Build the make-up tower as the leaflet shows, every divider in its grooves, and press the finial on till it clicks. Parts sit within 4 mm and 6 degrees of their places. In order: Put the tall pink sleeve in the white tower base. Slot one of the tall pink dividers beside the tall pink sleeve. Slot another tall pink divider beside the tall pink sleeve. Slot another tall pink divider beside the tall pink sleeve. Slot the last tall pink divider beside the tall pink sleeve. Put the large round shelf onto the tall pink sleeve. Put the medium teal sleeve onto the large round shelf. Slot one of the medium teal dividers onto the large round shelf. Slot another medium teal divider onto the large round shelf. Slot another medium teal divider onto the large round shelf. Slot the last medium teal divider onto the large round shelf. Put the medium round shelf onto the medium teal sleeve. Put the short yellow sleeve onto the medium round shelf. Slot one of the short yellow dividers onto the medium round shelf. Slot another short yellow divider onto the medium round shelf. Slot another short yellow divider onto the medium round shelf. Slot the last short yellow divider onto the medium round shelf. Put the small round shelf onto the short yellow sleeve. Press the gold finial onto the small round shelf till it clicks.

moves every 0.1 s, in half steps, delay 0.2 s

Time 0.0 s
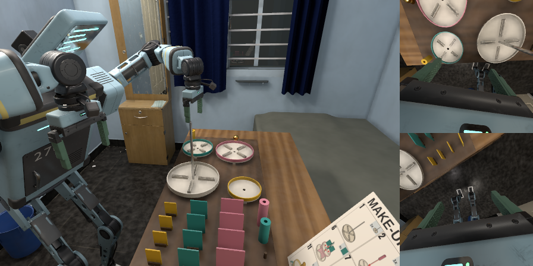C527 R426582372501600501458501409110e375540317 L490603481500600500458500409110e442541542

hold
R500492500e511518495 L500492500e497488499
R499476503499500498500e529538492 L500476500499500498500e491464495
R499458503e535540496 L500456500e486440493
R498450501e532528504 L500448500e487434490
R500452500e528520510 L500450500e489436489
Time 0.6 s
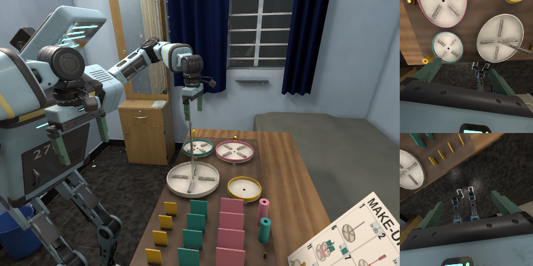C527 R426578373501600500458501409110e377544316 L490599481500600500458500409110e441537541

R502466499e522516512 L500466500e494446490
R502484499e513512510 Le498460490
R502500499501500502500e507510506 L500502500501500502500
R502506499
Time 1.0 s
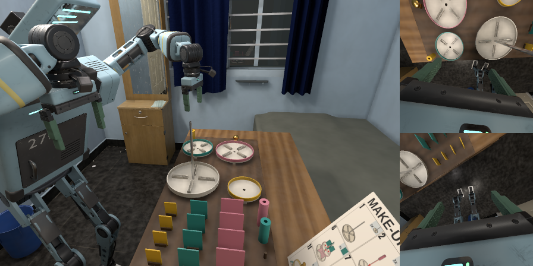C527 R426569372501600500458501409110e383548318 L490590481501600499458500409110e439524539

hold
hold
hold
B501501502
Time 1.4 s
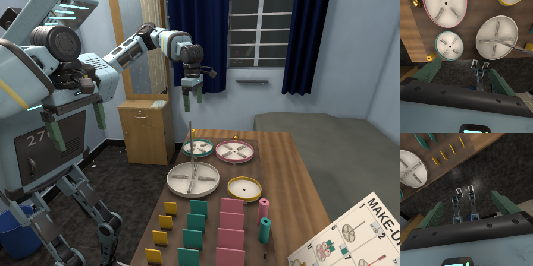C527 R426570372500600501458501409110e384550318 L490591481500600500458500409110e439522538

B505506508
B511513518
B517520528
B522526537
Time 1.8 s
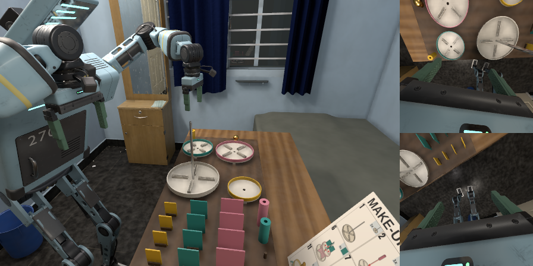C527 R428569374501600501459501409110e386550319 L490590484500600500459500409110e439522540

B525531543
B528534547
L501500502 B529535549
B529535549
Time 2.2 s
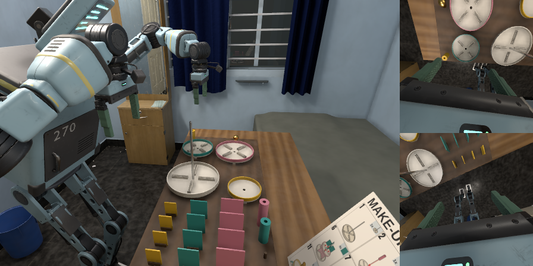C527 R450570391500600501470501405110e411550330 L499590508500600500470500405110e441522555

B527533547
B524530542
B520525535
B515518525
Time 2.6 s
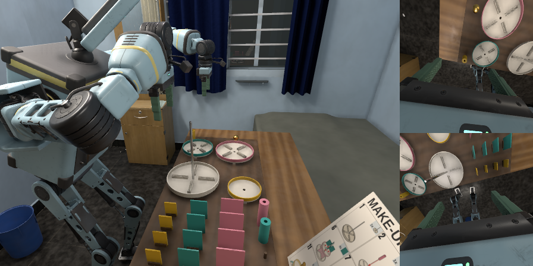C527 R473570416500600501484501401110e443550350 L505591538500600500484499401110e441522577

B509511516
hold
hold
hold
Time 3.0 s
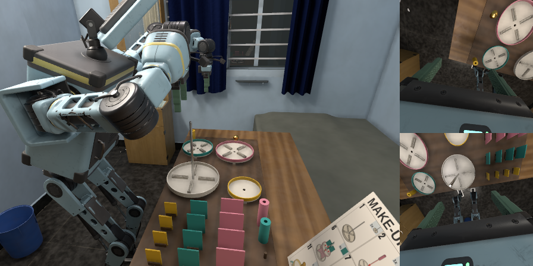C527 R483570429500600500491500400110e460550364 L507591553500600499490499400110e439522589

hold
hold
hold
hold
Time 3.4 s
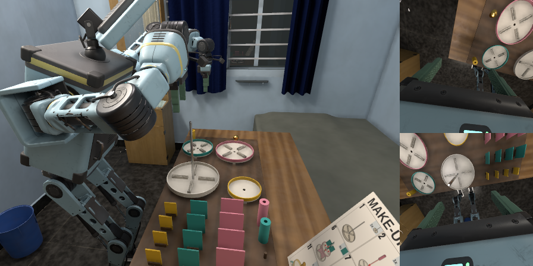C527 R482569428500600501491501400110e460550363 L506590552500600500490500400110e439522589

hold
hold
hold
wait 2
L499498503
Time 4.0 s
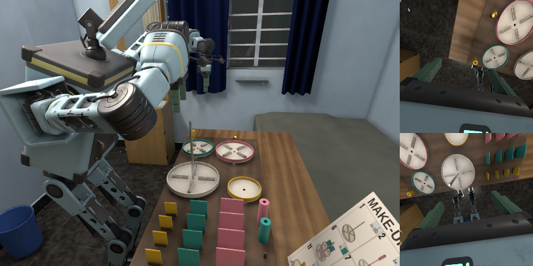C527 R482570428500600501491501400110e460550364 L506591553500600500490500400110e439522589

L497496508
L497494514499500498500e487496505
L496494517e483496507
L493492520498500496500e480496510
L492490523e477498512
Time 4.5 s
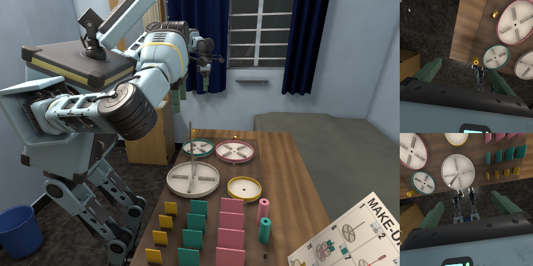C527 R482570428500600501491501400110e460550364 L506590554500600499490499401110e438521590

L491490525497502497500e475498512
L488492529497502497500e471500514
L486488529496502495500e467498515
L484490530496502495500e466502518
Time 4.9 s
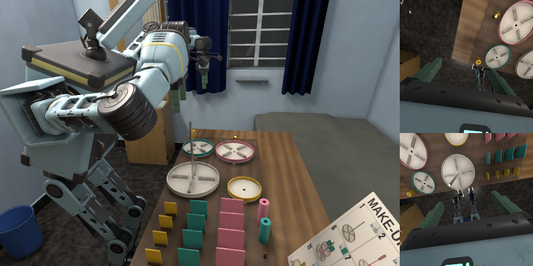C527 R482570428500600501491501400110e460550364 L504588558502600498490499401110e433521592

L484490530494502496500e464504519
L482492531494502496500e462506518
L481496532493502494500e460510518
L480496530491504495500e459512521
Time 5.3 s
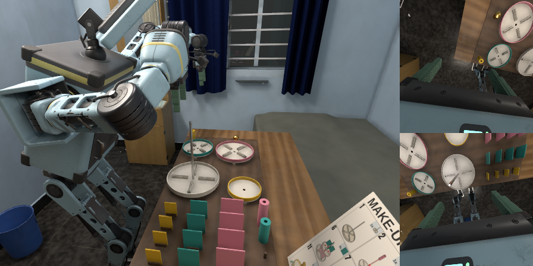C527 R482569428500600501491501400110e460550364 L501586565506600494488495401110e426521596

L478498526490506496500e459516521
L478502524491506493500e461520520
L478506520489508494500e459524521
L480504515488510492500e463526520
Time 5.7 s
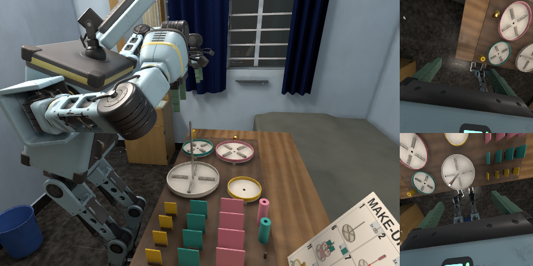C527 R482569428500600501491501400110e460549364 L497584572510599487485489402110e417524600

L480508510488510492500e466530518
L483512505486512493500e466532518
L484512498485514491500e473536518
L486514493485516491500e474540517
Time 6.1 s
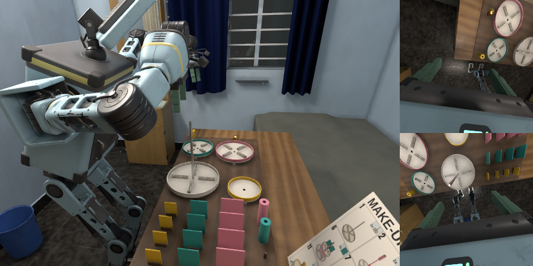C527 R482570428500600501491501400110e460550364 L492586575515596478477482404110e409530605

L490514487485516489500e480540515
L492516480485518489500e485544515
L494514474485520489500e488544513
L498514468485522489500e494544511
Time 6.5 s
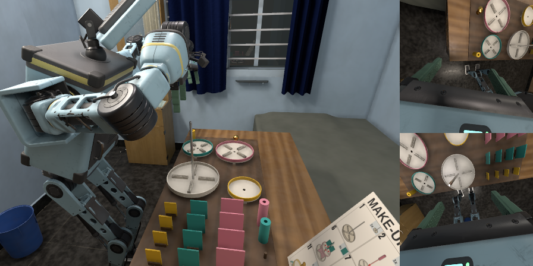C527 R482570428500600501491501400110e460550364 L489589574519592465465473410110e403539608

L500512463486524486500e504548509
L501508461486524486500e503540507
L502506456488526486500e507536506
L502504452488526486500e515540505
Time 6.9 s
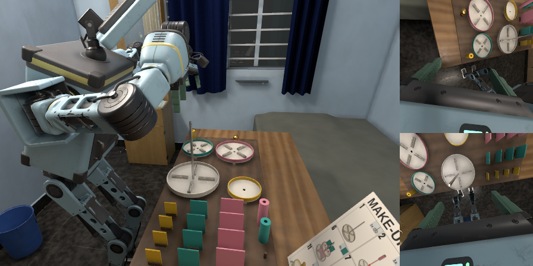C527 R482570428500600501491501400110e460550364 L488591568520586454451468419110e402548611

L505500448489526485500e517536504
L505500448489526485500e520532502
L503498449491526484500e522528502
L503494449491526484500
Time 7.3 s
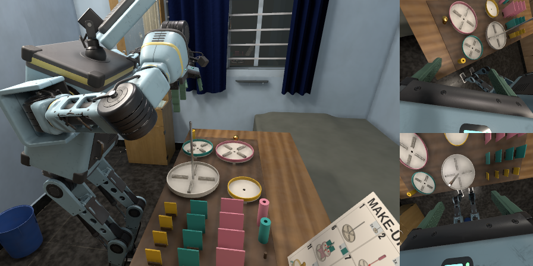C527 R482569428500600501491501400110e460550364 L489592557519578441431468435110e405556612

L500492448493528483500
L499494451494526485500
L500490452496524484500
L499490455497524486500
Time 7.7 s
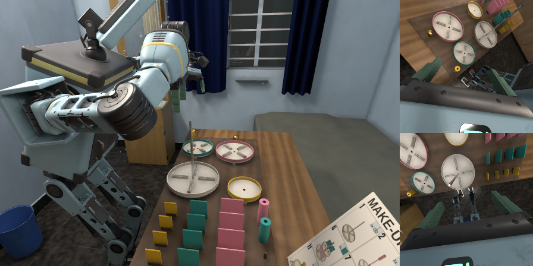C527 R482569428500600501491501400110e460550364 L489591546515572433416473452110e410561612

L497490456497524486500
L499490460497522488500e526506496
L498488464499520487500e524502496
L495490467499518487500e522500495
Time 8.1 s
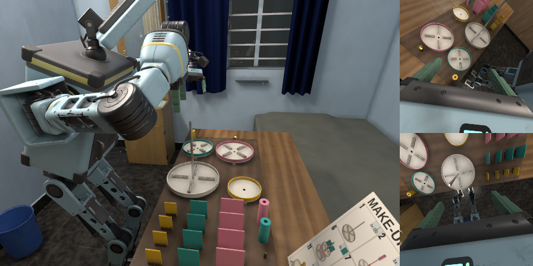C527 R482570428500600501491501400110e460550364 L489589536510569428407482469110e416563611

L494492470500516489500e520498496
L496490474500516489500e520494496
L495492476501514491500e516490498
Re502500499 L495494478501512493500e512486497
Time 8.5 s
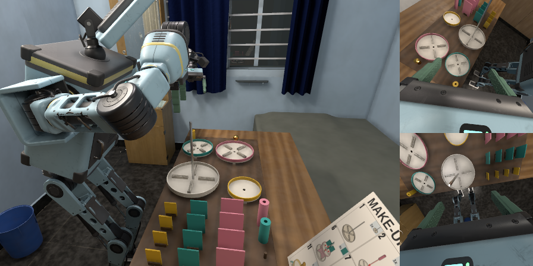C527 R482570428500600501491501400110e460549363 L488587529506568427402490483110e421563610

L497494482501512493500e512488497
L497494486500510494500e512492497
L498496490500508496500e506494500
L497496493500506496500
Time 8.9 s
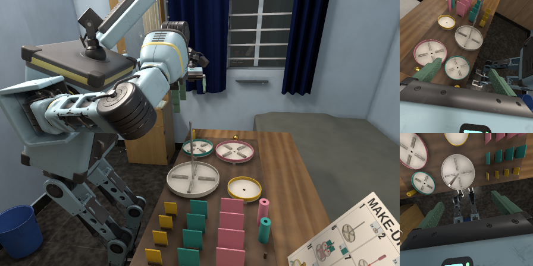C527 R482570428500600501491501400110e460549363 L487586524503568427400497493110e424561609

L498496494
L498498496499502498500
hold
hold
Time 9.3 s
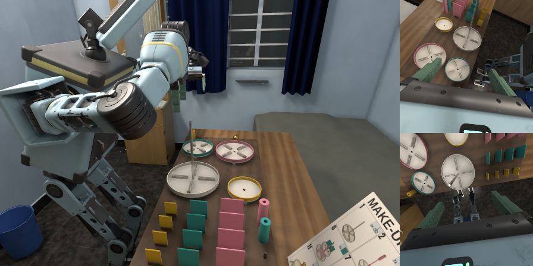C527 R482569428500600501491501400110e460549363 L487585523502568427400500497110e425560608

R510504494498504496460
R523512486499508492460e489492485
R544532476498514486460e479486470
R561552464496520480467e469474461
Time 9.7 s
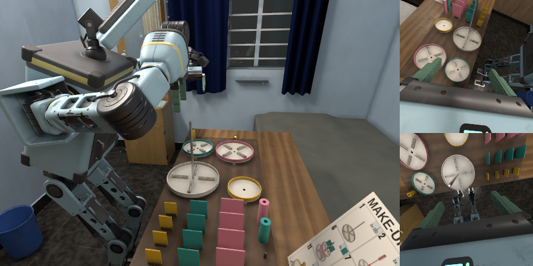C527 R483570428501600500490500401102e460549363 L487585523502568427400500498110e425560608

R576574454495526476500e474494463
R585582450495528472500e483518470
R588594447492530471500
R588590445490530470500
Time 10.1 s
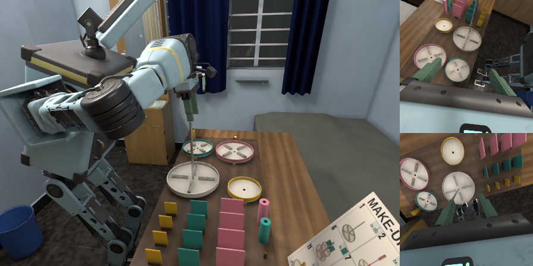C527 R495580421515599496476500403054e455546357 L487585522502568427400500498110e425560608

R588592445489530472500
R588590445487530473500
R586590446485530474500
R584590446483528474500
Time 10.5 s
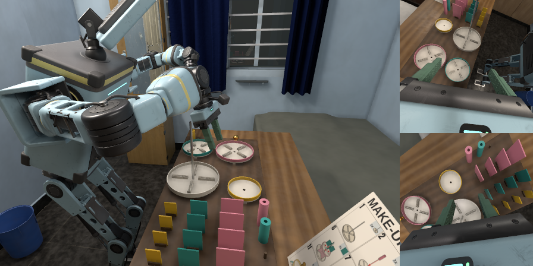C527 R514600409532593484455500411054e455555354 L487585523502568427400500498110e425560608

R582588447483528474500
R578584449484528476500
R564572456486522482500
R548554465488516487500
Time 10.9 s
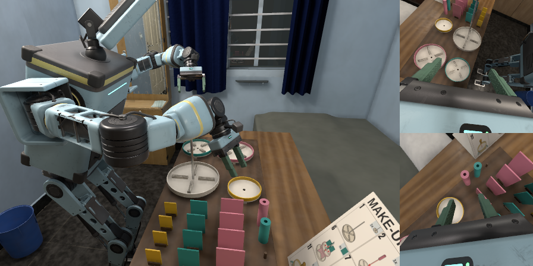C527 R531619397542584465437500422054e458565358 L487585523502568427400500498110e425560608

R531536476493510492500 L500500500
R519522488
R509512494499502498500
R504506498
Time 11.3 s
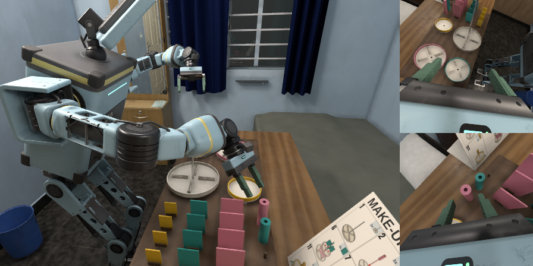C527 R542630389545576453428500431054e462572365 L487585523502568427400500498110e425560608

R502504499
hold
hold
hold
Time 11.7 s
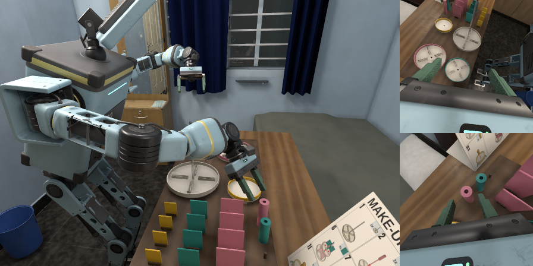C527 R544633388545576452427500432054e462573366 L487585523502568427400500498110e425560608

R506508493
R511518485
R516528476
R520530475498500501500
R517528478
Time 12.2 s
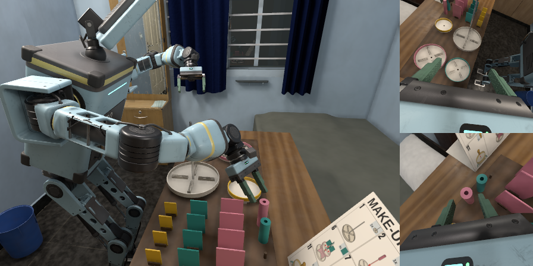C527 R545635386545576452427500432054e462574366 L487585523502568427400500498110e425560608

R514522486
R508514493
hold
hold
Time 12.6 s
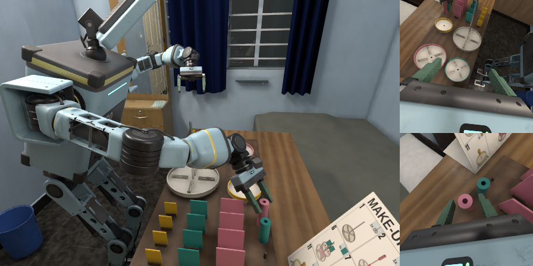C527 R548641381544575451427499432054e463577368 L487585523502568427400500498110e425560608

hold
R500500500500500500460
R500500500500500500460
R500500500500500500460
R500500500500500500467
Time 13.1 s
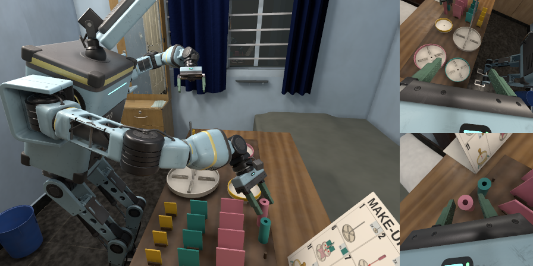C527 R549641381544575451427499432047e463577368 L487585523502568427400500498110e425560608

hold
hold
R500492500
R500480500
R500456500
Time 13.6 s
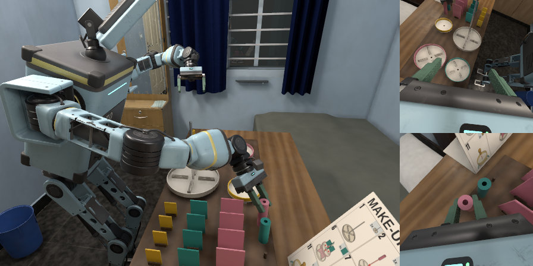C527 R549641381544575451427499432029e463577368 L487585523502568427400500498110e425560608

R500428500
R487408512504492505500
R461398531512476513500
R435404548517460521500
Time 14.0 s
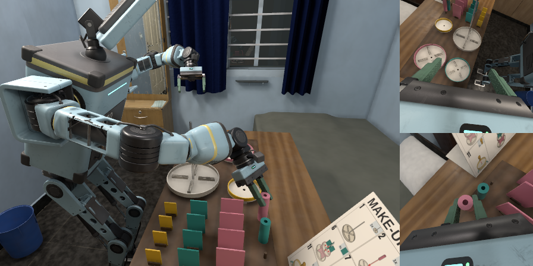C527 R549632381545575452427499432029e462573366 L487585522502568427400500498110e425560608

R419412561520448527500
R409422569517442530500
R404430572512438530500
R402432572508438525500
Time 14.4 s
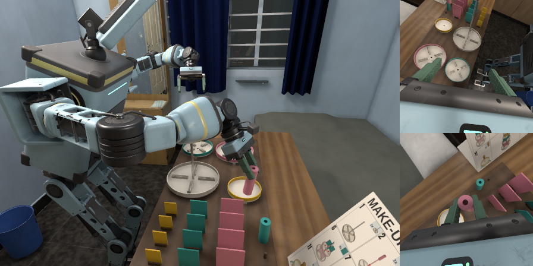C527 R539614389545584468443499418029e456561355 L487585523502568427400500498110e425560608

R401432571503438518500e476462478
R401432571502436510500
R402430572501436502500
R404430572503436492500
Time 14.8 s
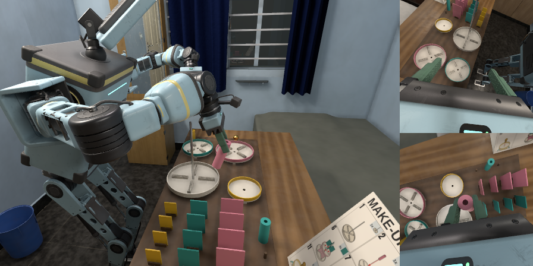C527 R516597406536593496490499400029e450553348 L487585523502568427400500498110e425560608

R406430571507436484500
R407430573511436478500
R409430574515438474500e471484477
R420440567518446475500
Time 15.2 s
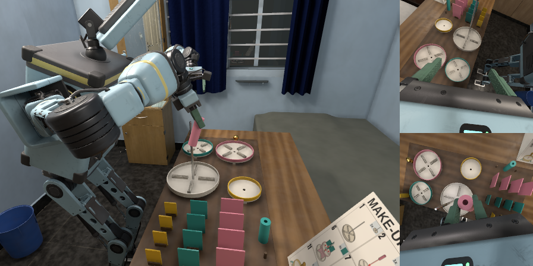C527 R496582421539591515536500407029e445548344 L487585523502568427400500498110e425560608

R432450556520454479500
R450468542517466484500
R468484526511478491500
R485496515507488495500
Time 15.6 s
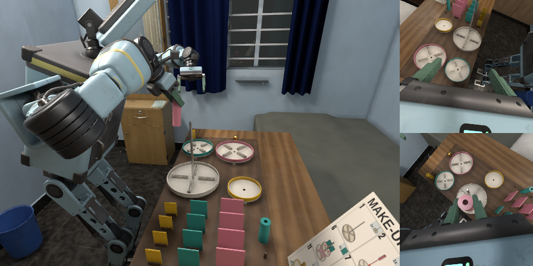C527 R479569435544580541569499428029e440546340 L487585523502568427400500498110e425560608

R494504507
hold
R500502500
hold
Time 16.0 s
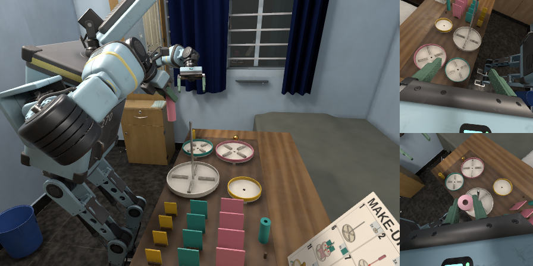C527 R474567438542575550577500436029e439548339 L487585523502568427400500498110e425560608

hold
R512502502
R526502505
R541502509
R548502513
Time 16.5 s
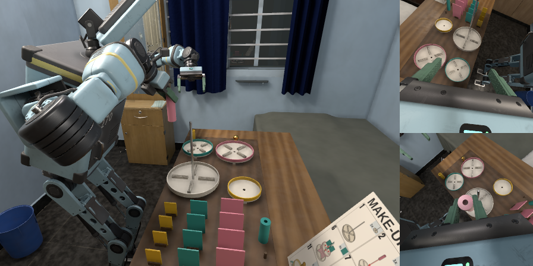C527 R475567438543575550577500436029e439548339 L487585523502568427400500498110e425560608

R553504513e522504517
R550504512e520502518
R538504508501500497500e513504512
R524506505e507502506
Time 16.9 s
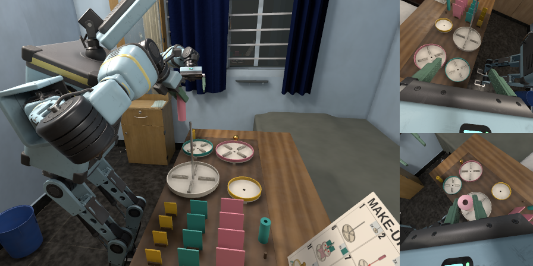C527 R485568441542575550577500436029e444550343 L487585523502568427400500498110e425560608

R510510503e503506501
R502514499500500500500
R499518498
R500516500
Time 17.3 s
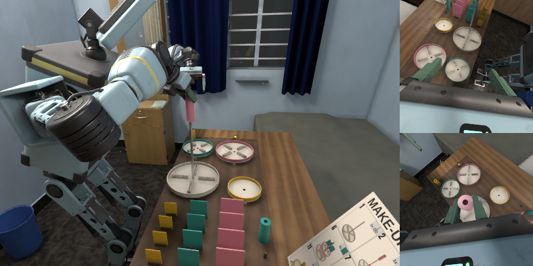C527 R491569442543575551577499436029e446550344 L487585523502568427400500498110e425560608

hold
L500500500
hold
hold
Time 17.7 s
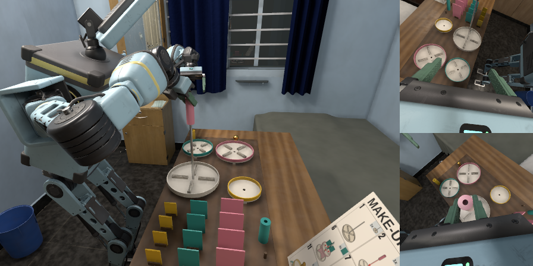C527 R491572442543575550577499436029e446552344 L487585522502568427400500498110e425560608

R500514500
R500532500
R500560500
R499580498
R499598498
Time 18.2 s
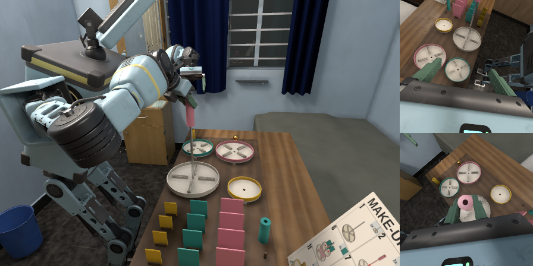C527 R491576442543575550577499436029e446554344 L487585523502568427400500498110e425560608

R502604499e494550491
R500606500e494550496
R500606500e494554496
R499604498e491556499
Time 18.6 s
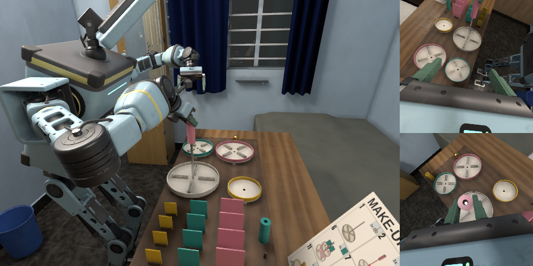C527 R491596442543575550577499436029e445564342 L487585522502568427400500498110e425560608

R499608498e492558501
R500598500
R500596500
R500570500
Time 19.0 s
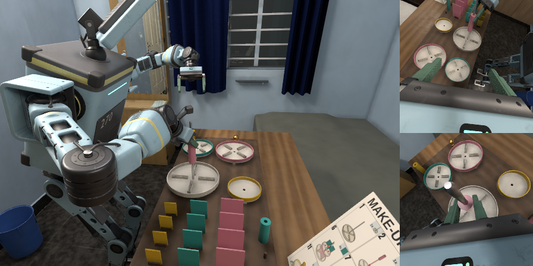C527 R491618442543575550577499436029e443576342 L487585522502568427400500498110e425560608

R499550498
R500530500
R500522500
hold
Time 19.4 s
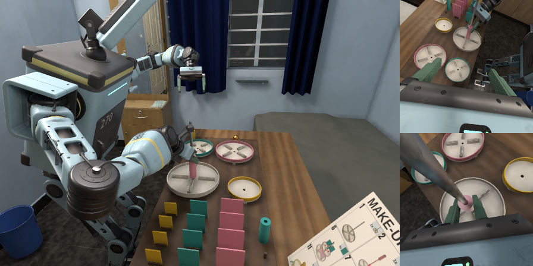C527 R491635442543575550577499436029e442585343 L487585522502568427400500498110e425560608

hold
R500504500500500500526
hold
R500502500
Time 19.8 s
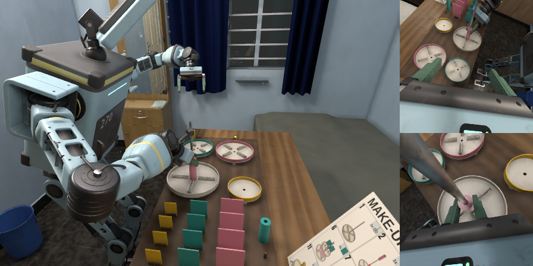C527 R491637442543575550577499436029e441586343 L487585522502568427400500498110e425560608

R500498500
R499496498
R495488493
R488476486
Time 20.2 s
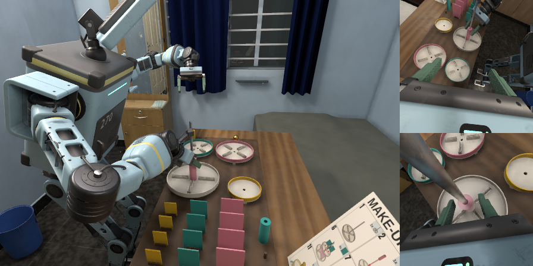C527 R491638442543575550577499436055e441587343 L487585522502568427400500498110e425560608

R479460474
R479452459497504503500
R515464425483528518500
R556488393471554534500
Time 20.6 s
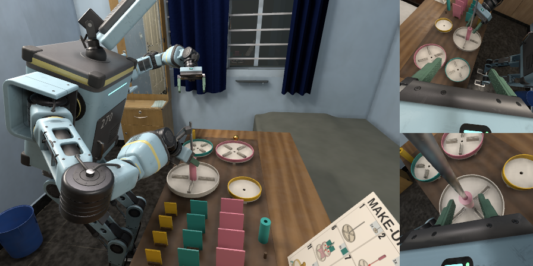C527 R488633439543575550577499436055e438584340 L487585523502568427400500498110e425560608

R578500379470568543500e530456516
R584506377475574545500e536462524
R584508377480576545500
R579510386486572545500
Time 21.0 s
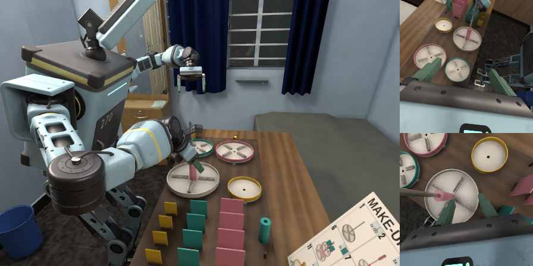C527 R497628419538589524552500415055e439575338 L487585523502568427400500498110e425560608

R565510406494560539500
R549512430498548531500
R532514452498534522500
R521514472499520513500
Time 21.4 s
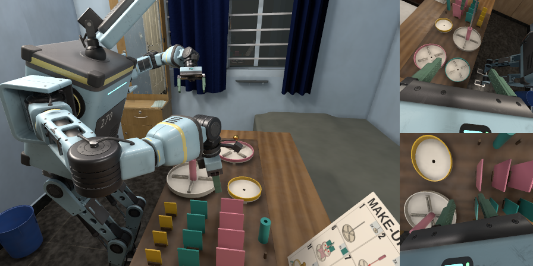C527 R512630395513599501504501400055e447571345 L487585522502568427400500498110e425560608

R511512485500510506500
R506508493
R501504497501502502500
R500502500
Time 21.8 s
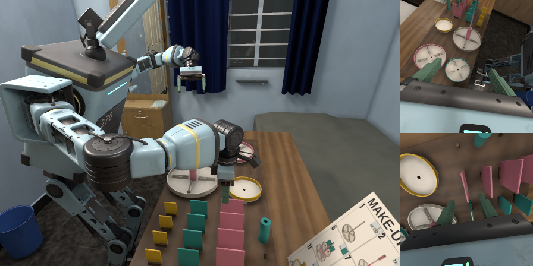C527 R518633388501600500486500401055e451572349 L487585523502568427400500498110e425560608

hold
hold
hold
R498514501497500499468
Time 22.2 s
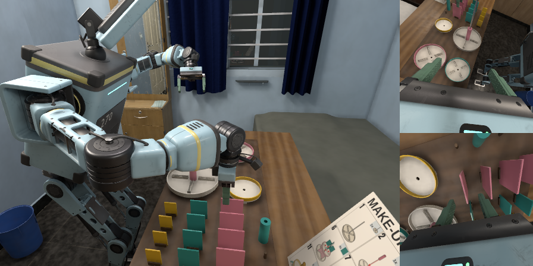C527 R518633387500600500485501401055e451572350 L487585523502568427400500498110e425560608

R498528501
R499536503
R501532502
R500520500
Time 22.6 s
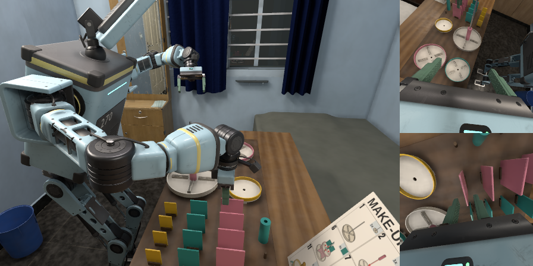C527 R517637388501600499485499401026e451573350 L487585523502568427400500498110e425560608

hold
R500500500
hold
R500500500500500500478
hold
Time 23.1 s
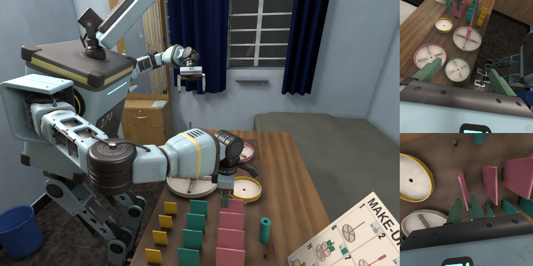C527 R518640388501600499485499401023e451575350 L487585522502568427400500498110e425560608

hold
hold
R500498500
R500486500
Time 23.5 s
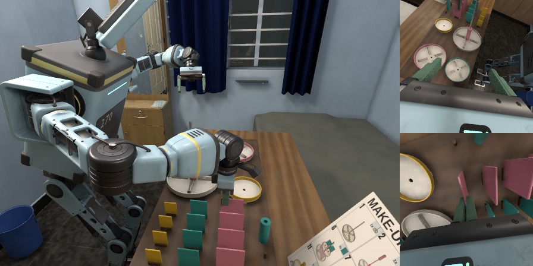C527 R518641388501600499485499401003e451575350 L487585522502568427400500498110e425560608

R500472500
R500458500
R491452504
R448462526
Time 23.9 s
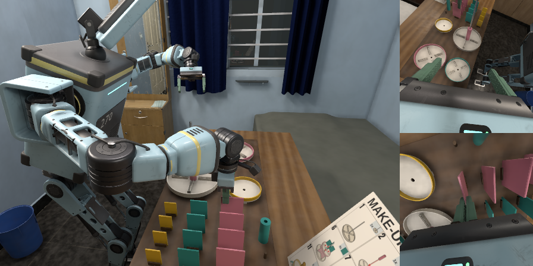C527 R518638388501600499485499401003e451574350 L487585522502568427400500498110e425560608

R401480549
R376490561e465494462
R371494566501498502500e471494471
R375496568
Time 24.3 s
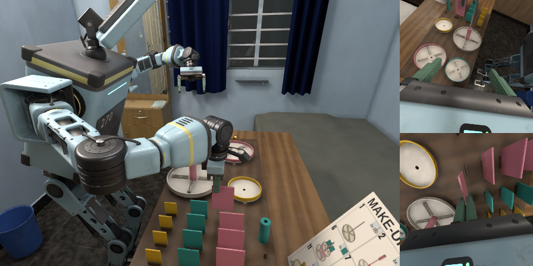C527 R507630393501600499485499401003e447571345 L487585522502568427400500498110e425560608

R380496577
R387498589
R405496599
R444496611e566506572
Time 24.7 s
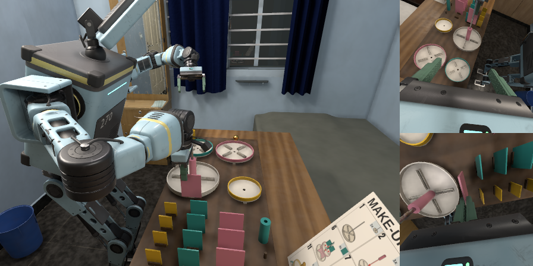C527 R481629408501600499486499401003e444571342 L487585522502568427400500498110e425560608

R484498619503498501500e575504595
R508502605
R511506580
R509510548
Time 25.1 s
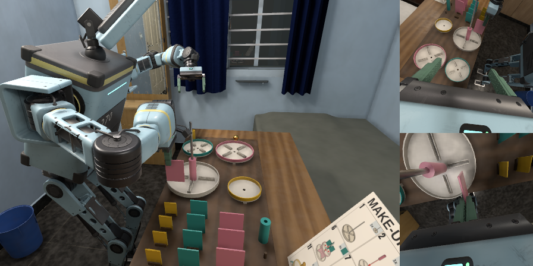C527 R468628431501600499486499401003e456573356 L487585522502568427400500498110e425560608

R505512524
R504510509
R503508503
hold
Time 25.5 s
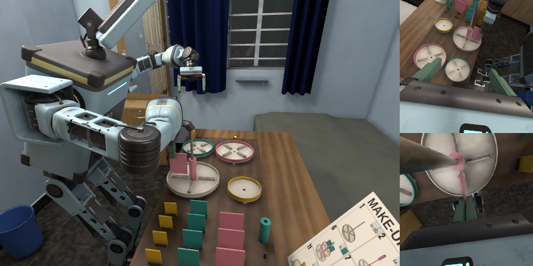C527 R470630443500600500487500401003e462575367 L487585523502568427400500498110e425560608

hold
hold
R504506498500500500508
R510512498
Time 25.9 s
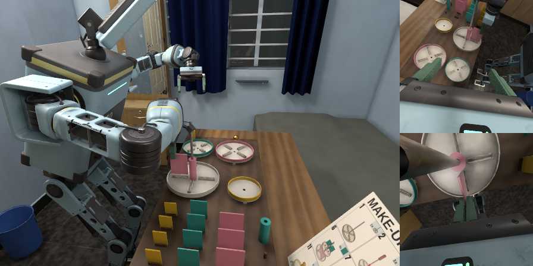C527 R470631443501600500487500401003e462575367 L487585522502568427400500498110e425560608

R508516499
R504518500500500500508
R503518501
R500516500
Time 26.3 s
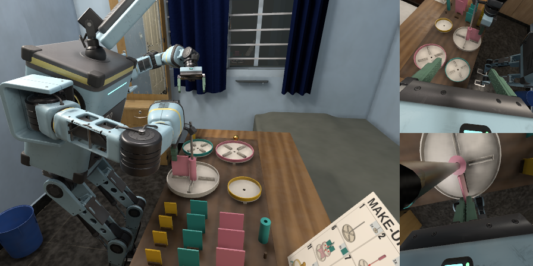C527 R472634443500600500487500401003e462576367 L487585522502568427400500498110e425560608

hold
R500504500
hold
hold
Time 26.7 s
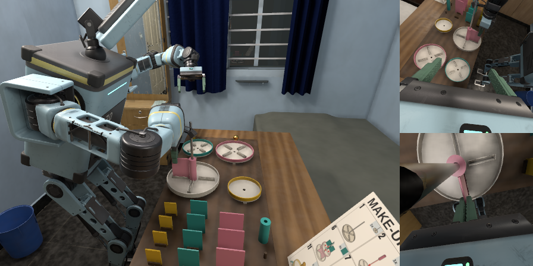C527 R472636443500600500487500401004e462578367 L487585522502568427400500498110e425560608

R500502500500500500510
R500502500500500500505
R496498502
R486492502
R477488503
R471486503
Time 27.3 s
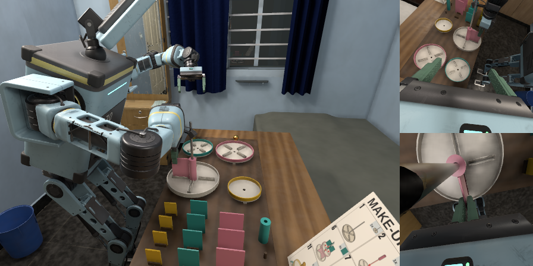C527 R472636443500600500486500401007e462578367 L487585522502568427400500498110e425560608

R474476504
R482460503
R500456478
R520466438
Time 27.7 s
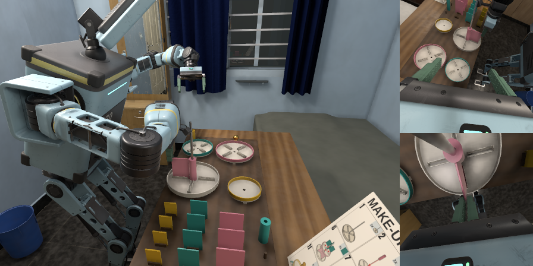C527 R466633444501600500487500401007e462577368 L487585522502568427400500498110e425560608

R535482399
R541496384
R549506381
R556508382e434488428
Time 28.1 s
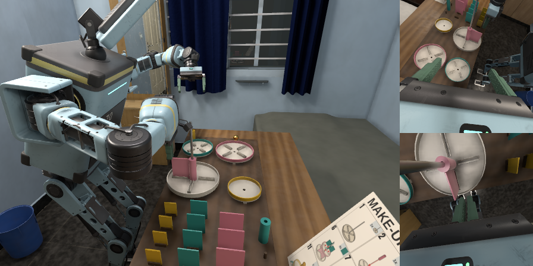C527 R469626432500600500487500401007e457572357 L487585523502568427400500498110e425560608

R564508387
R573508393
R580508398500502500500
R589506405
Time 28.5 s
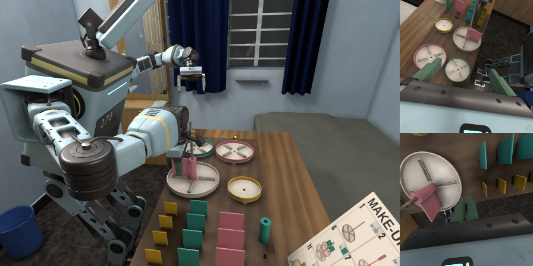C527 R481627407500600500487500401007e443570341 L487585523502568427400500498110e425560608

R594508412
R595510420
R585510433497500499500
R569512448
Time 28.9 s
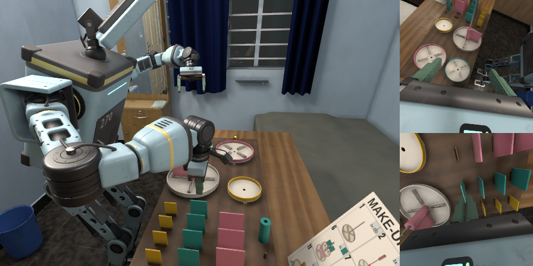C527 R499628386500600501486501401007e439571338 L487585522502568427400500498110e425560608

R547514466
R527516482
R512514493
R504510498
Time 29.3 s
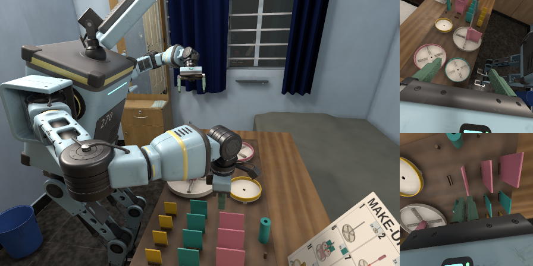C527 R514631374500600500485500401007e444572342 L487585522502568427400500498110e425560608

R501506502
hold
hold
hold
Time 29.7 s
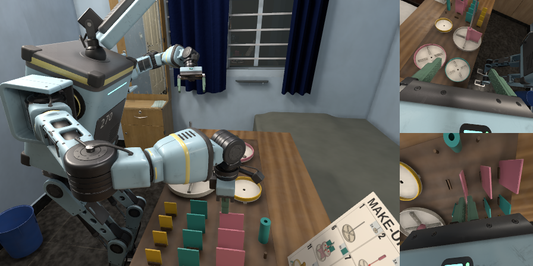C527 R515633373500600500486500401007e445573343 L487585522502568427400500498110e425560608

Re502484499
Re504472498
Re504466500
Re503466501
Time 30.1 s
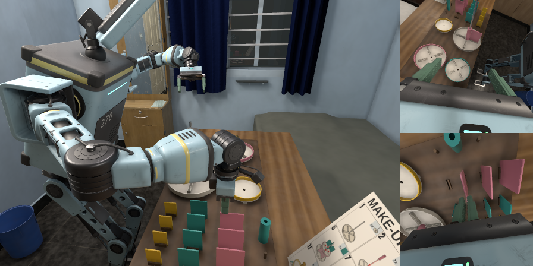C527 R515633373500600500486500401007e445571343 L487585522502568427400500498110e425560608

Re503466503
R499500498e503470503
Re504466505
Re504474505
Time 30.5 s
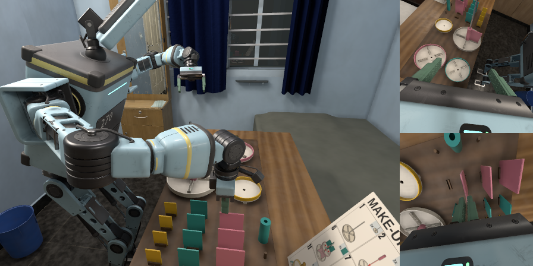C527 R515633373500600500486500401007e446564343 L487585523502568427400500498110e425560608

hold
hold
hold
R498516501500500500515
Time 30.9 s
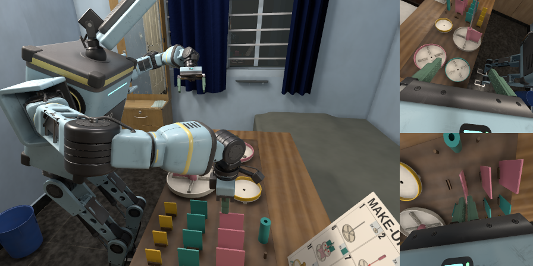C527 R515633373500600500486500401007e447559344 L487585523502568427400500498110e425560608

R498530501500498500500
R501536502
R503530501
R500520500
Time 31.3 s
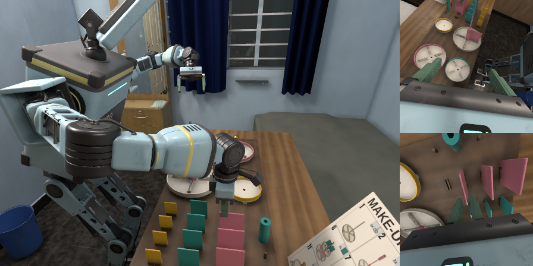C527 R515636373500600500486500401022e447561344 L487585523502568427400500498110e425560608

hold
hold
R500500500500500500478
hold
hold
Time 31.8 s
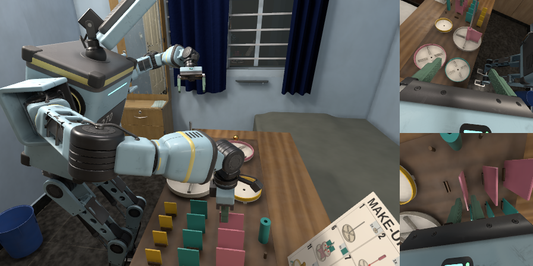C527 R515640373500600500487500401022e448563345 L487585522502568427400500498110e425560608

hold
R500498500
R500486500
R500472500
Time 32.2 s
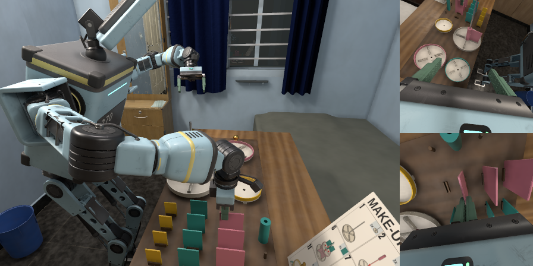C527 R515641373500600500486500401003e448563345 L487585522502568427400500498110e425560608

R500452500
R500440511500504500500e498466501
R504452559500524500500
R509472611500546500500
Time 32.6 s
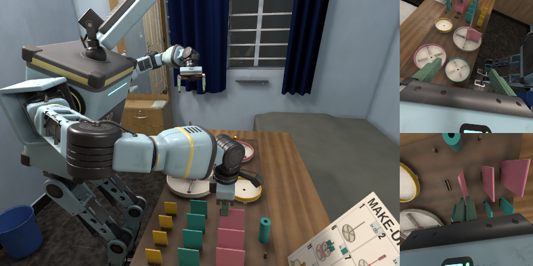C527 R515636373500600500486500401003e447561344 L487585522502568427400500498110e425560608

R510490636500558500500
R511494643500560500500e557490576
R508500641500562500500e553490582
R505500640502564499500e552494589
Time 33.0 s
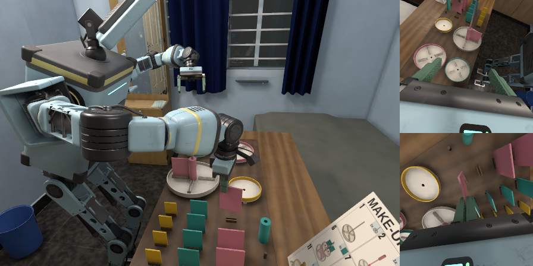C527 R517628393501600500459500409003e454556352 L487585523502568427400500498110e425560608

R499500641502564499500e543496588
R490500640500566500500e539496594
R476502637500568500500
R460500631502570499500
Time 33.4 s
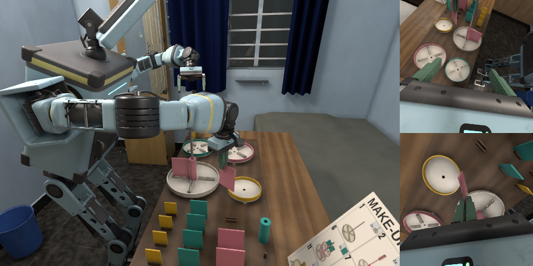C527 R518627423500600500422500437003e465554371 L487585522502568427400500498110e425560608

R432498610502570499500
R410500582500564500500
R411504552500550500500
R427508532500538500500e498478512
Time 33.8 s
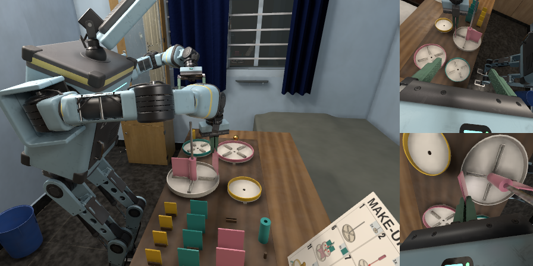C527 R509628451500600500402500482003e470553388 L487585523502568427400500498110e425560608

R453512517500524500500e499486507
R476512510500512500500
R489512505
R498508501500502500500
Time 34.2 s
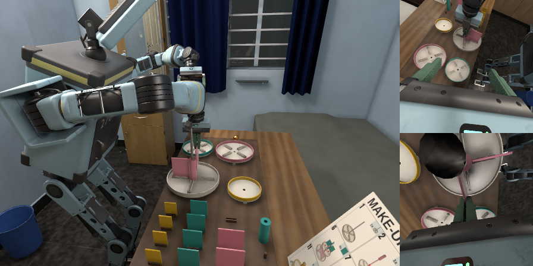C527 R494629459501600500401501511003e469549391 L487585522502568427400500498110e425560608

hold
hold
R500500500
hold
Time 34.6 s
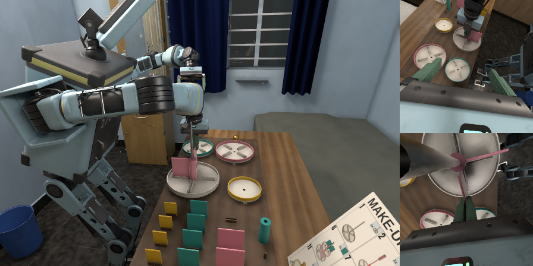C527 R493631460501600500401501514003e470550392 L487585523502568427400500498110e425560608

hold
R498506494501500502508
R496512491503500501500
R497516493
R498516496500500500508
R500516500
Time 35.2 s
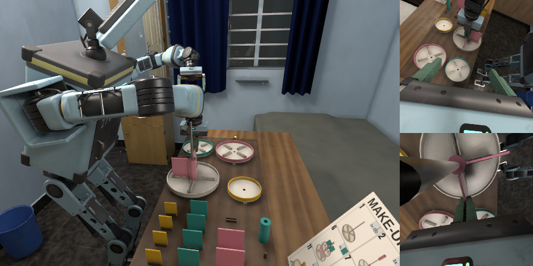C527 R492633458500600501401500514003e470551390 L487585523502568427400500498110e425560608

R500514500
R500510500
hold
hold
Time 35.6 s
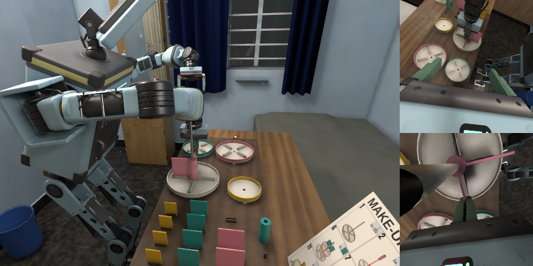C527 R492636458500600501401500514003e470552390 L487585523502568427400500498110e425560608

R500500500500500500510
R500500500500500500505
hold
R501496508
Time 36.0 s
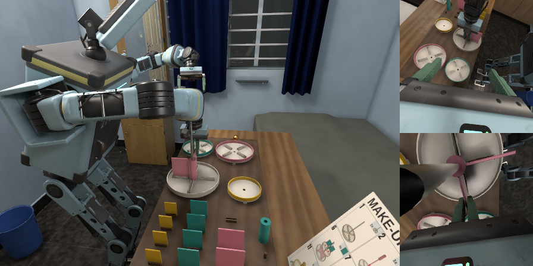C527 R492636458500600500401500514012e470553391 L487585523502568427400500498110e425560608

R501490519
R503486529
R506482530
R502468521
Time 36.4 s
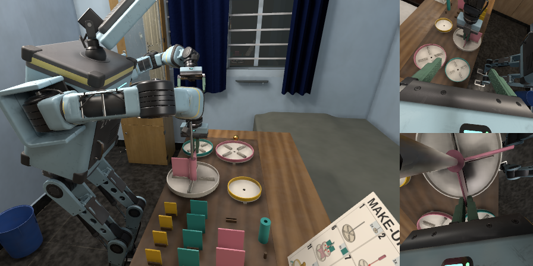C527 R492635460500600501401500514007e470553392 L487585522502568427400500498110e425560608

R507456506500502500500
R530460468500516500500
R558474431500534500500
R575490409500544500500
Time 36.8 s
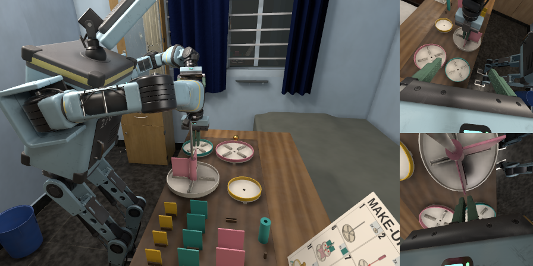C527 R494627464500600501401500515007e470550395 L487585523502568427400500498110e425560608

R580500400500548500500
R579504397500550500500e490504454
R575506394500550500500
R568506386500552500500
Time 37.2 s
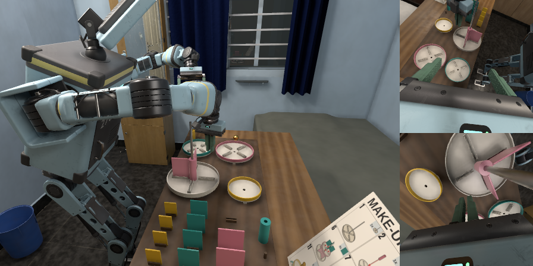C527 R510625444500600501412500547007e468550384 L487585522502568427400500498110e425560608

R556508382498552501500
R546506375497552499500
R534506376499552498500
R521506372500552500500
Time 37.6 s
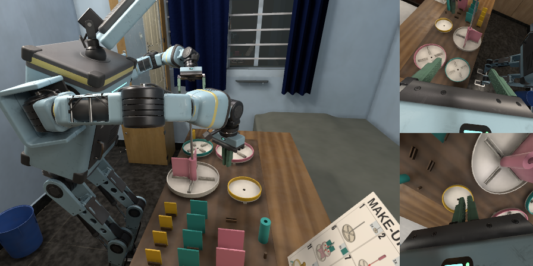C527 R523627419500600500436500577007e466552375 L487585522502568427400500498110e425560608

R512506370500552500500e471500445
R500506368500550500500
R491504372500548500500
R485508372498548501500
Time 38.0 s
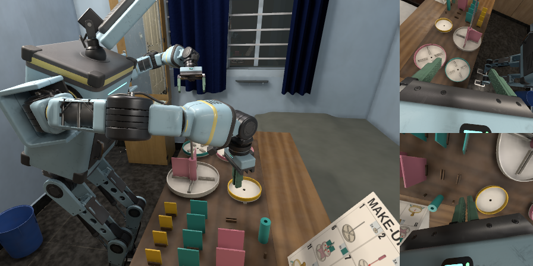C527 R527628395500600501465499594007e460553363 L487585523502568427400500498110e425560608

R484508381498544501500
R486510402500536500500
R490512428500528500500
R494514455498518501500
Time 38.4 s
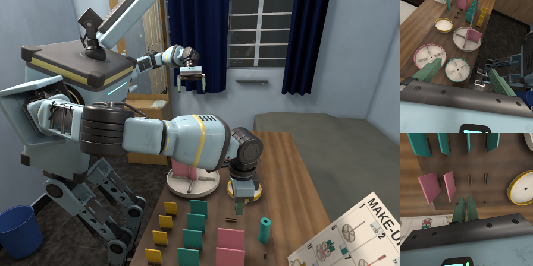C527 R524629368500600501500499600007e453554351 L487585522502568427400500498110e425560608

R497514477497508499500
R499510492499502498500
R501508497
hold
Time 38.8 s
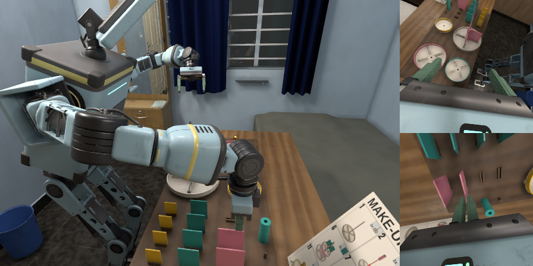C527 R523633357500600500514500599007e450556347 L487585523502568427400500498110e425560608

hold
hold
R501514502500500500515
R500528500
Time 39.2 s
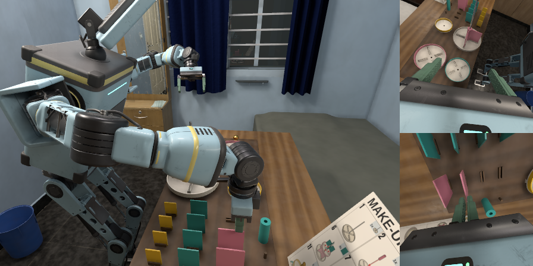C527 R523633356500600500515500599007e450557347 L487585522502568427400500498110e425560608

R500536500
R502532499
R500520500
R500506500
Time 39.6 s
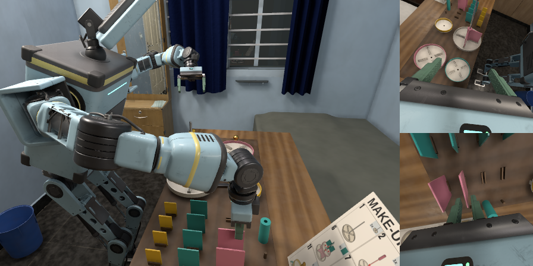C527 R523639357500600500515500599022e450559348 L487585522502568427400500498110e425560608

R500500500500502500500
R500500500
hold
R500500500500500500478
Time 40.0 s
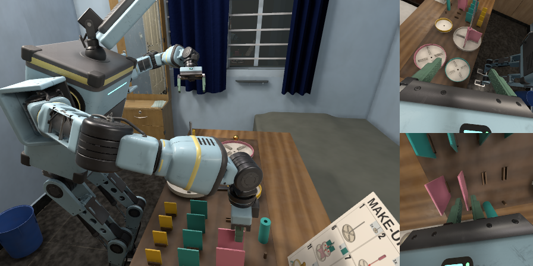C527 R523641357500600500515500599022e451561348 L487585522502568427400500498110e425560608

hold
hold
hold
R500498500
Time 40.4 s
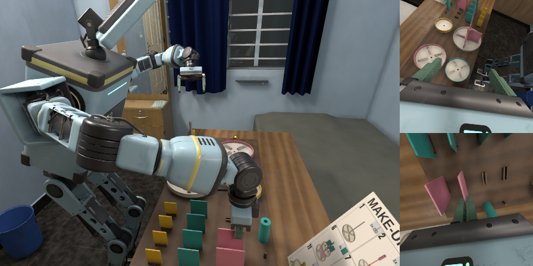C527 R523641357500600500515500599003e451561348 L487585522502568427400500498110e425560608

R500486500
R500472500e500478500
R500456500
R500450511
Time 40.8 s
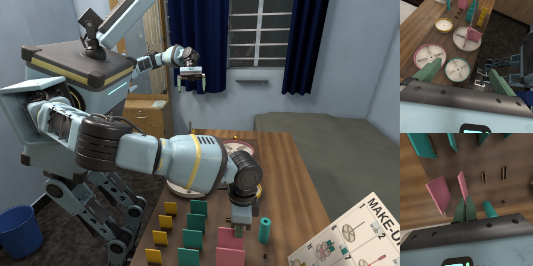C527 R523639357500600500515500599003e451560348 L487585522502568427400500498110e425560608

R506462558
R510482610
R511492638
R506492642500498500500
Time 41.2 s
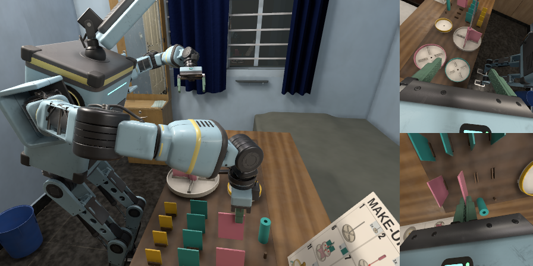C527 R523631361501600501515499599003e451555349 L487585522502568427400500498110e425560608

R493494641
R481496638e531480554
R469496636
R459494633
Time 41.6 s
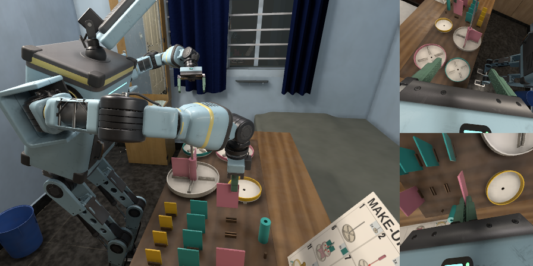C527 R524629391500600500514500599003e458552359 L487585523502568427400500498110e425560608

R453496627
R451498617500498500500
R456502598
R464504575
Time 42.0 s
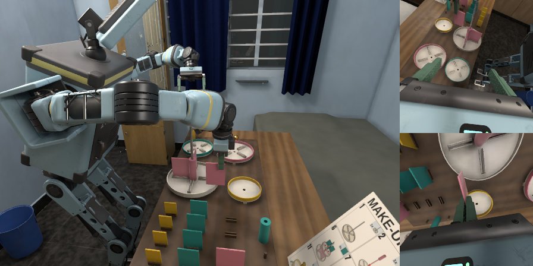C527 R517628420500600500514500599003e463548371 L487585523502568427400500498110e425560608

R478508546
R488510524e505498517
R496510510
R499506503
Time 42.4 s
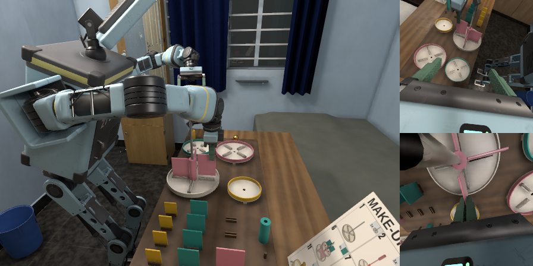C527 R509629437501600500514500599003e466547379 L487585523502568427400500498110e425560608

hold
hold
R500502500
hold
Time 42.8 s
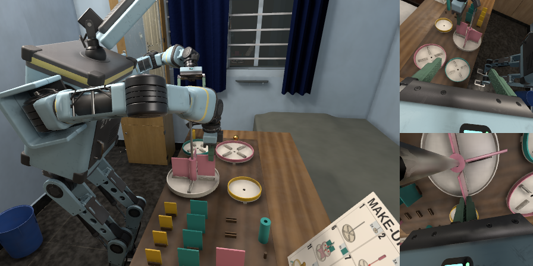C527 R508630438500600500514500599003e467547380 L487585522502568427400500498110e425560608

R500500500
hold
R500500500500500500508
R496506500
R492512501
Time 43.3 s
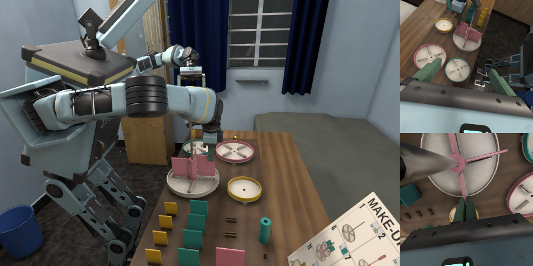C527 R508631438500600500514500599003e467547380 L487585522502568427400500498110e425560608

R494516500500500500508
R496516502
R498516501
R500514500
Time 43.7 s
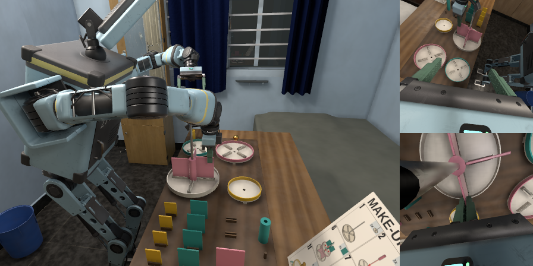C527 R507633438500600500514500599003e467548380 L487585522502568427400500498110e425560608

R500510500
hold
hold
hold
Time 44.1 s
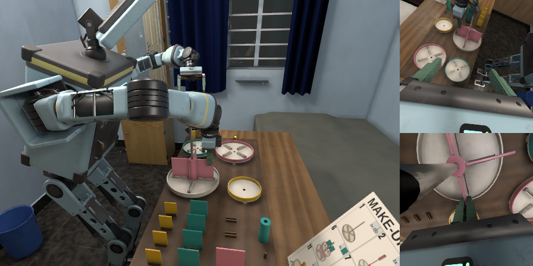C527 R507636438500600500514500599003e467550381 L487585522502568427400500498110e425560608

R500500500500500500510
R500500500500500500505
R506498500
R514492498
R523488497
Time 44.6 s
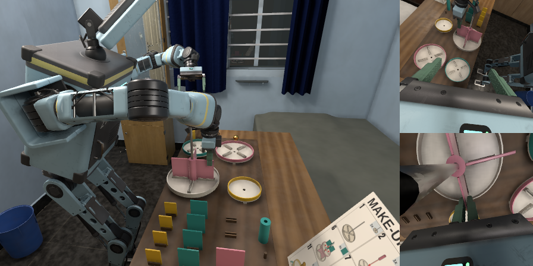C527 R507636438501600500514500599007e467550381 L487585523502568427400500498110e425560608

R530486494
R526476496
R516458498
R506454474499500498500
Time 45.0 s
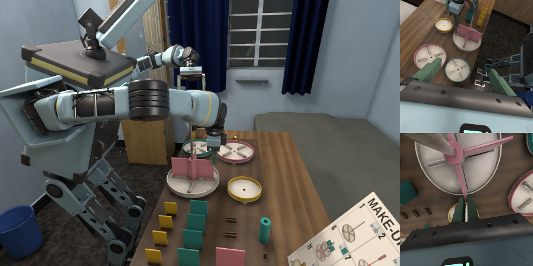C527 R512633437500600500514500599007e468550382 L487585523502568427400500498110e425560608

R499470425500500494500
R496488385498500490500e462478412
R496500368499500487500e452484403
R495504366499500487500e446492405
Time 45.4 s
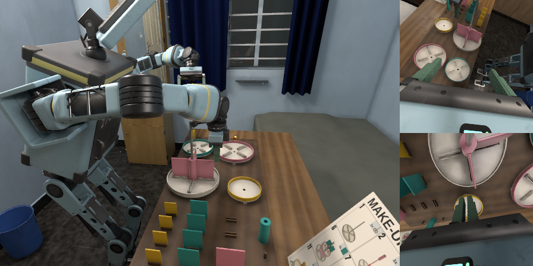C527 R513626427504600500514500599007e465546376 L487585523502568426400500498110e425560608

R496506368498502490500
R497506365498502490500
R497510365497500488500
R497508365497500488500e429532421
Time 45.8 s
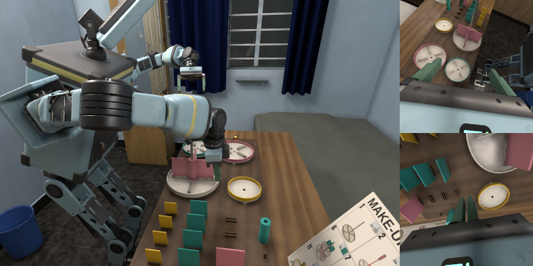C527 R512626398512599498514500599007e453544355 L487585523502568427400500498110e425560608

R496508368497500488500e428532430
R498510367497502488500e431526442
R496512370497502488500e435524451
R497512387498500490500e444524463
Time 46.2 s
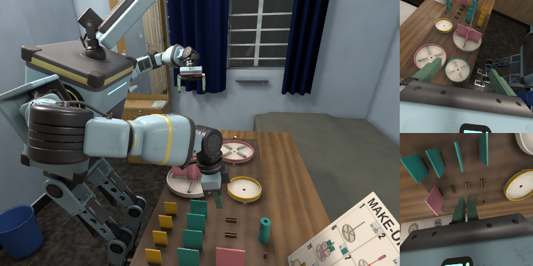C527 R512628373520598497514500599007e438549338 L487585522502568427400500498110e425560608

R498512410499500492500e456528472
R500512435500500494500e471526482
R498516464e485516491
R502508484
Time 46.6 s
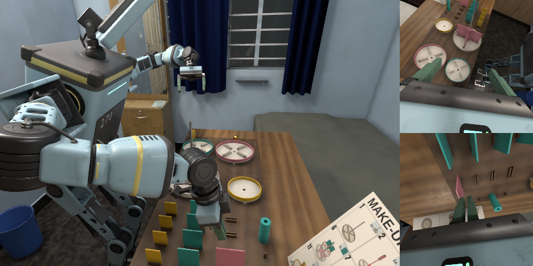C527 R511631347528596496515500599007e426555330 L487585522502568427400500498110e425560608

R500508496499500498500
hold
hold
R501500502
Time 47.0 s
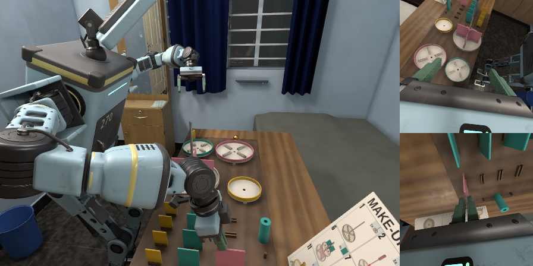C527 R511633343529596496515500599007e424557328 L487585523502568427400500498110e425560608

hold
hold
hold
R500514500500500500515
R500528500
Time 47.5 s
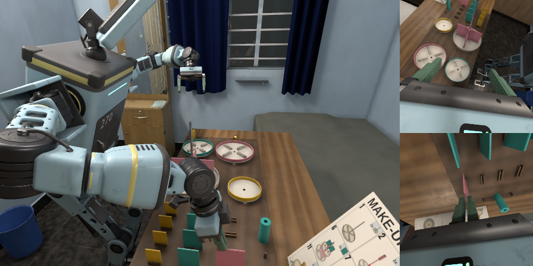C527 R511633343529596496515500599007e424557328 L487585523502568427400500498110e425560608

R500536500
R500532500
R500520500
hold
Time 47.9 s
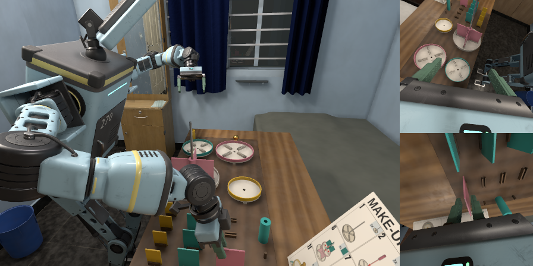C527 R511639343529596496515500599022e425559329 L487585522502568427400500498110e425560608

hold
R498500501500498500478
hold
R500500500
hold
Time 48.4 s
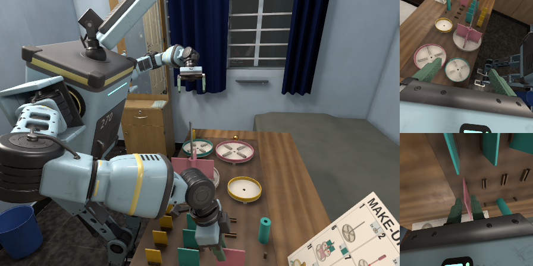C527 R511641343529596496515500599022e426560329 L487585523502568427400500498110e425560608

R500498500
R500488500
R500474500
R500460500
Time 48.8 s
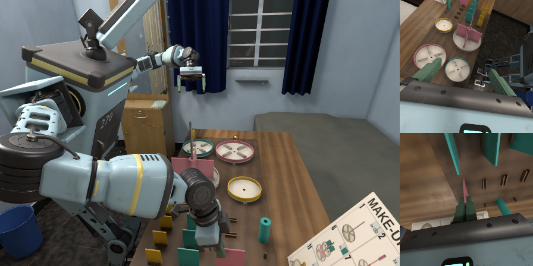C527 R511641343529596496514500599003e426560329 L487585522502568427400500498110e425560608

R501450508501498502500
R503462555500476506500e517478510
R507478607500452511500
R509490633499440513500
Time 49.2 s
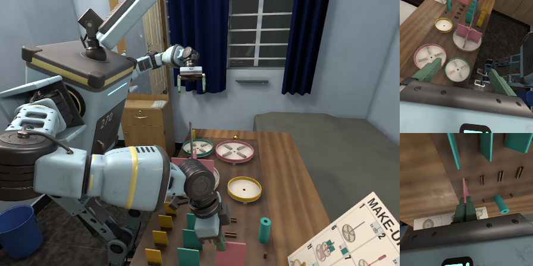C527 R510634343529596496514500599003e424558328 L487585522502568427400500498110e425560608

R507494633499440513500
R503496635497438510500e565486547
R500496632498436505500
R494494634499434503500
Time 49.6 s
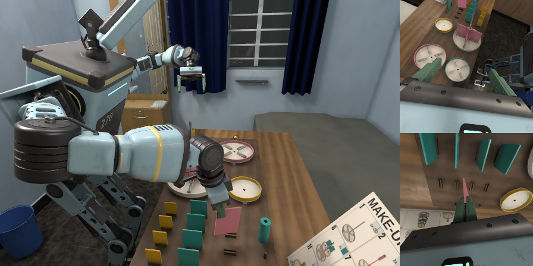C527 R512630369520598505474500597003e435554335 L487585523502568427400500498110e425560608

R483498634501432502500
R469494629505428496500e537498537
R449494618509426494500e522500523
R425494591510430494500e499502498
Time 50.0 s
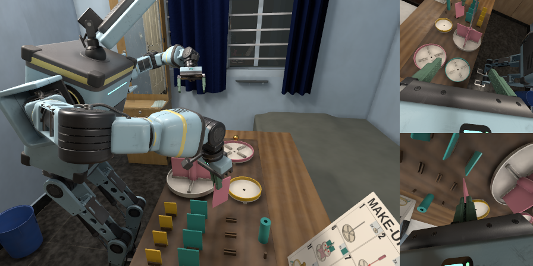C527 R511629398513598512432500573003e447553345 L487585522502568427400500498110e425560608

R408498561511440495500e484506481
R417502536512456497500e476508473
R435506520509470501500e480508478
R461508510506482500500
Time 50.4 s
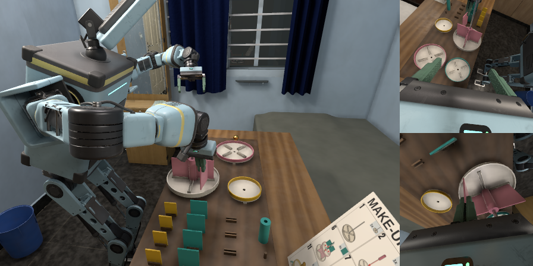C527 R496628418508597523405501530003e448553346 L487585523502568427400500498110e425560608

R481512506503490501500
R493512503
R498508501
hold
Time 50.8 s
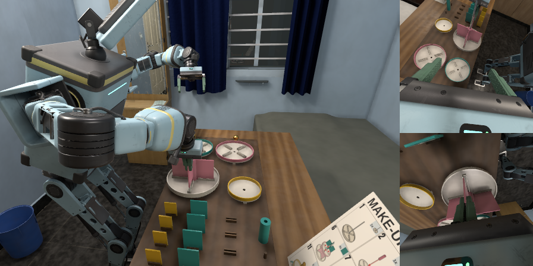C527 R487630422505596529401500514003e446555344 L487585522502568427400500498110e425560608

hold
hold
R502506504501500497508
R501514508
R500518506
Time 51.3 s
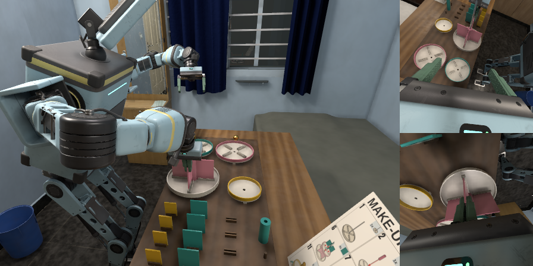C527 R486631422504596529401500514003e446556344 L487585522502568427400500498110e425560608

R502518504500500500508
R501518502
R500516500
R499510498
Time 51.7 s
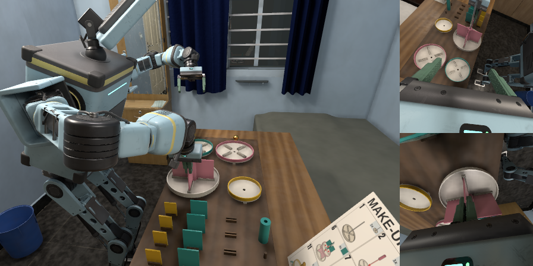C527 R487634423505596529401501514003e447557345 L487585523502568427400500498110e425560608

hold
hold
R500500500500500500510 L500500500500500500460
R500500500500500500505 L500500500500500500460
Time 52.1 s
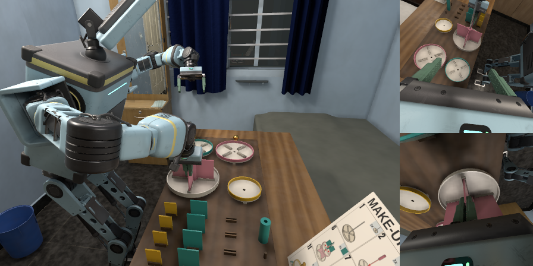C527 R487636423505596529401501514003e447558345 L487585523502568427400500498110e425560608

L500500500500500500460
L500500500500500500460
L500500500500500500460
L500500500500500500460
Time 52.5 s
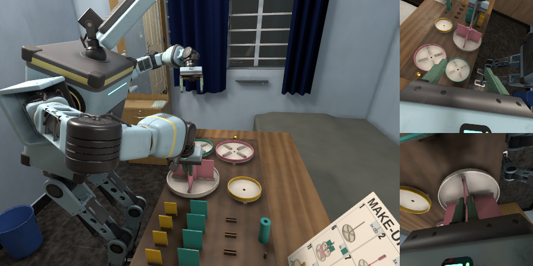C527 R487636423505596529401501514007e447559345 L487585522502568427400500498087e425560608

L500500500500500500471
hold
hold
hold
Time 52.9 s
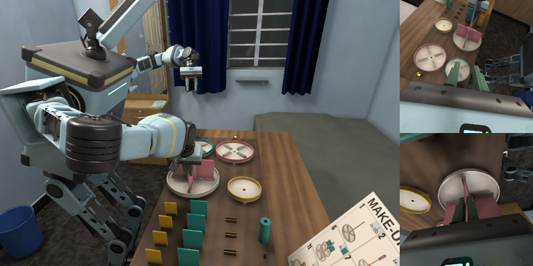C527 R487636423505596529401501514007e447558345 L487585522502568427400500498023e425560608

R500498496 L502502499504502500500
R498494486 L506504500509506501500
R496490476 L517514500517516500500
R497486471 L528532499530526499500
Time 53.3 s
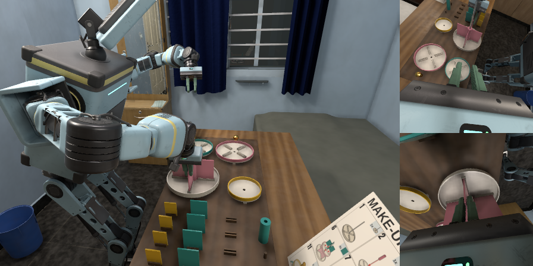C527 R487636423505596529401501514007e447558345 L487585523502568427400500498022e426560608

R498476473 L540554499541538494500e587478458
R498460484 L551572499546548490500e598478443
R501450482492512501500 L562586498546558486500e603486430
R509450468476536505500 L570596497541564483500e598498423
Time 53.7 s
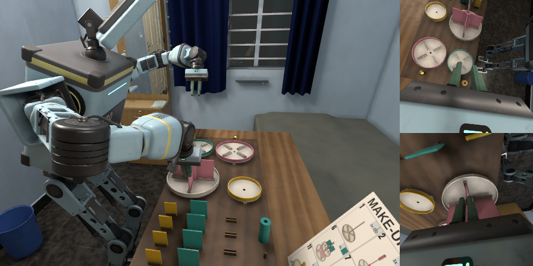C527 R486633417505596529401501514007e443557340 L492592522491582443401500517022e439557602

R514456455469558513500e513450521 L576602495532566483500
R516456450469570515500e509448522 L581600493524568484500
R516458448476574514500 L581602493517568484500
R516458448483578511500 L581602491512568482500
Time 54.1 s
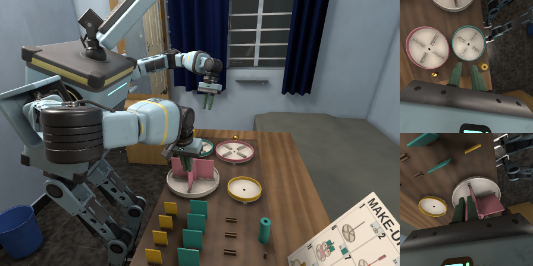C527 R487622411506599515407500537007e442549342 L507611522482595476419500559022e460556587

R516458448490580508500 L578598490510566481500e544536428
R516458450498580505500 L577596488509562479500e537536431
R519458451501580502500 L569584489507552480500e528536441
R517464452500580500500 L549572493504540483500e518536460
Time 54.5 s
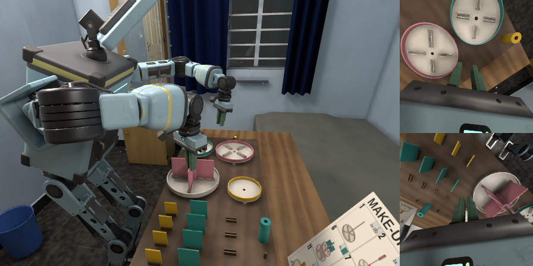C527 R490613400500600500442500581007e442542343 L524633520486599494457500590022e472564570

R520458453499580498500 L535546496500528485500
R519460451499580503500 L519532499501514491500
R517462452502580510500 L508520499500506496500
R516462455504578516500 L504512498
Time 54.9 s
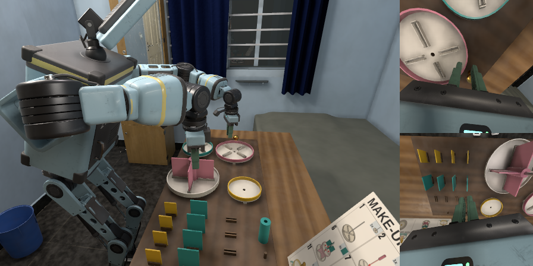C527 R494604389500600501497499600007e437539340 L535647518497600500487500599022e476571561

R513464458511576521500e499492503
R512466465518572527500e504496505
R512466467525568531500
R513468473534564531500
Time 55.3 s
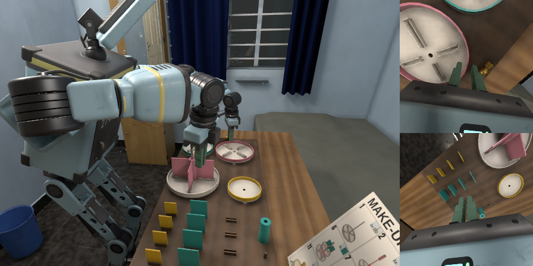C527 R498596380491599508553498585007e435537340 L536650518499600500490500599022e477572560

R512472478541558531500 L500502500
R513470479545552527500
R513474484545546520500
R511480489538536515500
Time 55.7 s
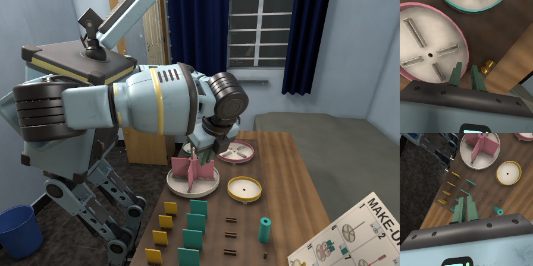C527 R500589374479590539587499550007e437540339 L536650518499600500489500599022e477572560

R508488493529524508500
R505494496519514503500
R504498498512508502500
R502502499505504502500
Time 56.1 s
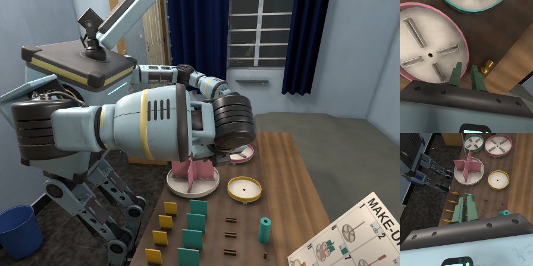C527 R503585371484572568597499524007e435546336 L536650518499600500489500599022e477572560

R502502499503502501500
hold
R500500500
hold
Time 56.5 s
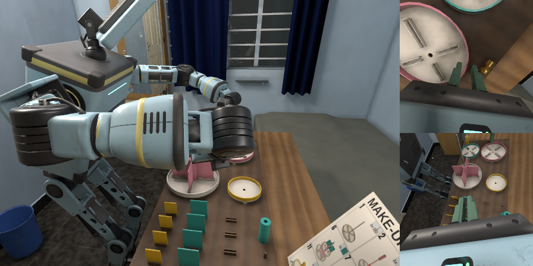C527 R503585370486568572598499520007e434548336 L536650518499600500489500599022e477572560

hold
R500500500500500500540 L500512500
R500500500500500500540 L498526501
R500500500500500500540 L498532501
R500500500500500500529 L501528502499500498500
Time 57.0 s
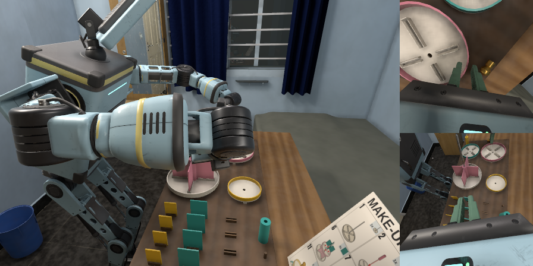C527 R503585370486568572598499520018e434548336 L536652518499600500489500599022e477573560

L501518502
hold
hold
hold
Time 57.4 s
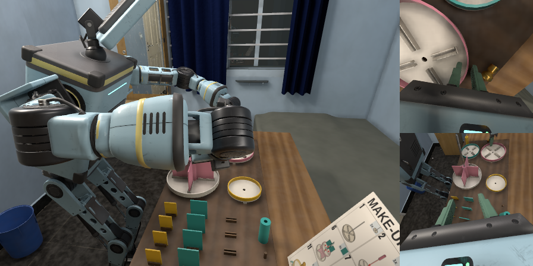C527 R503585370486568572598499520054e434548336 L536657518500600499489500599022e476576559

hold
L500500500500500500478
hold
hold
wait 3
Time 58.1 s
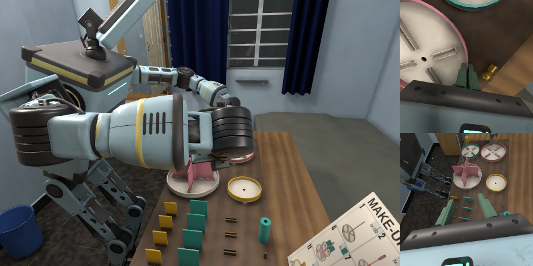C527 R503585370486568572598499520054e434548336 L536657518500600499489501599003e476576559

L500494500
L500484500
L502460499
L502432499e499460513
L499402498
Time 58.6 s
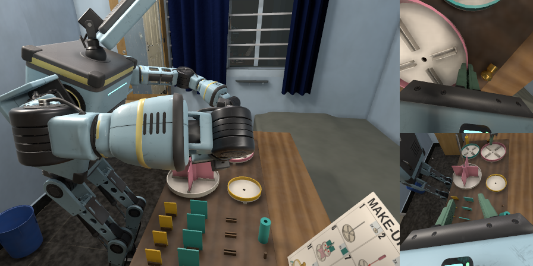C527 R503585370486568572598499520054e434548336 L536656518500600500490500599002e476575559

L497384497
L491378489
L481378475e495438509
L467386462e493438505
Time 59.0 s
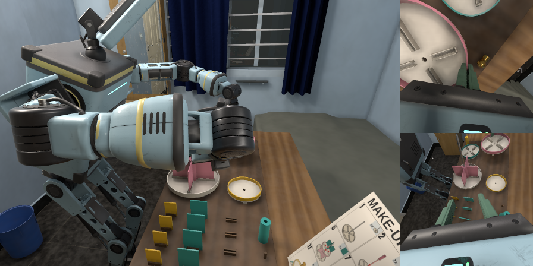C527 R503585370486568572598499520054e434548336 L536637518500600500490500599002e476566563

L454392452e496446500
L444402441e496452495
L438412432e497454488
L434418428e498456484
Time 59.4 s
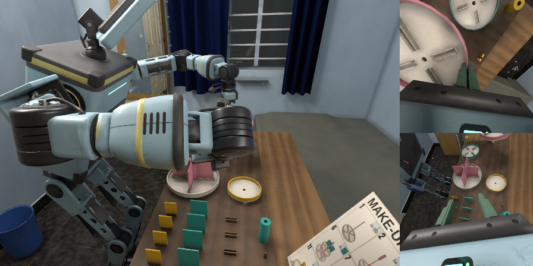C527 R503585370486568572598499520054e434548336 L531615512500600500490500599002e474553564

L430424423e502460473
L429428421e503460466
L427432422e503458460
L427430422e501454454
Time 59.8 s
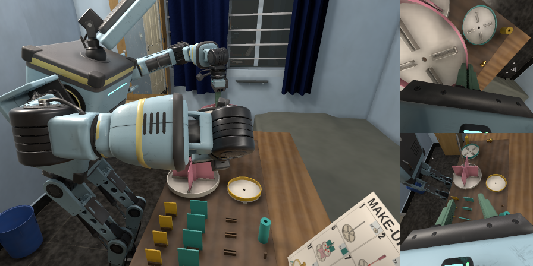C527 R503585370486568572598499520054e434548336 L515594496500600500490500599002e474543560

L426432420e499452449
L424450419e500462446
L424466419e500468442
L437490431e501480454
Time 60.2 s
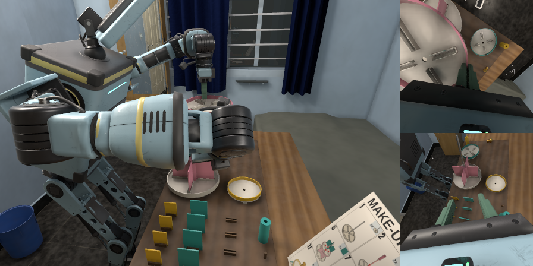C527 R503585370486568572598499520054e434548336 L500580479500600501490499599002e475534551

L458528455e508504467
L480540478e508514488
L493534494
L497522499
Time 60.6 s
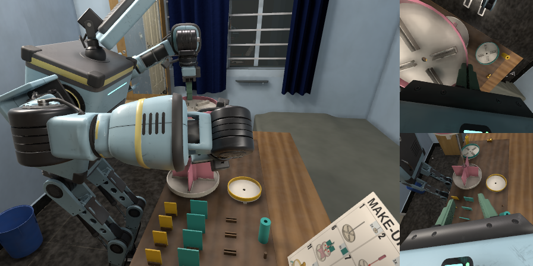C527 R503585370486568572598499520054e434548336 L486578465500600501490499599002e475530540

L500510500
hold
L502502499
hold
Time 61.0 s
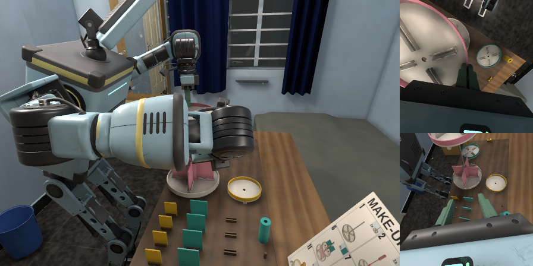C527 R503585370486568572598499520054e434548336 L485583464499600501490499599002e476532540

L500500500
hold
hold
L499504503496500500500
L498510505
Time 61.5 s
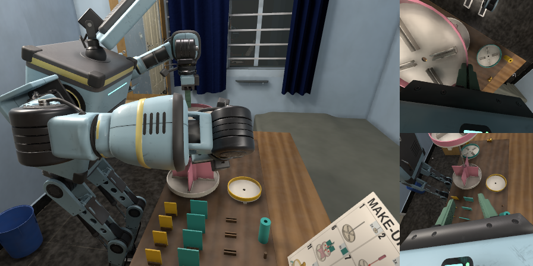C527 R503585370486568572598499520054e434548336 L485584464499600501490499599002e476532540

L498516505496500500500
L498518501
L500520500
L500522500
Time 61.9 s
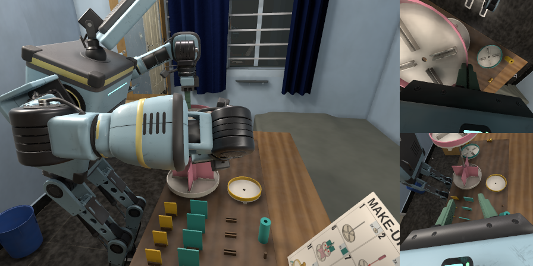C527 R503585370486568572598499520054e434548336 L485586465500600499490501599002e477534542

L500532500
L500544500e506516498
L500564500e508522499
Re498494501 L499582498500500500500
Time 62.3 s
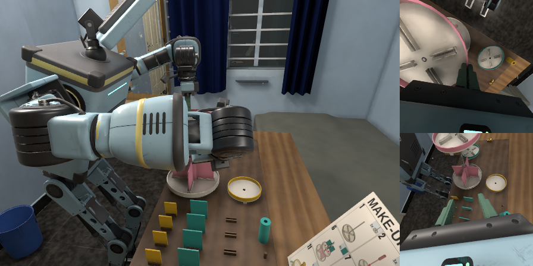C527 R503585370486568572598499520054e434548336 L485591465500600498490502599002e478537542

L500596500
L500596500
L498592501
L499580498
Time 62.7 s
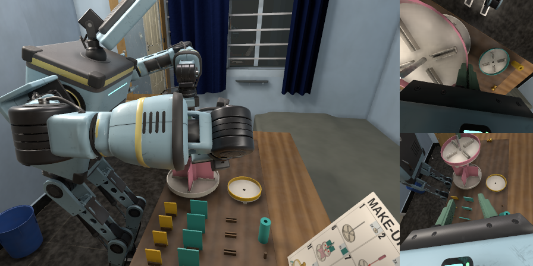C527 R503584370486568572598499520054e434547336 L485608464500600499489501599002e480543541

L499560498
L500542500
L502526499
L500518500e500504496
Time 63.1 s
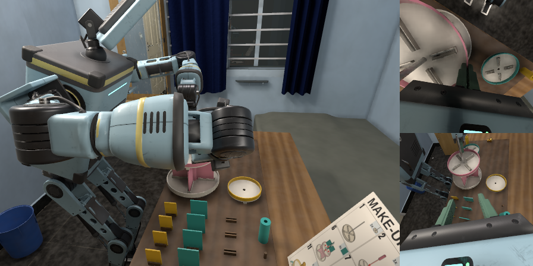C527 R503585370486568572598499520054e434547336 L485624464499600499489501599002e482554540

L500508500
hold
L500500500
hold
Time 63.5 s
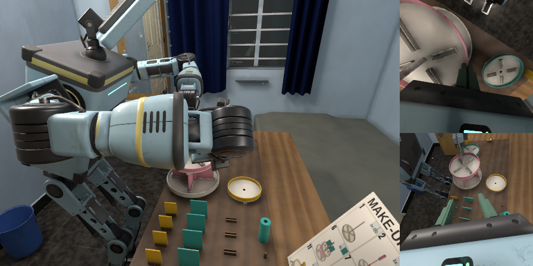C527 R503584370486568572598499520054e434547336 L485630464499600499489501599002e482555539

L500500500500500500520
hold
hold
hold
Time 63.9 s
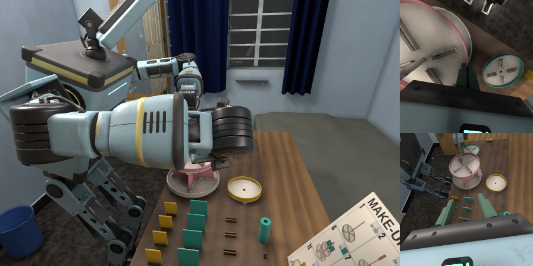C527 R503585370486568572598499520054e434547336 L485630464499600499489501599009e482555539

R502502499500502500500 L500498500
R510506498497508499500 L500488500
R520516496497514499500 L500474500
R536540494496526500500 L500454500
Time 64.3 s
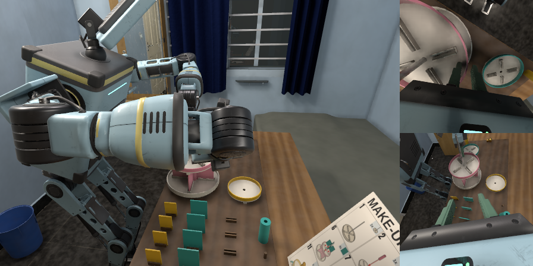C527 R503585370487568572598499519054e434547336 L485630464499600499489501599022e482555539

R553568491492538501500 L504440505499496503500
R566590488489548500500 L527432534497478519500
R575604487491554499500 L554428564494458533500
R579610487494558500500 L567428580489448541500e480496577
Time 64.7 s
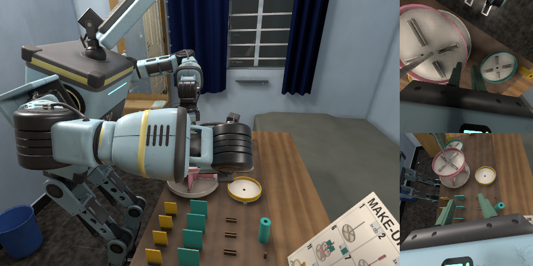C527 R512596368503571570600500497054e435549336 L485619465497600498487502599022e481551541

R579612487494558500500 L570428582484446541500e477496572
R574606485496554500500 L570428577479446539500
R569602485498552501500 L572428576475446538500
R558584489498542501500 L573430574472448537500
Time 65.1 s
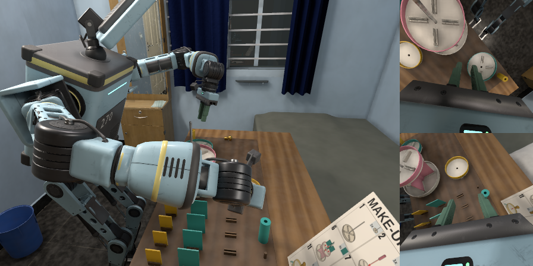C527 R529619366529575560590499457054e438557337 L500603482472595483450501587022e477550556

R543564495499530498500 L570436571471450534500
R528540499499518498500 L558448558471458525500
R514524503500510500500 L546464544475468519500e489510522
R508512503 L533478528481478512500e497504510
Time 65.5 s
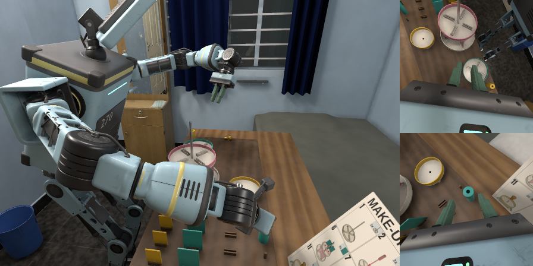C527 R540635363544575550575499434054e444565341 L515589498462578451421500562022e473553567

R504508500 L523488519488484507500
L515494509
R499502503 L507504506499496503500
hold
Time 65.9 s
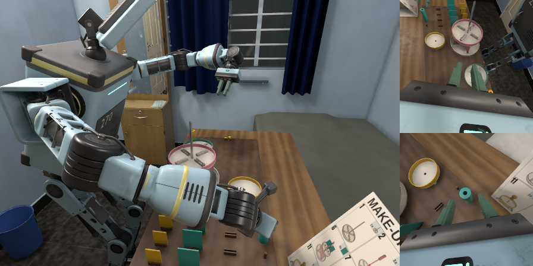C527 R542637364545575548574499432054e446567343 L522584504464568436413501549022e472555570

hold
hold
R505508507 L500500500500500500532
R512518513
R516530519
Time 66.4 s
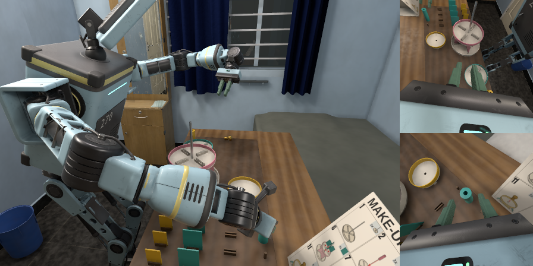C527 R541638364545575549574499432054e446567343 L522585504464568436412500548022e472556570

R520534522
R517530521
R512522514
R507512508
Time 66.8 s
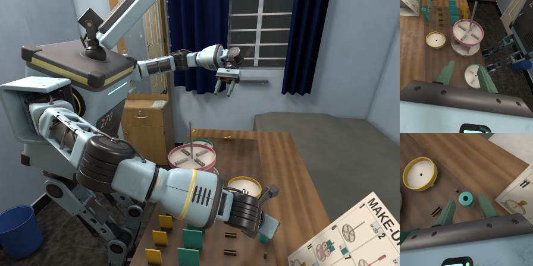C527 R545644368545575549574500433054e450572348 L522585504464568435412500548054e472556570

hold
R500500500
hold
R499500498498500501460
R500500500498500501460
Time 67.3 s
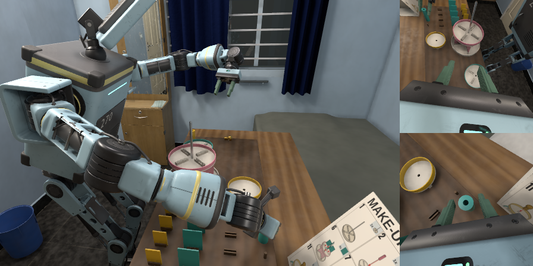C527 R546646370545575548574499432054e452574350 L522584504464568435412500548054e472556570

R501500502500500500460
R500500500500500500464
hold
hold
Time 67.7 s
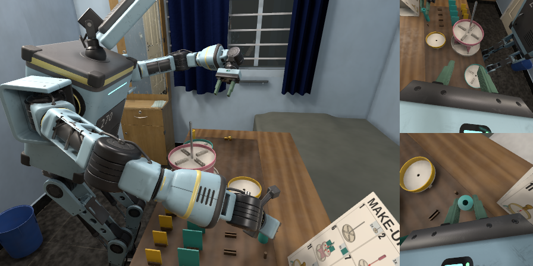C527 R546646370545575548574499432029e452574350 L522584504464568435412500548054e472556570

R500498500
R500488500
R500474500
R500448500
R495424504500498500500
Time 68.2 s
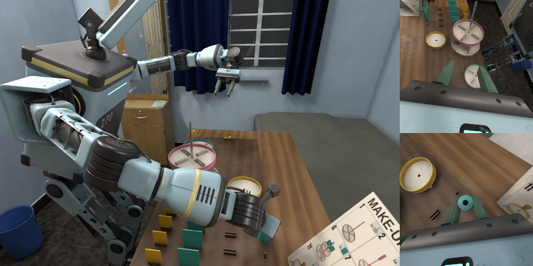C527 R546644370545576548574499432029e452573350 L522585504464568435412500548054e472556570

R479410528500488500500e483428479
R458410556500478500500e478426477
R446414574498470501500
R440418581499468503500
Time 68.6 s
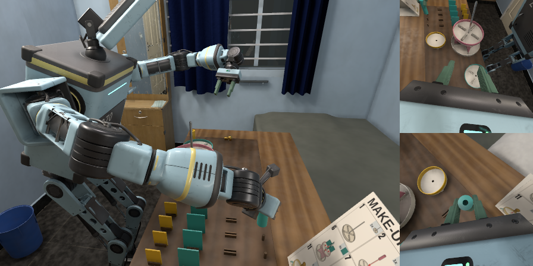C527 R544628374542575550577499437029e449562346 L522584504464568435412500548054e472556570

R437420584499466503500
R435420585499466503500
R437420584500466500500
R437422584500464500500
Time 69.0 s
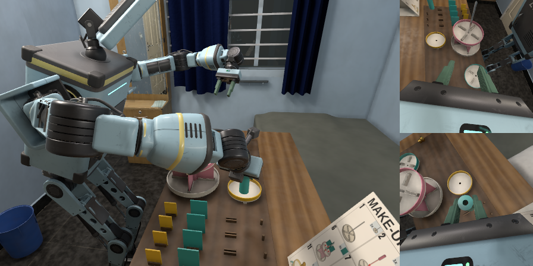C527 R531611391529576558590499456029e444549343 L522584504464568435412500548054e472556570

R437422584501464502500
R437422584501466502500
R436422582502466499500
R436422582502466499500
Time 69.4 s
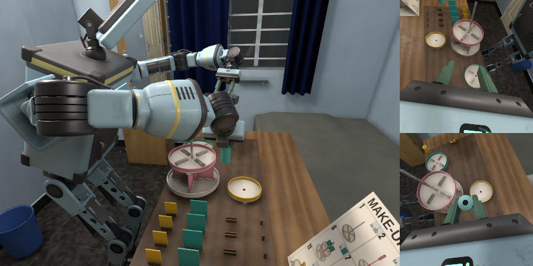C527 R517594409513576563598499480029e441540343 L522584504464568435412500548054e472556570

R439428577503468501500
R443434573503470501500
R453446560503474501500
R464464545503480501500e509478522
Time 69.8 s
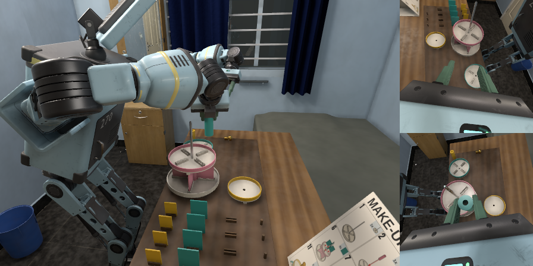C527 R504578426498576565600499504029e441533347 L522584504464568435412500548054e472556570

R478480531503488501500e506486515
R486492519500492500500
R494502507
R499504503
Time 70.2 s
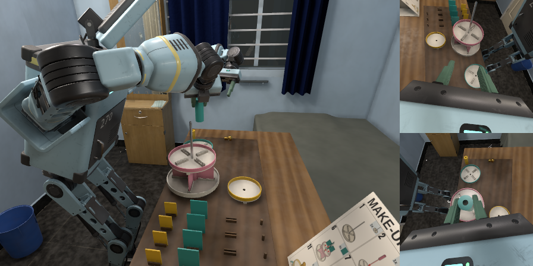C527 R497571435490575565599499517029e443528351 L522584504464568435412500548054e472556570

R502504499
hold
hold
R500500500
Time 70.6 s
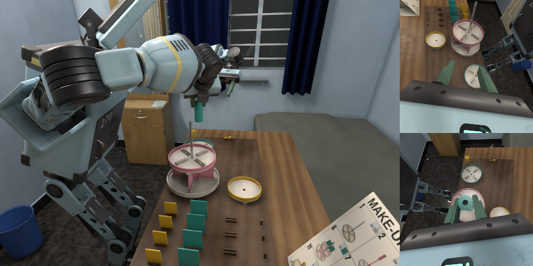C527 R497572436489575565598499518029e444528352 L522585504464568435412500548054e472556570

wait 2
R492500507
R481502516
R469504525503500501500
R465504531
R472504527
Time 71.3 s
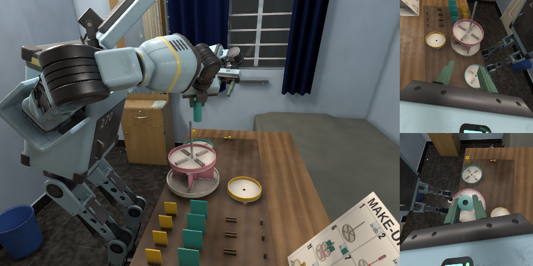C527 R495572437489575565598499518029e443528352 L522585504464568435412500548054e472556570

R483506516
R492512507
R498516501
R500518500
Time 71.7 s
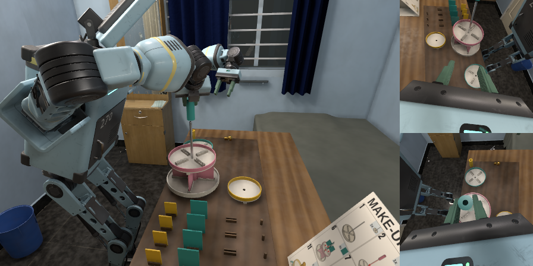C527 R489573443489574566598499518029e443527352 L522584504464568435412500548054e472556570

R500516500
hold
R500502500
R500500500
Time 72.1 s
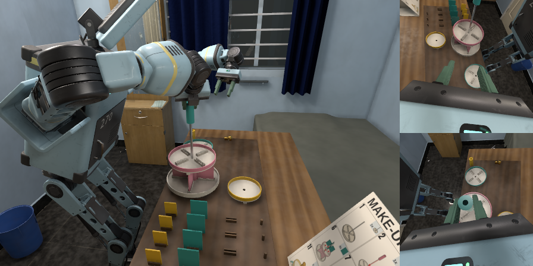C527 R489576443489574566598499518029e443528351 L522585504464568435412500548054e472556570

hold
R500502500
R500512500
R500528500
R500552500
R500576500
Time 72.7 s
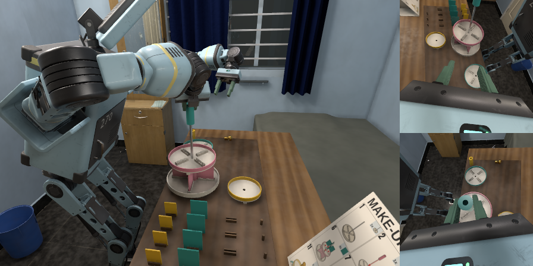C527 R489578443489574566598499518029e443529351 L522584504464568435412500548054e472556570

R500594500
R500598500
R500596500e519534505
R500586500e520532507
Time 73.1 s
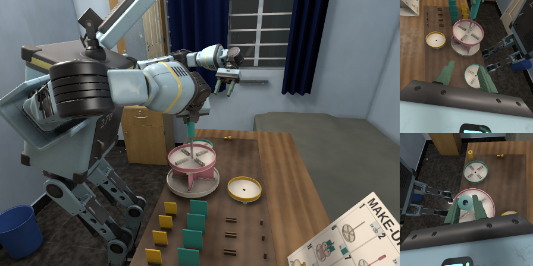C527 R489590443488574566598499518029e446535351 L522585504464568435412500548054e472556570

R500564500
R500544500
R501528502
R500520500
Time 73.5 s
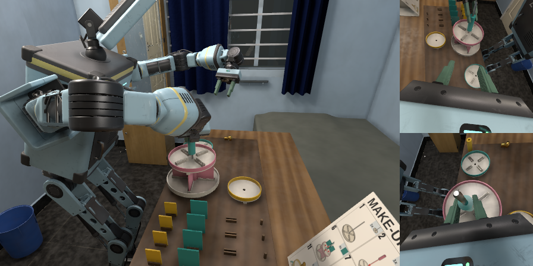C527 R489611443488574566598499518029e450543351 L522585504464568435412500548054e472556570

R500512500
hold
hold
R500502500500500500525
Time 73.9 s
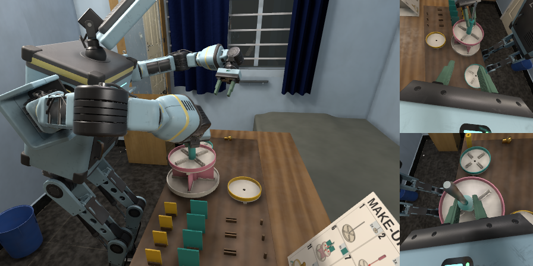C527 R489615443489575566598499518029e451545352 L522584504464568435412500548054e472556570

hold
hold
hold
R500496500
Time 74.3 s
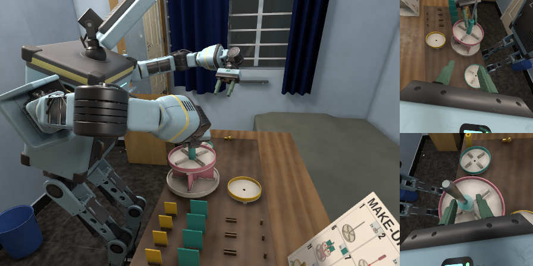C527 R489616443489575566598499518044e451545352 L522585504464568435412500548054e472556570

R501488493
R504480483
R504468472
R506464461497496499500
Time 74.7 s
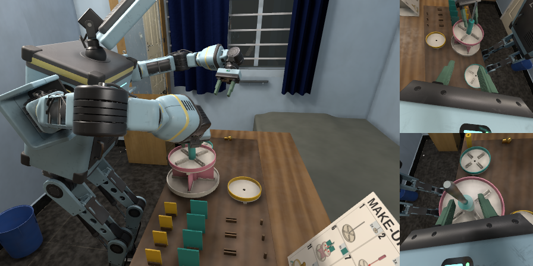C527 R489615442489575566598499518054e451545351 L522585504464568435412500548054e472556570

R507492439478474494500
R511530420460448486500
R513550410455434480500
R516556407459430478500
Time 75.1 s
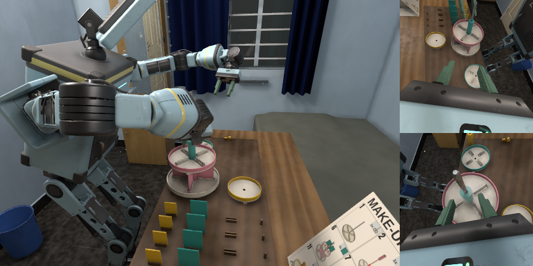C527 R490609436487576564598499521054e448542349 L522584504464568435412500548054e472556570

R516558403466426475500
R519558404472424475500e505520496
R521558407478426472500e495526483 Le500506500
R522556416482432473500e488526477
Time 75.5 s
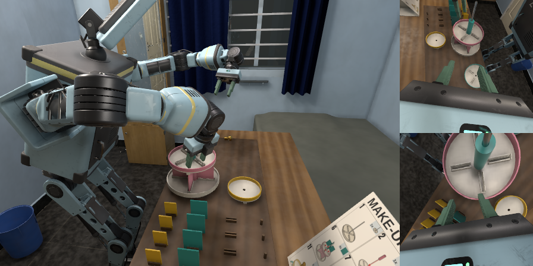C527 R493621414479595525572498570054e451541354 L522585504464568435412500548054e472556570

R521546431489442472500e481528469
R514546449491456478500e481534469 Le500496500
R511532469495472483500
R508520484498484490500
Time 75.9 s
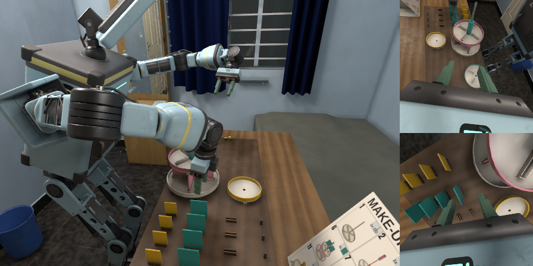C527 R497631398490599505534499594054e449547349 L522584504465568435412500548054e472556570

R503516492498494496500
R501510497
hold
hold
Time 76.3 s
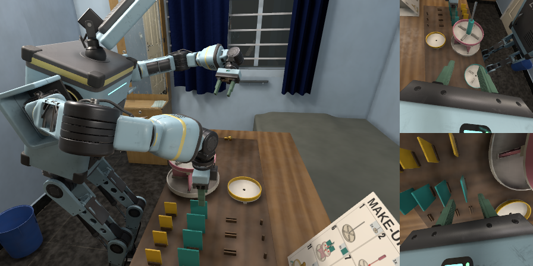C527 R499638391500600500515500599054e447551346 L522584504464568435412500548054e472556570

hold
R502514499502500499468
R501528497
R501536497
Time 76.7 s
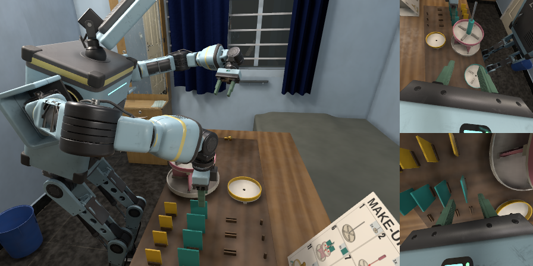C527 R499639391500600500515500599054e447551346 L522584504464568435412500548054e472556570

R502532499
R500520500
hold
hold
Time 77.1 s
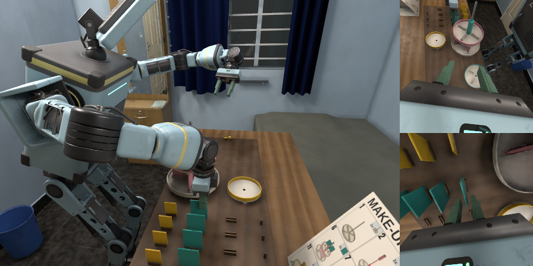C527 R500645391500600501515499599022e448555346 L522585504464568435412500548054e472556570

hold
R500500500500498500478
hold
hold
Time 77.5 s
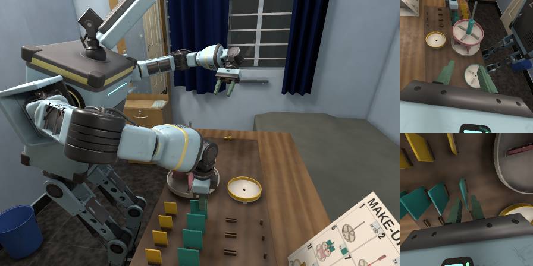C527 R500646391500600501515499599020e448555346 L522584504464568435412500548054e472556570

hold
R500494500
R500482500
R500460500
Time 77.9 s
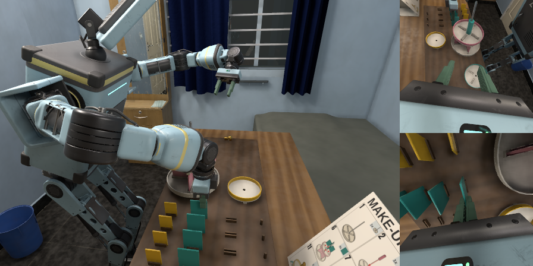C527 R500646391500600501514499599003e448555346 L522584504464568435412500548054e472556570

R500436500
R502412504e485456495
R502392510500498500500e485444500
R509386527500492500500
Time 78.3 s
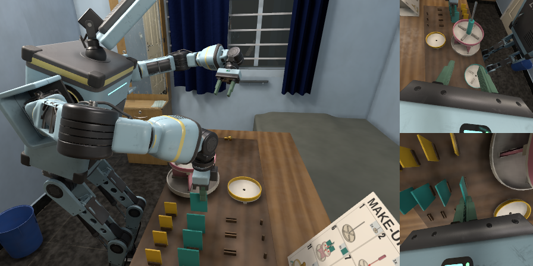C527 R500636391500600501514499599003e446552345 L522584504464568435412500548054e472556570

R516394550498482501500
R523418577499474503500
R530442600501466502500
R533464614500460500500
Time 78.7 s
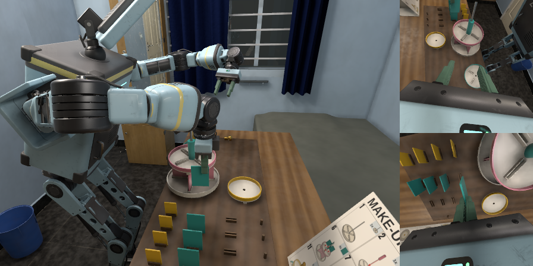C527 R502612399501600501505499600003e446541347 L522585504464568436412500548054e472555570

R533474618499458498500e555486592
R527480619500458500500e549492594
R519480620500456500500e543498595
R497486616500456500500e533498586
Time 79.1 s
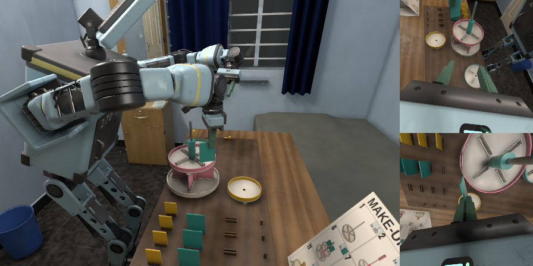C527 R509605423500600500476500597003e457537364 L522585504464568436412500548054e472555570

R468490602502460499500
R458506578501468497500
R466530544500480500500
R480538521501490502500
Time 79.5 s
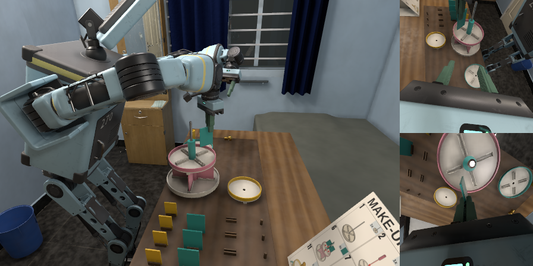C527 R507602444500600500450500587003e464536382 L522584504464568435412500548054e472555570

R492532507
R499520503
R500510500
R500504500
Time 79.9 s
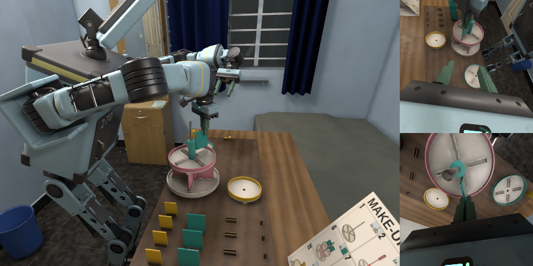C527 R503609451500600500442499581003e466538385 L522585504464568436412500548054e472556570

hold
hold
hold
R498506496501498497508
R495510493
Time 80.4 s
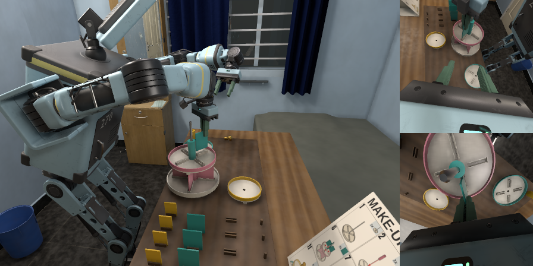C527 R503610451500600500442499581003e466539386 L522584504464568435412500548054e472556570

R495514493
R496514495499500498508
R497514497
R499512498
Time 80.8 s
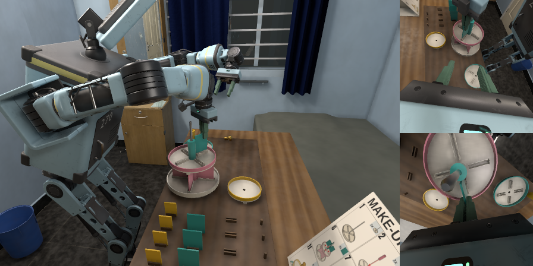C527 R502612450501600501441500581003e466540384 L522584504464568435412500548054e472556570

R500514500
R500512500
R500508500
hold
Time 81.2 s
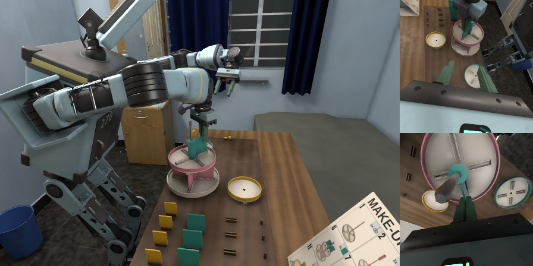C527 R502614449502600501441501581003e466541384 L522584504464568435412500548054e472556570

hold
R500502500500500500510
R500502500500500500505
R503500503
R509492507
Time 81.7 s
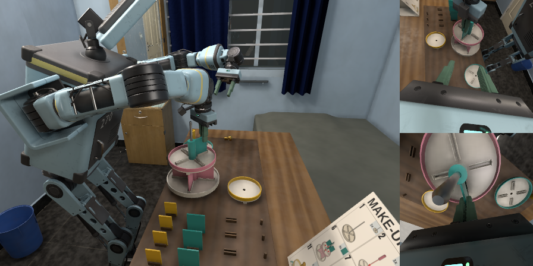C527 R502615449501600500441501581010e466541384 L522585504464568435412500548054e472556570

R518486512
R524484516
R519476516
R510458509
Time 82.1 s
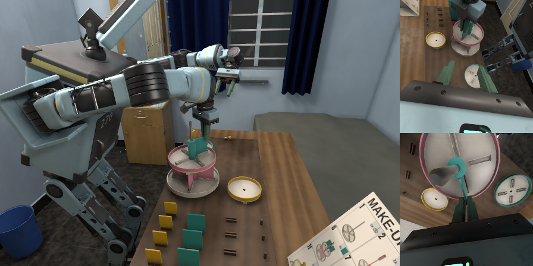C527 R504613451501600500441501581007e467541386 L522584504464568435412500548054e472556570

R509462479500506500500
R516490433500518500500e485488452
R519520399500528500500e480498430
R522536385500532500500
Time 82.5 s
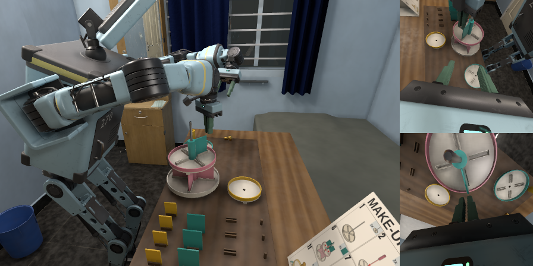C527 R507607449501600500444501583007e466539387 L522584504464568435412500548054e472556570

R517544383500532500500
R509546384500534500500
R496548385500534500500
R487548382501534502500
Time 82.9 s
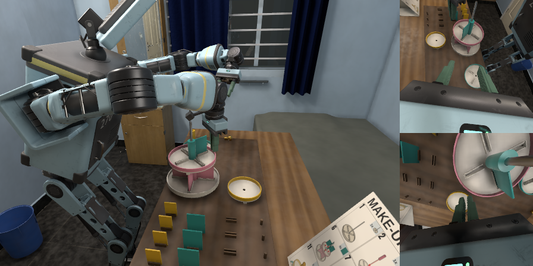C527 R511613428501600500462500592007e462541371 L522585504464568435412500548054e472556570

R477548386501532502500e455516426
R469548387500532500500
R463544394500532500500
R458542403500530500500
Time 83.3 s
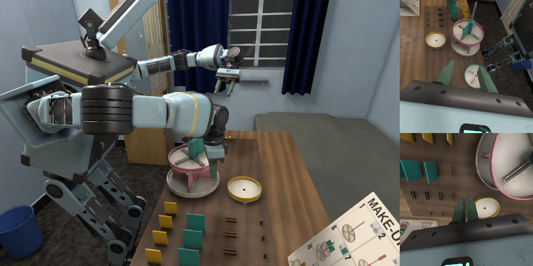C527 R507625400501600501489499599007e453546355 L522585504464568435412500548054e472556570

R461542414498526501500
R471536434498518501500
R483528459500512500500
R490520480e485524485
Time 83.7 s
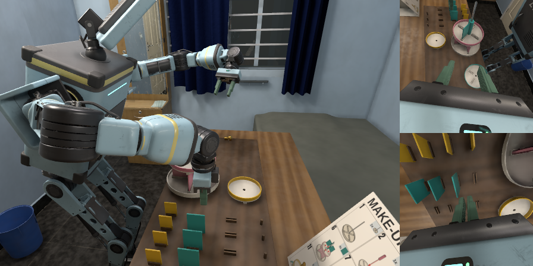C527 R499634380501600500510500599007e442550341 L522584504464568435412500548054e472556570

R496514491500502500500
R498510496
hold
R501502502
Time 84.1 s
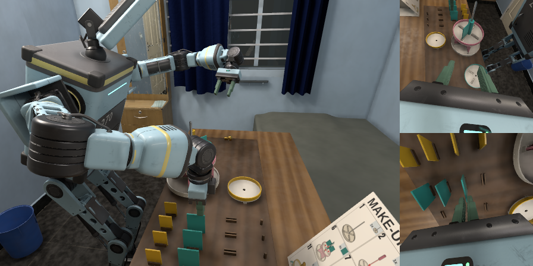C527 R497638376501600501514499599007e438554337 L522584504464568435412500548054e472556570

hold
hold
hold
R500514500501500502515
R501528497
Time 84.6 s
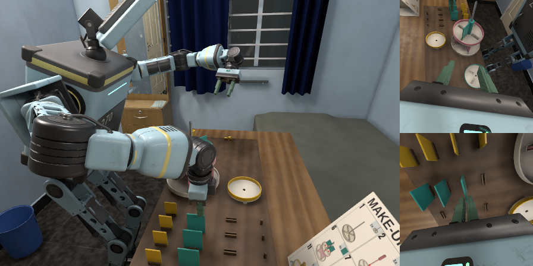C527 R497639376501600500514499599007e438555337 L522585504464568435412500548054e472556570

R501534497
R500530500
R500520500
R500508500
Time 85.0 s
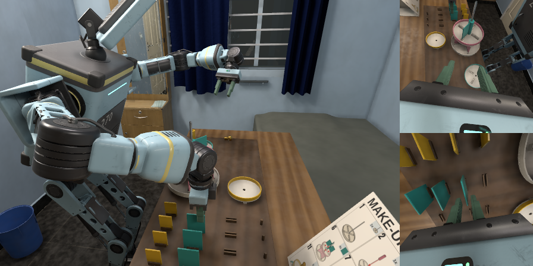C527 R497643376500600501514499599022e439557338 L522585504464568435412500548054e472556570

hold
hold
R500500500498500501478
hold
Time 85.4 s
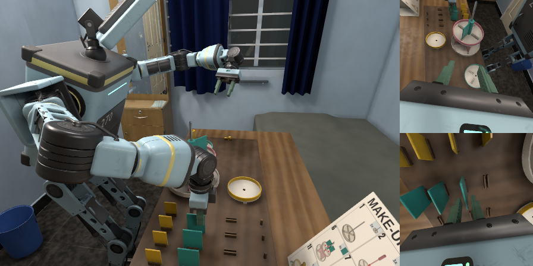C527 R497646376500600501514499599022e440558338 L522584504464568435412500548054e472556570

hold
hold
R500496500
R500486500
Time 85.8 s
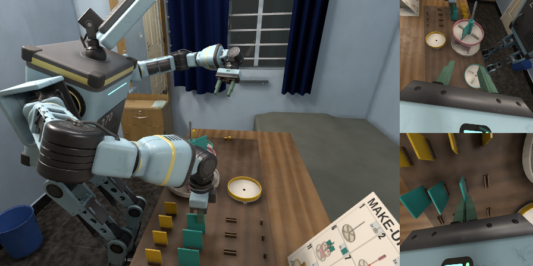C527 R497646376500600500514500599003e440558338 L522584504464568435412500548054e472556570

R500472500
R500446500
R500422504502502499500
R500402526502512499500e492456501
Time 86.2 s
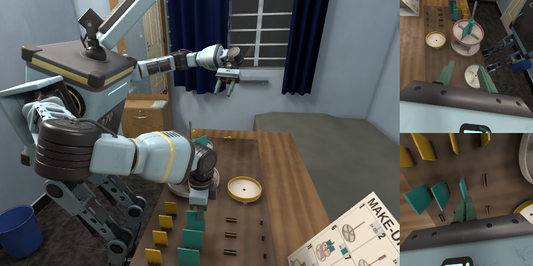C527 R497643376500600500514500599003e439557338 L522585504464568435412500548054e472556570

R500396554500524500500e506446515
R504404583500536500500e529446534
R503422602501544502500
R504436615501552502500
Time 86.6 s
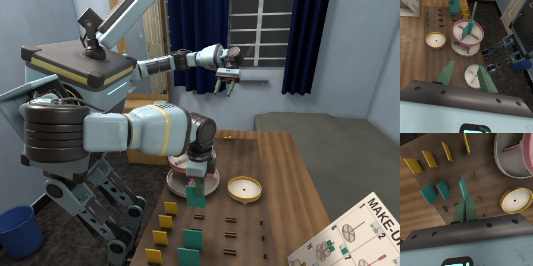C527 R498621384501600501526499597003e438548338 L522584504464568435412500548054e472555570

R503448620500554500500
R504460621500554500500e551458578
R504472615500552500500
R504490595500544500500
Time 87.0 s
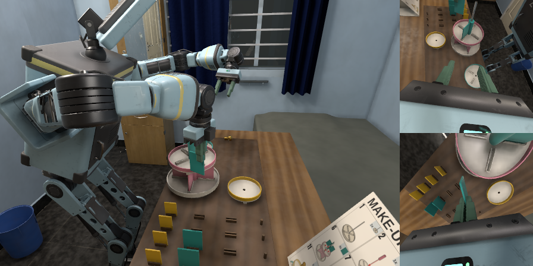C527 R498608408500600501559499580003e447539350 L522585504464568436412500548054e472556570

R503510566500532500500
R501518539503520501500
R500520515
R500516504
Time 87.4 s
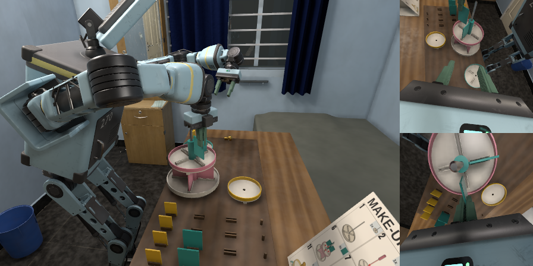C527 R499607427500600500580500560003e456534365 L522585504464568435412500548054e472556570

R500510500
L500500500
hold
hold
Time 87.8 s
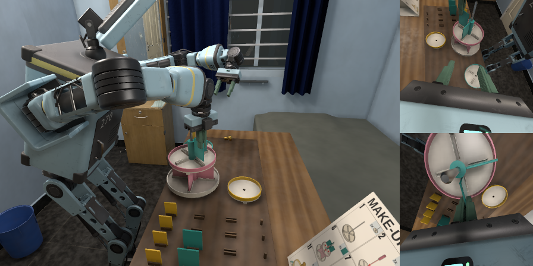C527 R499610428500600501581499559003e457536366 L522584504464568435412500548054e472556570

R499506503497502499508
R496514506497502497500
R496518506
R497518503498500501508
R500518500498500501500
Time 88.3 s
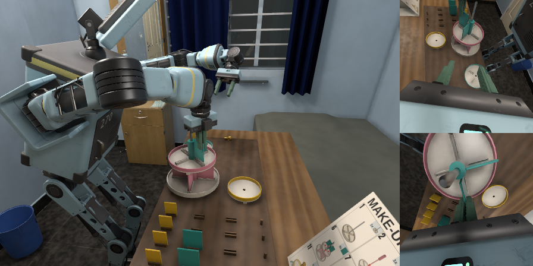C527 R499611428501600500582499558003e458536367 L522584504464568435412500548054e472556570

R500516500
R500510500
hold
R500502500
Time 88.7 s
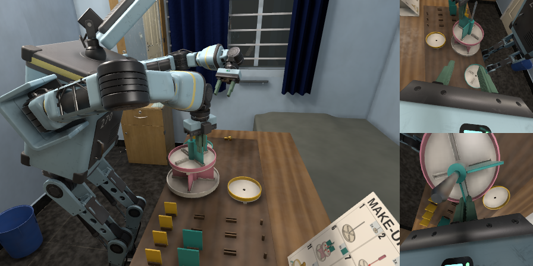C527 R499615428501600499581500558003e459537368 L522585504464568435412500548054e472556570

hold
R500502500500500500510
R500502500500500500505
R502500499
R505494491
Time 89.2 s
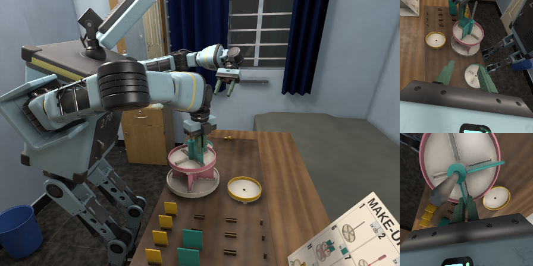C527 R498615428501600499581500558008e459537368 L522585504464568435412500548054e472556570

R511488485
R517484478
R518480475
R515466479
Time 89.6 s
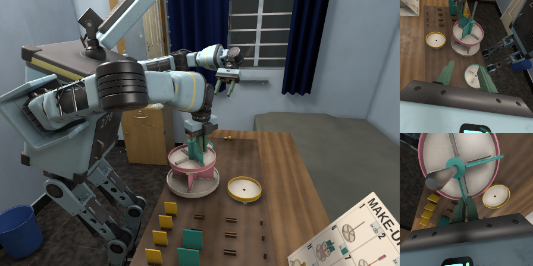C527 R500614426501600499581500558007e458537367 L522584504464568435412500548054e472556570

R509460475500496500500
R499490440500480500500e472496457
R491530400500464500500
R484554377500456500500
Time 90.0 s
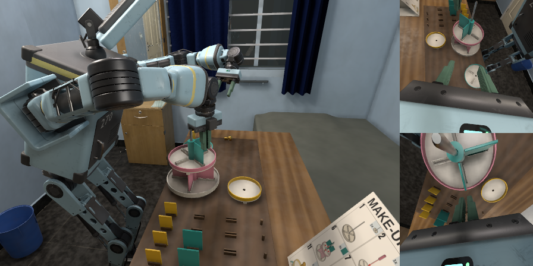C527 R503607421501600499580500560007e456535364 L522584504464568435412500548054e472556570

R485558374500454500500
R484562375501454502500
R482562378501452502500e444540437
R484562381500454500500e443534445
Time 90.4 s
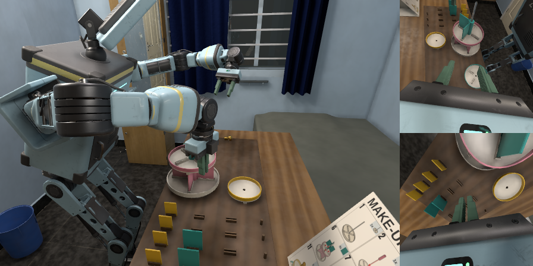C527 R500618395501600500557500582007e446542347 L522584504464568435412500548054e472556570

R487560389500456500500
R487554406500464500500
R489544427500472500500
R494530455500482500500
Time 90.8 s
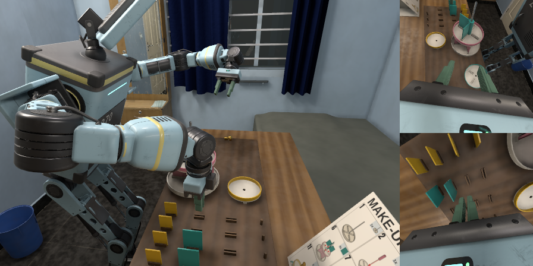C527 R496632370500600500527500596007e434551335 L522584504464568435412500548054e472556570

R497522477500490500500
R499514492
R499508498
hold
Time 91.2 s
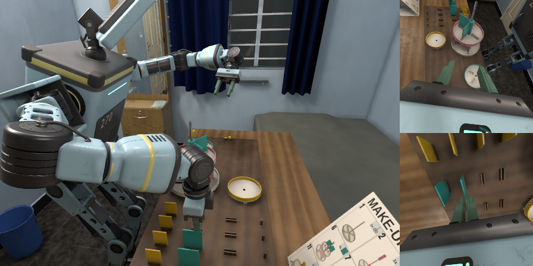C527 R495638361500600501515499599007e430555332 L522585504464568435412500548054e472556570

hold
R500500500
hold
hold
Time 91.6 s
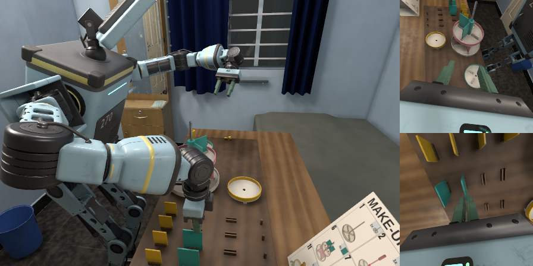C527 R495639361500600501516499599007e430556331 L522584504464568435412500548054e472556570

R502514499500498500515
R502528499
R500534500
R500532500e502522499
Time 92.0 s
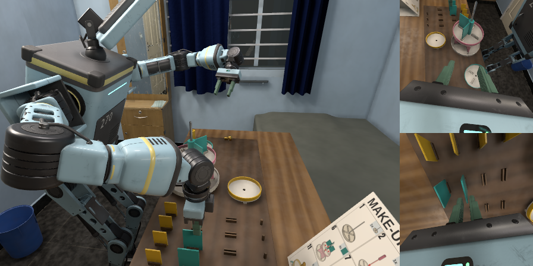C527 R495641361500600501515499599021e430556332 L522584504464568435412500548054e472556570

R500520500
hold
hold
hold
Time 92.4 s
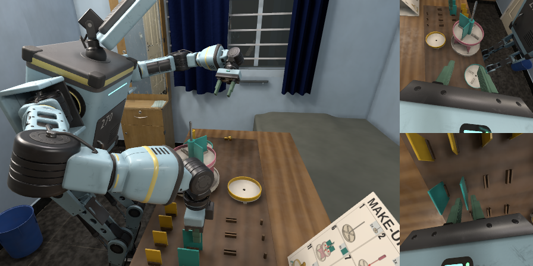C527 R495646361500600500515500599022e431560332 L522585504464568436412500548054e472556570

R500500500500500500478
hold
hold
hold
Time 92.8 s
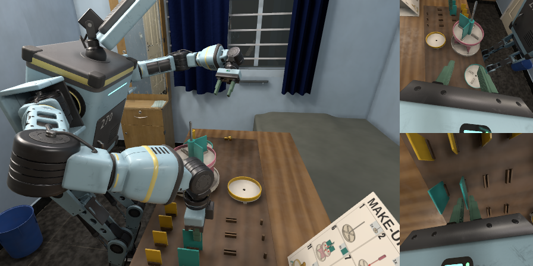C527 R495646361500600500515500599006e431560332 L522584504464568435412500548054e472556570

R500498500
R500488500
R500474500
R500448500
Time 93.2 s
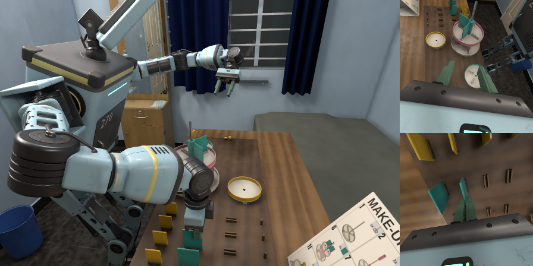C527 R495646361500600500515500599003e431560332 L522585504464568435412500548054e472556570

R496430506500496500500
R479422539500472500500
R459428575500448500500
R447440597498434501500e502470506
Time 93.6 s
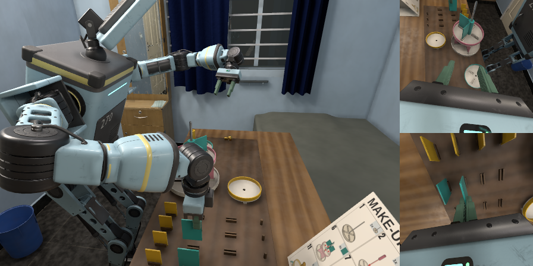C527 R494634362501600501512499599003e429556331 L522584504464568435412500548054e472556570

R444452605499428503500e513470512
R441458610501424502500e522474517
R443464610501424502500e533472523
R444466611501422502500
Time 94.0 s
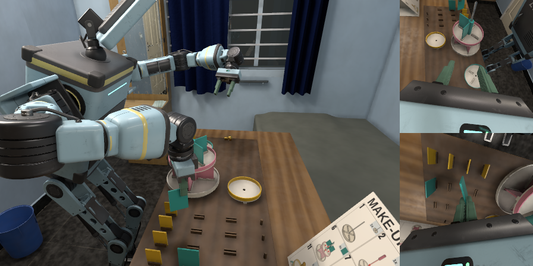C527 R483621383501600500463500593003e428550331 L522584504464568435412500548054e472556570

R447466614501420502500
R453466612500422500500
R457466612500422500500e564468567
R466466613501420502500e566466577
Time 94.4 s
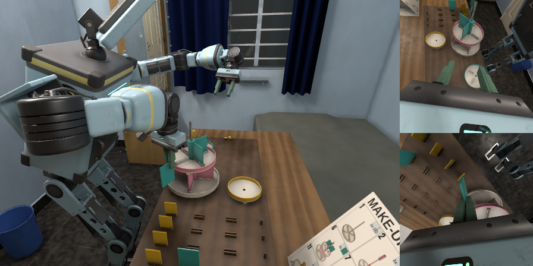C527 R472614407500600500418501557003e437545338 L522585504464568436412500548054e472556570

R478468610501420502500e563468585
R499470608503422501500e560482590
R519472605503424501500e555490592
R546480596501428502500
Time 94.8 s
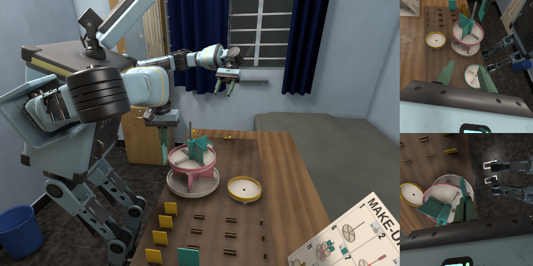C527 R466607431501600499400501501003e451537355 L522585504464568436412500548054e472555570

R564494582500432500500
R557512561502450499500
R540528540502468499500
R520532518501484497500
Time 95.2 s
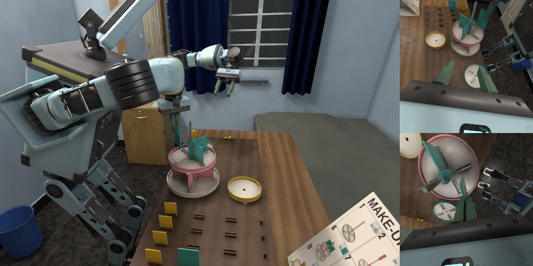C527 R476603450500600500413500451003e462538374 L522585504464568435412500548054e472556570

R507524506499492498500
R503516501
R502508499
R500504500
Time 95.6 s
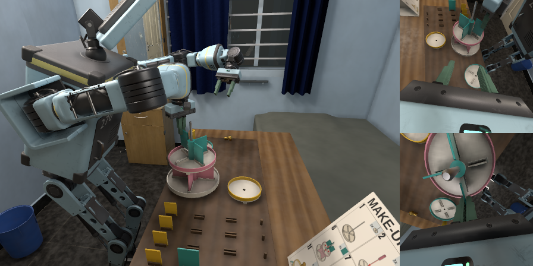C527 R480609454500600500419500441003e465542380 L522584504464568436412500548054e472556570

hold
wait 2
R504506494503502501508
R507512491505502502500
R505516491
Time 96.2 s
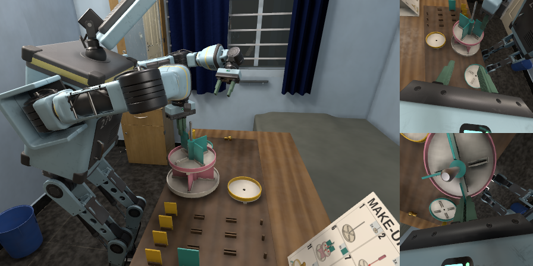C527 R480610454500600500419500442003e466543380 L522584504464568435412500548054e472556570

R503516497500500500508
R500516500
R500516500500500500500
R500512500
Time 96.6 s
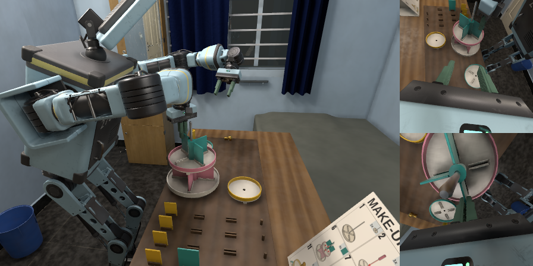C527 R481613453499600502418501442003e466546378 L522585504464568436412500548054e472556570

hold
hold
hold
R500502500500500500510
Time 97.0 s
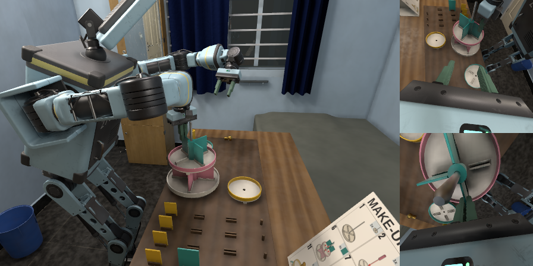C527 R481615453500600502418501442003e466547378 L522584504464568435412500548054e472556570

R500502500500500500505
R498500501
R494494507
R489488515e501486513
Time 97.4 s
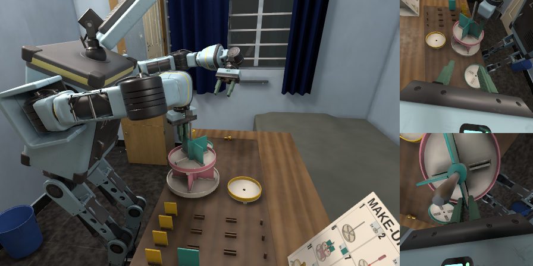C527 R481615453500600501418501442008e466547378 L522585504464568435412500548054e472556570

R486484523
R484478524
R488462513
R491454495500498500500
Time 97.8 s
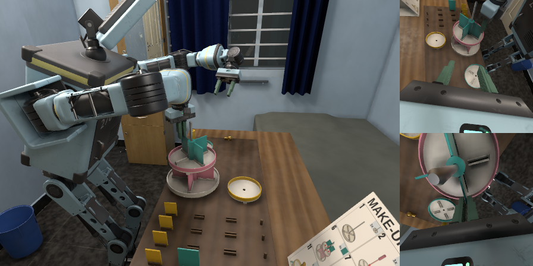C527 R479613456500600502418501442007e466545381 L522584504464568435412500548054e472556570

R478472451500490500500
R463500409500480500500
R467522386500476500500e455512391
R479532379500474500500e445518391
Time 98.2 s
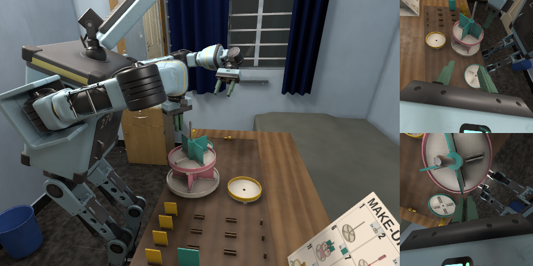C527 R475606454500600502420501440007e464541378 L522585504464568435412500548054e472556570

R493536377498474501500
R506536377498474501500
R512538376498474501500
R517536378500474500500
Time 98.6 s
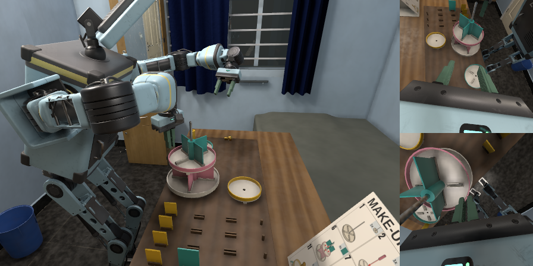C527 R470611432500600502431502427007e453545354 L522584504465568435412500548054e472555570

R521536377498474501500e419526427
R523536376497474499500e423520443
R524534378499474498500
R526534377499474498500
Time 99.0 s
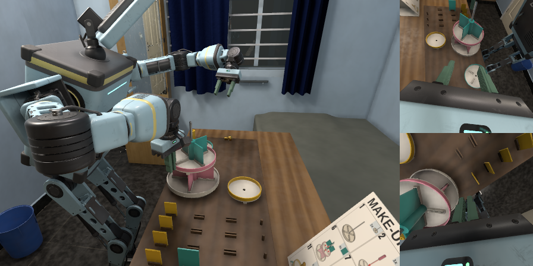C527 R473619405500600502446501416007e436553336 L522585504464568435412500548054e472555570

R526534379497474499500
R526536379498474501500
R524536384500476500500
R522534394499478498500
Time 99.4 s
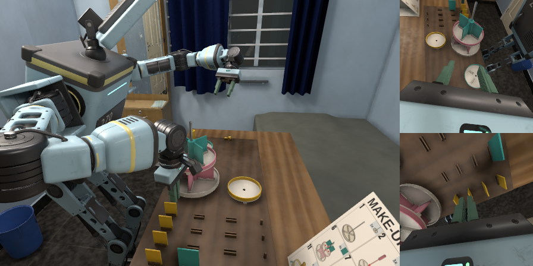C527 R479627375500600501465501406007e421558327 L522584504464568435412500548054e472556570

R518530413497482499500e483504494
R514526438497486499500
R511520463499492498500
R503518481500496500500
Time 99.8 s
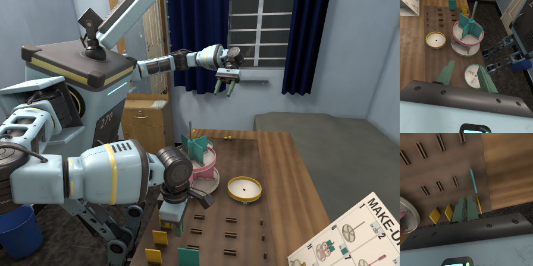C527 R483635353500600501480501402007e414562324 L522584504464568435412500548054e472555570

R502510495
R502506499
hold
hold
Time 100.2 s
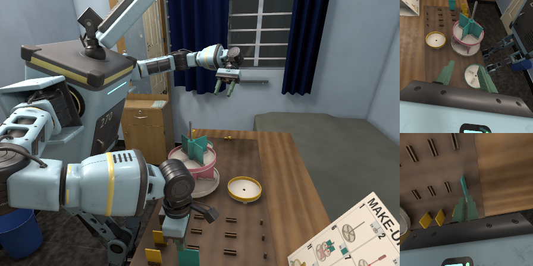C527 R484638347500600501485501401007e414562324 L522585504464568435412500548054e472555570

hold
R500514500500500500515
R500528500
R498536501
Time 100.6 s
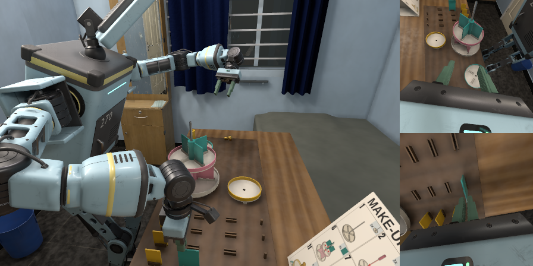C527 R484639347500600500485501401007e414562324 L522585504464568435412500548054e472555570

R500532500
R500520500
hold
hold
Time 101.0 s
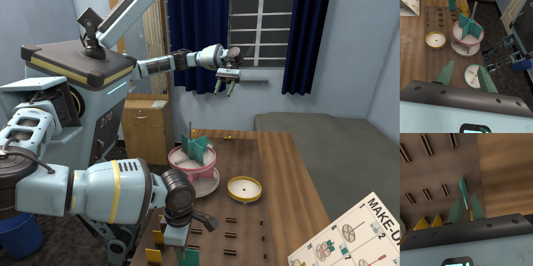C527 R484646347500600500485501401022e416564325 L522585504464568435412500548054e472555570

hold
R500500500500498500478
hold
hold
hold
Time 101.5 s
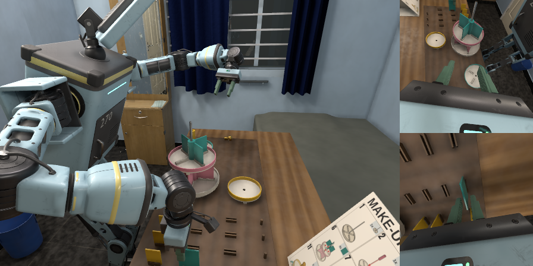C527 R484646347500600500485501401013e416565325 L522584504464568435412500548054e472555570

R500494500
R500482500
R500464500
R500446500
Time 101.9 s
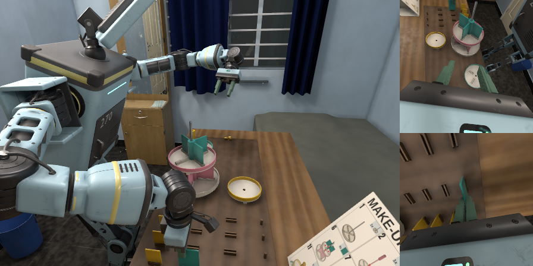C527 R484646347500600500485500401003e416565325 L522585504464568435412500548054e472555570

R498438527500494500500
R493438572500482500500e510476503
R488444609500472500500
R486448620500470500500
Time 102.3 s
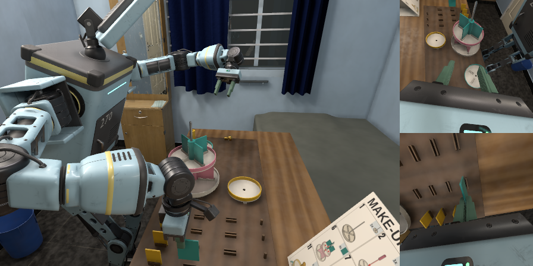C527 R484636349501600501487501401003e414562324 L522584504464568435412500548054e472555570

R487448622500468500500
R488452619501468502500
R489452621501468502500e568464539
R487452622501468502500
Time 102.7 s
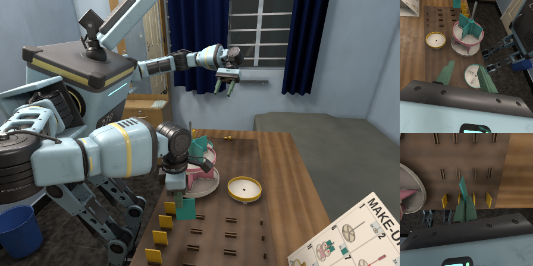C527 R482625371501600500506500400003e422557327 L522584504464568435412500548054e472556570

R488452624500468500500
R487456622500468500500
R488458619502468499500e572466570
R487468616503468501500e569468578
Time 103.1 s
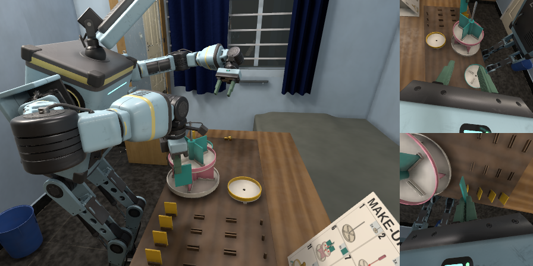C527 R480614397500600500529500404003e437550337 L522584504464568435412500548054e472555570

R490482601500472500500e559480571
R491498579500480500500e546490559
R496512547502488499500
R498520522
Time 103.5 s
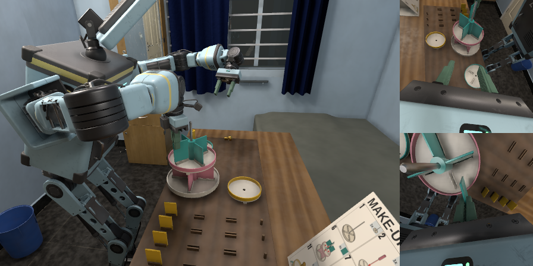C527 R477606424500600500553500415003e452544353 L522584504464568436412500548054e472556570

R500516506500498500500
R500510500
R500506500
hold
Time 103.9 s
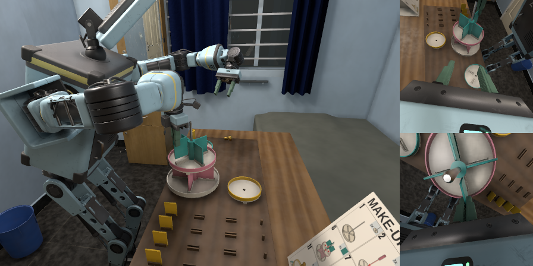C527 R476609431501600500558500418003e456545358 L522585504464568436412500548054e472556570

hold
hold
R505506502502498499508
R508512503
R505516502501500502500
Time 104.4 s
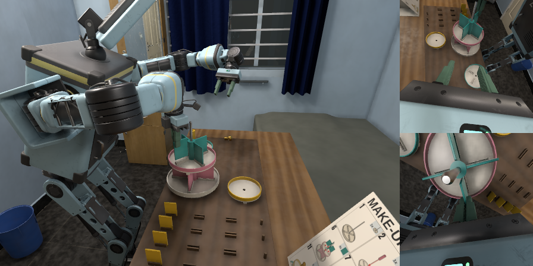C527 R476610431501600500558500418003e456545358 L522584504464568435412500548054e472555570

R503516501501500502508
R501518502500500500500
R501516502
R500510500
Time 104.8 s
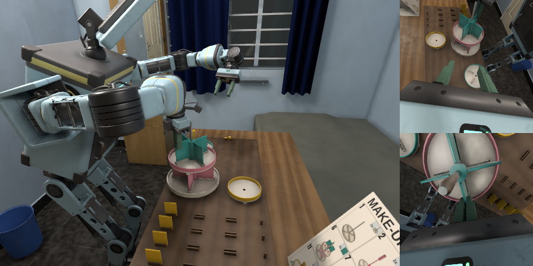C527 R477613432500600501559501419003e457547358 L522585504464568435412500548054e472555570

R500502500
hold
hold
R500500500500500500510 L500500500500500500468
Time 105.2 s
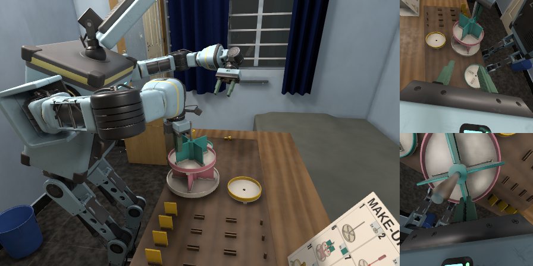C527 R477615432500600501558501419003e457549359 L522584504464568435412500548054e472555570

R500500500500500500505
hold
hold
hold
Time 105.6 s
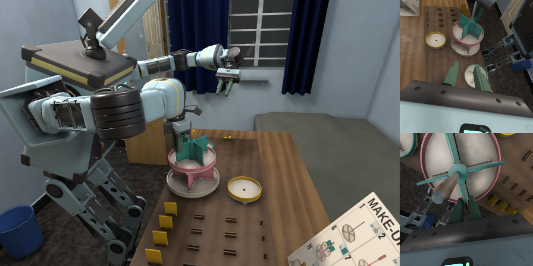C527 R477615432500600501558501419007e457549359 L522585504464568435412500548027e472556570

hold
R497498497 L496504500502498499500
R488492492 L487510499505494496500
R481486486 L471528499512490493500
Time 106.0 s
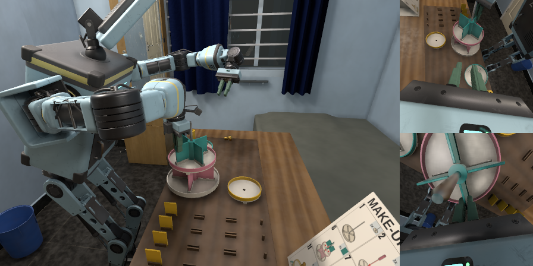C527 R477615432500600501558501419007e457549359 L522585504465568435412500548022e472555570

R476484484 L452552498521484489500
R479470485 L436580498530476488500
R487450490e485470489 L428596497534472488500e455498555
R501430476501504497500e469462476 L421606498537472489500e465496540
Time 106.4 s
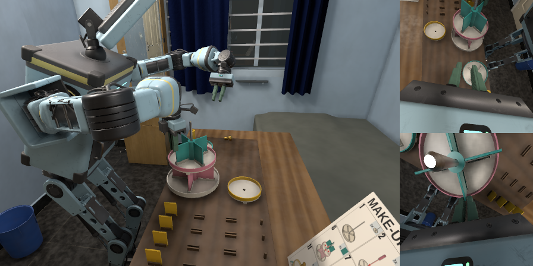C527 R473612429500600501559501419007e455547356 L515593503475577441408500539022e467556578

R513420443505510491500e443472445 L419606498537472489500e479496522
R523414413508516488500e419480423 L417608497539472490500
R526416399509518485500e410490422 L414608496539472495500
R529420395508518484500e411502430 L416606500540472497500
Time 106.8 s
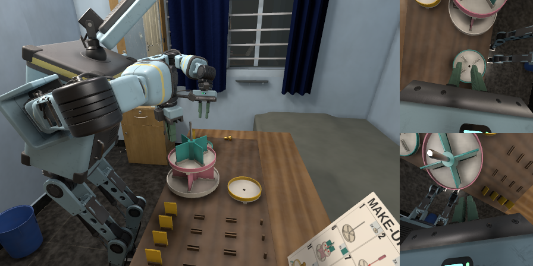C527 R474599423503600503556500417007e447541349 L500613503491590458402500521022e459556587

R528422400508518484500e416504443 L421602502538472498500
R526432410507518484500 L430596503532474500500
R522448426504514488500 L446574500526480500500
R517464446503510490500 L462556502518486501500
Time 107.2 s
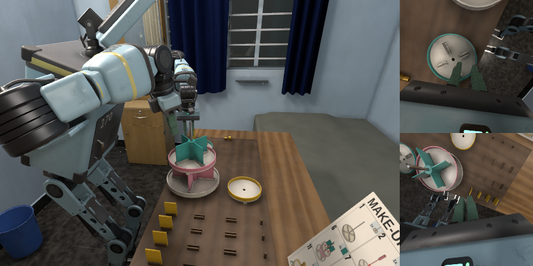C527 R479582401516598509544501410007e428541334 L482636503499599485400499501022e464557582

R512480465502506495500 L479536502509492501500
R506492478501504497500 L490522502504496500500
R503500490499502498500 L498512501
R502502495499502498500 L502506499
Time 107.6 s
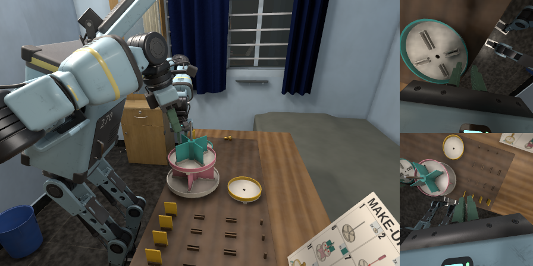C527 R483573388524597510537501407007e420542329 L473649503500600499401500489022e470562574

hold
L500500500
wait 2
R500500500500500500540 L500512500
R500500500500500500540 L498524501501500502500
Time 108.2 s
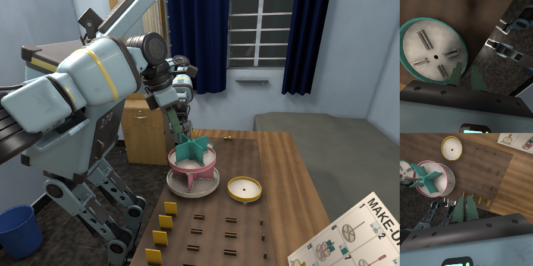C527 R483573387525596510536500407007e419543329 L473650503500600499401500489022e470563573

R500500500500500500540 L499530503
R500500500500500500528 L501528502
L500518500
hold
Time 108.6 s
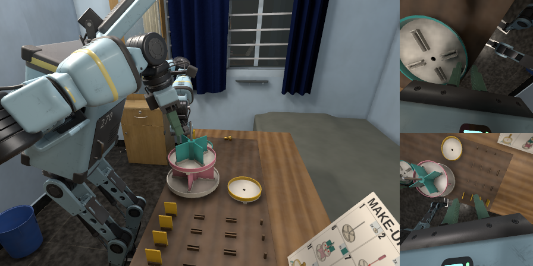C527 R483573387525596510536500407041e419543329 L473654503499600500401499489022e471566573

hold
hold
hold
hold
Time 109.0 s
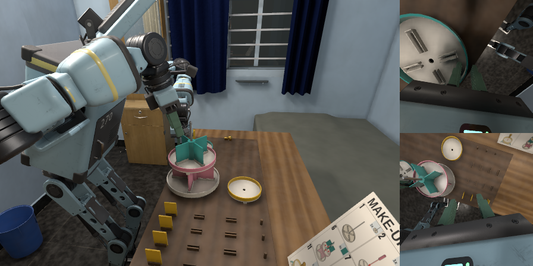C527 R483573387525596510536500407047e419543329 L473657503499600500401499489022e471567572

L500500500500500500478
hold
hold
hold
L500492500
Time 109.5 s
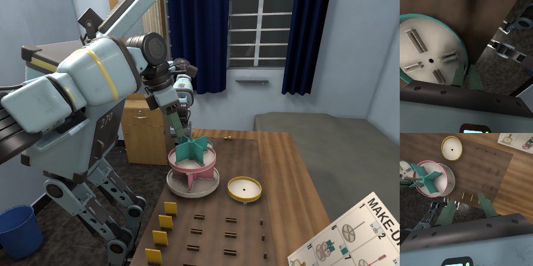C527 R483573387525596510536500407055e419543329 L473657503499600500401499489005e471567572

L500480500
L500454500
L500424500e492454512
L502396499e488438513
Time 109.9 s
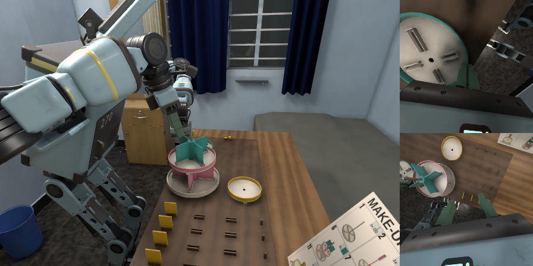C527 R483573387525596510536500407055e419543329 L473655503499600500401499489003e471566573

R500500500 L502378499e482430520
L500368500e478428515
L500364500e476430514
Re500500500 L500362494500502500500e477432507
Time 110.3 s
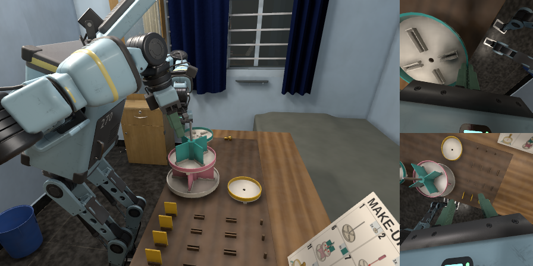C527 R483573387525596510536500407055e419543329 L473638503499600500401499489003e468555576

L500366483500506500500e483432494
L501376461500518500500
L500394431500530500500
L499412403500542500500
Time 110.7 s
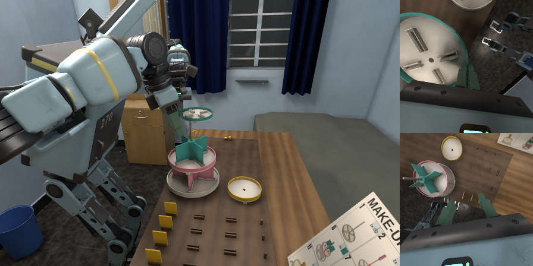C527 R483573387525596510536500407055e419543329 L473605502499600499400499491003e463540578

L500440383502550499500e541460384
L500460373500556500500e539470374
L499472371499558498500e531482375
L499482386497552499500e524498389
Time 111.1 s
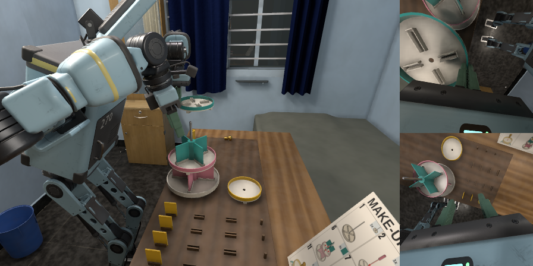C527 R483573387525596510536500407055e419543329 L473587483498600501402498520003e469529560

L499490408497540499500e514502408
L501496435497528499500
L501506461499518498500
L501508480499510498500
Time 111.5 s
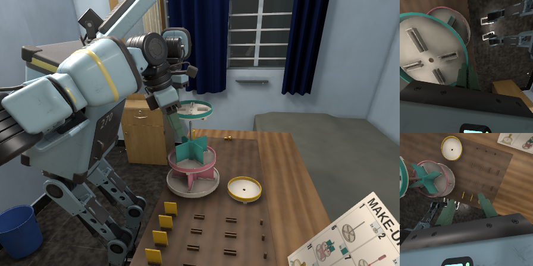C527 R483573387525596510536500407055e419543329 L472582459498600501417498555003e475527535

L501506493
L502504499
L500502500
hold
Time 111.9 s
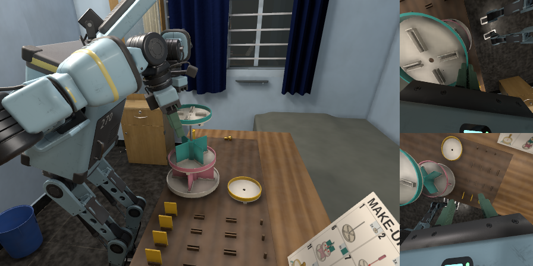C527 R483573387525596510536500407055e419543329 L472583453499600501422499563003e475529530

L500500500
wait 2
L500506500497496499500
L500512500497494497500
L500518500
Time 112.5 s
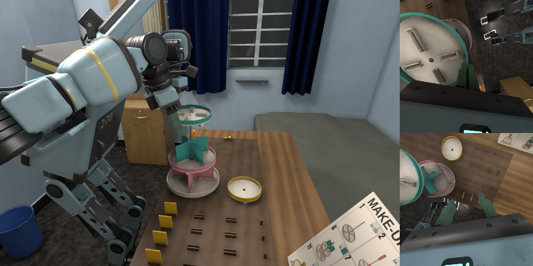C527 R483573387525596510536500407055e419543329 L472584453499600501422499563003e476529530

L500520500
L500522500
L500522500
L500532500e505512496
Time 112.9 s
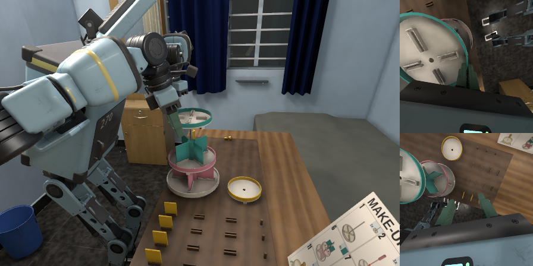C527 R483573387525596510536500407055e419543329 L472587453500600499420500561003e476530530

L500544500e505512496
L499560498500500500500
L499568498
L500558500
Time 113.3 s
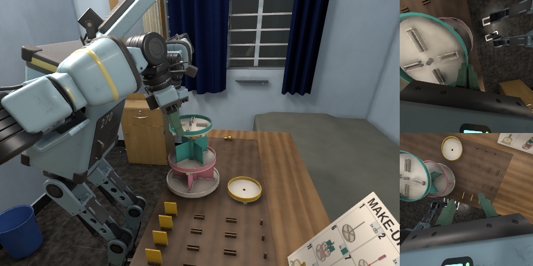C527 R483573387525596510536500407055e419543329 L472594453500600499420500560003e477533530

L500540500
L500526500
L500518500
L500510500
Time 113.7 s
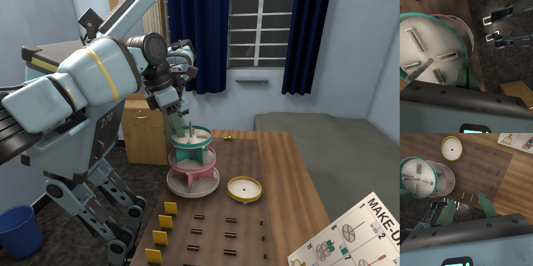C527 R483573387525596510536500407055e419543329 L472607453500600499420500560003e480539529

hold
hold
L500498500500500500540
L500500500500500500540
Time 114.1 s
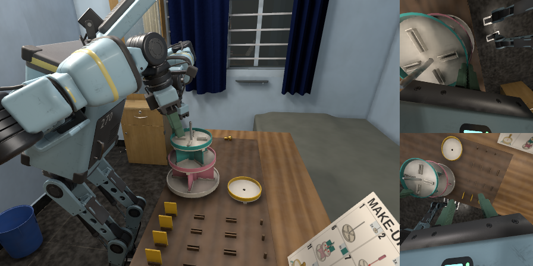C527 R483573387525596510536500407055e419543329 L472609453500600499420500560003e480541529

L500500500500500500540
L500500500500500500530
hold
hold
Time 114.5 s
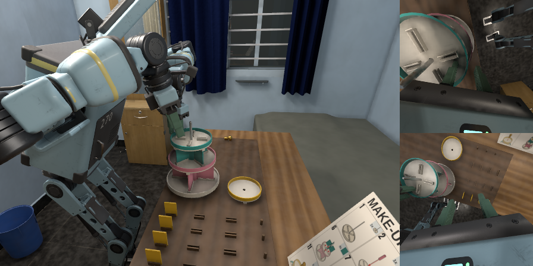C527 R483573387525596510536500407055e419543329 L472609453500600499420500560046e480541529

L500498500
L500488500
L500474500
L500462500e494476502
L501462508500498500500e492476512
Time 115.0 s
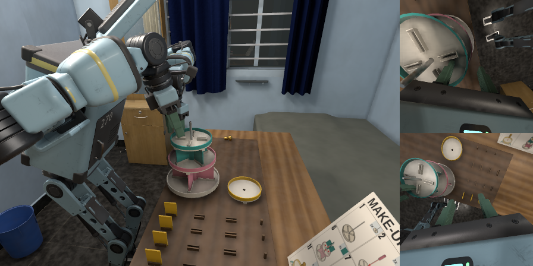C527 R483573387525596510536500407055e419543329 L472608453500600499420500560054e480540529

L509488555496484502500e494492559
L514522604493468505500e493512615
L518544629491462506500e483528639
L516552630493462505500e472534639
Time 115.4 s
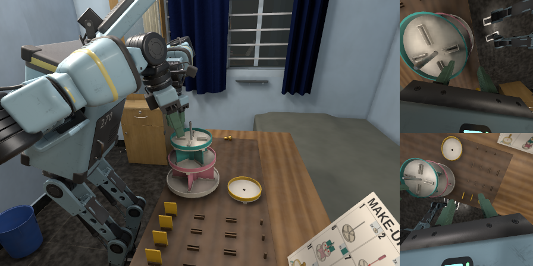C527 R483573387525596510536501407055e419543329 L473602457500600499418500557054e478537534

L515556621493462505500e461540632
L517556621493462503500e447544630
L518556622492464501500e433546627
L518558622492464501500e422546616
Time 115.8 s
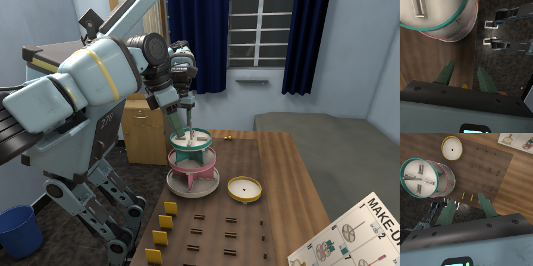C527 R483573387525596510536500407055e419543329 L476612484497600492405500531054e473544564

L518560624492462501500
L519556622494464500500
L517558616494464500500
L517556610494466500500
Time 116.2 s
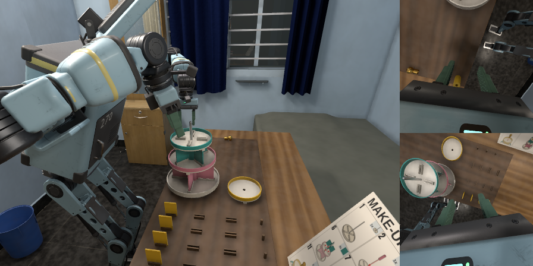C527 R483573387525596510536500407055e419543329 L480625510500599485400500504054e456554590

L513548590494474500500
L510538561496482500500
L507528534499488498500
L504520516499494498500
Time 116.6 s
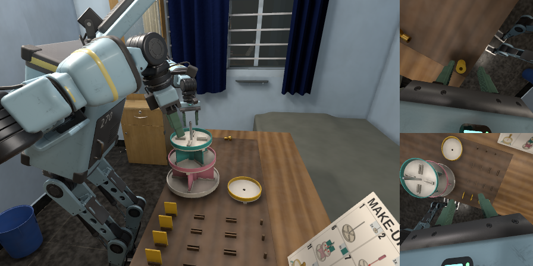C527 R483573387525596510536500407055e419543329 L484636533503598480402499480054e437562603

L502512506
L501508502
hold
hold
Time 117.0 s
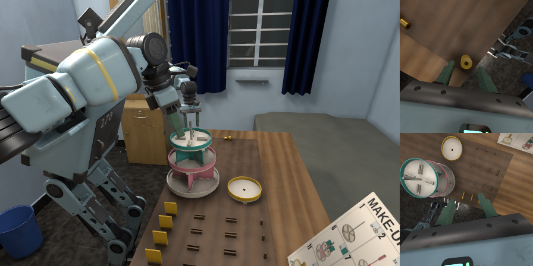C527 R483573387525596510536500407055e419543329 L485641538505598479403499474054e434564605

hold
hold
L500512496
L501526493
L503538492e523502488
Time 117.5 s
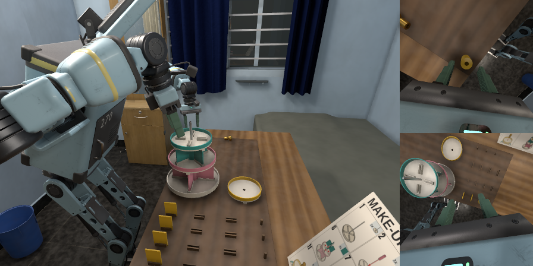C527 R483573387525596510536500407055e419543329 L485641538505598479403499475054e434564605

L503542492503498501500
L501538493
L500530494500500500500
L500516496
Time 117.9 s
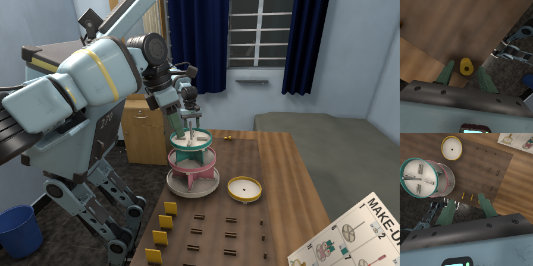C527 R483573387525596510536500407055e419543329 L485648536505598479403499474054e438565603

hold
L500500500
hold
L500500500500500500460
L500500500500500500460
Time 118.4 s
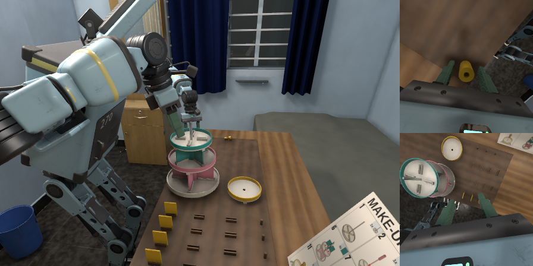C527 R483573387525596510536500407055e419543329 L485653535505598479403499474054e440566602

L500500500500500500460
L500500500500500500469
L500498500
L500488500
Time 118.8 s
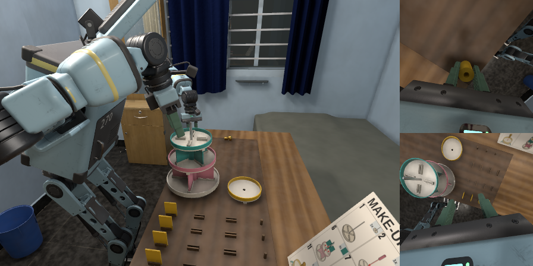C527 R483573387525596510536500407055e419543329 L485653535505598479403499474029e440566602

L500472500
L500448500
L500426496
L502412467
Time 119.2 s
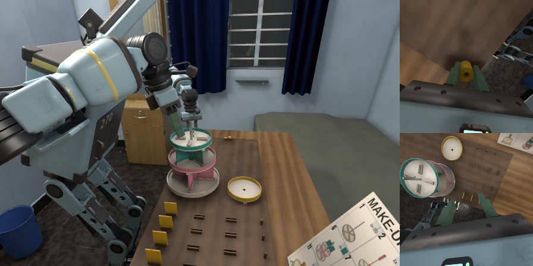C527 R483573387525596510536500407055e419543329 L485650535505598479403499474029e439565602

L502408436e538466476
L503416412e561458460
L504424399
L504430393
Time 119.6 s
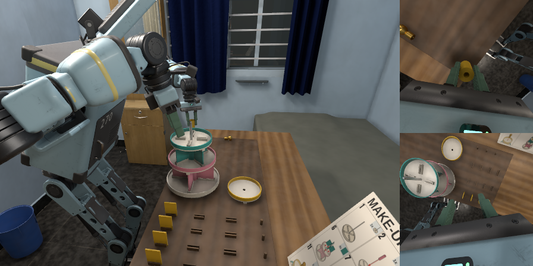C527 R483573387525596510536500407055e419543329 L485632529505598480403499474029e441560601

L503432391
L504436393e570454422
L503434391e564448413
L505434390e557450407
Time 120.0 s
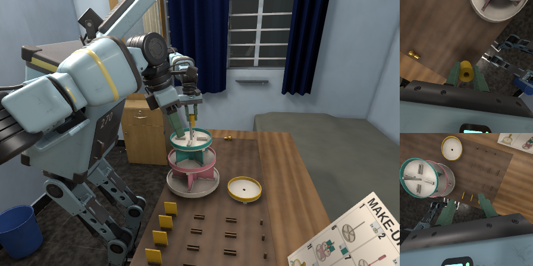C527 R483573387525596510536500407055e419543329 L486617507505598480403499474029e457552589

L504436393e548456405
L504436393e539458406
L504434393e532458403
L503436391e525460397
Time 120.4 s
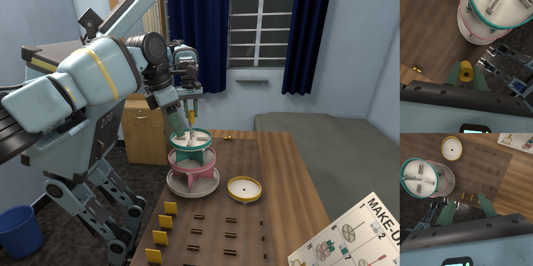C527 R483573387525596510536500407055e419543329 L487605486504598480403499474029e469541569

L503434391e517462398
L503442397e510470403
L504446403e503474408
L502456419
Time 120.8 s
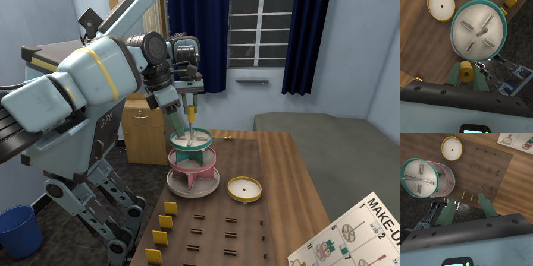C527 R483573387525596510536500407055e419543329 L488591463504598480403499475029e475532547

L502472441
L503486460
L502496478
L501504491
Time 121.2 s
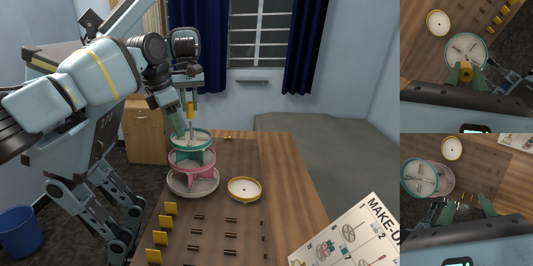C527 R483573387525596510536500407055e419543329 L488580443504598480403499475029e475528530

L501504497
L500504500
hold
hold
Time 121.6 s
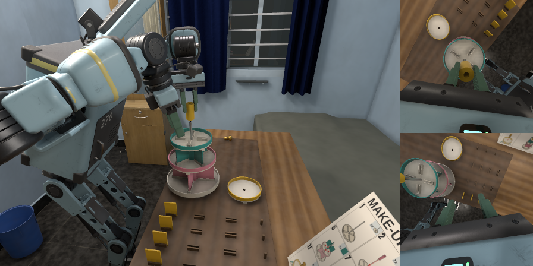C527 R483573387525596510536500407055e419543329 L488580439504598480403499475029e475529527

L501500502
hold
hold
L500508500
L501516502502498499500
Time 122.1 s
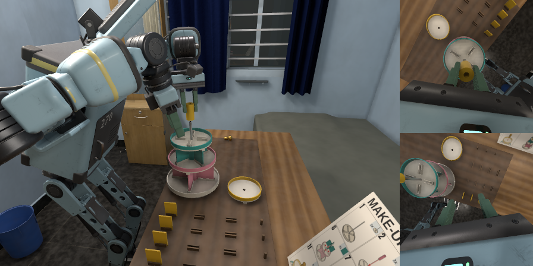C527 R483573387525596510536500407055e419543329 L488580440504598480403499475029e475529527

L501520502
L498518501500500500500
hold
L500504500
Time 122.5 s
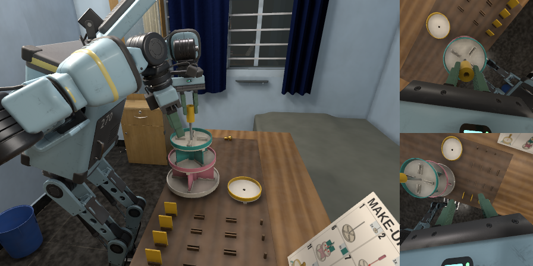C527 R483573387525596510536500407055e419543329 L489582440505598481404499474029e476530527

hold
hold
L500512500
L500528500e503506501
L500550500e506516500
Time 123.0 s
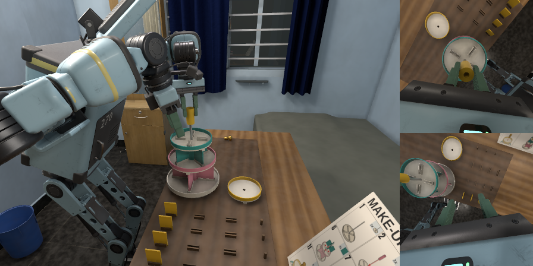C527 R483573387525596510536500407055e419543329 L488584440504598480403499474029e476530527

Re498496501 L500564500e511526500
L500560500e511528500
L502540499e508520499
L500532500e507516497
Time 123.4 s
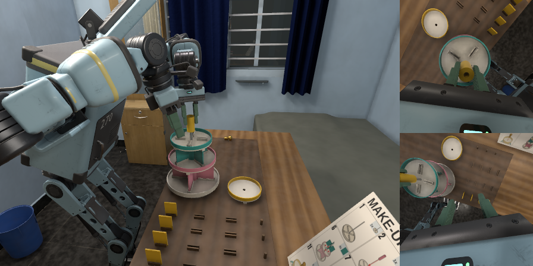C527 R483574387525596510536500407055e419543329 L488594440504598481403499474029e478534527

L500522500e504508498
L500512500e502504499
hold
hold
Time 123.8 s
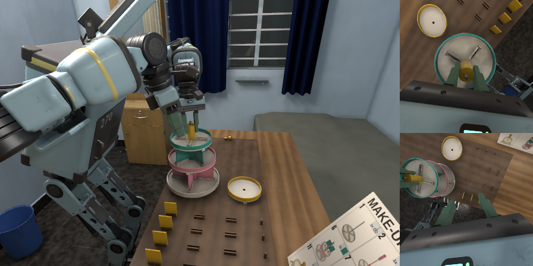C527 R483573387525596510536500407055e419542329 L488601440504598481403499474029e479537527

hold
R500500500500500500468 L500500500500500500525
hold
hold
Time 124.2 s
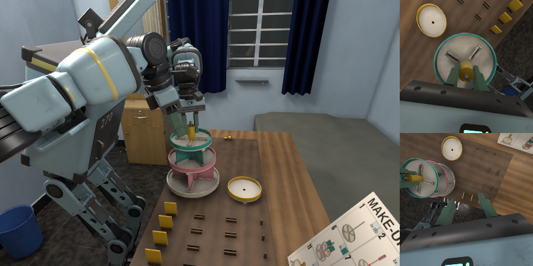C527 R483573387525596510536500407055e419543329 L488601440504598480403499474029e479538527

hold
hold
hold
R498506501500502500500 L500494500
R494514502499506503500 L499484503
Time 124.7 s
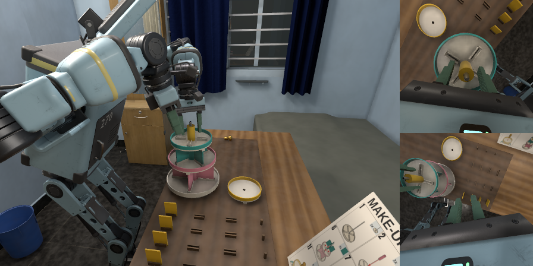C527 R483573387525596510536500407023e419543329 L488601440505598480403499474054e479538527

R491534506498510505500 L499466507
R486558508497514508500 L498448512
R481584512497518510500 L507448534493506499500
R477606514498524512500e510524498 L523462573481518497500e494506606
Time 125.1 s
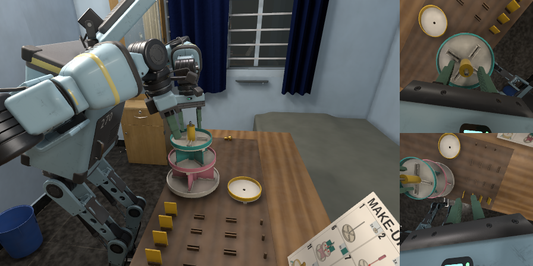C527 R482578388523597507530500405023e419543329 L488596441505598480403499474054e478536528

R476618516498526512500e515526500 L539478605474526495500e486526646
R475620519497526514500e520530502 L543484616471528497500e478544654
R473622518499526513500e526536506 L540486613469530498500e465558642
R473620513499526513500e526538506 L538486610470530499500
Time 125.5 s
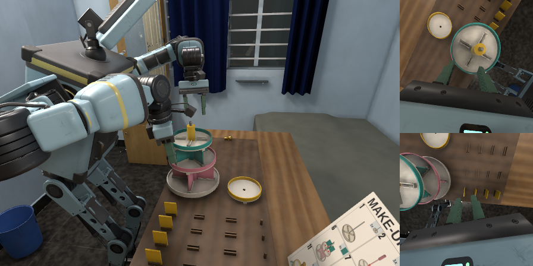C527 R477602391515599502513500401023e422548328 L494589458504594466401499487054e476537547

R475618512501524513500e528540510 L539486612470528501500
R477614514501522513500e529542512 L541488615471528503500
R482596514501520508500e524538512 L537488612471530503500
R487572510500514506500e519530510 L534490605472528505500
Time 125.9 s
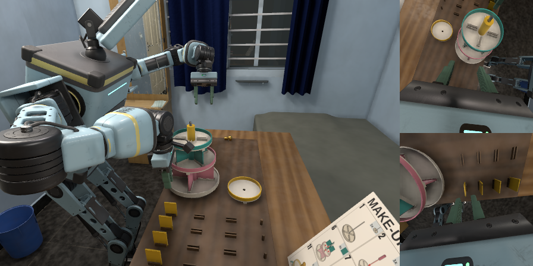C527 R472624393506600500497500400023e428557330 L501586478496585448400499506054e468549575

R491550506500508504500e513520505 L528494590476524505500
R496530502501504502500 L522496569482518503500
R496518502 L515500548488512503500
R498510501 L509504529494508502500
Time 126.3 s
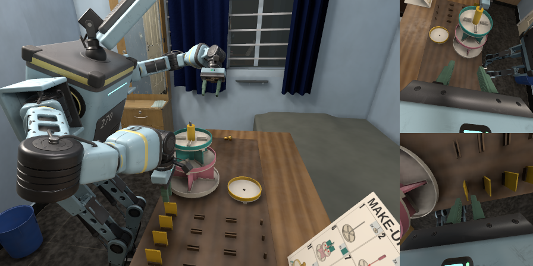C527 R469642396501600500485500401023e432563332 L509583503481571432404500527054e460558586

R500506500 L505504513496504502500
L502504506
L501504502500502500500
hold
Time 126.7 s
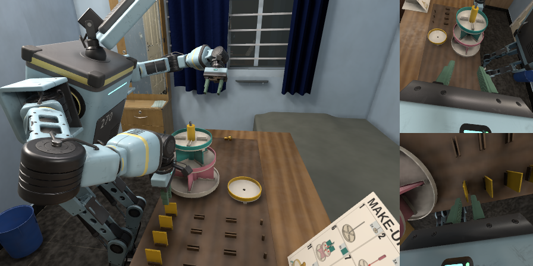C527 R469644396501600500485500401023e433565333 L511584508476567430405500532054e460561587

R500500500500502500500
hold
hold
R502512499
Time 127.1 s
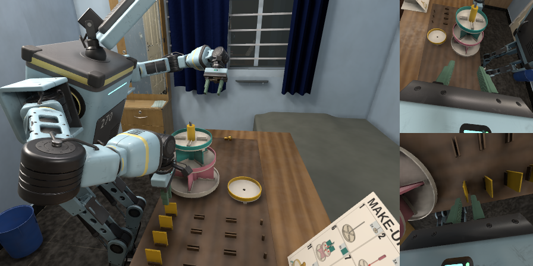C527 R469644396501600500484500401023e433565333 L511584509476567430405500533054e460561587

R501526497
R499534498
R500532500500498500500
R500520500
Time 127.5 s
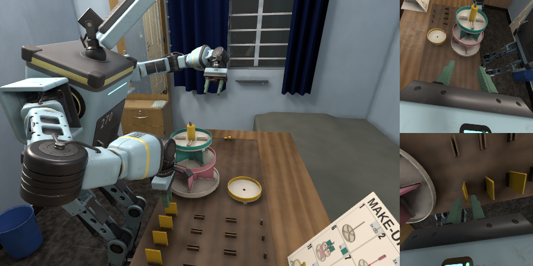C527 R469647395501600500484500401023e433566333 L511584509476567430405500533054e460561587

hold
hold
hold
R500500500500500500478
hold
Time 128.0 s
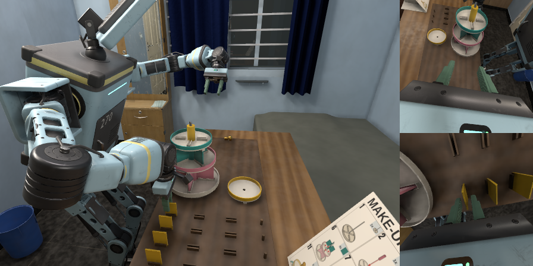C527 R469651395501600500485500401023e434568333 L511584508476567430405500533054e460561587

hold
hold
R500494500
R500482500
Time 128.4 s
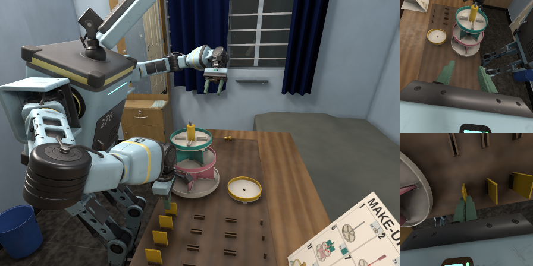C527 R469651395501600500485500401003e434568333 L511584508476567430405500533054e460561587

R500460500
R500438500
R500412500e489456494
R500394500
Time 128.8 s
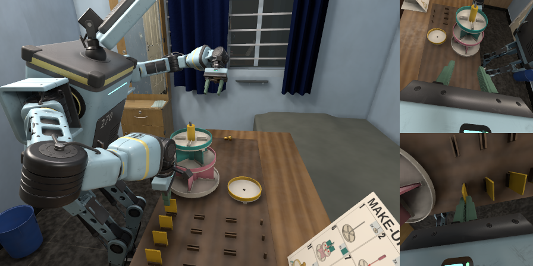C527 R469645395501600500485500401003e433566333 L511584508476567430405500533054e460561587

R500380500
R500376500
R501378508e495448504
R504380520e511444515
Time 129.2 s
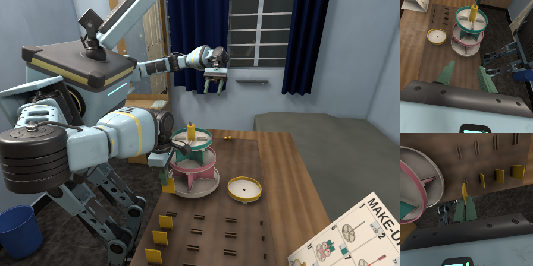C527 R469622396501600501485501401003e429557331 L511584509476567430405500533054e460561587

R508394546e530442531
R514414576500498500500
R517442601
R521468615500496500500
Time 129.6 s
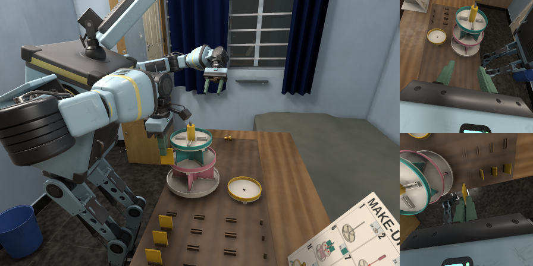C527 R470597403501600501486501401003e431545334 L511584508476567430405500533054e460561587

R520490617e578468591
R518500614e568472593
R516504597500498500500e554480586
R513506575
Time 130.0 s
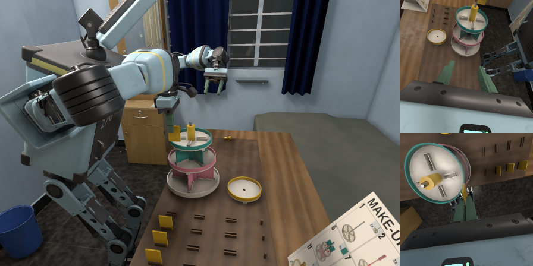C527 R474591427500600500488500401003e448537352 L511584509476567430405500533054e460561587

R509510548
R505508528
R503510514502500499500
R502508504
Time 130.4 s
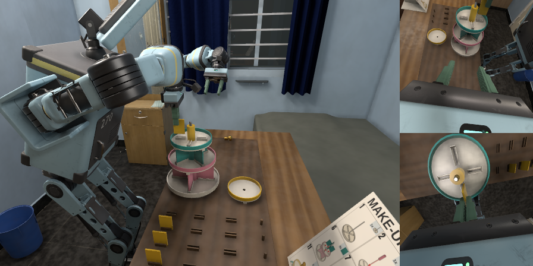C527 R476592441500600500489500401003e457534367 L511584509476567430405500533054e460561587

R500506500
hold
hold
R500500500
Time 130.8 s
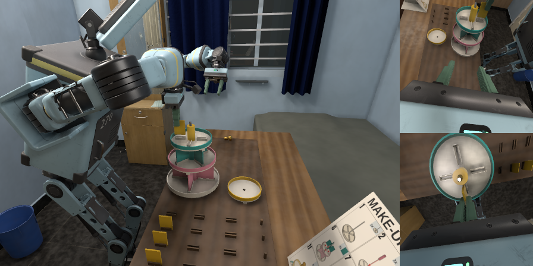C527 R477594442501600501489501401003e458535368 L511584508476567430405500533054e460561587

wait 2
R506506500500500500508
R511512500501498502500
R509516501
R504516500500500500508
R500518500
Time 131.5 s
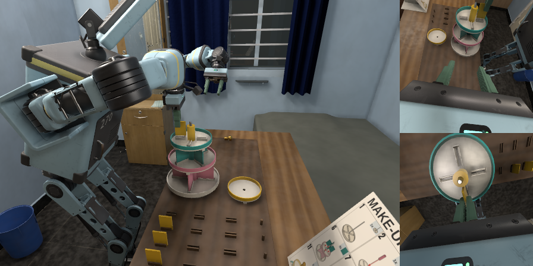C527 R477595442500600501489501401003e459536368 L511584509476567430405500533054e460561587

R500516500
R500510500
hold
hold
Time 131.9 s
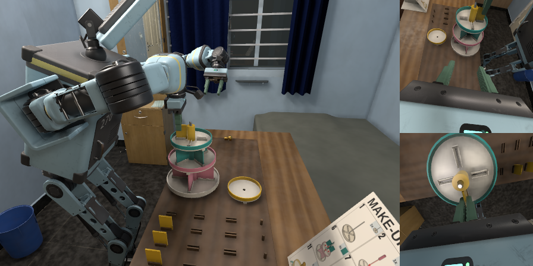C527 R478598442500600501489501401004e459538368 L511584509476567430405500533054e460561587

R500500500500500500510
R500500500500500500505
hold
R492496501
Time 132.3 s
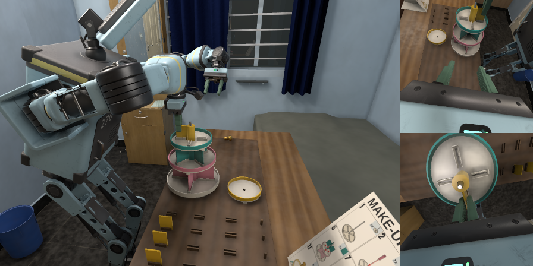C527 R478599442500600501489501401013e459538368 L511584509476567430405500533054e460561587

R481490501
R475486502
R473482502
R480466504
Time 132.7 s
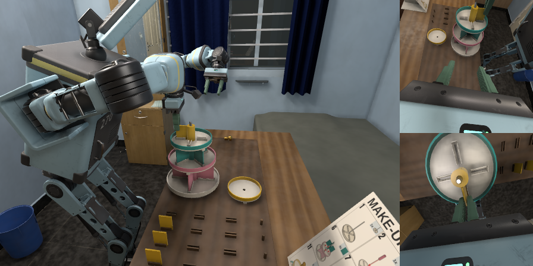C527 R476598442500600501489501401007e459537368 L511584509476567430405500533054e460561587

R486458497e488476498
R466484475e479484474
R443522450500502500500e470502447
R448554426
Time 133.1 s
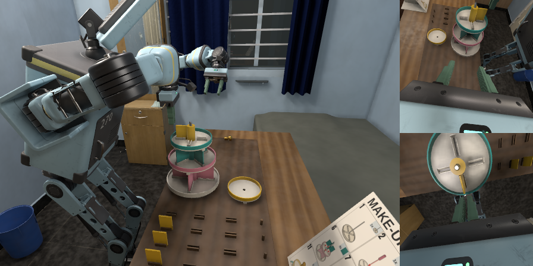C527 R471591442500600501489501401007e457534367 L511584509476567430405500533054e460561587

R468572411
R487580406501502502500
R497580404e443554419
R504580403500502500500
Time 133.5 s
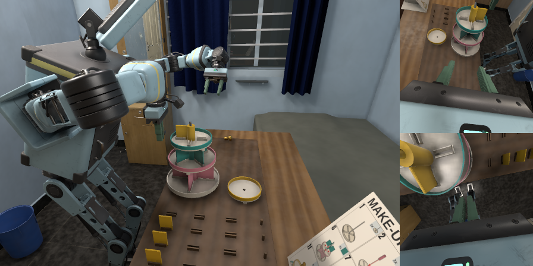C527 R462603426500600501488501401007e450539353 L511584508476567430405500533054e460561587

R507580402
R512578402497502499500
R514580401e429544449
R513576410500502500500e434534460
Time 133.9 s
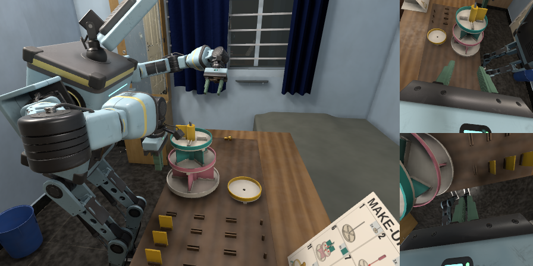C527 R463621405500600501487501401007e437551336 L511584509476567430405500533054e460562587

R512572417
R508562434
R509544453497502499500
R506530474
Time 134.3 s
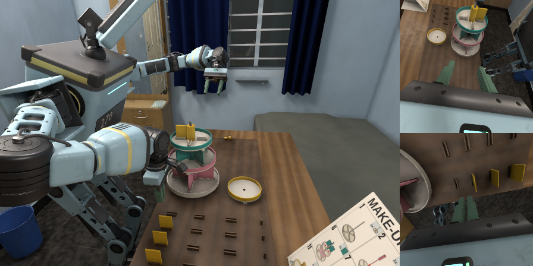C527 R465637386500600501485501401007e423560327 L511584508476567430405500533054e460561587

R501520487
R500512496
R502508499
hold
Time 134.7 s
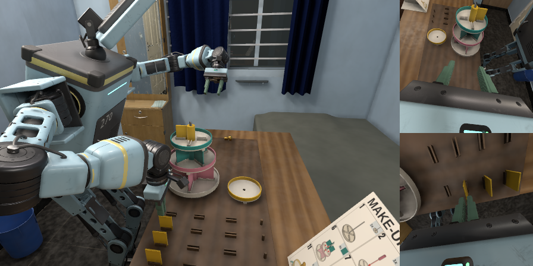C527 R466643381500600500485500401007e419563326 L511584509476567430405500533054e460561587

hold
hold
R498514501502500499515
R499528498
R499534498
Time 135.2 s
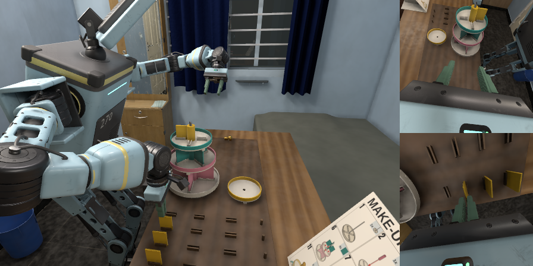C527 R466644381500600500484500401007e420563326 L511584509476567430405500533054e460561587

R500530500
R500520500
R500508500
hold
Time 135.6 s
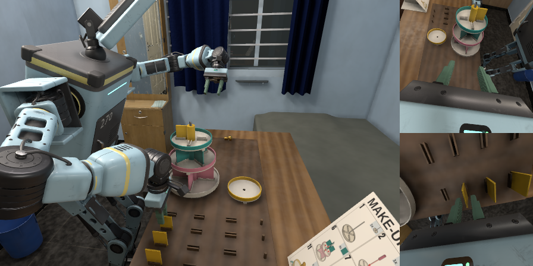C527 R466650381500600500484501401022e420566326 L511584508476567430405500533054e460561587

hold
R500500500500500500478
hold
hold
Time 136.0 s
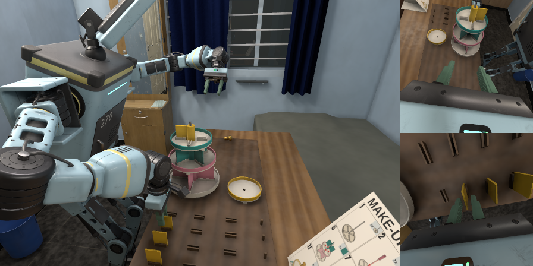C527 R466651381501600501484501401022e421566326 L511584508476567430405500533054e460561587

hold
R500492500
R500480500
R500458500
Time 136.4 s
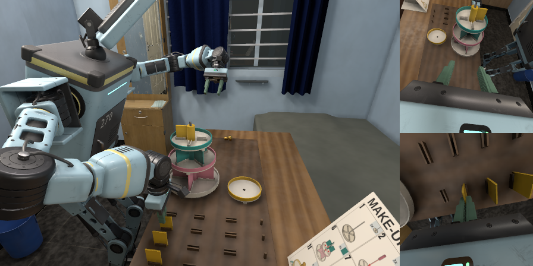C527 R466651381500600501484501401003e421566326 L511584508476567430405500533054e460561587

R500432500e488474496
R499406507500502500500e484462493
R496386517500508500500
R491382536499514503500
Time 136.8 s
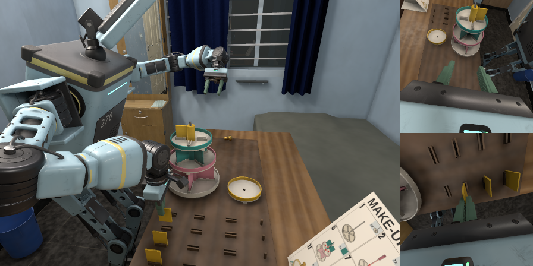C527 R466640381501600501484501401003e418563325 L511584508476567430405500533054e460561587

R487388557499522503500
R481404579500532500500
R476416594500538500500e563442537
R473430604501542502500e574434554 Le500494500
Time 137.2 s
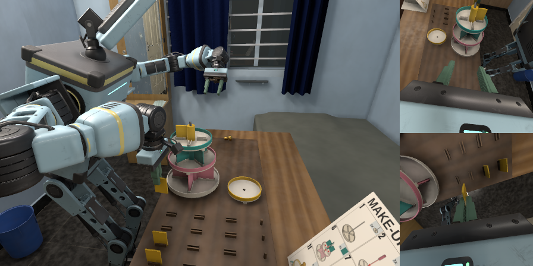C527 R464615390501600500472501404003e420555326 L511584508476567430405500533054e460561587

R473440613501546502500e579430567
R474448616501548502500e581434582
R479444619500550500500e575428595
R490444619502554499500e563428602
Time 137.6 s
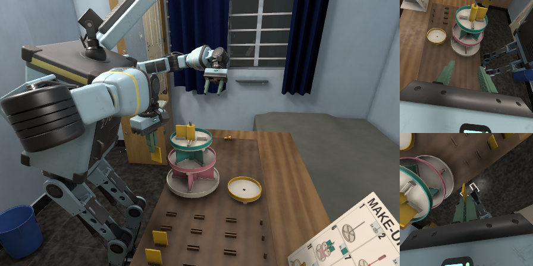C527 R458601413500600500443500418003e434541337 L511585508476568430405500533054e460561587

R501446618502558499500e551430609
R520444613502562499500e540440609
R546444602500566500500e529450603
R575450577502564499500e519466583
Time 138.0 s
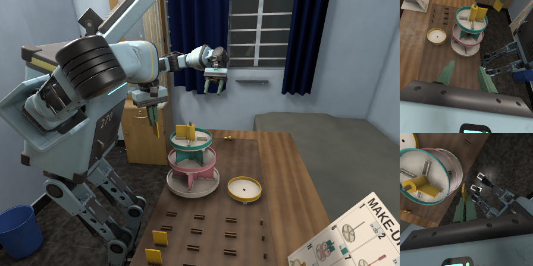C527 R457588438501600500415500447003e448526360 L511584508476567430405500533054e460560587

R604462548502560499500e516484560 L500500500
R618486523502552499500e520504544
R613522508500544500500e526522532
R591548502499532498500e526528526
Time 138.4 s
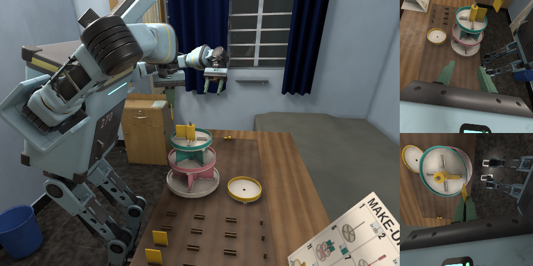C527 R474579453500600500401500490003e453518378 L511584509476567430405500533054e460560587

R554560500501518497500
R523558499501508497500
R507542497
R502526499500500500500
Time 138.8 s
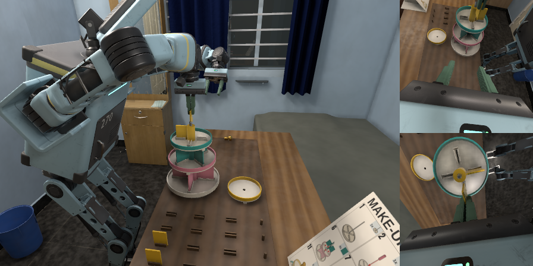C527 R490587454500600500400500510003e459523384 L511585509476567430405500533054e460561587

R501514497
hold
R500502500
hold
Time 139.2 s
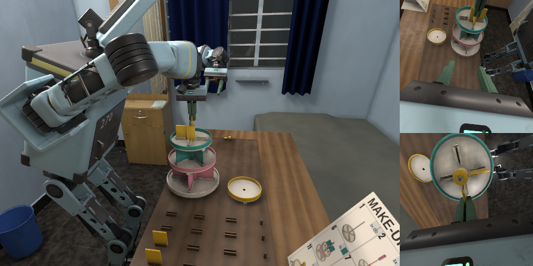C527 R491593453500600500401500511003e460526384 L511584509476567430405500533054e460560587

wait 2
R500506494502500499508
R498512490
R499518492
R501518497500500500508
R500518500
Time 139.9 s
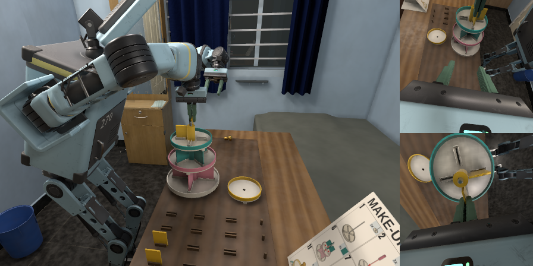C527 R491595452501600501401500511003e460527383 L511584509476567430405500533054e460560587

R500516500
hold
hold
R500500500
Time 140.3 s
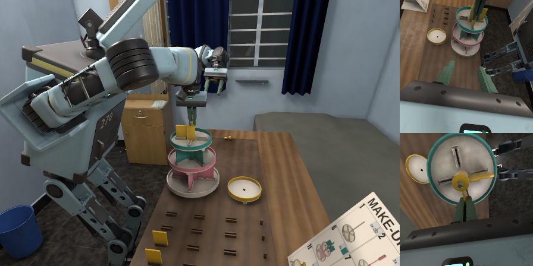C527 R491599452500600501401500511003e461529382 L511584509476567430405500533054e460560587

hold
R500500500500500500510
R500500500500500500505
hold
R501496508
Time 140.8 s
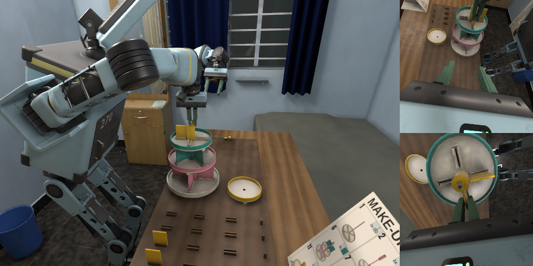C527 R491599452501600501401500511014e461529382 L511584509476567430405500533054e460560587

R501490519
R502484527
R503478529
R502460521
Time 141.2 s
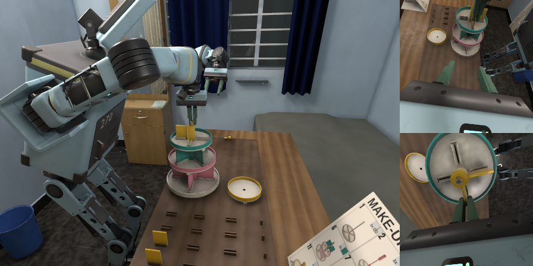C527 R491598454500600501401500511007e461529384 L511584509476567430405500533054e460560587

R501442502500502500500e484468504
R493432468500516500500e472460473
R484436433500532500500
R477478406500546500500
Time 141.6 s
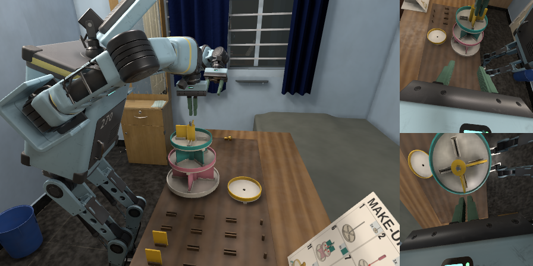C527 R491588457501600501401500513007e460525388 L511584509476567430405500533054e460560587

R472528388498556501500
R472558384499558503500e456510403
R472566390500556500500
R471570393500554500500
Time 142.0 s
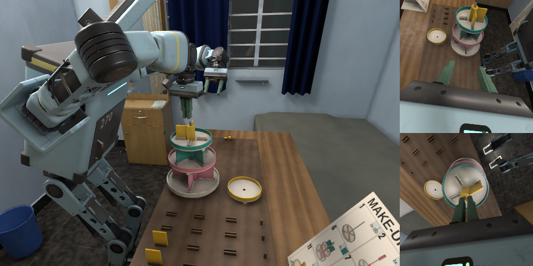C527 R486587436501600501412500547007e452521371 L511584509476567430405500533054e460560587

R471572393500552500500
R474572394498552501500e454556415
R473572392498554501500
R474572394500554500500e439572419
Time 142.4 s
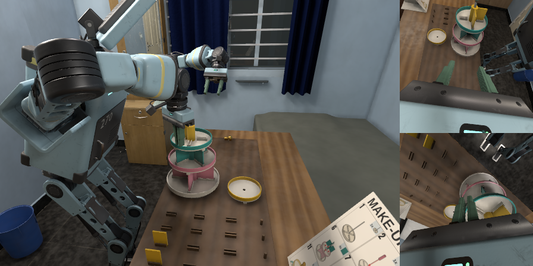C527 R480602413501600501437500578007e442526352 L511584509476567430405500533054e460560587

R473574392500554500500e430572425
R474574394500554500500e428582434
R476574400500552500500e425576444
R476580404500548500500e426574457 Le502502499
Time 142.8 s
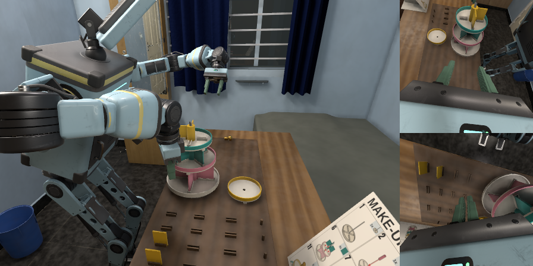C527 R475616393501600501468499595007e429541334 L511584509476567430405500533054e460560587

R480580413498544501500e435562468
R484570433498534501500e456540481
R489558457500522500500e475524491
R495542478500510500500e490524497
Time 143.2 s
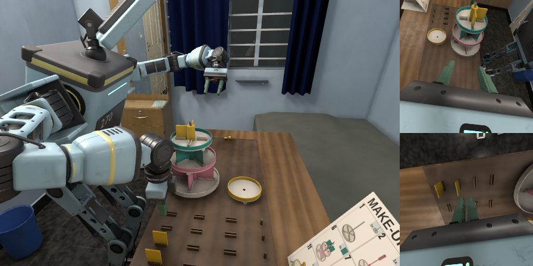C527 R469635370500600501508499600007e413557324 L511584509476567430405500533054e460560587

R499528492
R501516497
R500510500500500500500
hold
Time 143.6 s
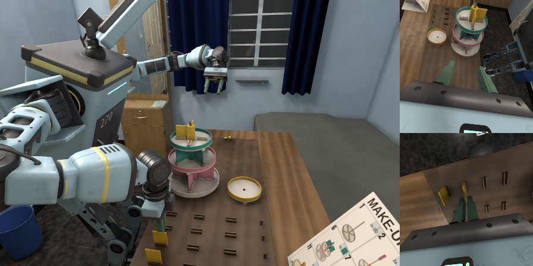C527 R468643365500600501515499599007e410562323 L511584509476567430405500533054e460560587

hold
hold
R500514500500502500515
R500528500
R500536500
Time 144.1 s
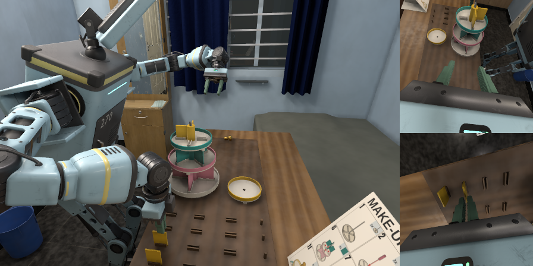C527 R468644366500600501515499599007e410562323 L511584509476567430405500533054e460560587

R502532499
R502520499
hold
hold
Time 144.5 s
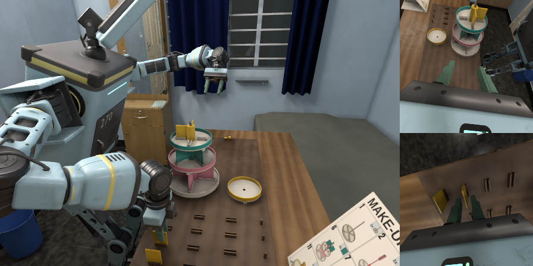C527 R468649365500600501516499599022e412564323 L511584509476567430405500533054e460560587

hold
R500500500498500501478
hold
hold
hold
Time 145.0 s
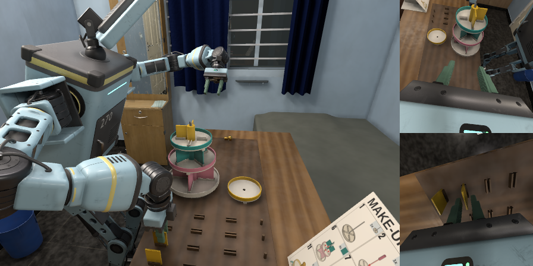C527 R468651365500600500516500599022e413564324 L511584509476567430405500533054e460560587

hold
hold
R500492500
R500480500
R500460500
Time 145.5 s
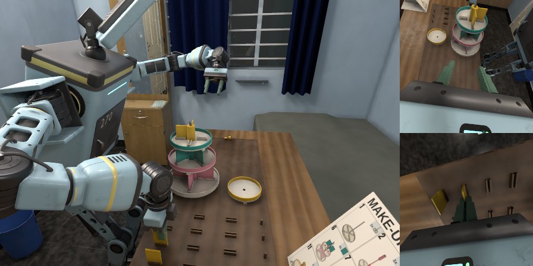C527 R468651365500600500516500599003e413564324 L511584509476567430405500533054e460560587

R498440501
R516424517
R544420549e550466516
R564418573500498500500e582456531
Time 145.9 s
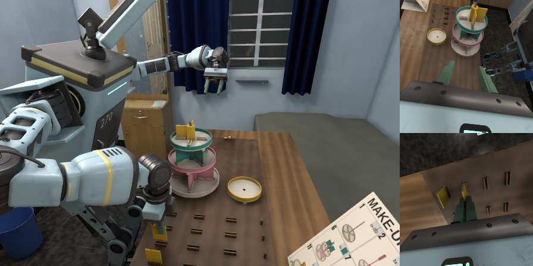C527 R468643365500600500516500599003e410562323 L511584509476567430405500533054e460560587

R570420582e588454540
R564422584500498500500e587456549
R559420586e584454557
R556418589502498499500
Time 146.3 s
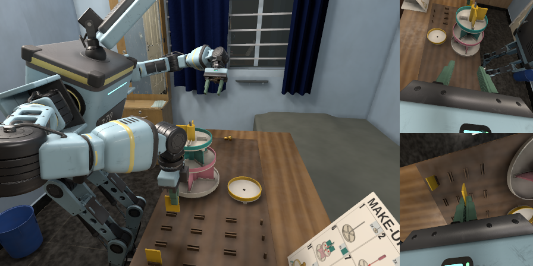C527 R480625379500600500515500599003e424554329 L511585509476567430405500533054e460560587

R552418595502498499500
R544422597
R538420599500498500500
R531420602e554450584
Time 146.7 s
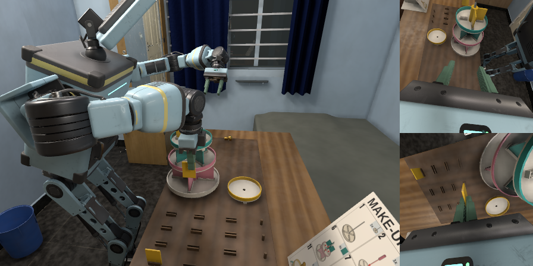C527 R492608398500600501514499599003e441545342 L511584509476568430405500533054e460560587

R524420602500498500500
R519432605500498500500
R516456608
R511492591500498500500
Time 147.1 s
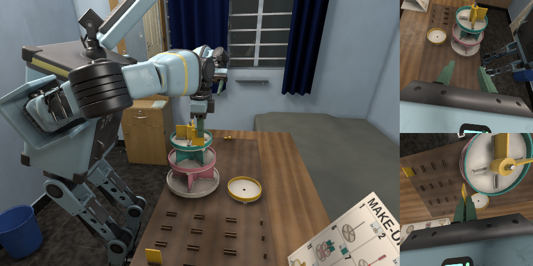C527 R499591420500600500512500599003e453535359 L511585509476567430405500533054e460561587

R507530555
R503546523
R500540506
R501524502
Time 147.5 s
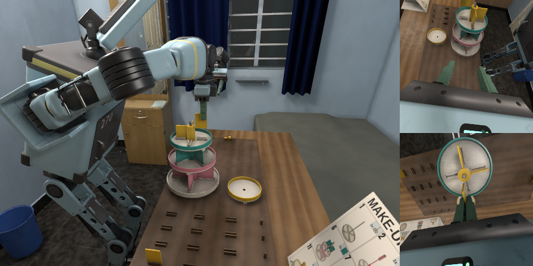C527 R502587438499600500511500599003e460533374 L511584509476567430405500533054e460561587

R500514500
hold
hold
hold
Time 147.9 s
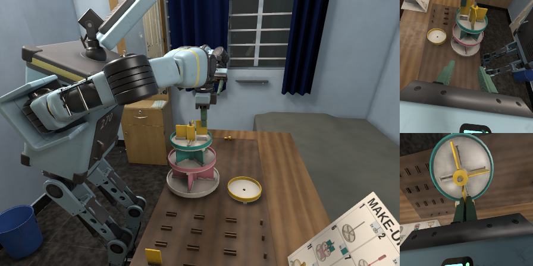C527 R502594439500600500511500599003e461536375 L511584508476567430405500533054e460561587

R500500500
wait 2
R496508500500500496508
R491514499
R493516499500500496500
R497516499499500498508e499500498
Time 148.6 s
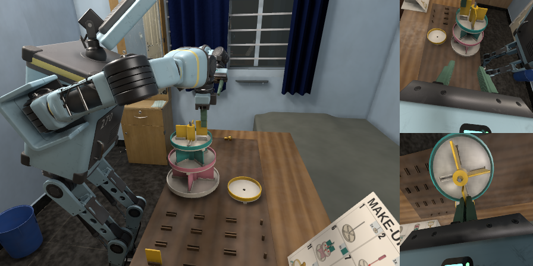C527 R502595439501600500511500599003e461536374 L511584509476567430405500533054e460561587

R500518500e501500502
R500516500
R500510500
hold
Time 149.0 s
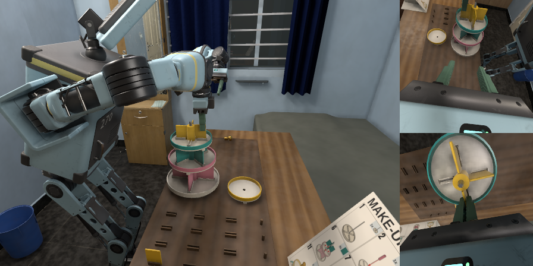C527 R501598439503600500511500599003e461536373 L511584509476567430405500533054e460560587

hold
hold
R500502500500500500510
R500502500500500500505
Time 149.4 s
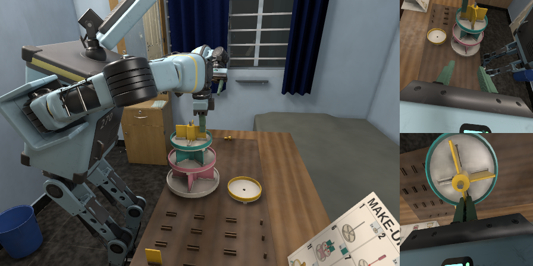C527 R501599439502600500511500599003e461536373 L511584509476567430405500533054e460561587

hold
R510494498
R521488498
R527484498
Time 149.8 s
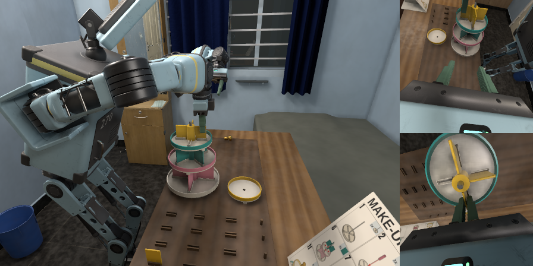C527 R501599439502600500511500599007e461537373 L511584509476567430405500533054e460561587

R527478498
R516458498
R498450490
R475482450
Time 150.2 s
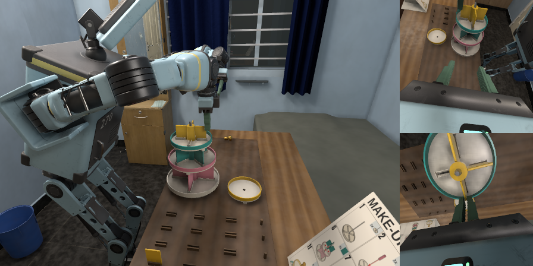C527 R506596438502600500511500599007e462536375 L511584509476567430405500533054e460561587

R458524407500502500500
R451550386
R449560387501502502500e441526399
R450564393
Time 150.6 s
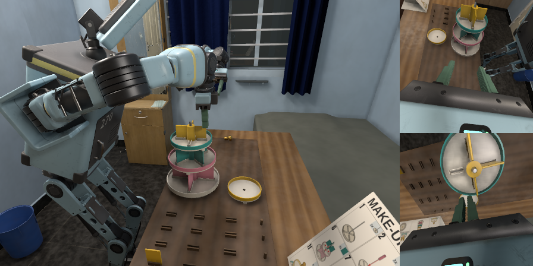C527 R502592429503600500511500599007e457535366 L511584509476567430405500533054e460561587

R450566393
R451570390
R451570390499502503500
R452566394e416542433
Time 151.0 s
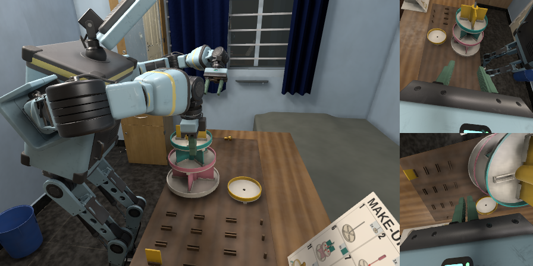C527 R491606405502600501512499599007e443542344 L511584509476567430405500532054e460561587

R452566392e411540441
R452566392500502500500e405540448
R451568395e407542458
R452568399501502502500e411540467
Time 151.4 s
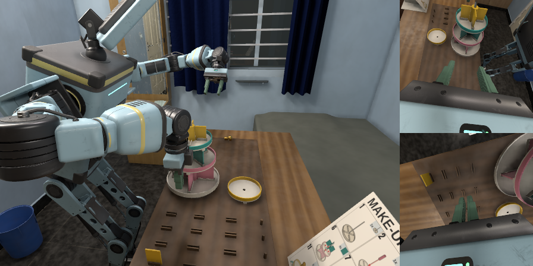C527 R480621382501600500513500599007e425552329 L511584509476567430405500533054e460561587

R456566403e418532475
R466554423e438528486
R475542443e458520491
R484532466
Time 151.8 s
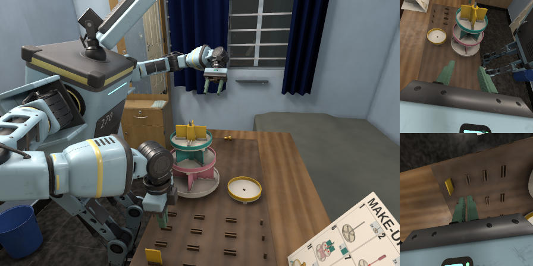C527 R470635359500600501515499599007e406560322 L511584509476567430405500533054e460560587

R493522483
R498512494
R499508498
hold
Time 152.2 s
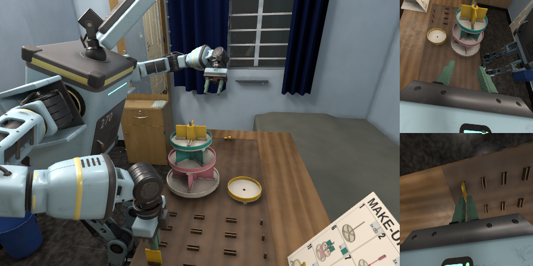C527 R466642351500600501514499599007e400563321 L511584509476567430405500532054e460560587

hold
hold
R502514499500502500515
R501528497498502501500
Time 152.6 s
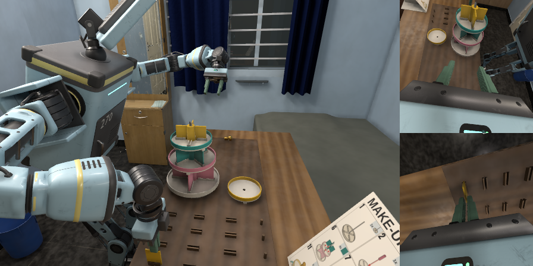C527 R466644351500600501515499599007e400563321 L511584509476567430405500533054e460560587

R499534498
R500530500
R500520500
hold
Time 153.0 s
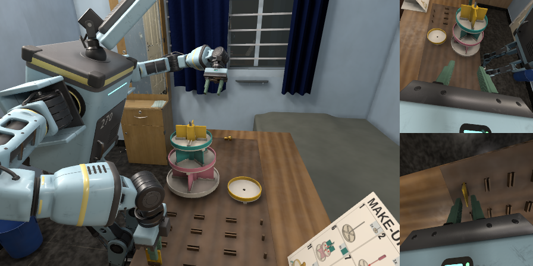C527 R466649350500600500515500599022e402564321 L511584509476567430405500533054e460560587

hold
hold
R500498500500500500478
hold
hold
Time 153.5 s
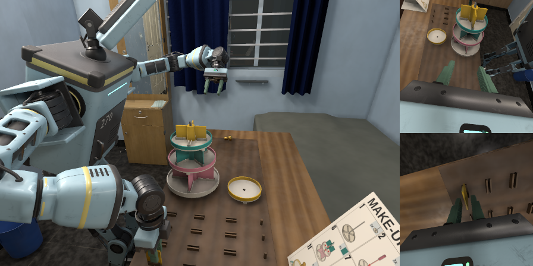C527 R466651350500600500515500599022e403564321 L511584509476567430405500533054e460560587

hold
R502494499
R500480500
R500456500
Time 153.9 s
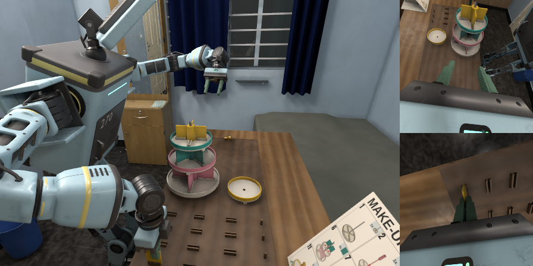C527 R466651350500600500515500599003e403564321 L511584509476567430405500533054e460560587

R500428500
R504404516500508500500
R511394543500524500500
R518396570501540502500
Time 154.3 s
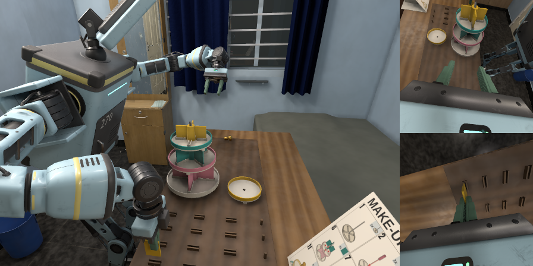C527 R466639351500600500516500599003e400563321 L511584509476567430405500533054e460560587

R524406592501552502500
R528418605501558502500e583452522
R531428613500564500500e593444533
R532434616500566500500e596442545
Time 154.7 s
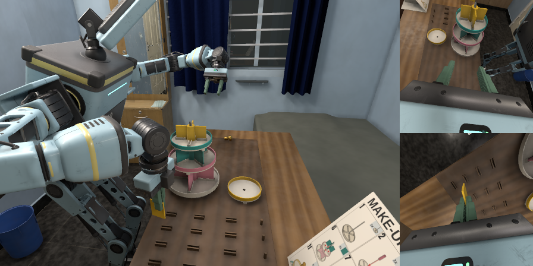C527 R470618367500600500546500589003e406558322 L511584509476567430405500533054e460560587

R532440616500566500500e595448552
R534438620502570499500e594442565
R532440621502568499500e586442573
R534442620502568499500e582442585
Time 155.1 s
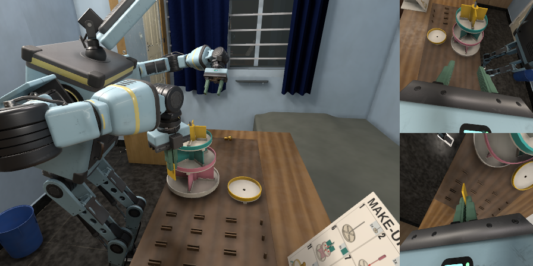C527 R477603392500600500582500558003e426546331 L511585509476567430405500533054e460561587

R533452618502568499500e573448589
R531462608502562499500
R522486586500550500500
R515504559500536500500
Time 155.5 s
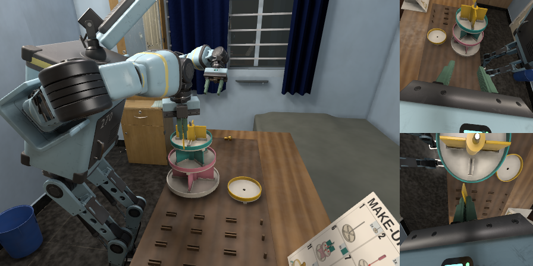C527 R485592417501600500599499512003e444534349 L511584509476567430405500533054e460560587

R509516529502520499500
R504518509
R501512502
R500506500500500500500
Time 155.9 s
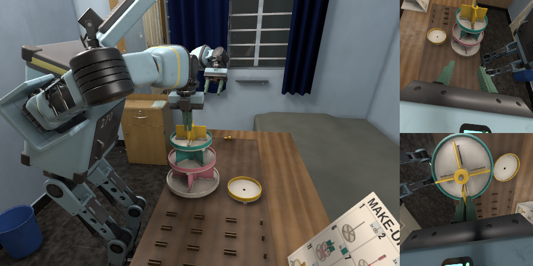C527 R488593428500600501599500489003e452531361 L511584509476567430405500533054e460560587

hold
hold
hold
R500506504498500501508
R501512508
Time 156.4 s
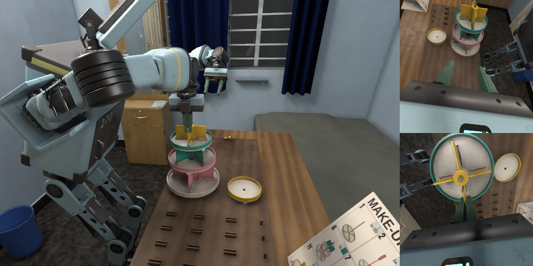C527 R488594428500600501599500489003e452531361 L511584509476567430405500533054e460560587

R501518508498500501500
R502518504498500501508
R500518500
R500516500
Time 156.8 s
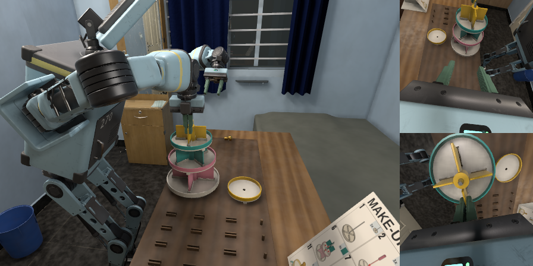C527 R488596430500600500599500489003e454532362 L511584509476567430405500533054e460560587

hold
hold
R500502500
hold
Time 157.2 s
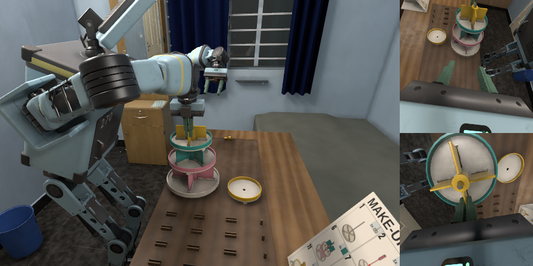C527 R488599430500600499599500489003e454533363 L511584509476567430405500533054e460560587

R500502500500500500510
R500502500500500500505
R499500498
R498494490
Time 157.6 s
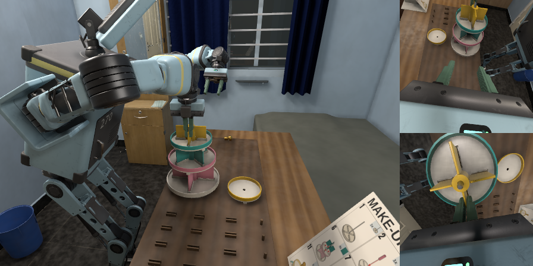C527 R488599430500600499599500489012e454533363 L511584509476567430405500533054e460560587

R499488481
R498484473
R498480473
R497466482
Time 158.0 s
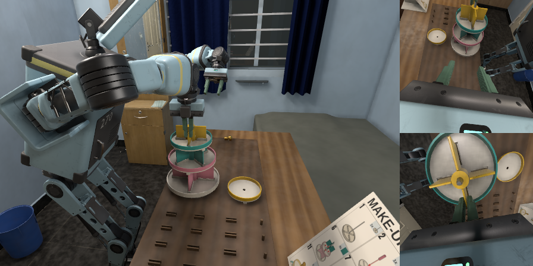C527 R488598428500600499599500489007e453533361 L511584509476567430405500533054e460560587

R505462485500498500500
R527504472500488500500
R548558454500476500500e504534483
R561592447500472500500
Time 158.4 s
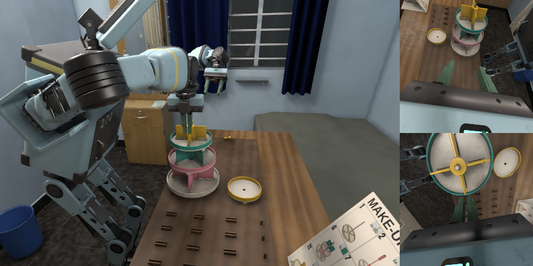C527 R487593423500600499599500489007e450531357 L511584509476567430405500533054e460560587

R566598456502472499500
R570604471502470499500
R575604489499470498500
R578600507499470498500
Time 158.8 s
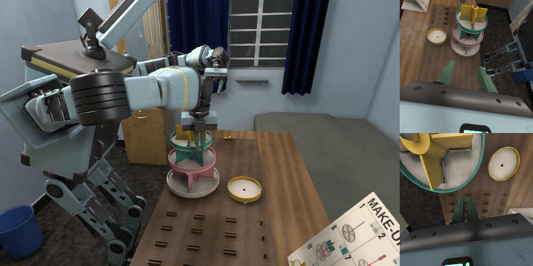C527 R499608413500600500600500508007e452541355 L511584508476568430405500533054e460560587

R577598520502472499500
R573596524502474499500
R561592523501478497500
R542576518499486498500
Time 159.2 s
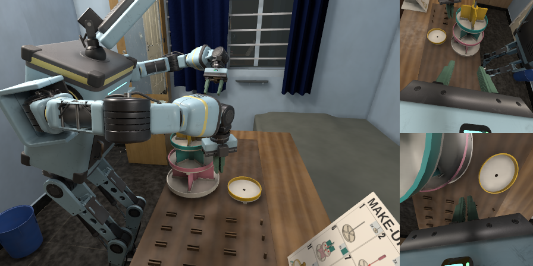C527 R516629413499600500595501530007e461555364 L511584509476568430405500533054e460560587

R524560512499492498500
R511542506e508520520
R503526503
R503512501
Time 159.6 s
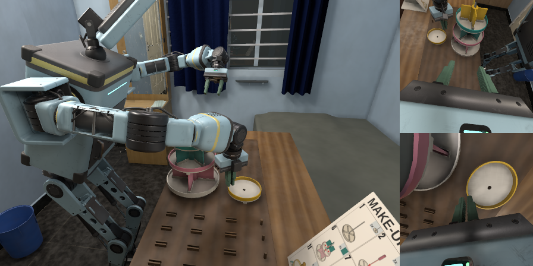C527 R525646416499600500591501541007e466567374 L511584509476568430405500533054e460560587

R503506501
hold
hold
hold
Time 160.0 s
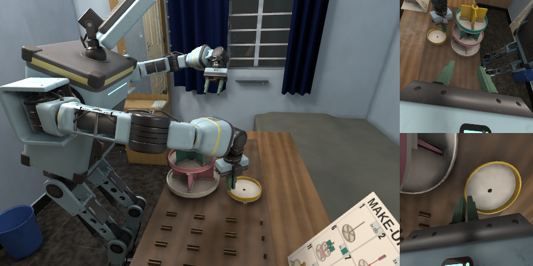C527 R526650416500600500591500541007e467568376 L511584509476567430405500533054e460560587

R498512501500500500515
R497526499
R497534499
R500528500502500499500
R501518502
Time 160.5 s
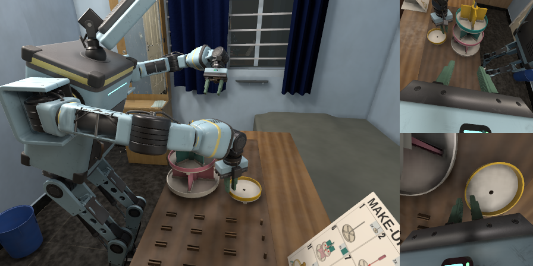C527 R526652417500600500591500541018e467570376 L511584509476567430405500533054e460560587

hold
hold
hold
hold
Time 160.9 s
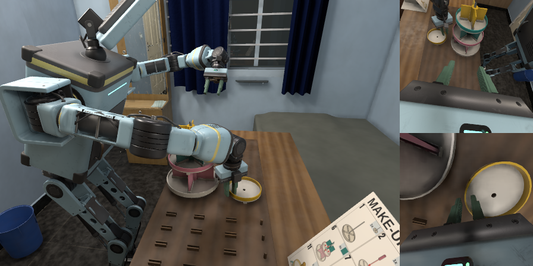C527 R526657417501600501591499541022e467572377 L511584509476567430405500533054e460560587

R498502501500500500478
hold
R499502498
hold
R502500499
R502490499
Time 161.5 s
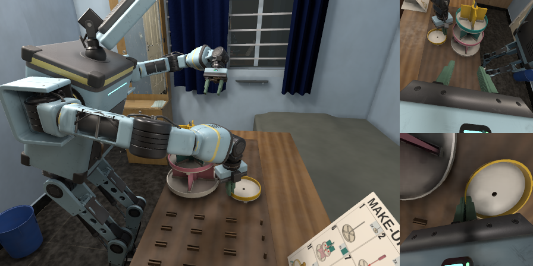C527 R525657417501600501591499541002e467572377 L511584509476567430405500533054e460560587

R500472500
R500442500
R502416499
R502392499
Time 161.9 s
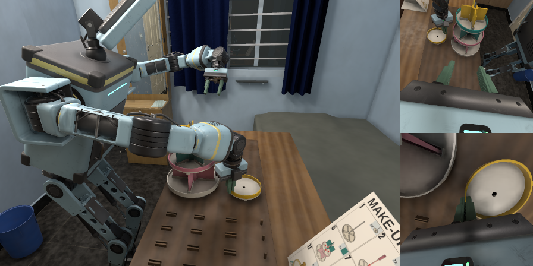C527 R525653417500600501591499541002e467571376 L511584509476567430405500533054e460561587

R500376500
R500370500
R500368500e489430494
R494368502e488430498
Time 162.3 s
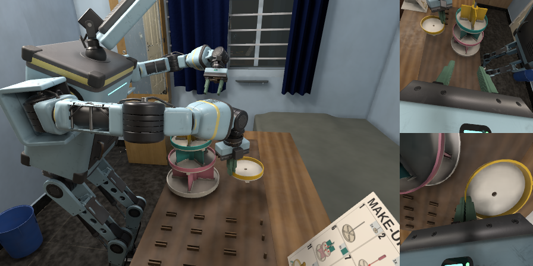C527 R526629416501600501591499541002e465559372 L511584509476567430405500533054e460560587

R485372506e487434499
R464382513e478438488
R441392520500502500500e473438481
R417412530 Le500504500
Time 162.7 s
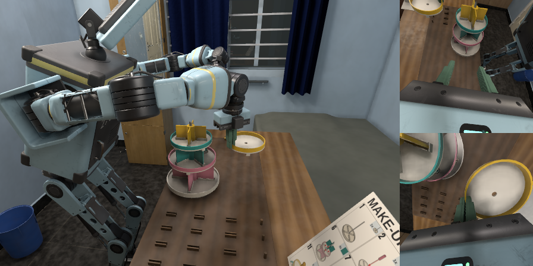C527 R523601418501600501591499541002e463545371 L511584509476567430405500533054e460560587

R402428536500502500500
R390452538e466458475
R386454542500502500500
R385474541501504502500
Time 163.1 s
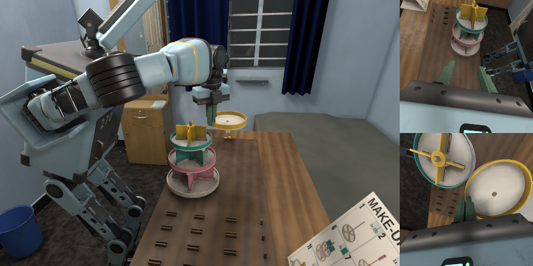C527 R505583424501600501592499540002e456534366 L511585509476567430405500533054e460561587

R391484540
R410500533501502502500
R436516524
R465524514
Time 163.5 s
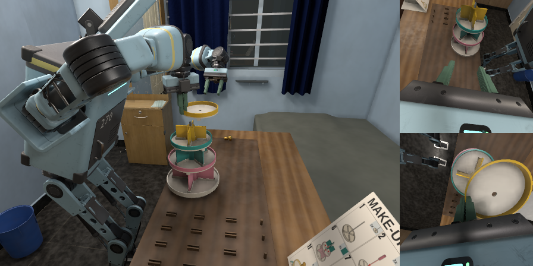C527 R481578433501600501592499539002e450525363 L511584509476567430405500533054e460561587

R486522508
R496516502
R500510500
hold
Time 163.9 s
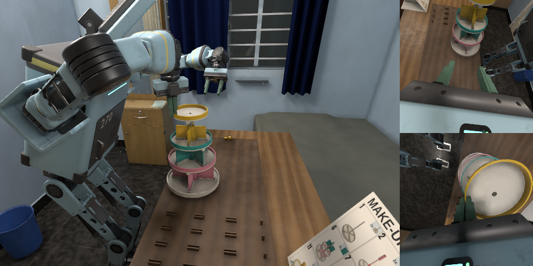C527 R475582435501600501592499538002e450525363 L511584509476567430405500533054e460561587

hold
hold
R498506501500506500500
R498514501500510500500
R498522501500508500500
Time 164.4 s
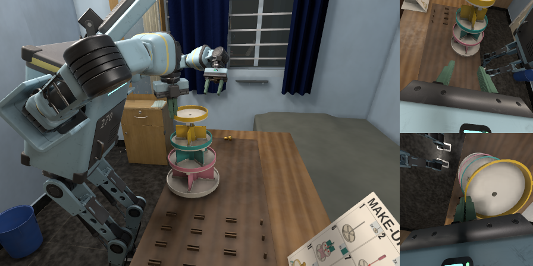C527 R475583435500600501592499538002e450526362 L511584509476567430405500533054e460561587

R500524500
R500526500
R500526500
R500524500e503504503
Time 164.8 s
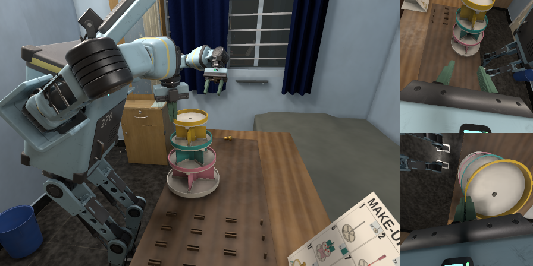C527 R474587435500600501594500533002e451527362 L511584509476567430405500533054e460561587

R500520500
R500510500
hold
R500500500
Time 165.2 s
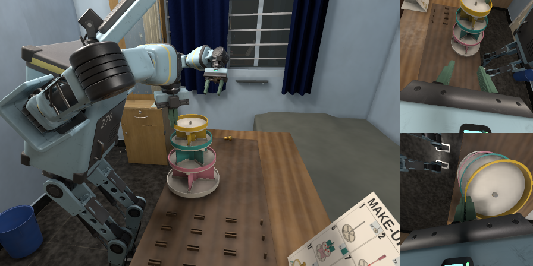C527 R474592436500600501594499533002e452528363 L511584509476567430405500533054e460561587

hold
R500500500500500500521 L500500500500500500492
hold
hold
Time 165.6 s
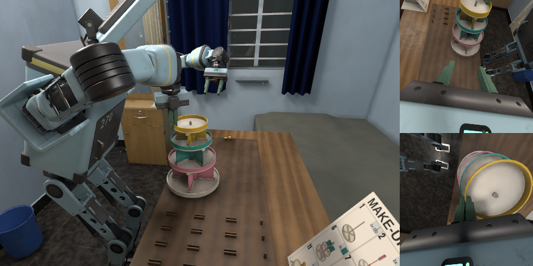C527 R474593435500600501594499533002e452529362 L511584509476567430405500533051e460561587

hold
L500500500502498499500
R500488500 L503502503506494498500
R500476500 L509508507513490495500
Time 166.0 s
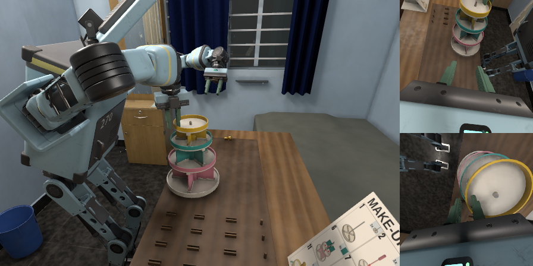C527 R474593435500600501594499533023e452529362 L511584509476567430405500533046e460561587

R500470500 L518524512526480494500
R499470492503502501500 L527540519538468493500
R491476452517514506500e451502433 L536558524549456493500
R484486407534528510500e410532375 L540568529552448496500
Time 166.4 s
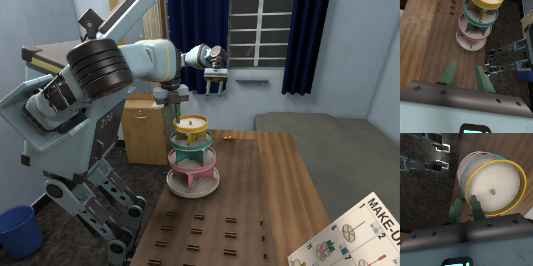C527 R474588435500600501594499533023e451527362 L514588511486578438402499521046e459559587

R480492383542536509500 L542576528548442502500
R480494383544536508500 L541580531543438506500
R484494386545536503500 L543586536536434509500e525500470
R485494385544536502500 L544594538528430510500e531510464
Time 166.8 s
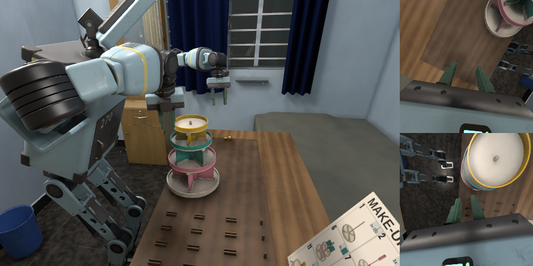C527 R471585416498597526599499513023e435533341 L522603516504595468402499482046e461556585

R487494382545536499500 L545600536522426511500e535520458
R489496383543534495500 L543602532518424512500e535530453
R491500398536530494500 L541600533516424517500e540536440
R493502421528524495500 L537598532515426522500
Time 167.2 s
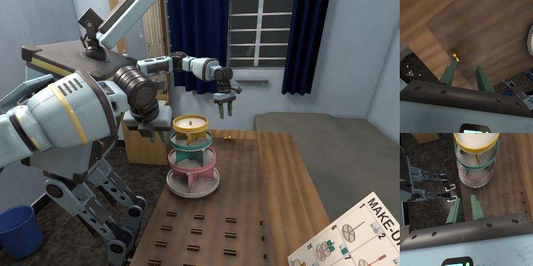C527 R468584391509582556599499486023e404553322 L532624524506599491424499435046e467558577

R496502443520518496500 L530586527514438523500
R499504461512512497500 L520568518511454521500
R499504477507506497500 L512548513507470517500
R499504487 L505532507505484511500
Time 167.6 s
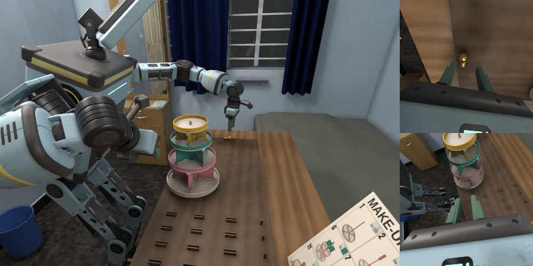C527 R466584376521570568596499471023e383564320 L538642530493600501461499408046e476567563

L502518504502492506500
L501510502
L501506502
R500502500500502500500 L500502500
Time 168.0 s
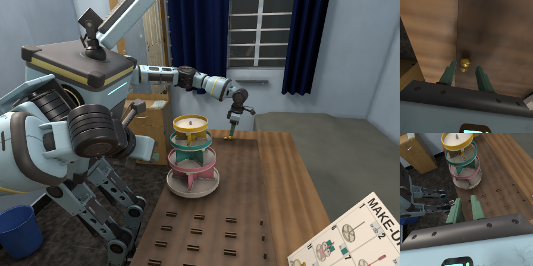C527 R466584373524568570595499469023e380565320 L540650532483598503476499403046e479574553

hold
R500500500500500500500
hold
hold
R500500500500500500532 L500502500
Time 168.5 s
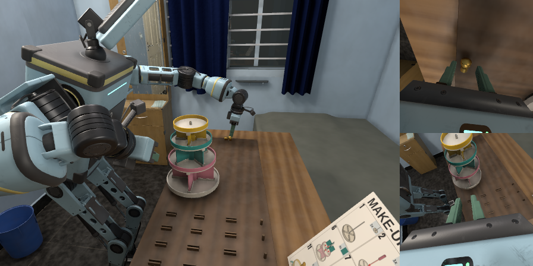C527 R466585373524568570595499468023e380565320 L540650532483599503476499403046e479574553

L498510501
L496520502
L494532502
L493538503
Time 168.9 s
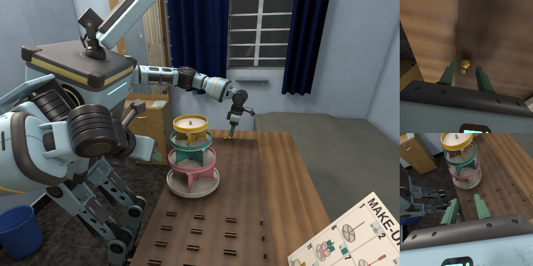C527 R466585373524568570595499468045e380565320 L540651532483599503476499403046e479575553

L492538501
L496526500
L498514501
hold
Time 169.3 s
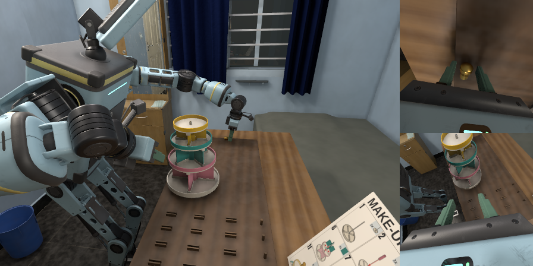C527 R466585373524568570595499468055e380565320 L538658532483599503476499403046e478579553

hold
L500500500
L500500500500500500460
L500500500500500500460
L500500500500500500463
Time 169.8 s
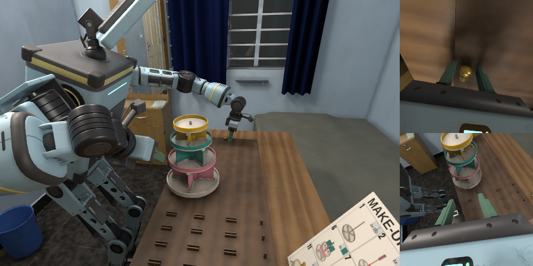C527 R466585373524568570595499468055e380565320 L538660532483599503476499403046e478580552

hold
L500498500
L500488500
L500474500
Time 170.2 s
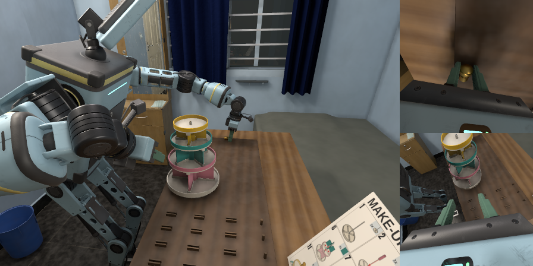C527 R466585373524568570595499468055e380565320 L538660532483599503476499403028e478580552

L500452500e500466517
L498438496499502498500e499456524
L490436476496512491500e491452541
L479442454493524483500e484454552
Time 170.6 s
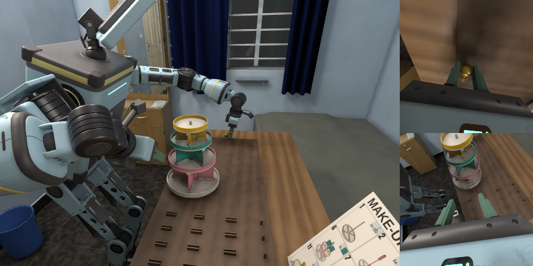C527 R466585373524568570595499468055e380566320 L538653532484599503476499403028e478576555

L472444442492530480500
L464434428491536478500
L459420411486544476500
L454416402485548478500
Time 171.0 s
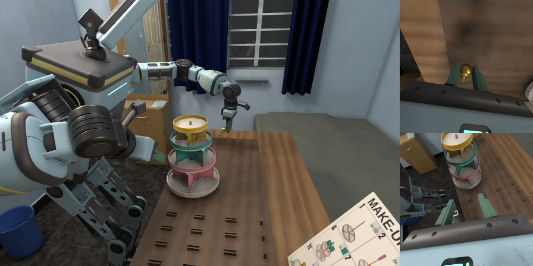C527 R466585373524568570595499468055e380566320 L533640522497600501459499409028e475566564

L449416402484548483500e493464509
L448416400483548485500e496462502
L449418402483548485500e498468496
L448418400481548486500e503476490
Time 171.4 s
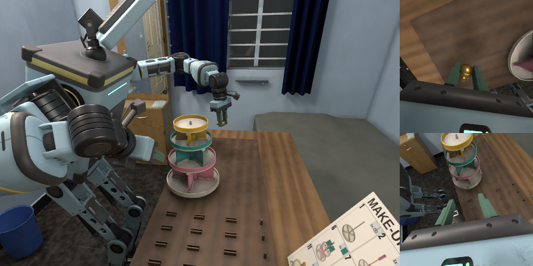C527 R466585373524568570595499468055e380566320 L523621502512599488430499429028e472558570

L448414398478550488500e504478488
L447416401471548488500e503484490
L446412399465548488500
L446410399457548490500
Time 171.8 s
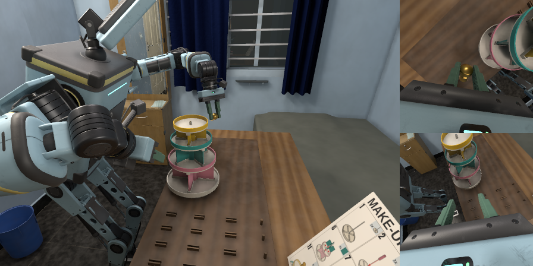C527 R466585373524568570595499468055e380566320 L512603481514594469409500458028e472552568

L447412401451546492500
L445416403444544495500
L444422404436544498500e511552489
L447442413434540503500
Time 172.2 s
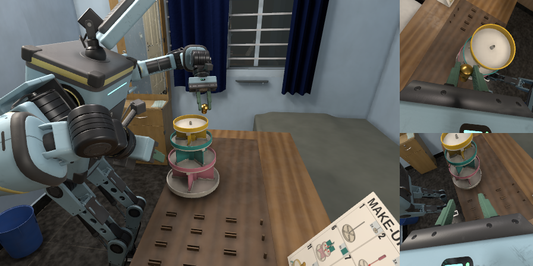C527 R466585373524568570595499468055e380565320 L502587462507581441401499488028e474553566

L452464425438534508500
L465498445450526510500
L479526465464516508500
L489534483481508506500
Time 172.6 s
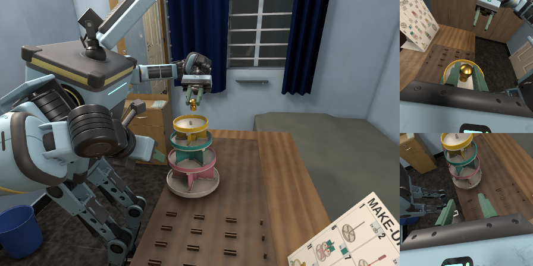C527 R466585373524568570595499468055e380566320 L490573444484547413402500518028e476568562

L495528493
L499518498500502500500
L500512500
L500506500
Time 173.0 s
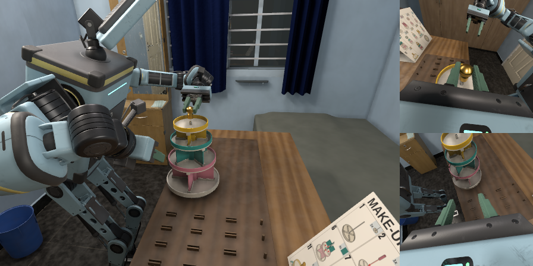C527 R466585373524568570595499468055e380566320 L487579439476530408403500525028e475581559

hold
hold
hold
L500506500
L500514500
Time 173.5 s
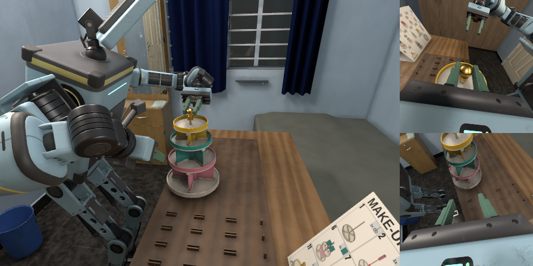C527 R466585373524568570595499468055e380566320 L488580439475531408403500526028e475583559

L501518502
L501516502
Le498500505
L500504500
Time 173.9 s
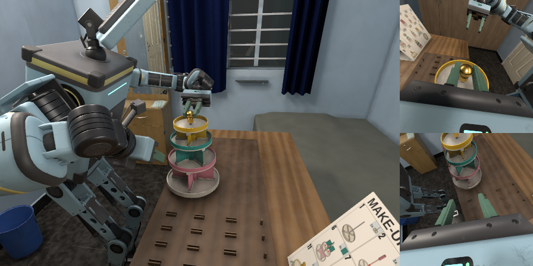C527 R466585373524568570595499468055e380566320 L488583439475531408403500526028e475584559

hold
hold
L499504498497498499500
L501510497
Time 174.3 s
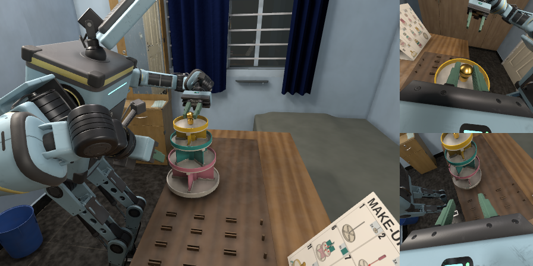C527 R466585373524568570595499468055e380565320 L488584439475531408403500526028e475584559

L501516497
R500500500 L500516496
L500522494
L500526494
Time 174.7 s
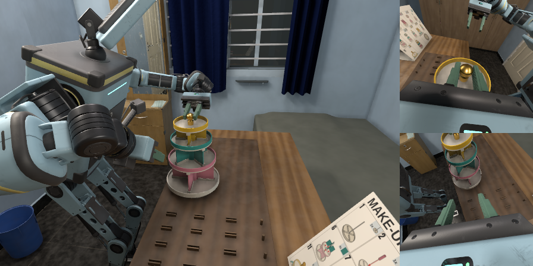C527 R466584373524568570595499468055e380565320 L488585439476529407403501525028e474585560

L500528494
hold
hold
L500520496
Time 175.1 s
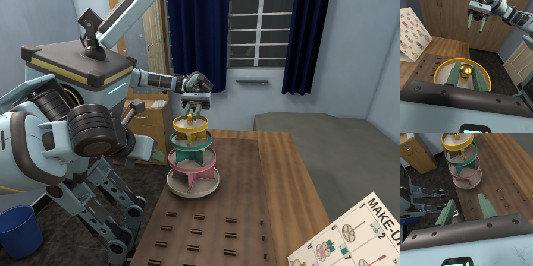C527 R466585373524568569595499468055e380565320 L487585439477528407403501525028e474587560

L499514498504500500500
L499506498502500499500
L500500500500500500500
L500498500
hold
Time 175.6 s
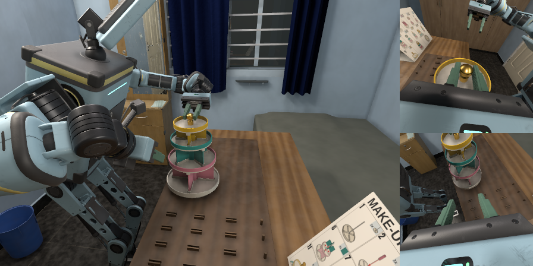C527 R466585373524568570595499468055e380566320 L487585439477528407403501525028e474587560

hold
hold
L499508498502500499500
L501516497504502500500e503496497
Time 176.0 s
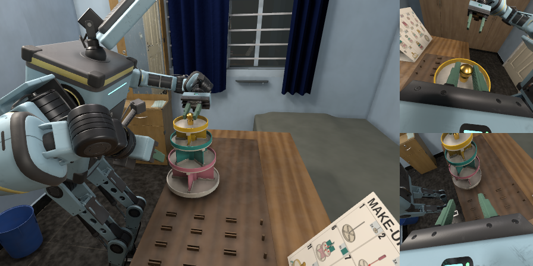C527 R466585373524568570595499468055e380566320 L487584439477528407403501525028e474587560

L500524496507502501500e504496494
L502532495509502501500e503500492
L501542493512502502500e503502490
L503548492512502502500e504504490
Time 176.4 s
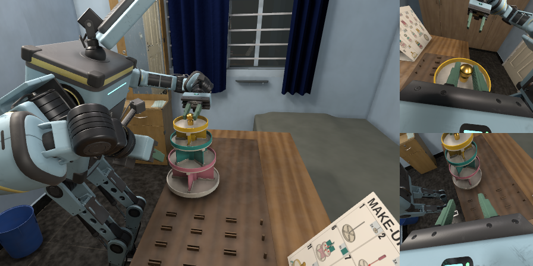C527 R466584373524568569595499468055e380565320 L487585439476529407403501525028e474586560

L503548492512502502500
hold
hold
hold
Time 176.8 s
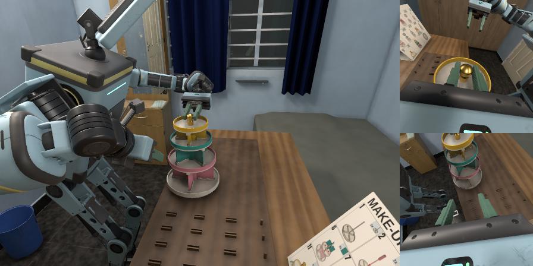C527 R465585373524568569595499468055e380566320 L487585439475530408404500526028e474586559

L503540492509500501500
L502532495507500501500
L502522495504500500500
L501510497
L501502497502500499500
L500496500
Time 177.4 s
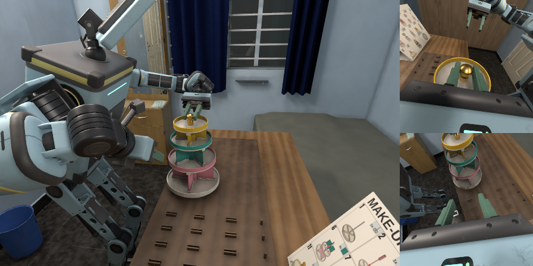C527 R466585373524568569595499468055e380566320 L487585439475529408404500526028e474586559

hold
hold
hold
hold
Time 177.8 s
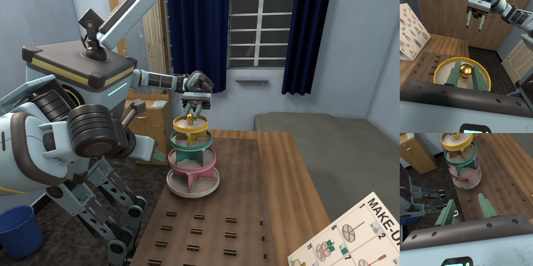C527 R466585373524568570595499468055e380566320 L487585439475530408404500526028e474586559

L500494500498500501518
hold
hold
L500506500
L502504506
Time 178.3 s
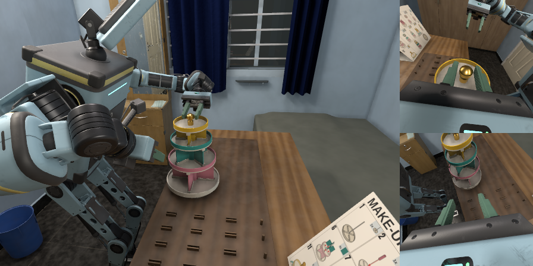C527 R466584373524568570595499468055e380566320 L488584439475529408404500526045e474585559

L505498517
L511488543
L517480569e479488550
L515478595e469486567
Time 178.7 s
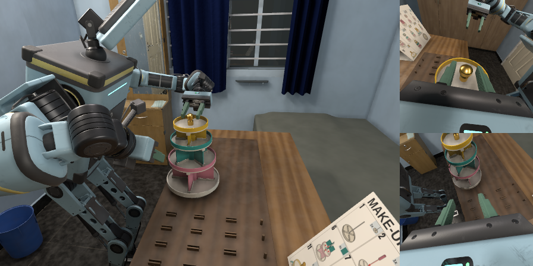C527 R466585373524568570595499468055e380566320 L488584440475530408404500526046e474586560

L506480614e453490582
L499486613502500499500
L495488593
L495494567
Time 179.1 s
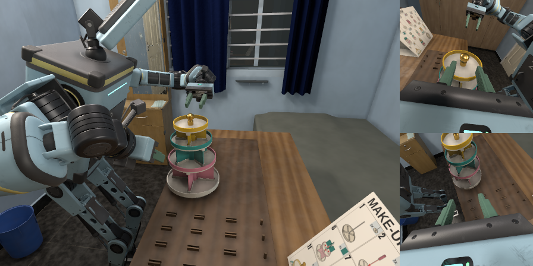C527 R466585373524568570595499468055e380566320 L491580459475530408403500526046e467584574

L495498541
L496500523
L496502512
L499502507
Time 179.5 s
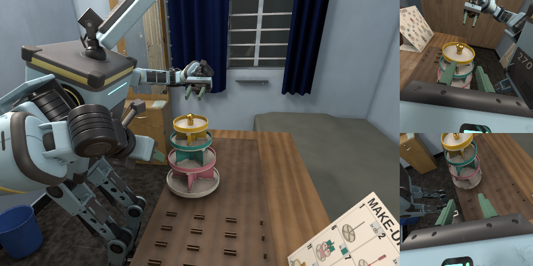C527 R466585373524568570595499468055e380565320 L489578475475531408403500526046e459583584

hold
hold
hold
hold
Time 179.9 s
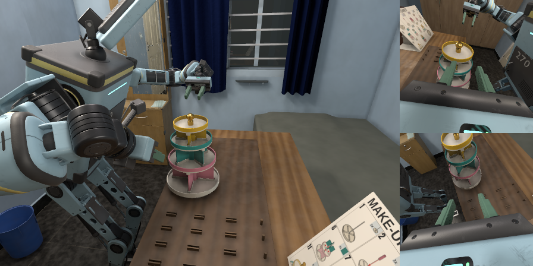C527 R466585373524568570595499468055e380565320 L489578477475531408404500526046e458583586

hold
hold
hold
hold
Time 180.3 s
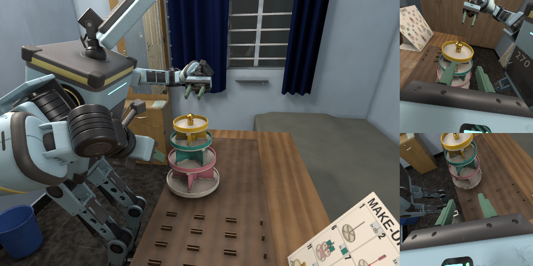C527 R466585373524568570595499468055e380565320 L489578477475531408404500526046e458583586

hold
hold
hold
hold
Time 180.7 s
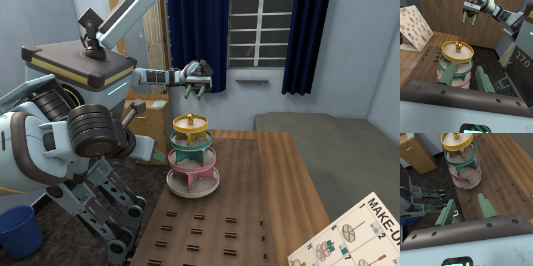C527 R466585373524568570595499468055e380565320 L489578477475531408404500526046e458583586

done
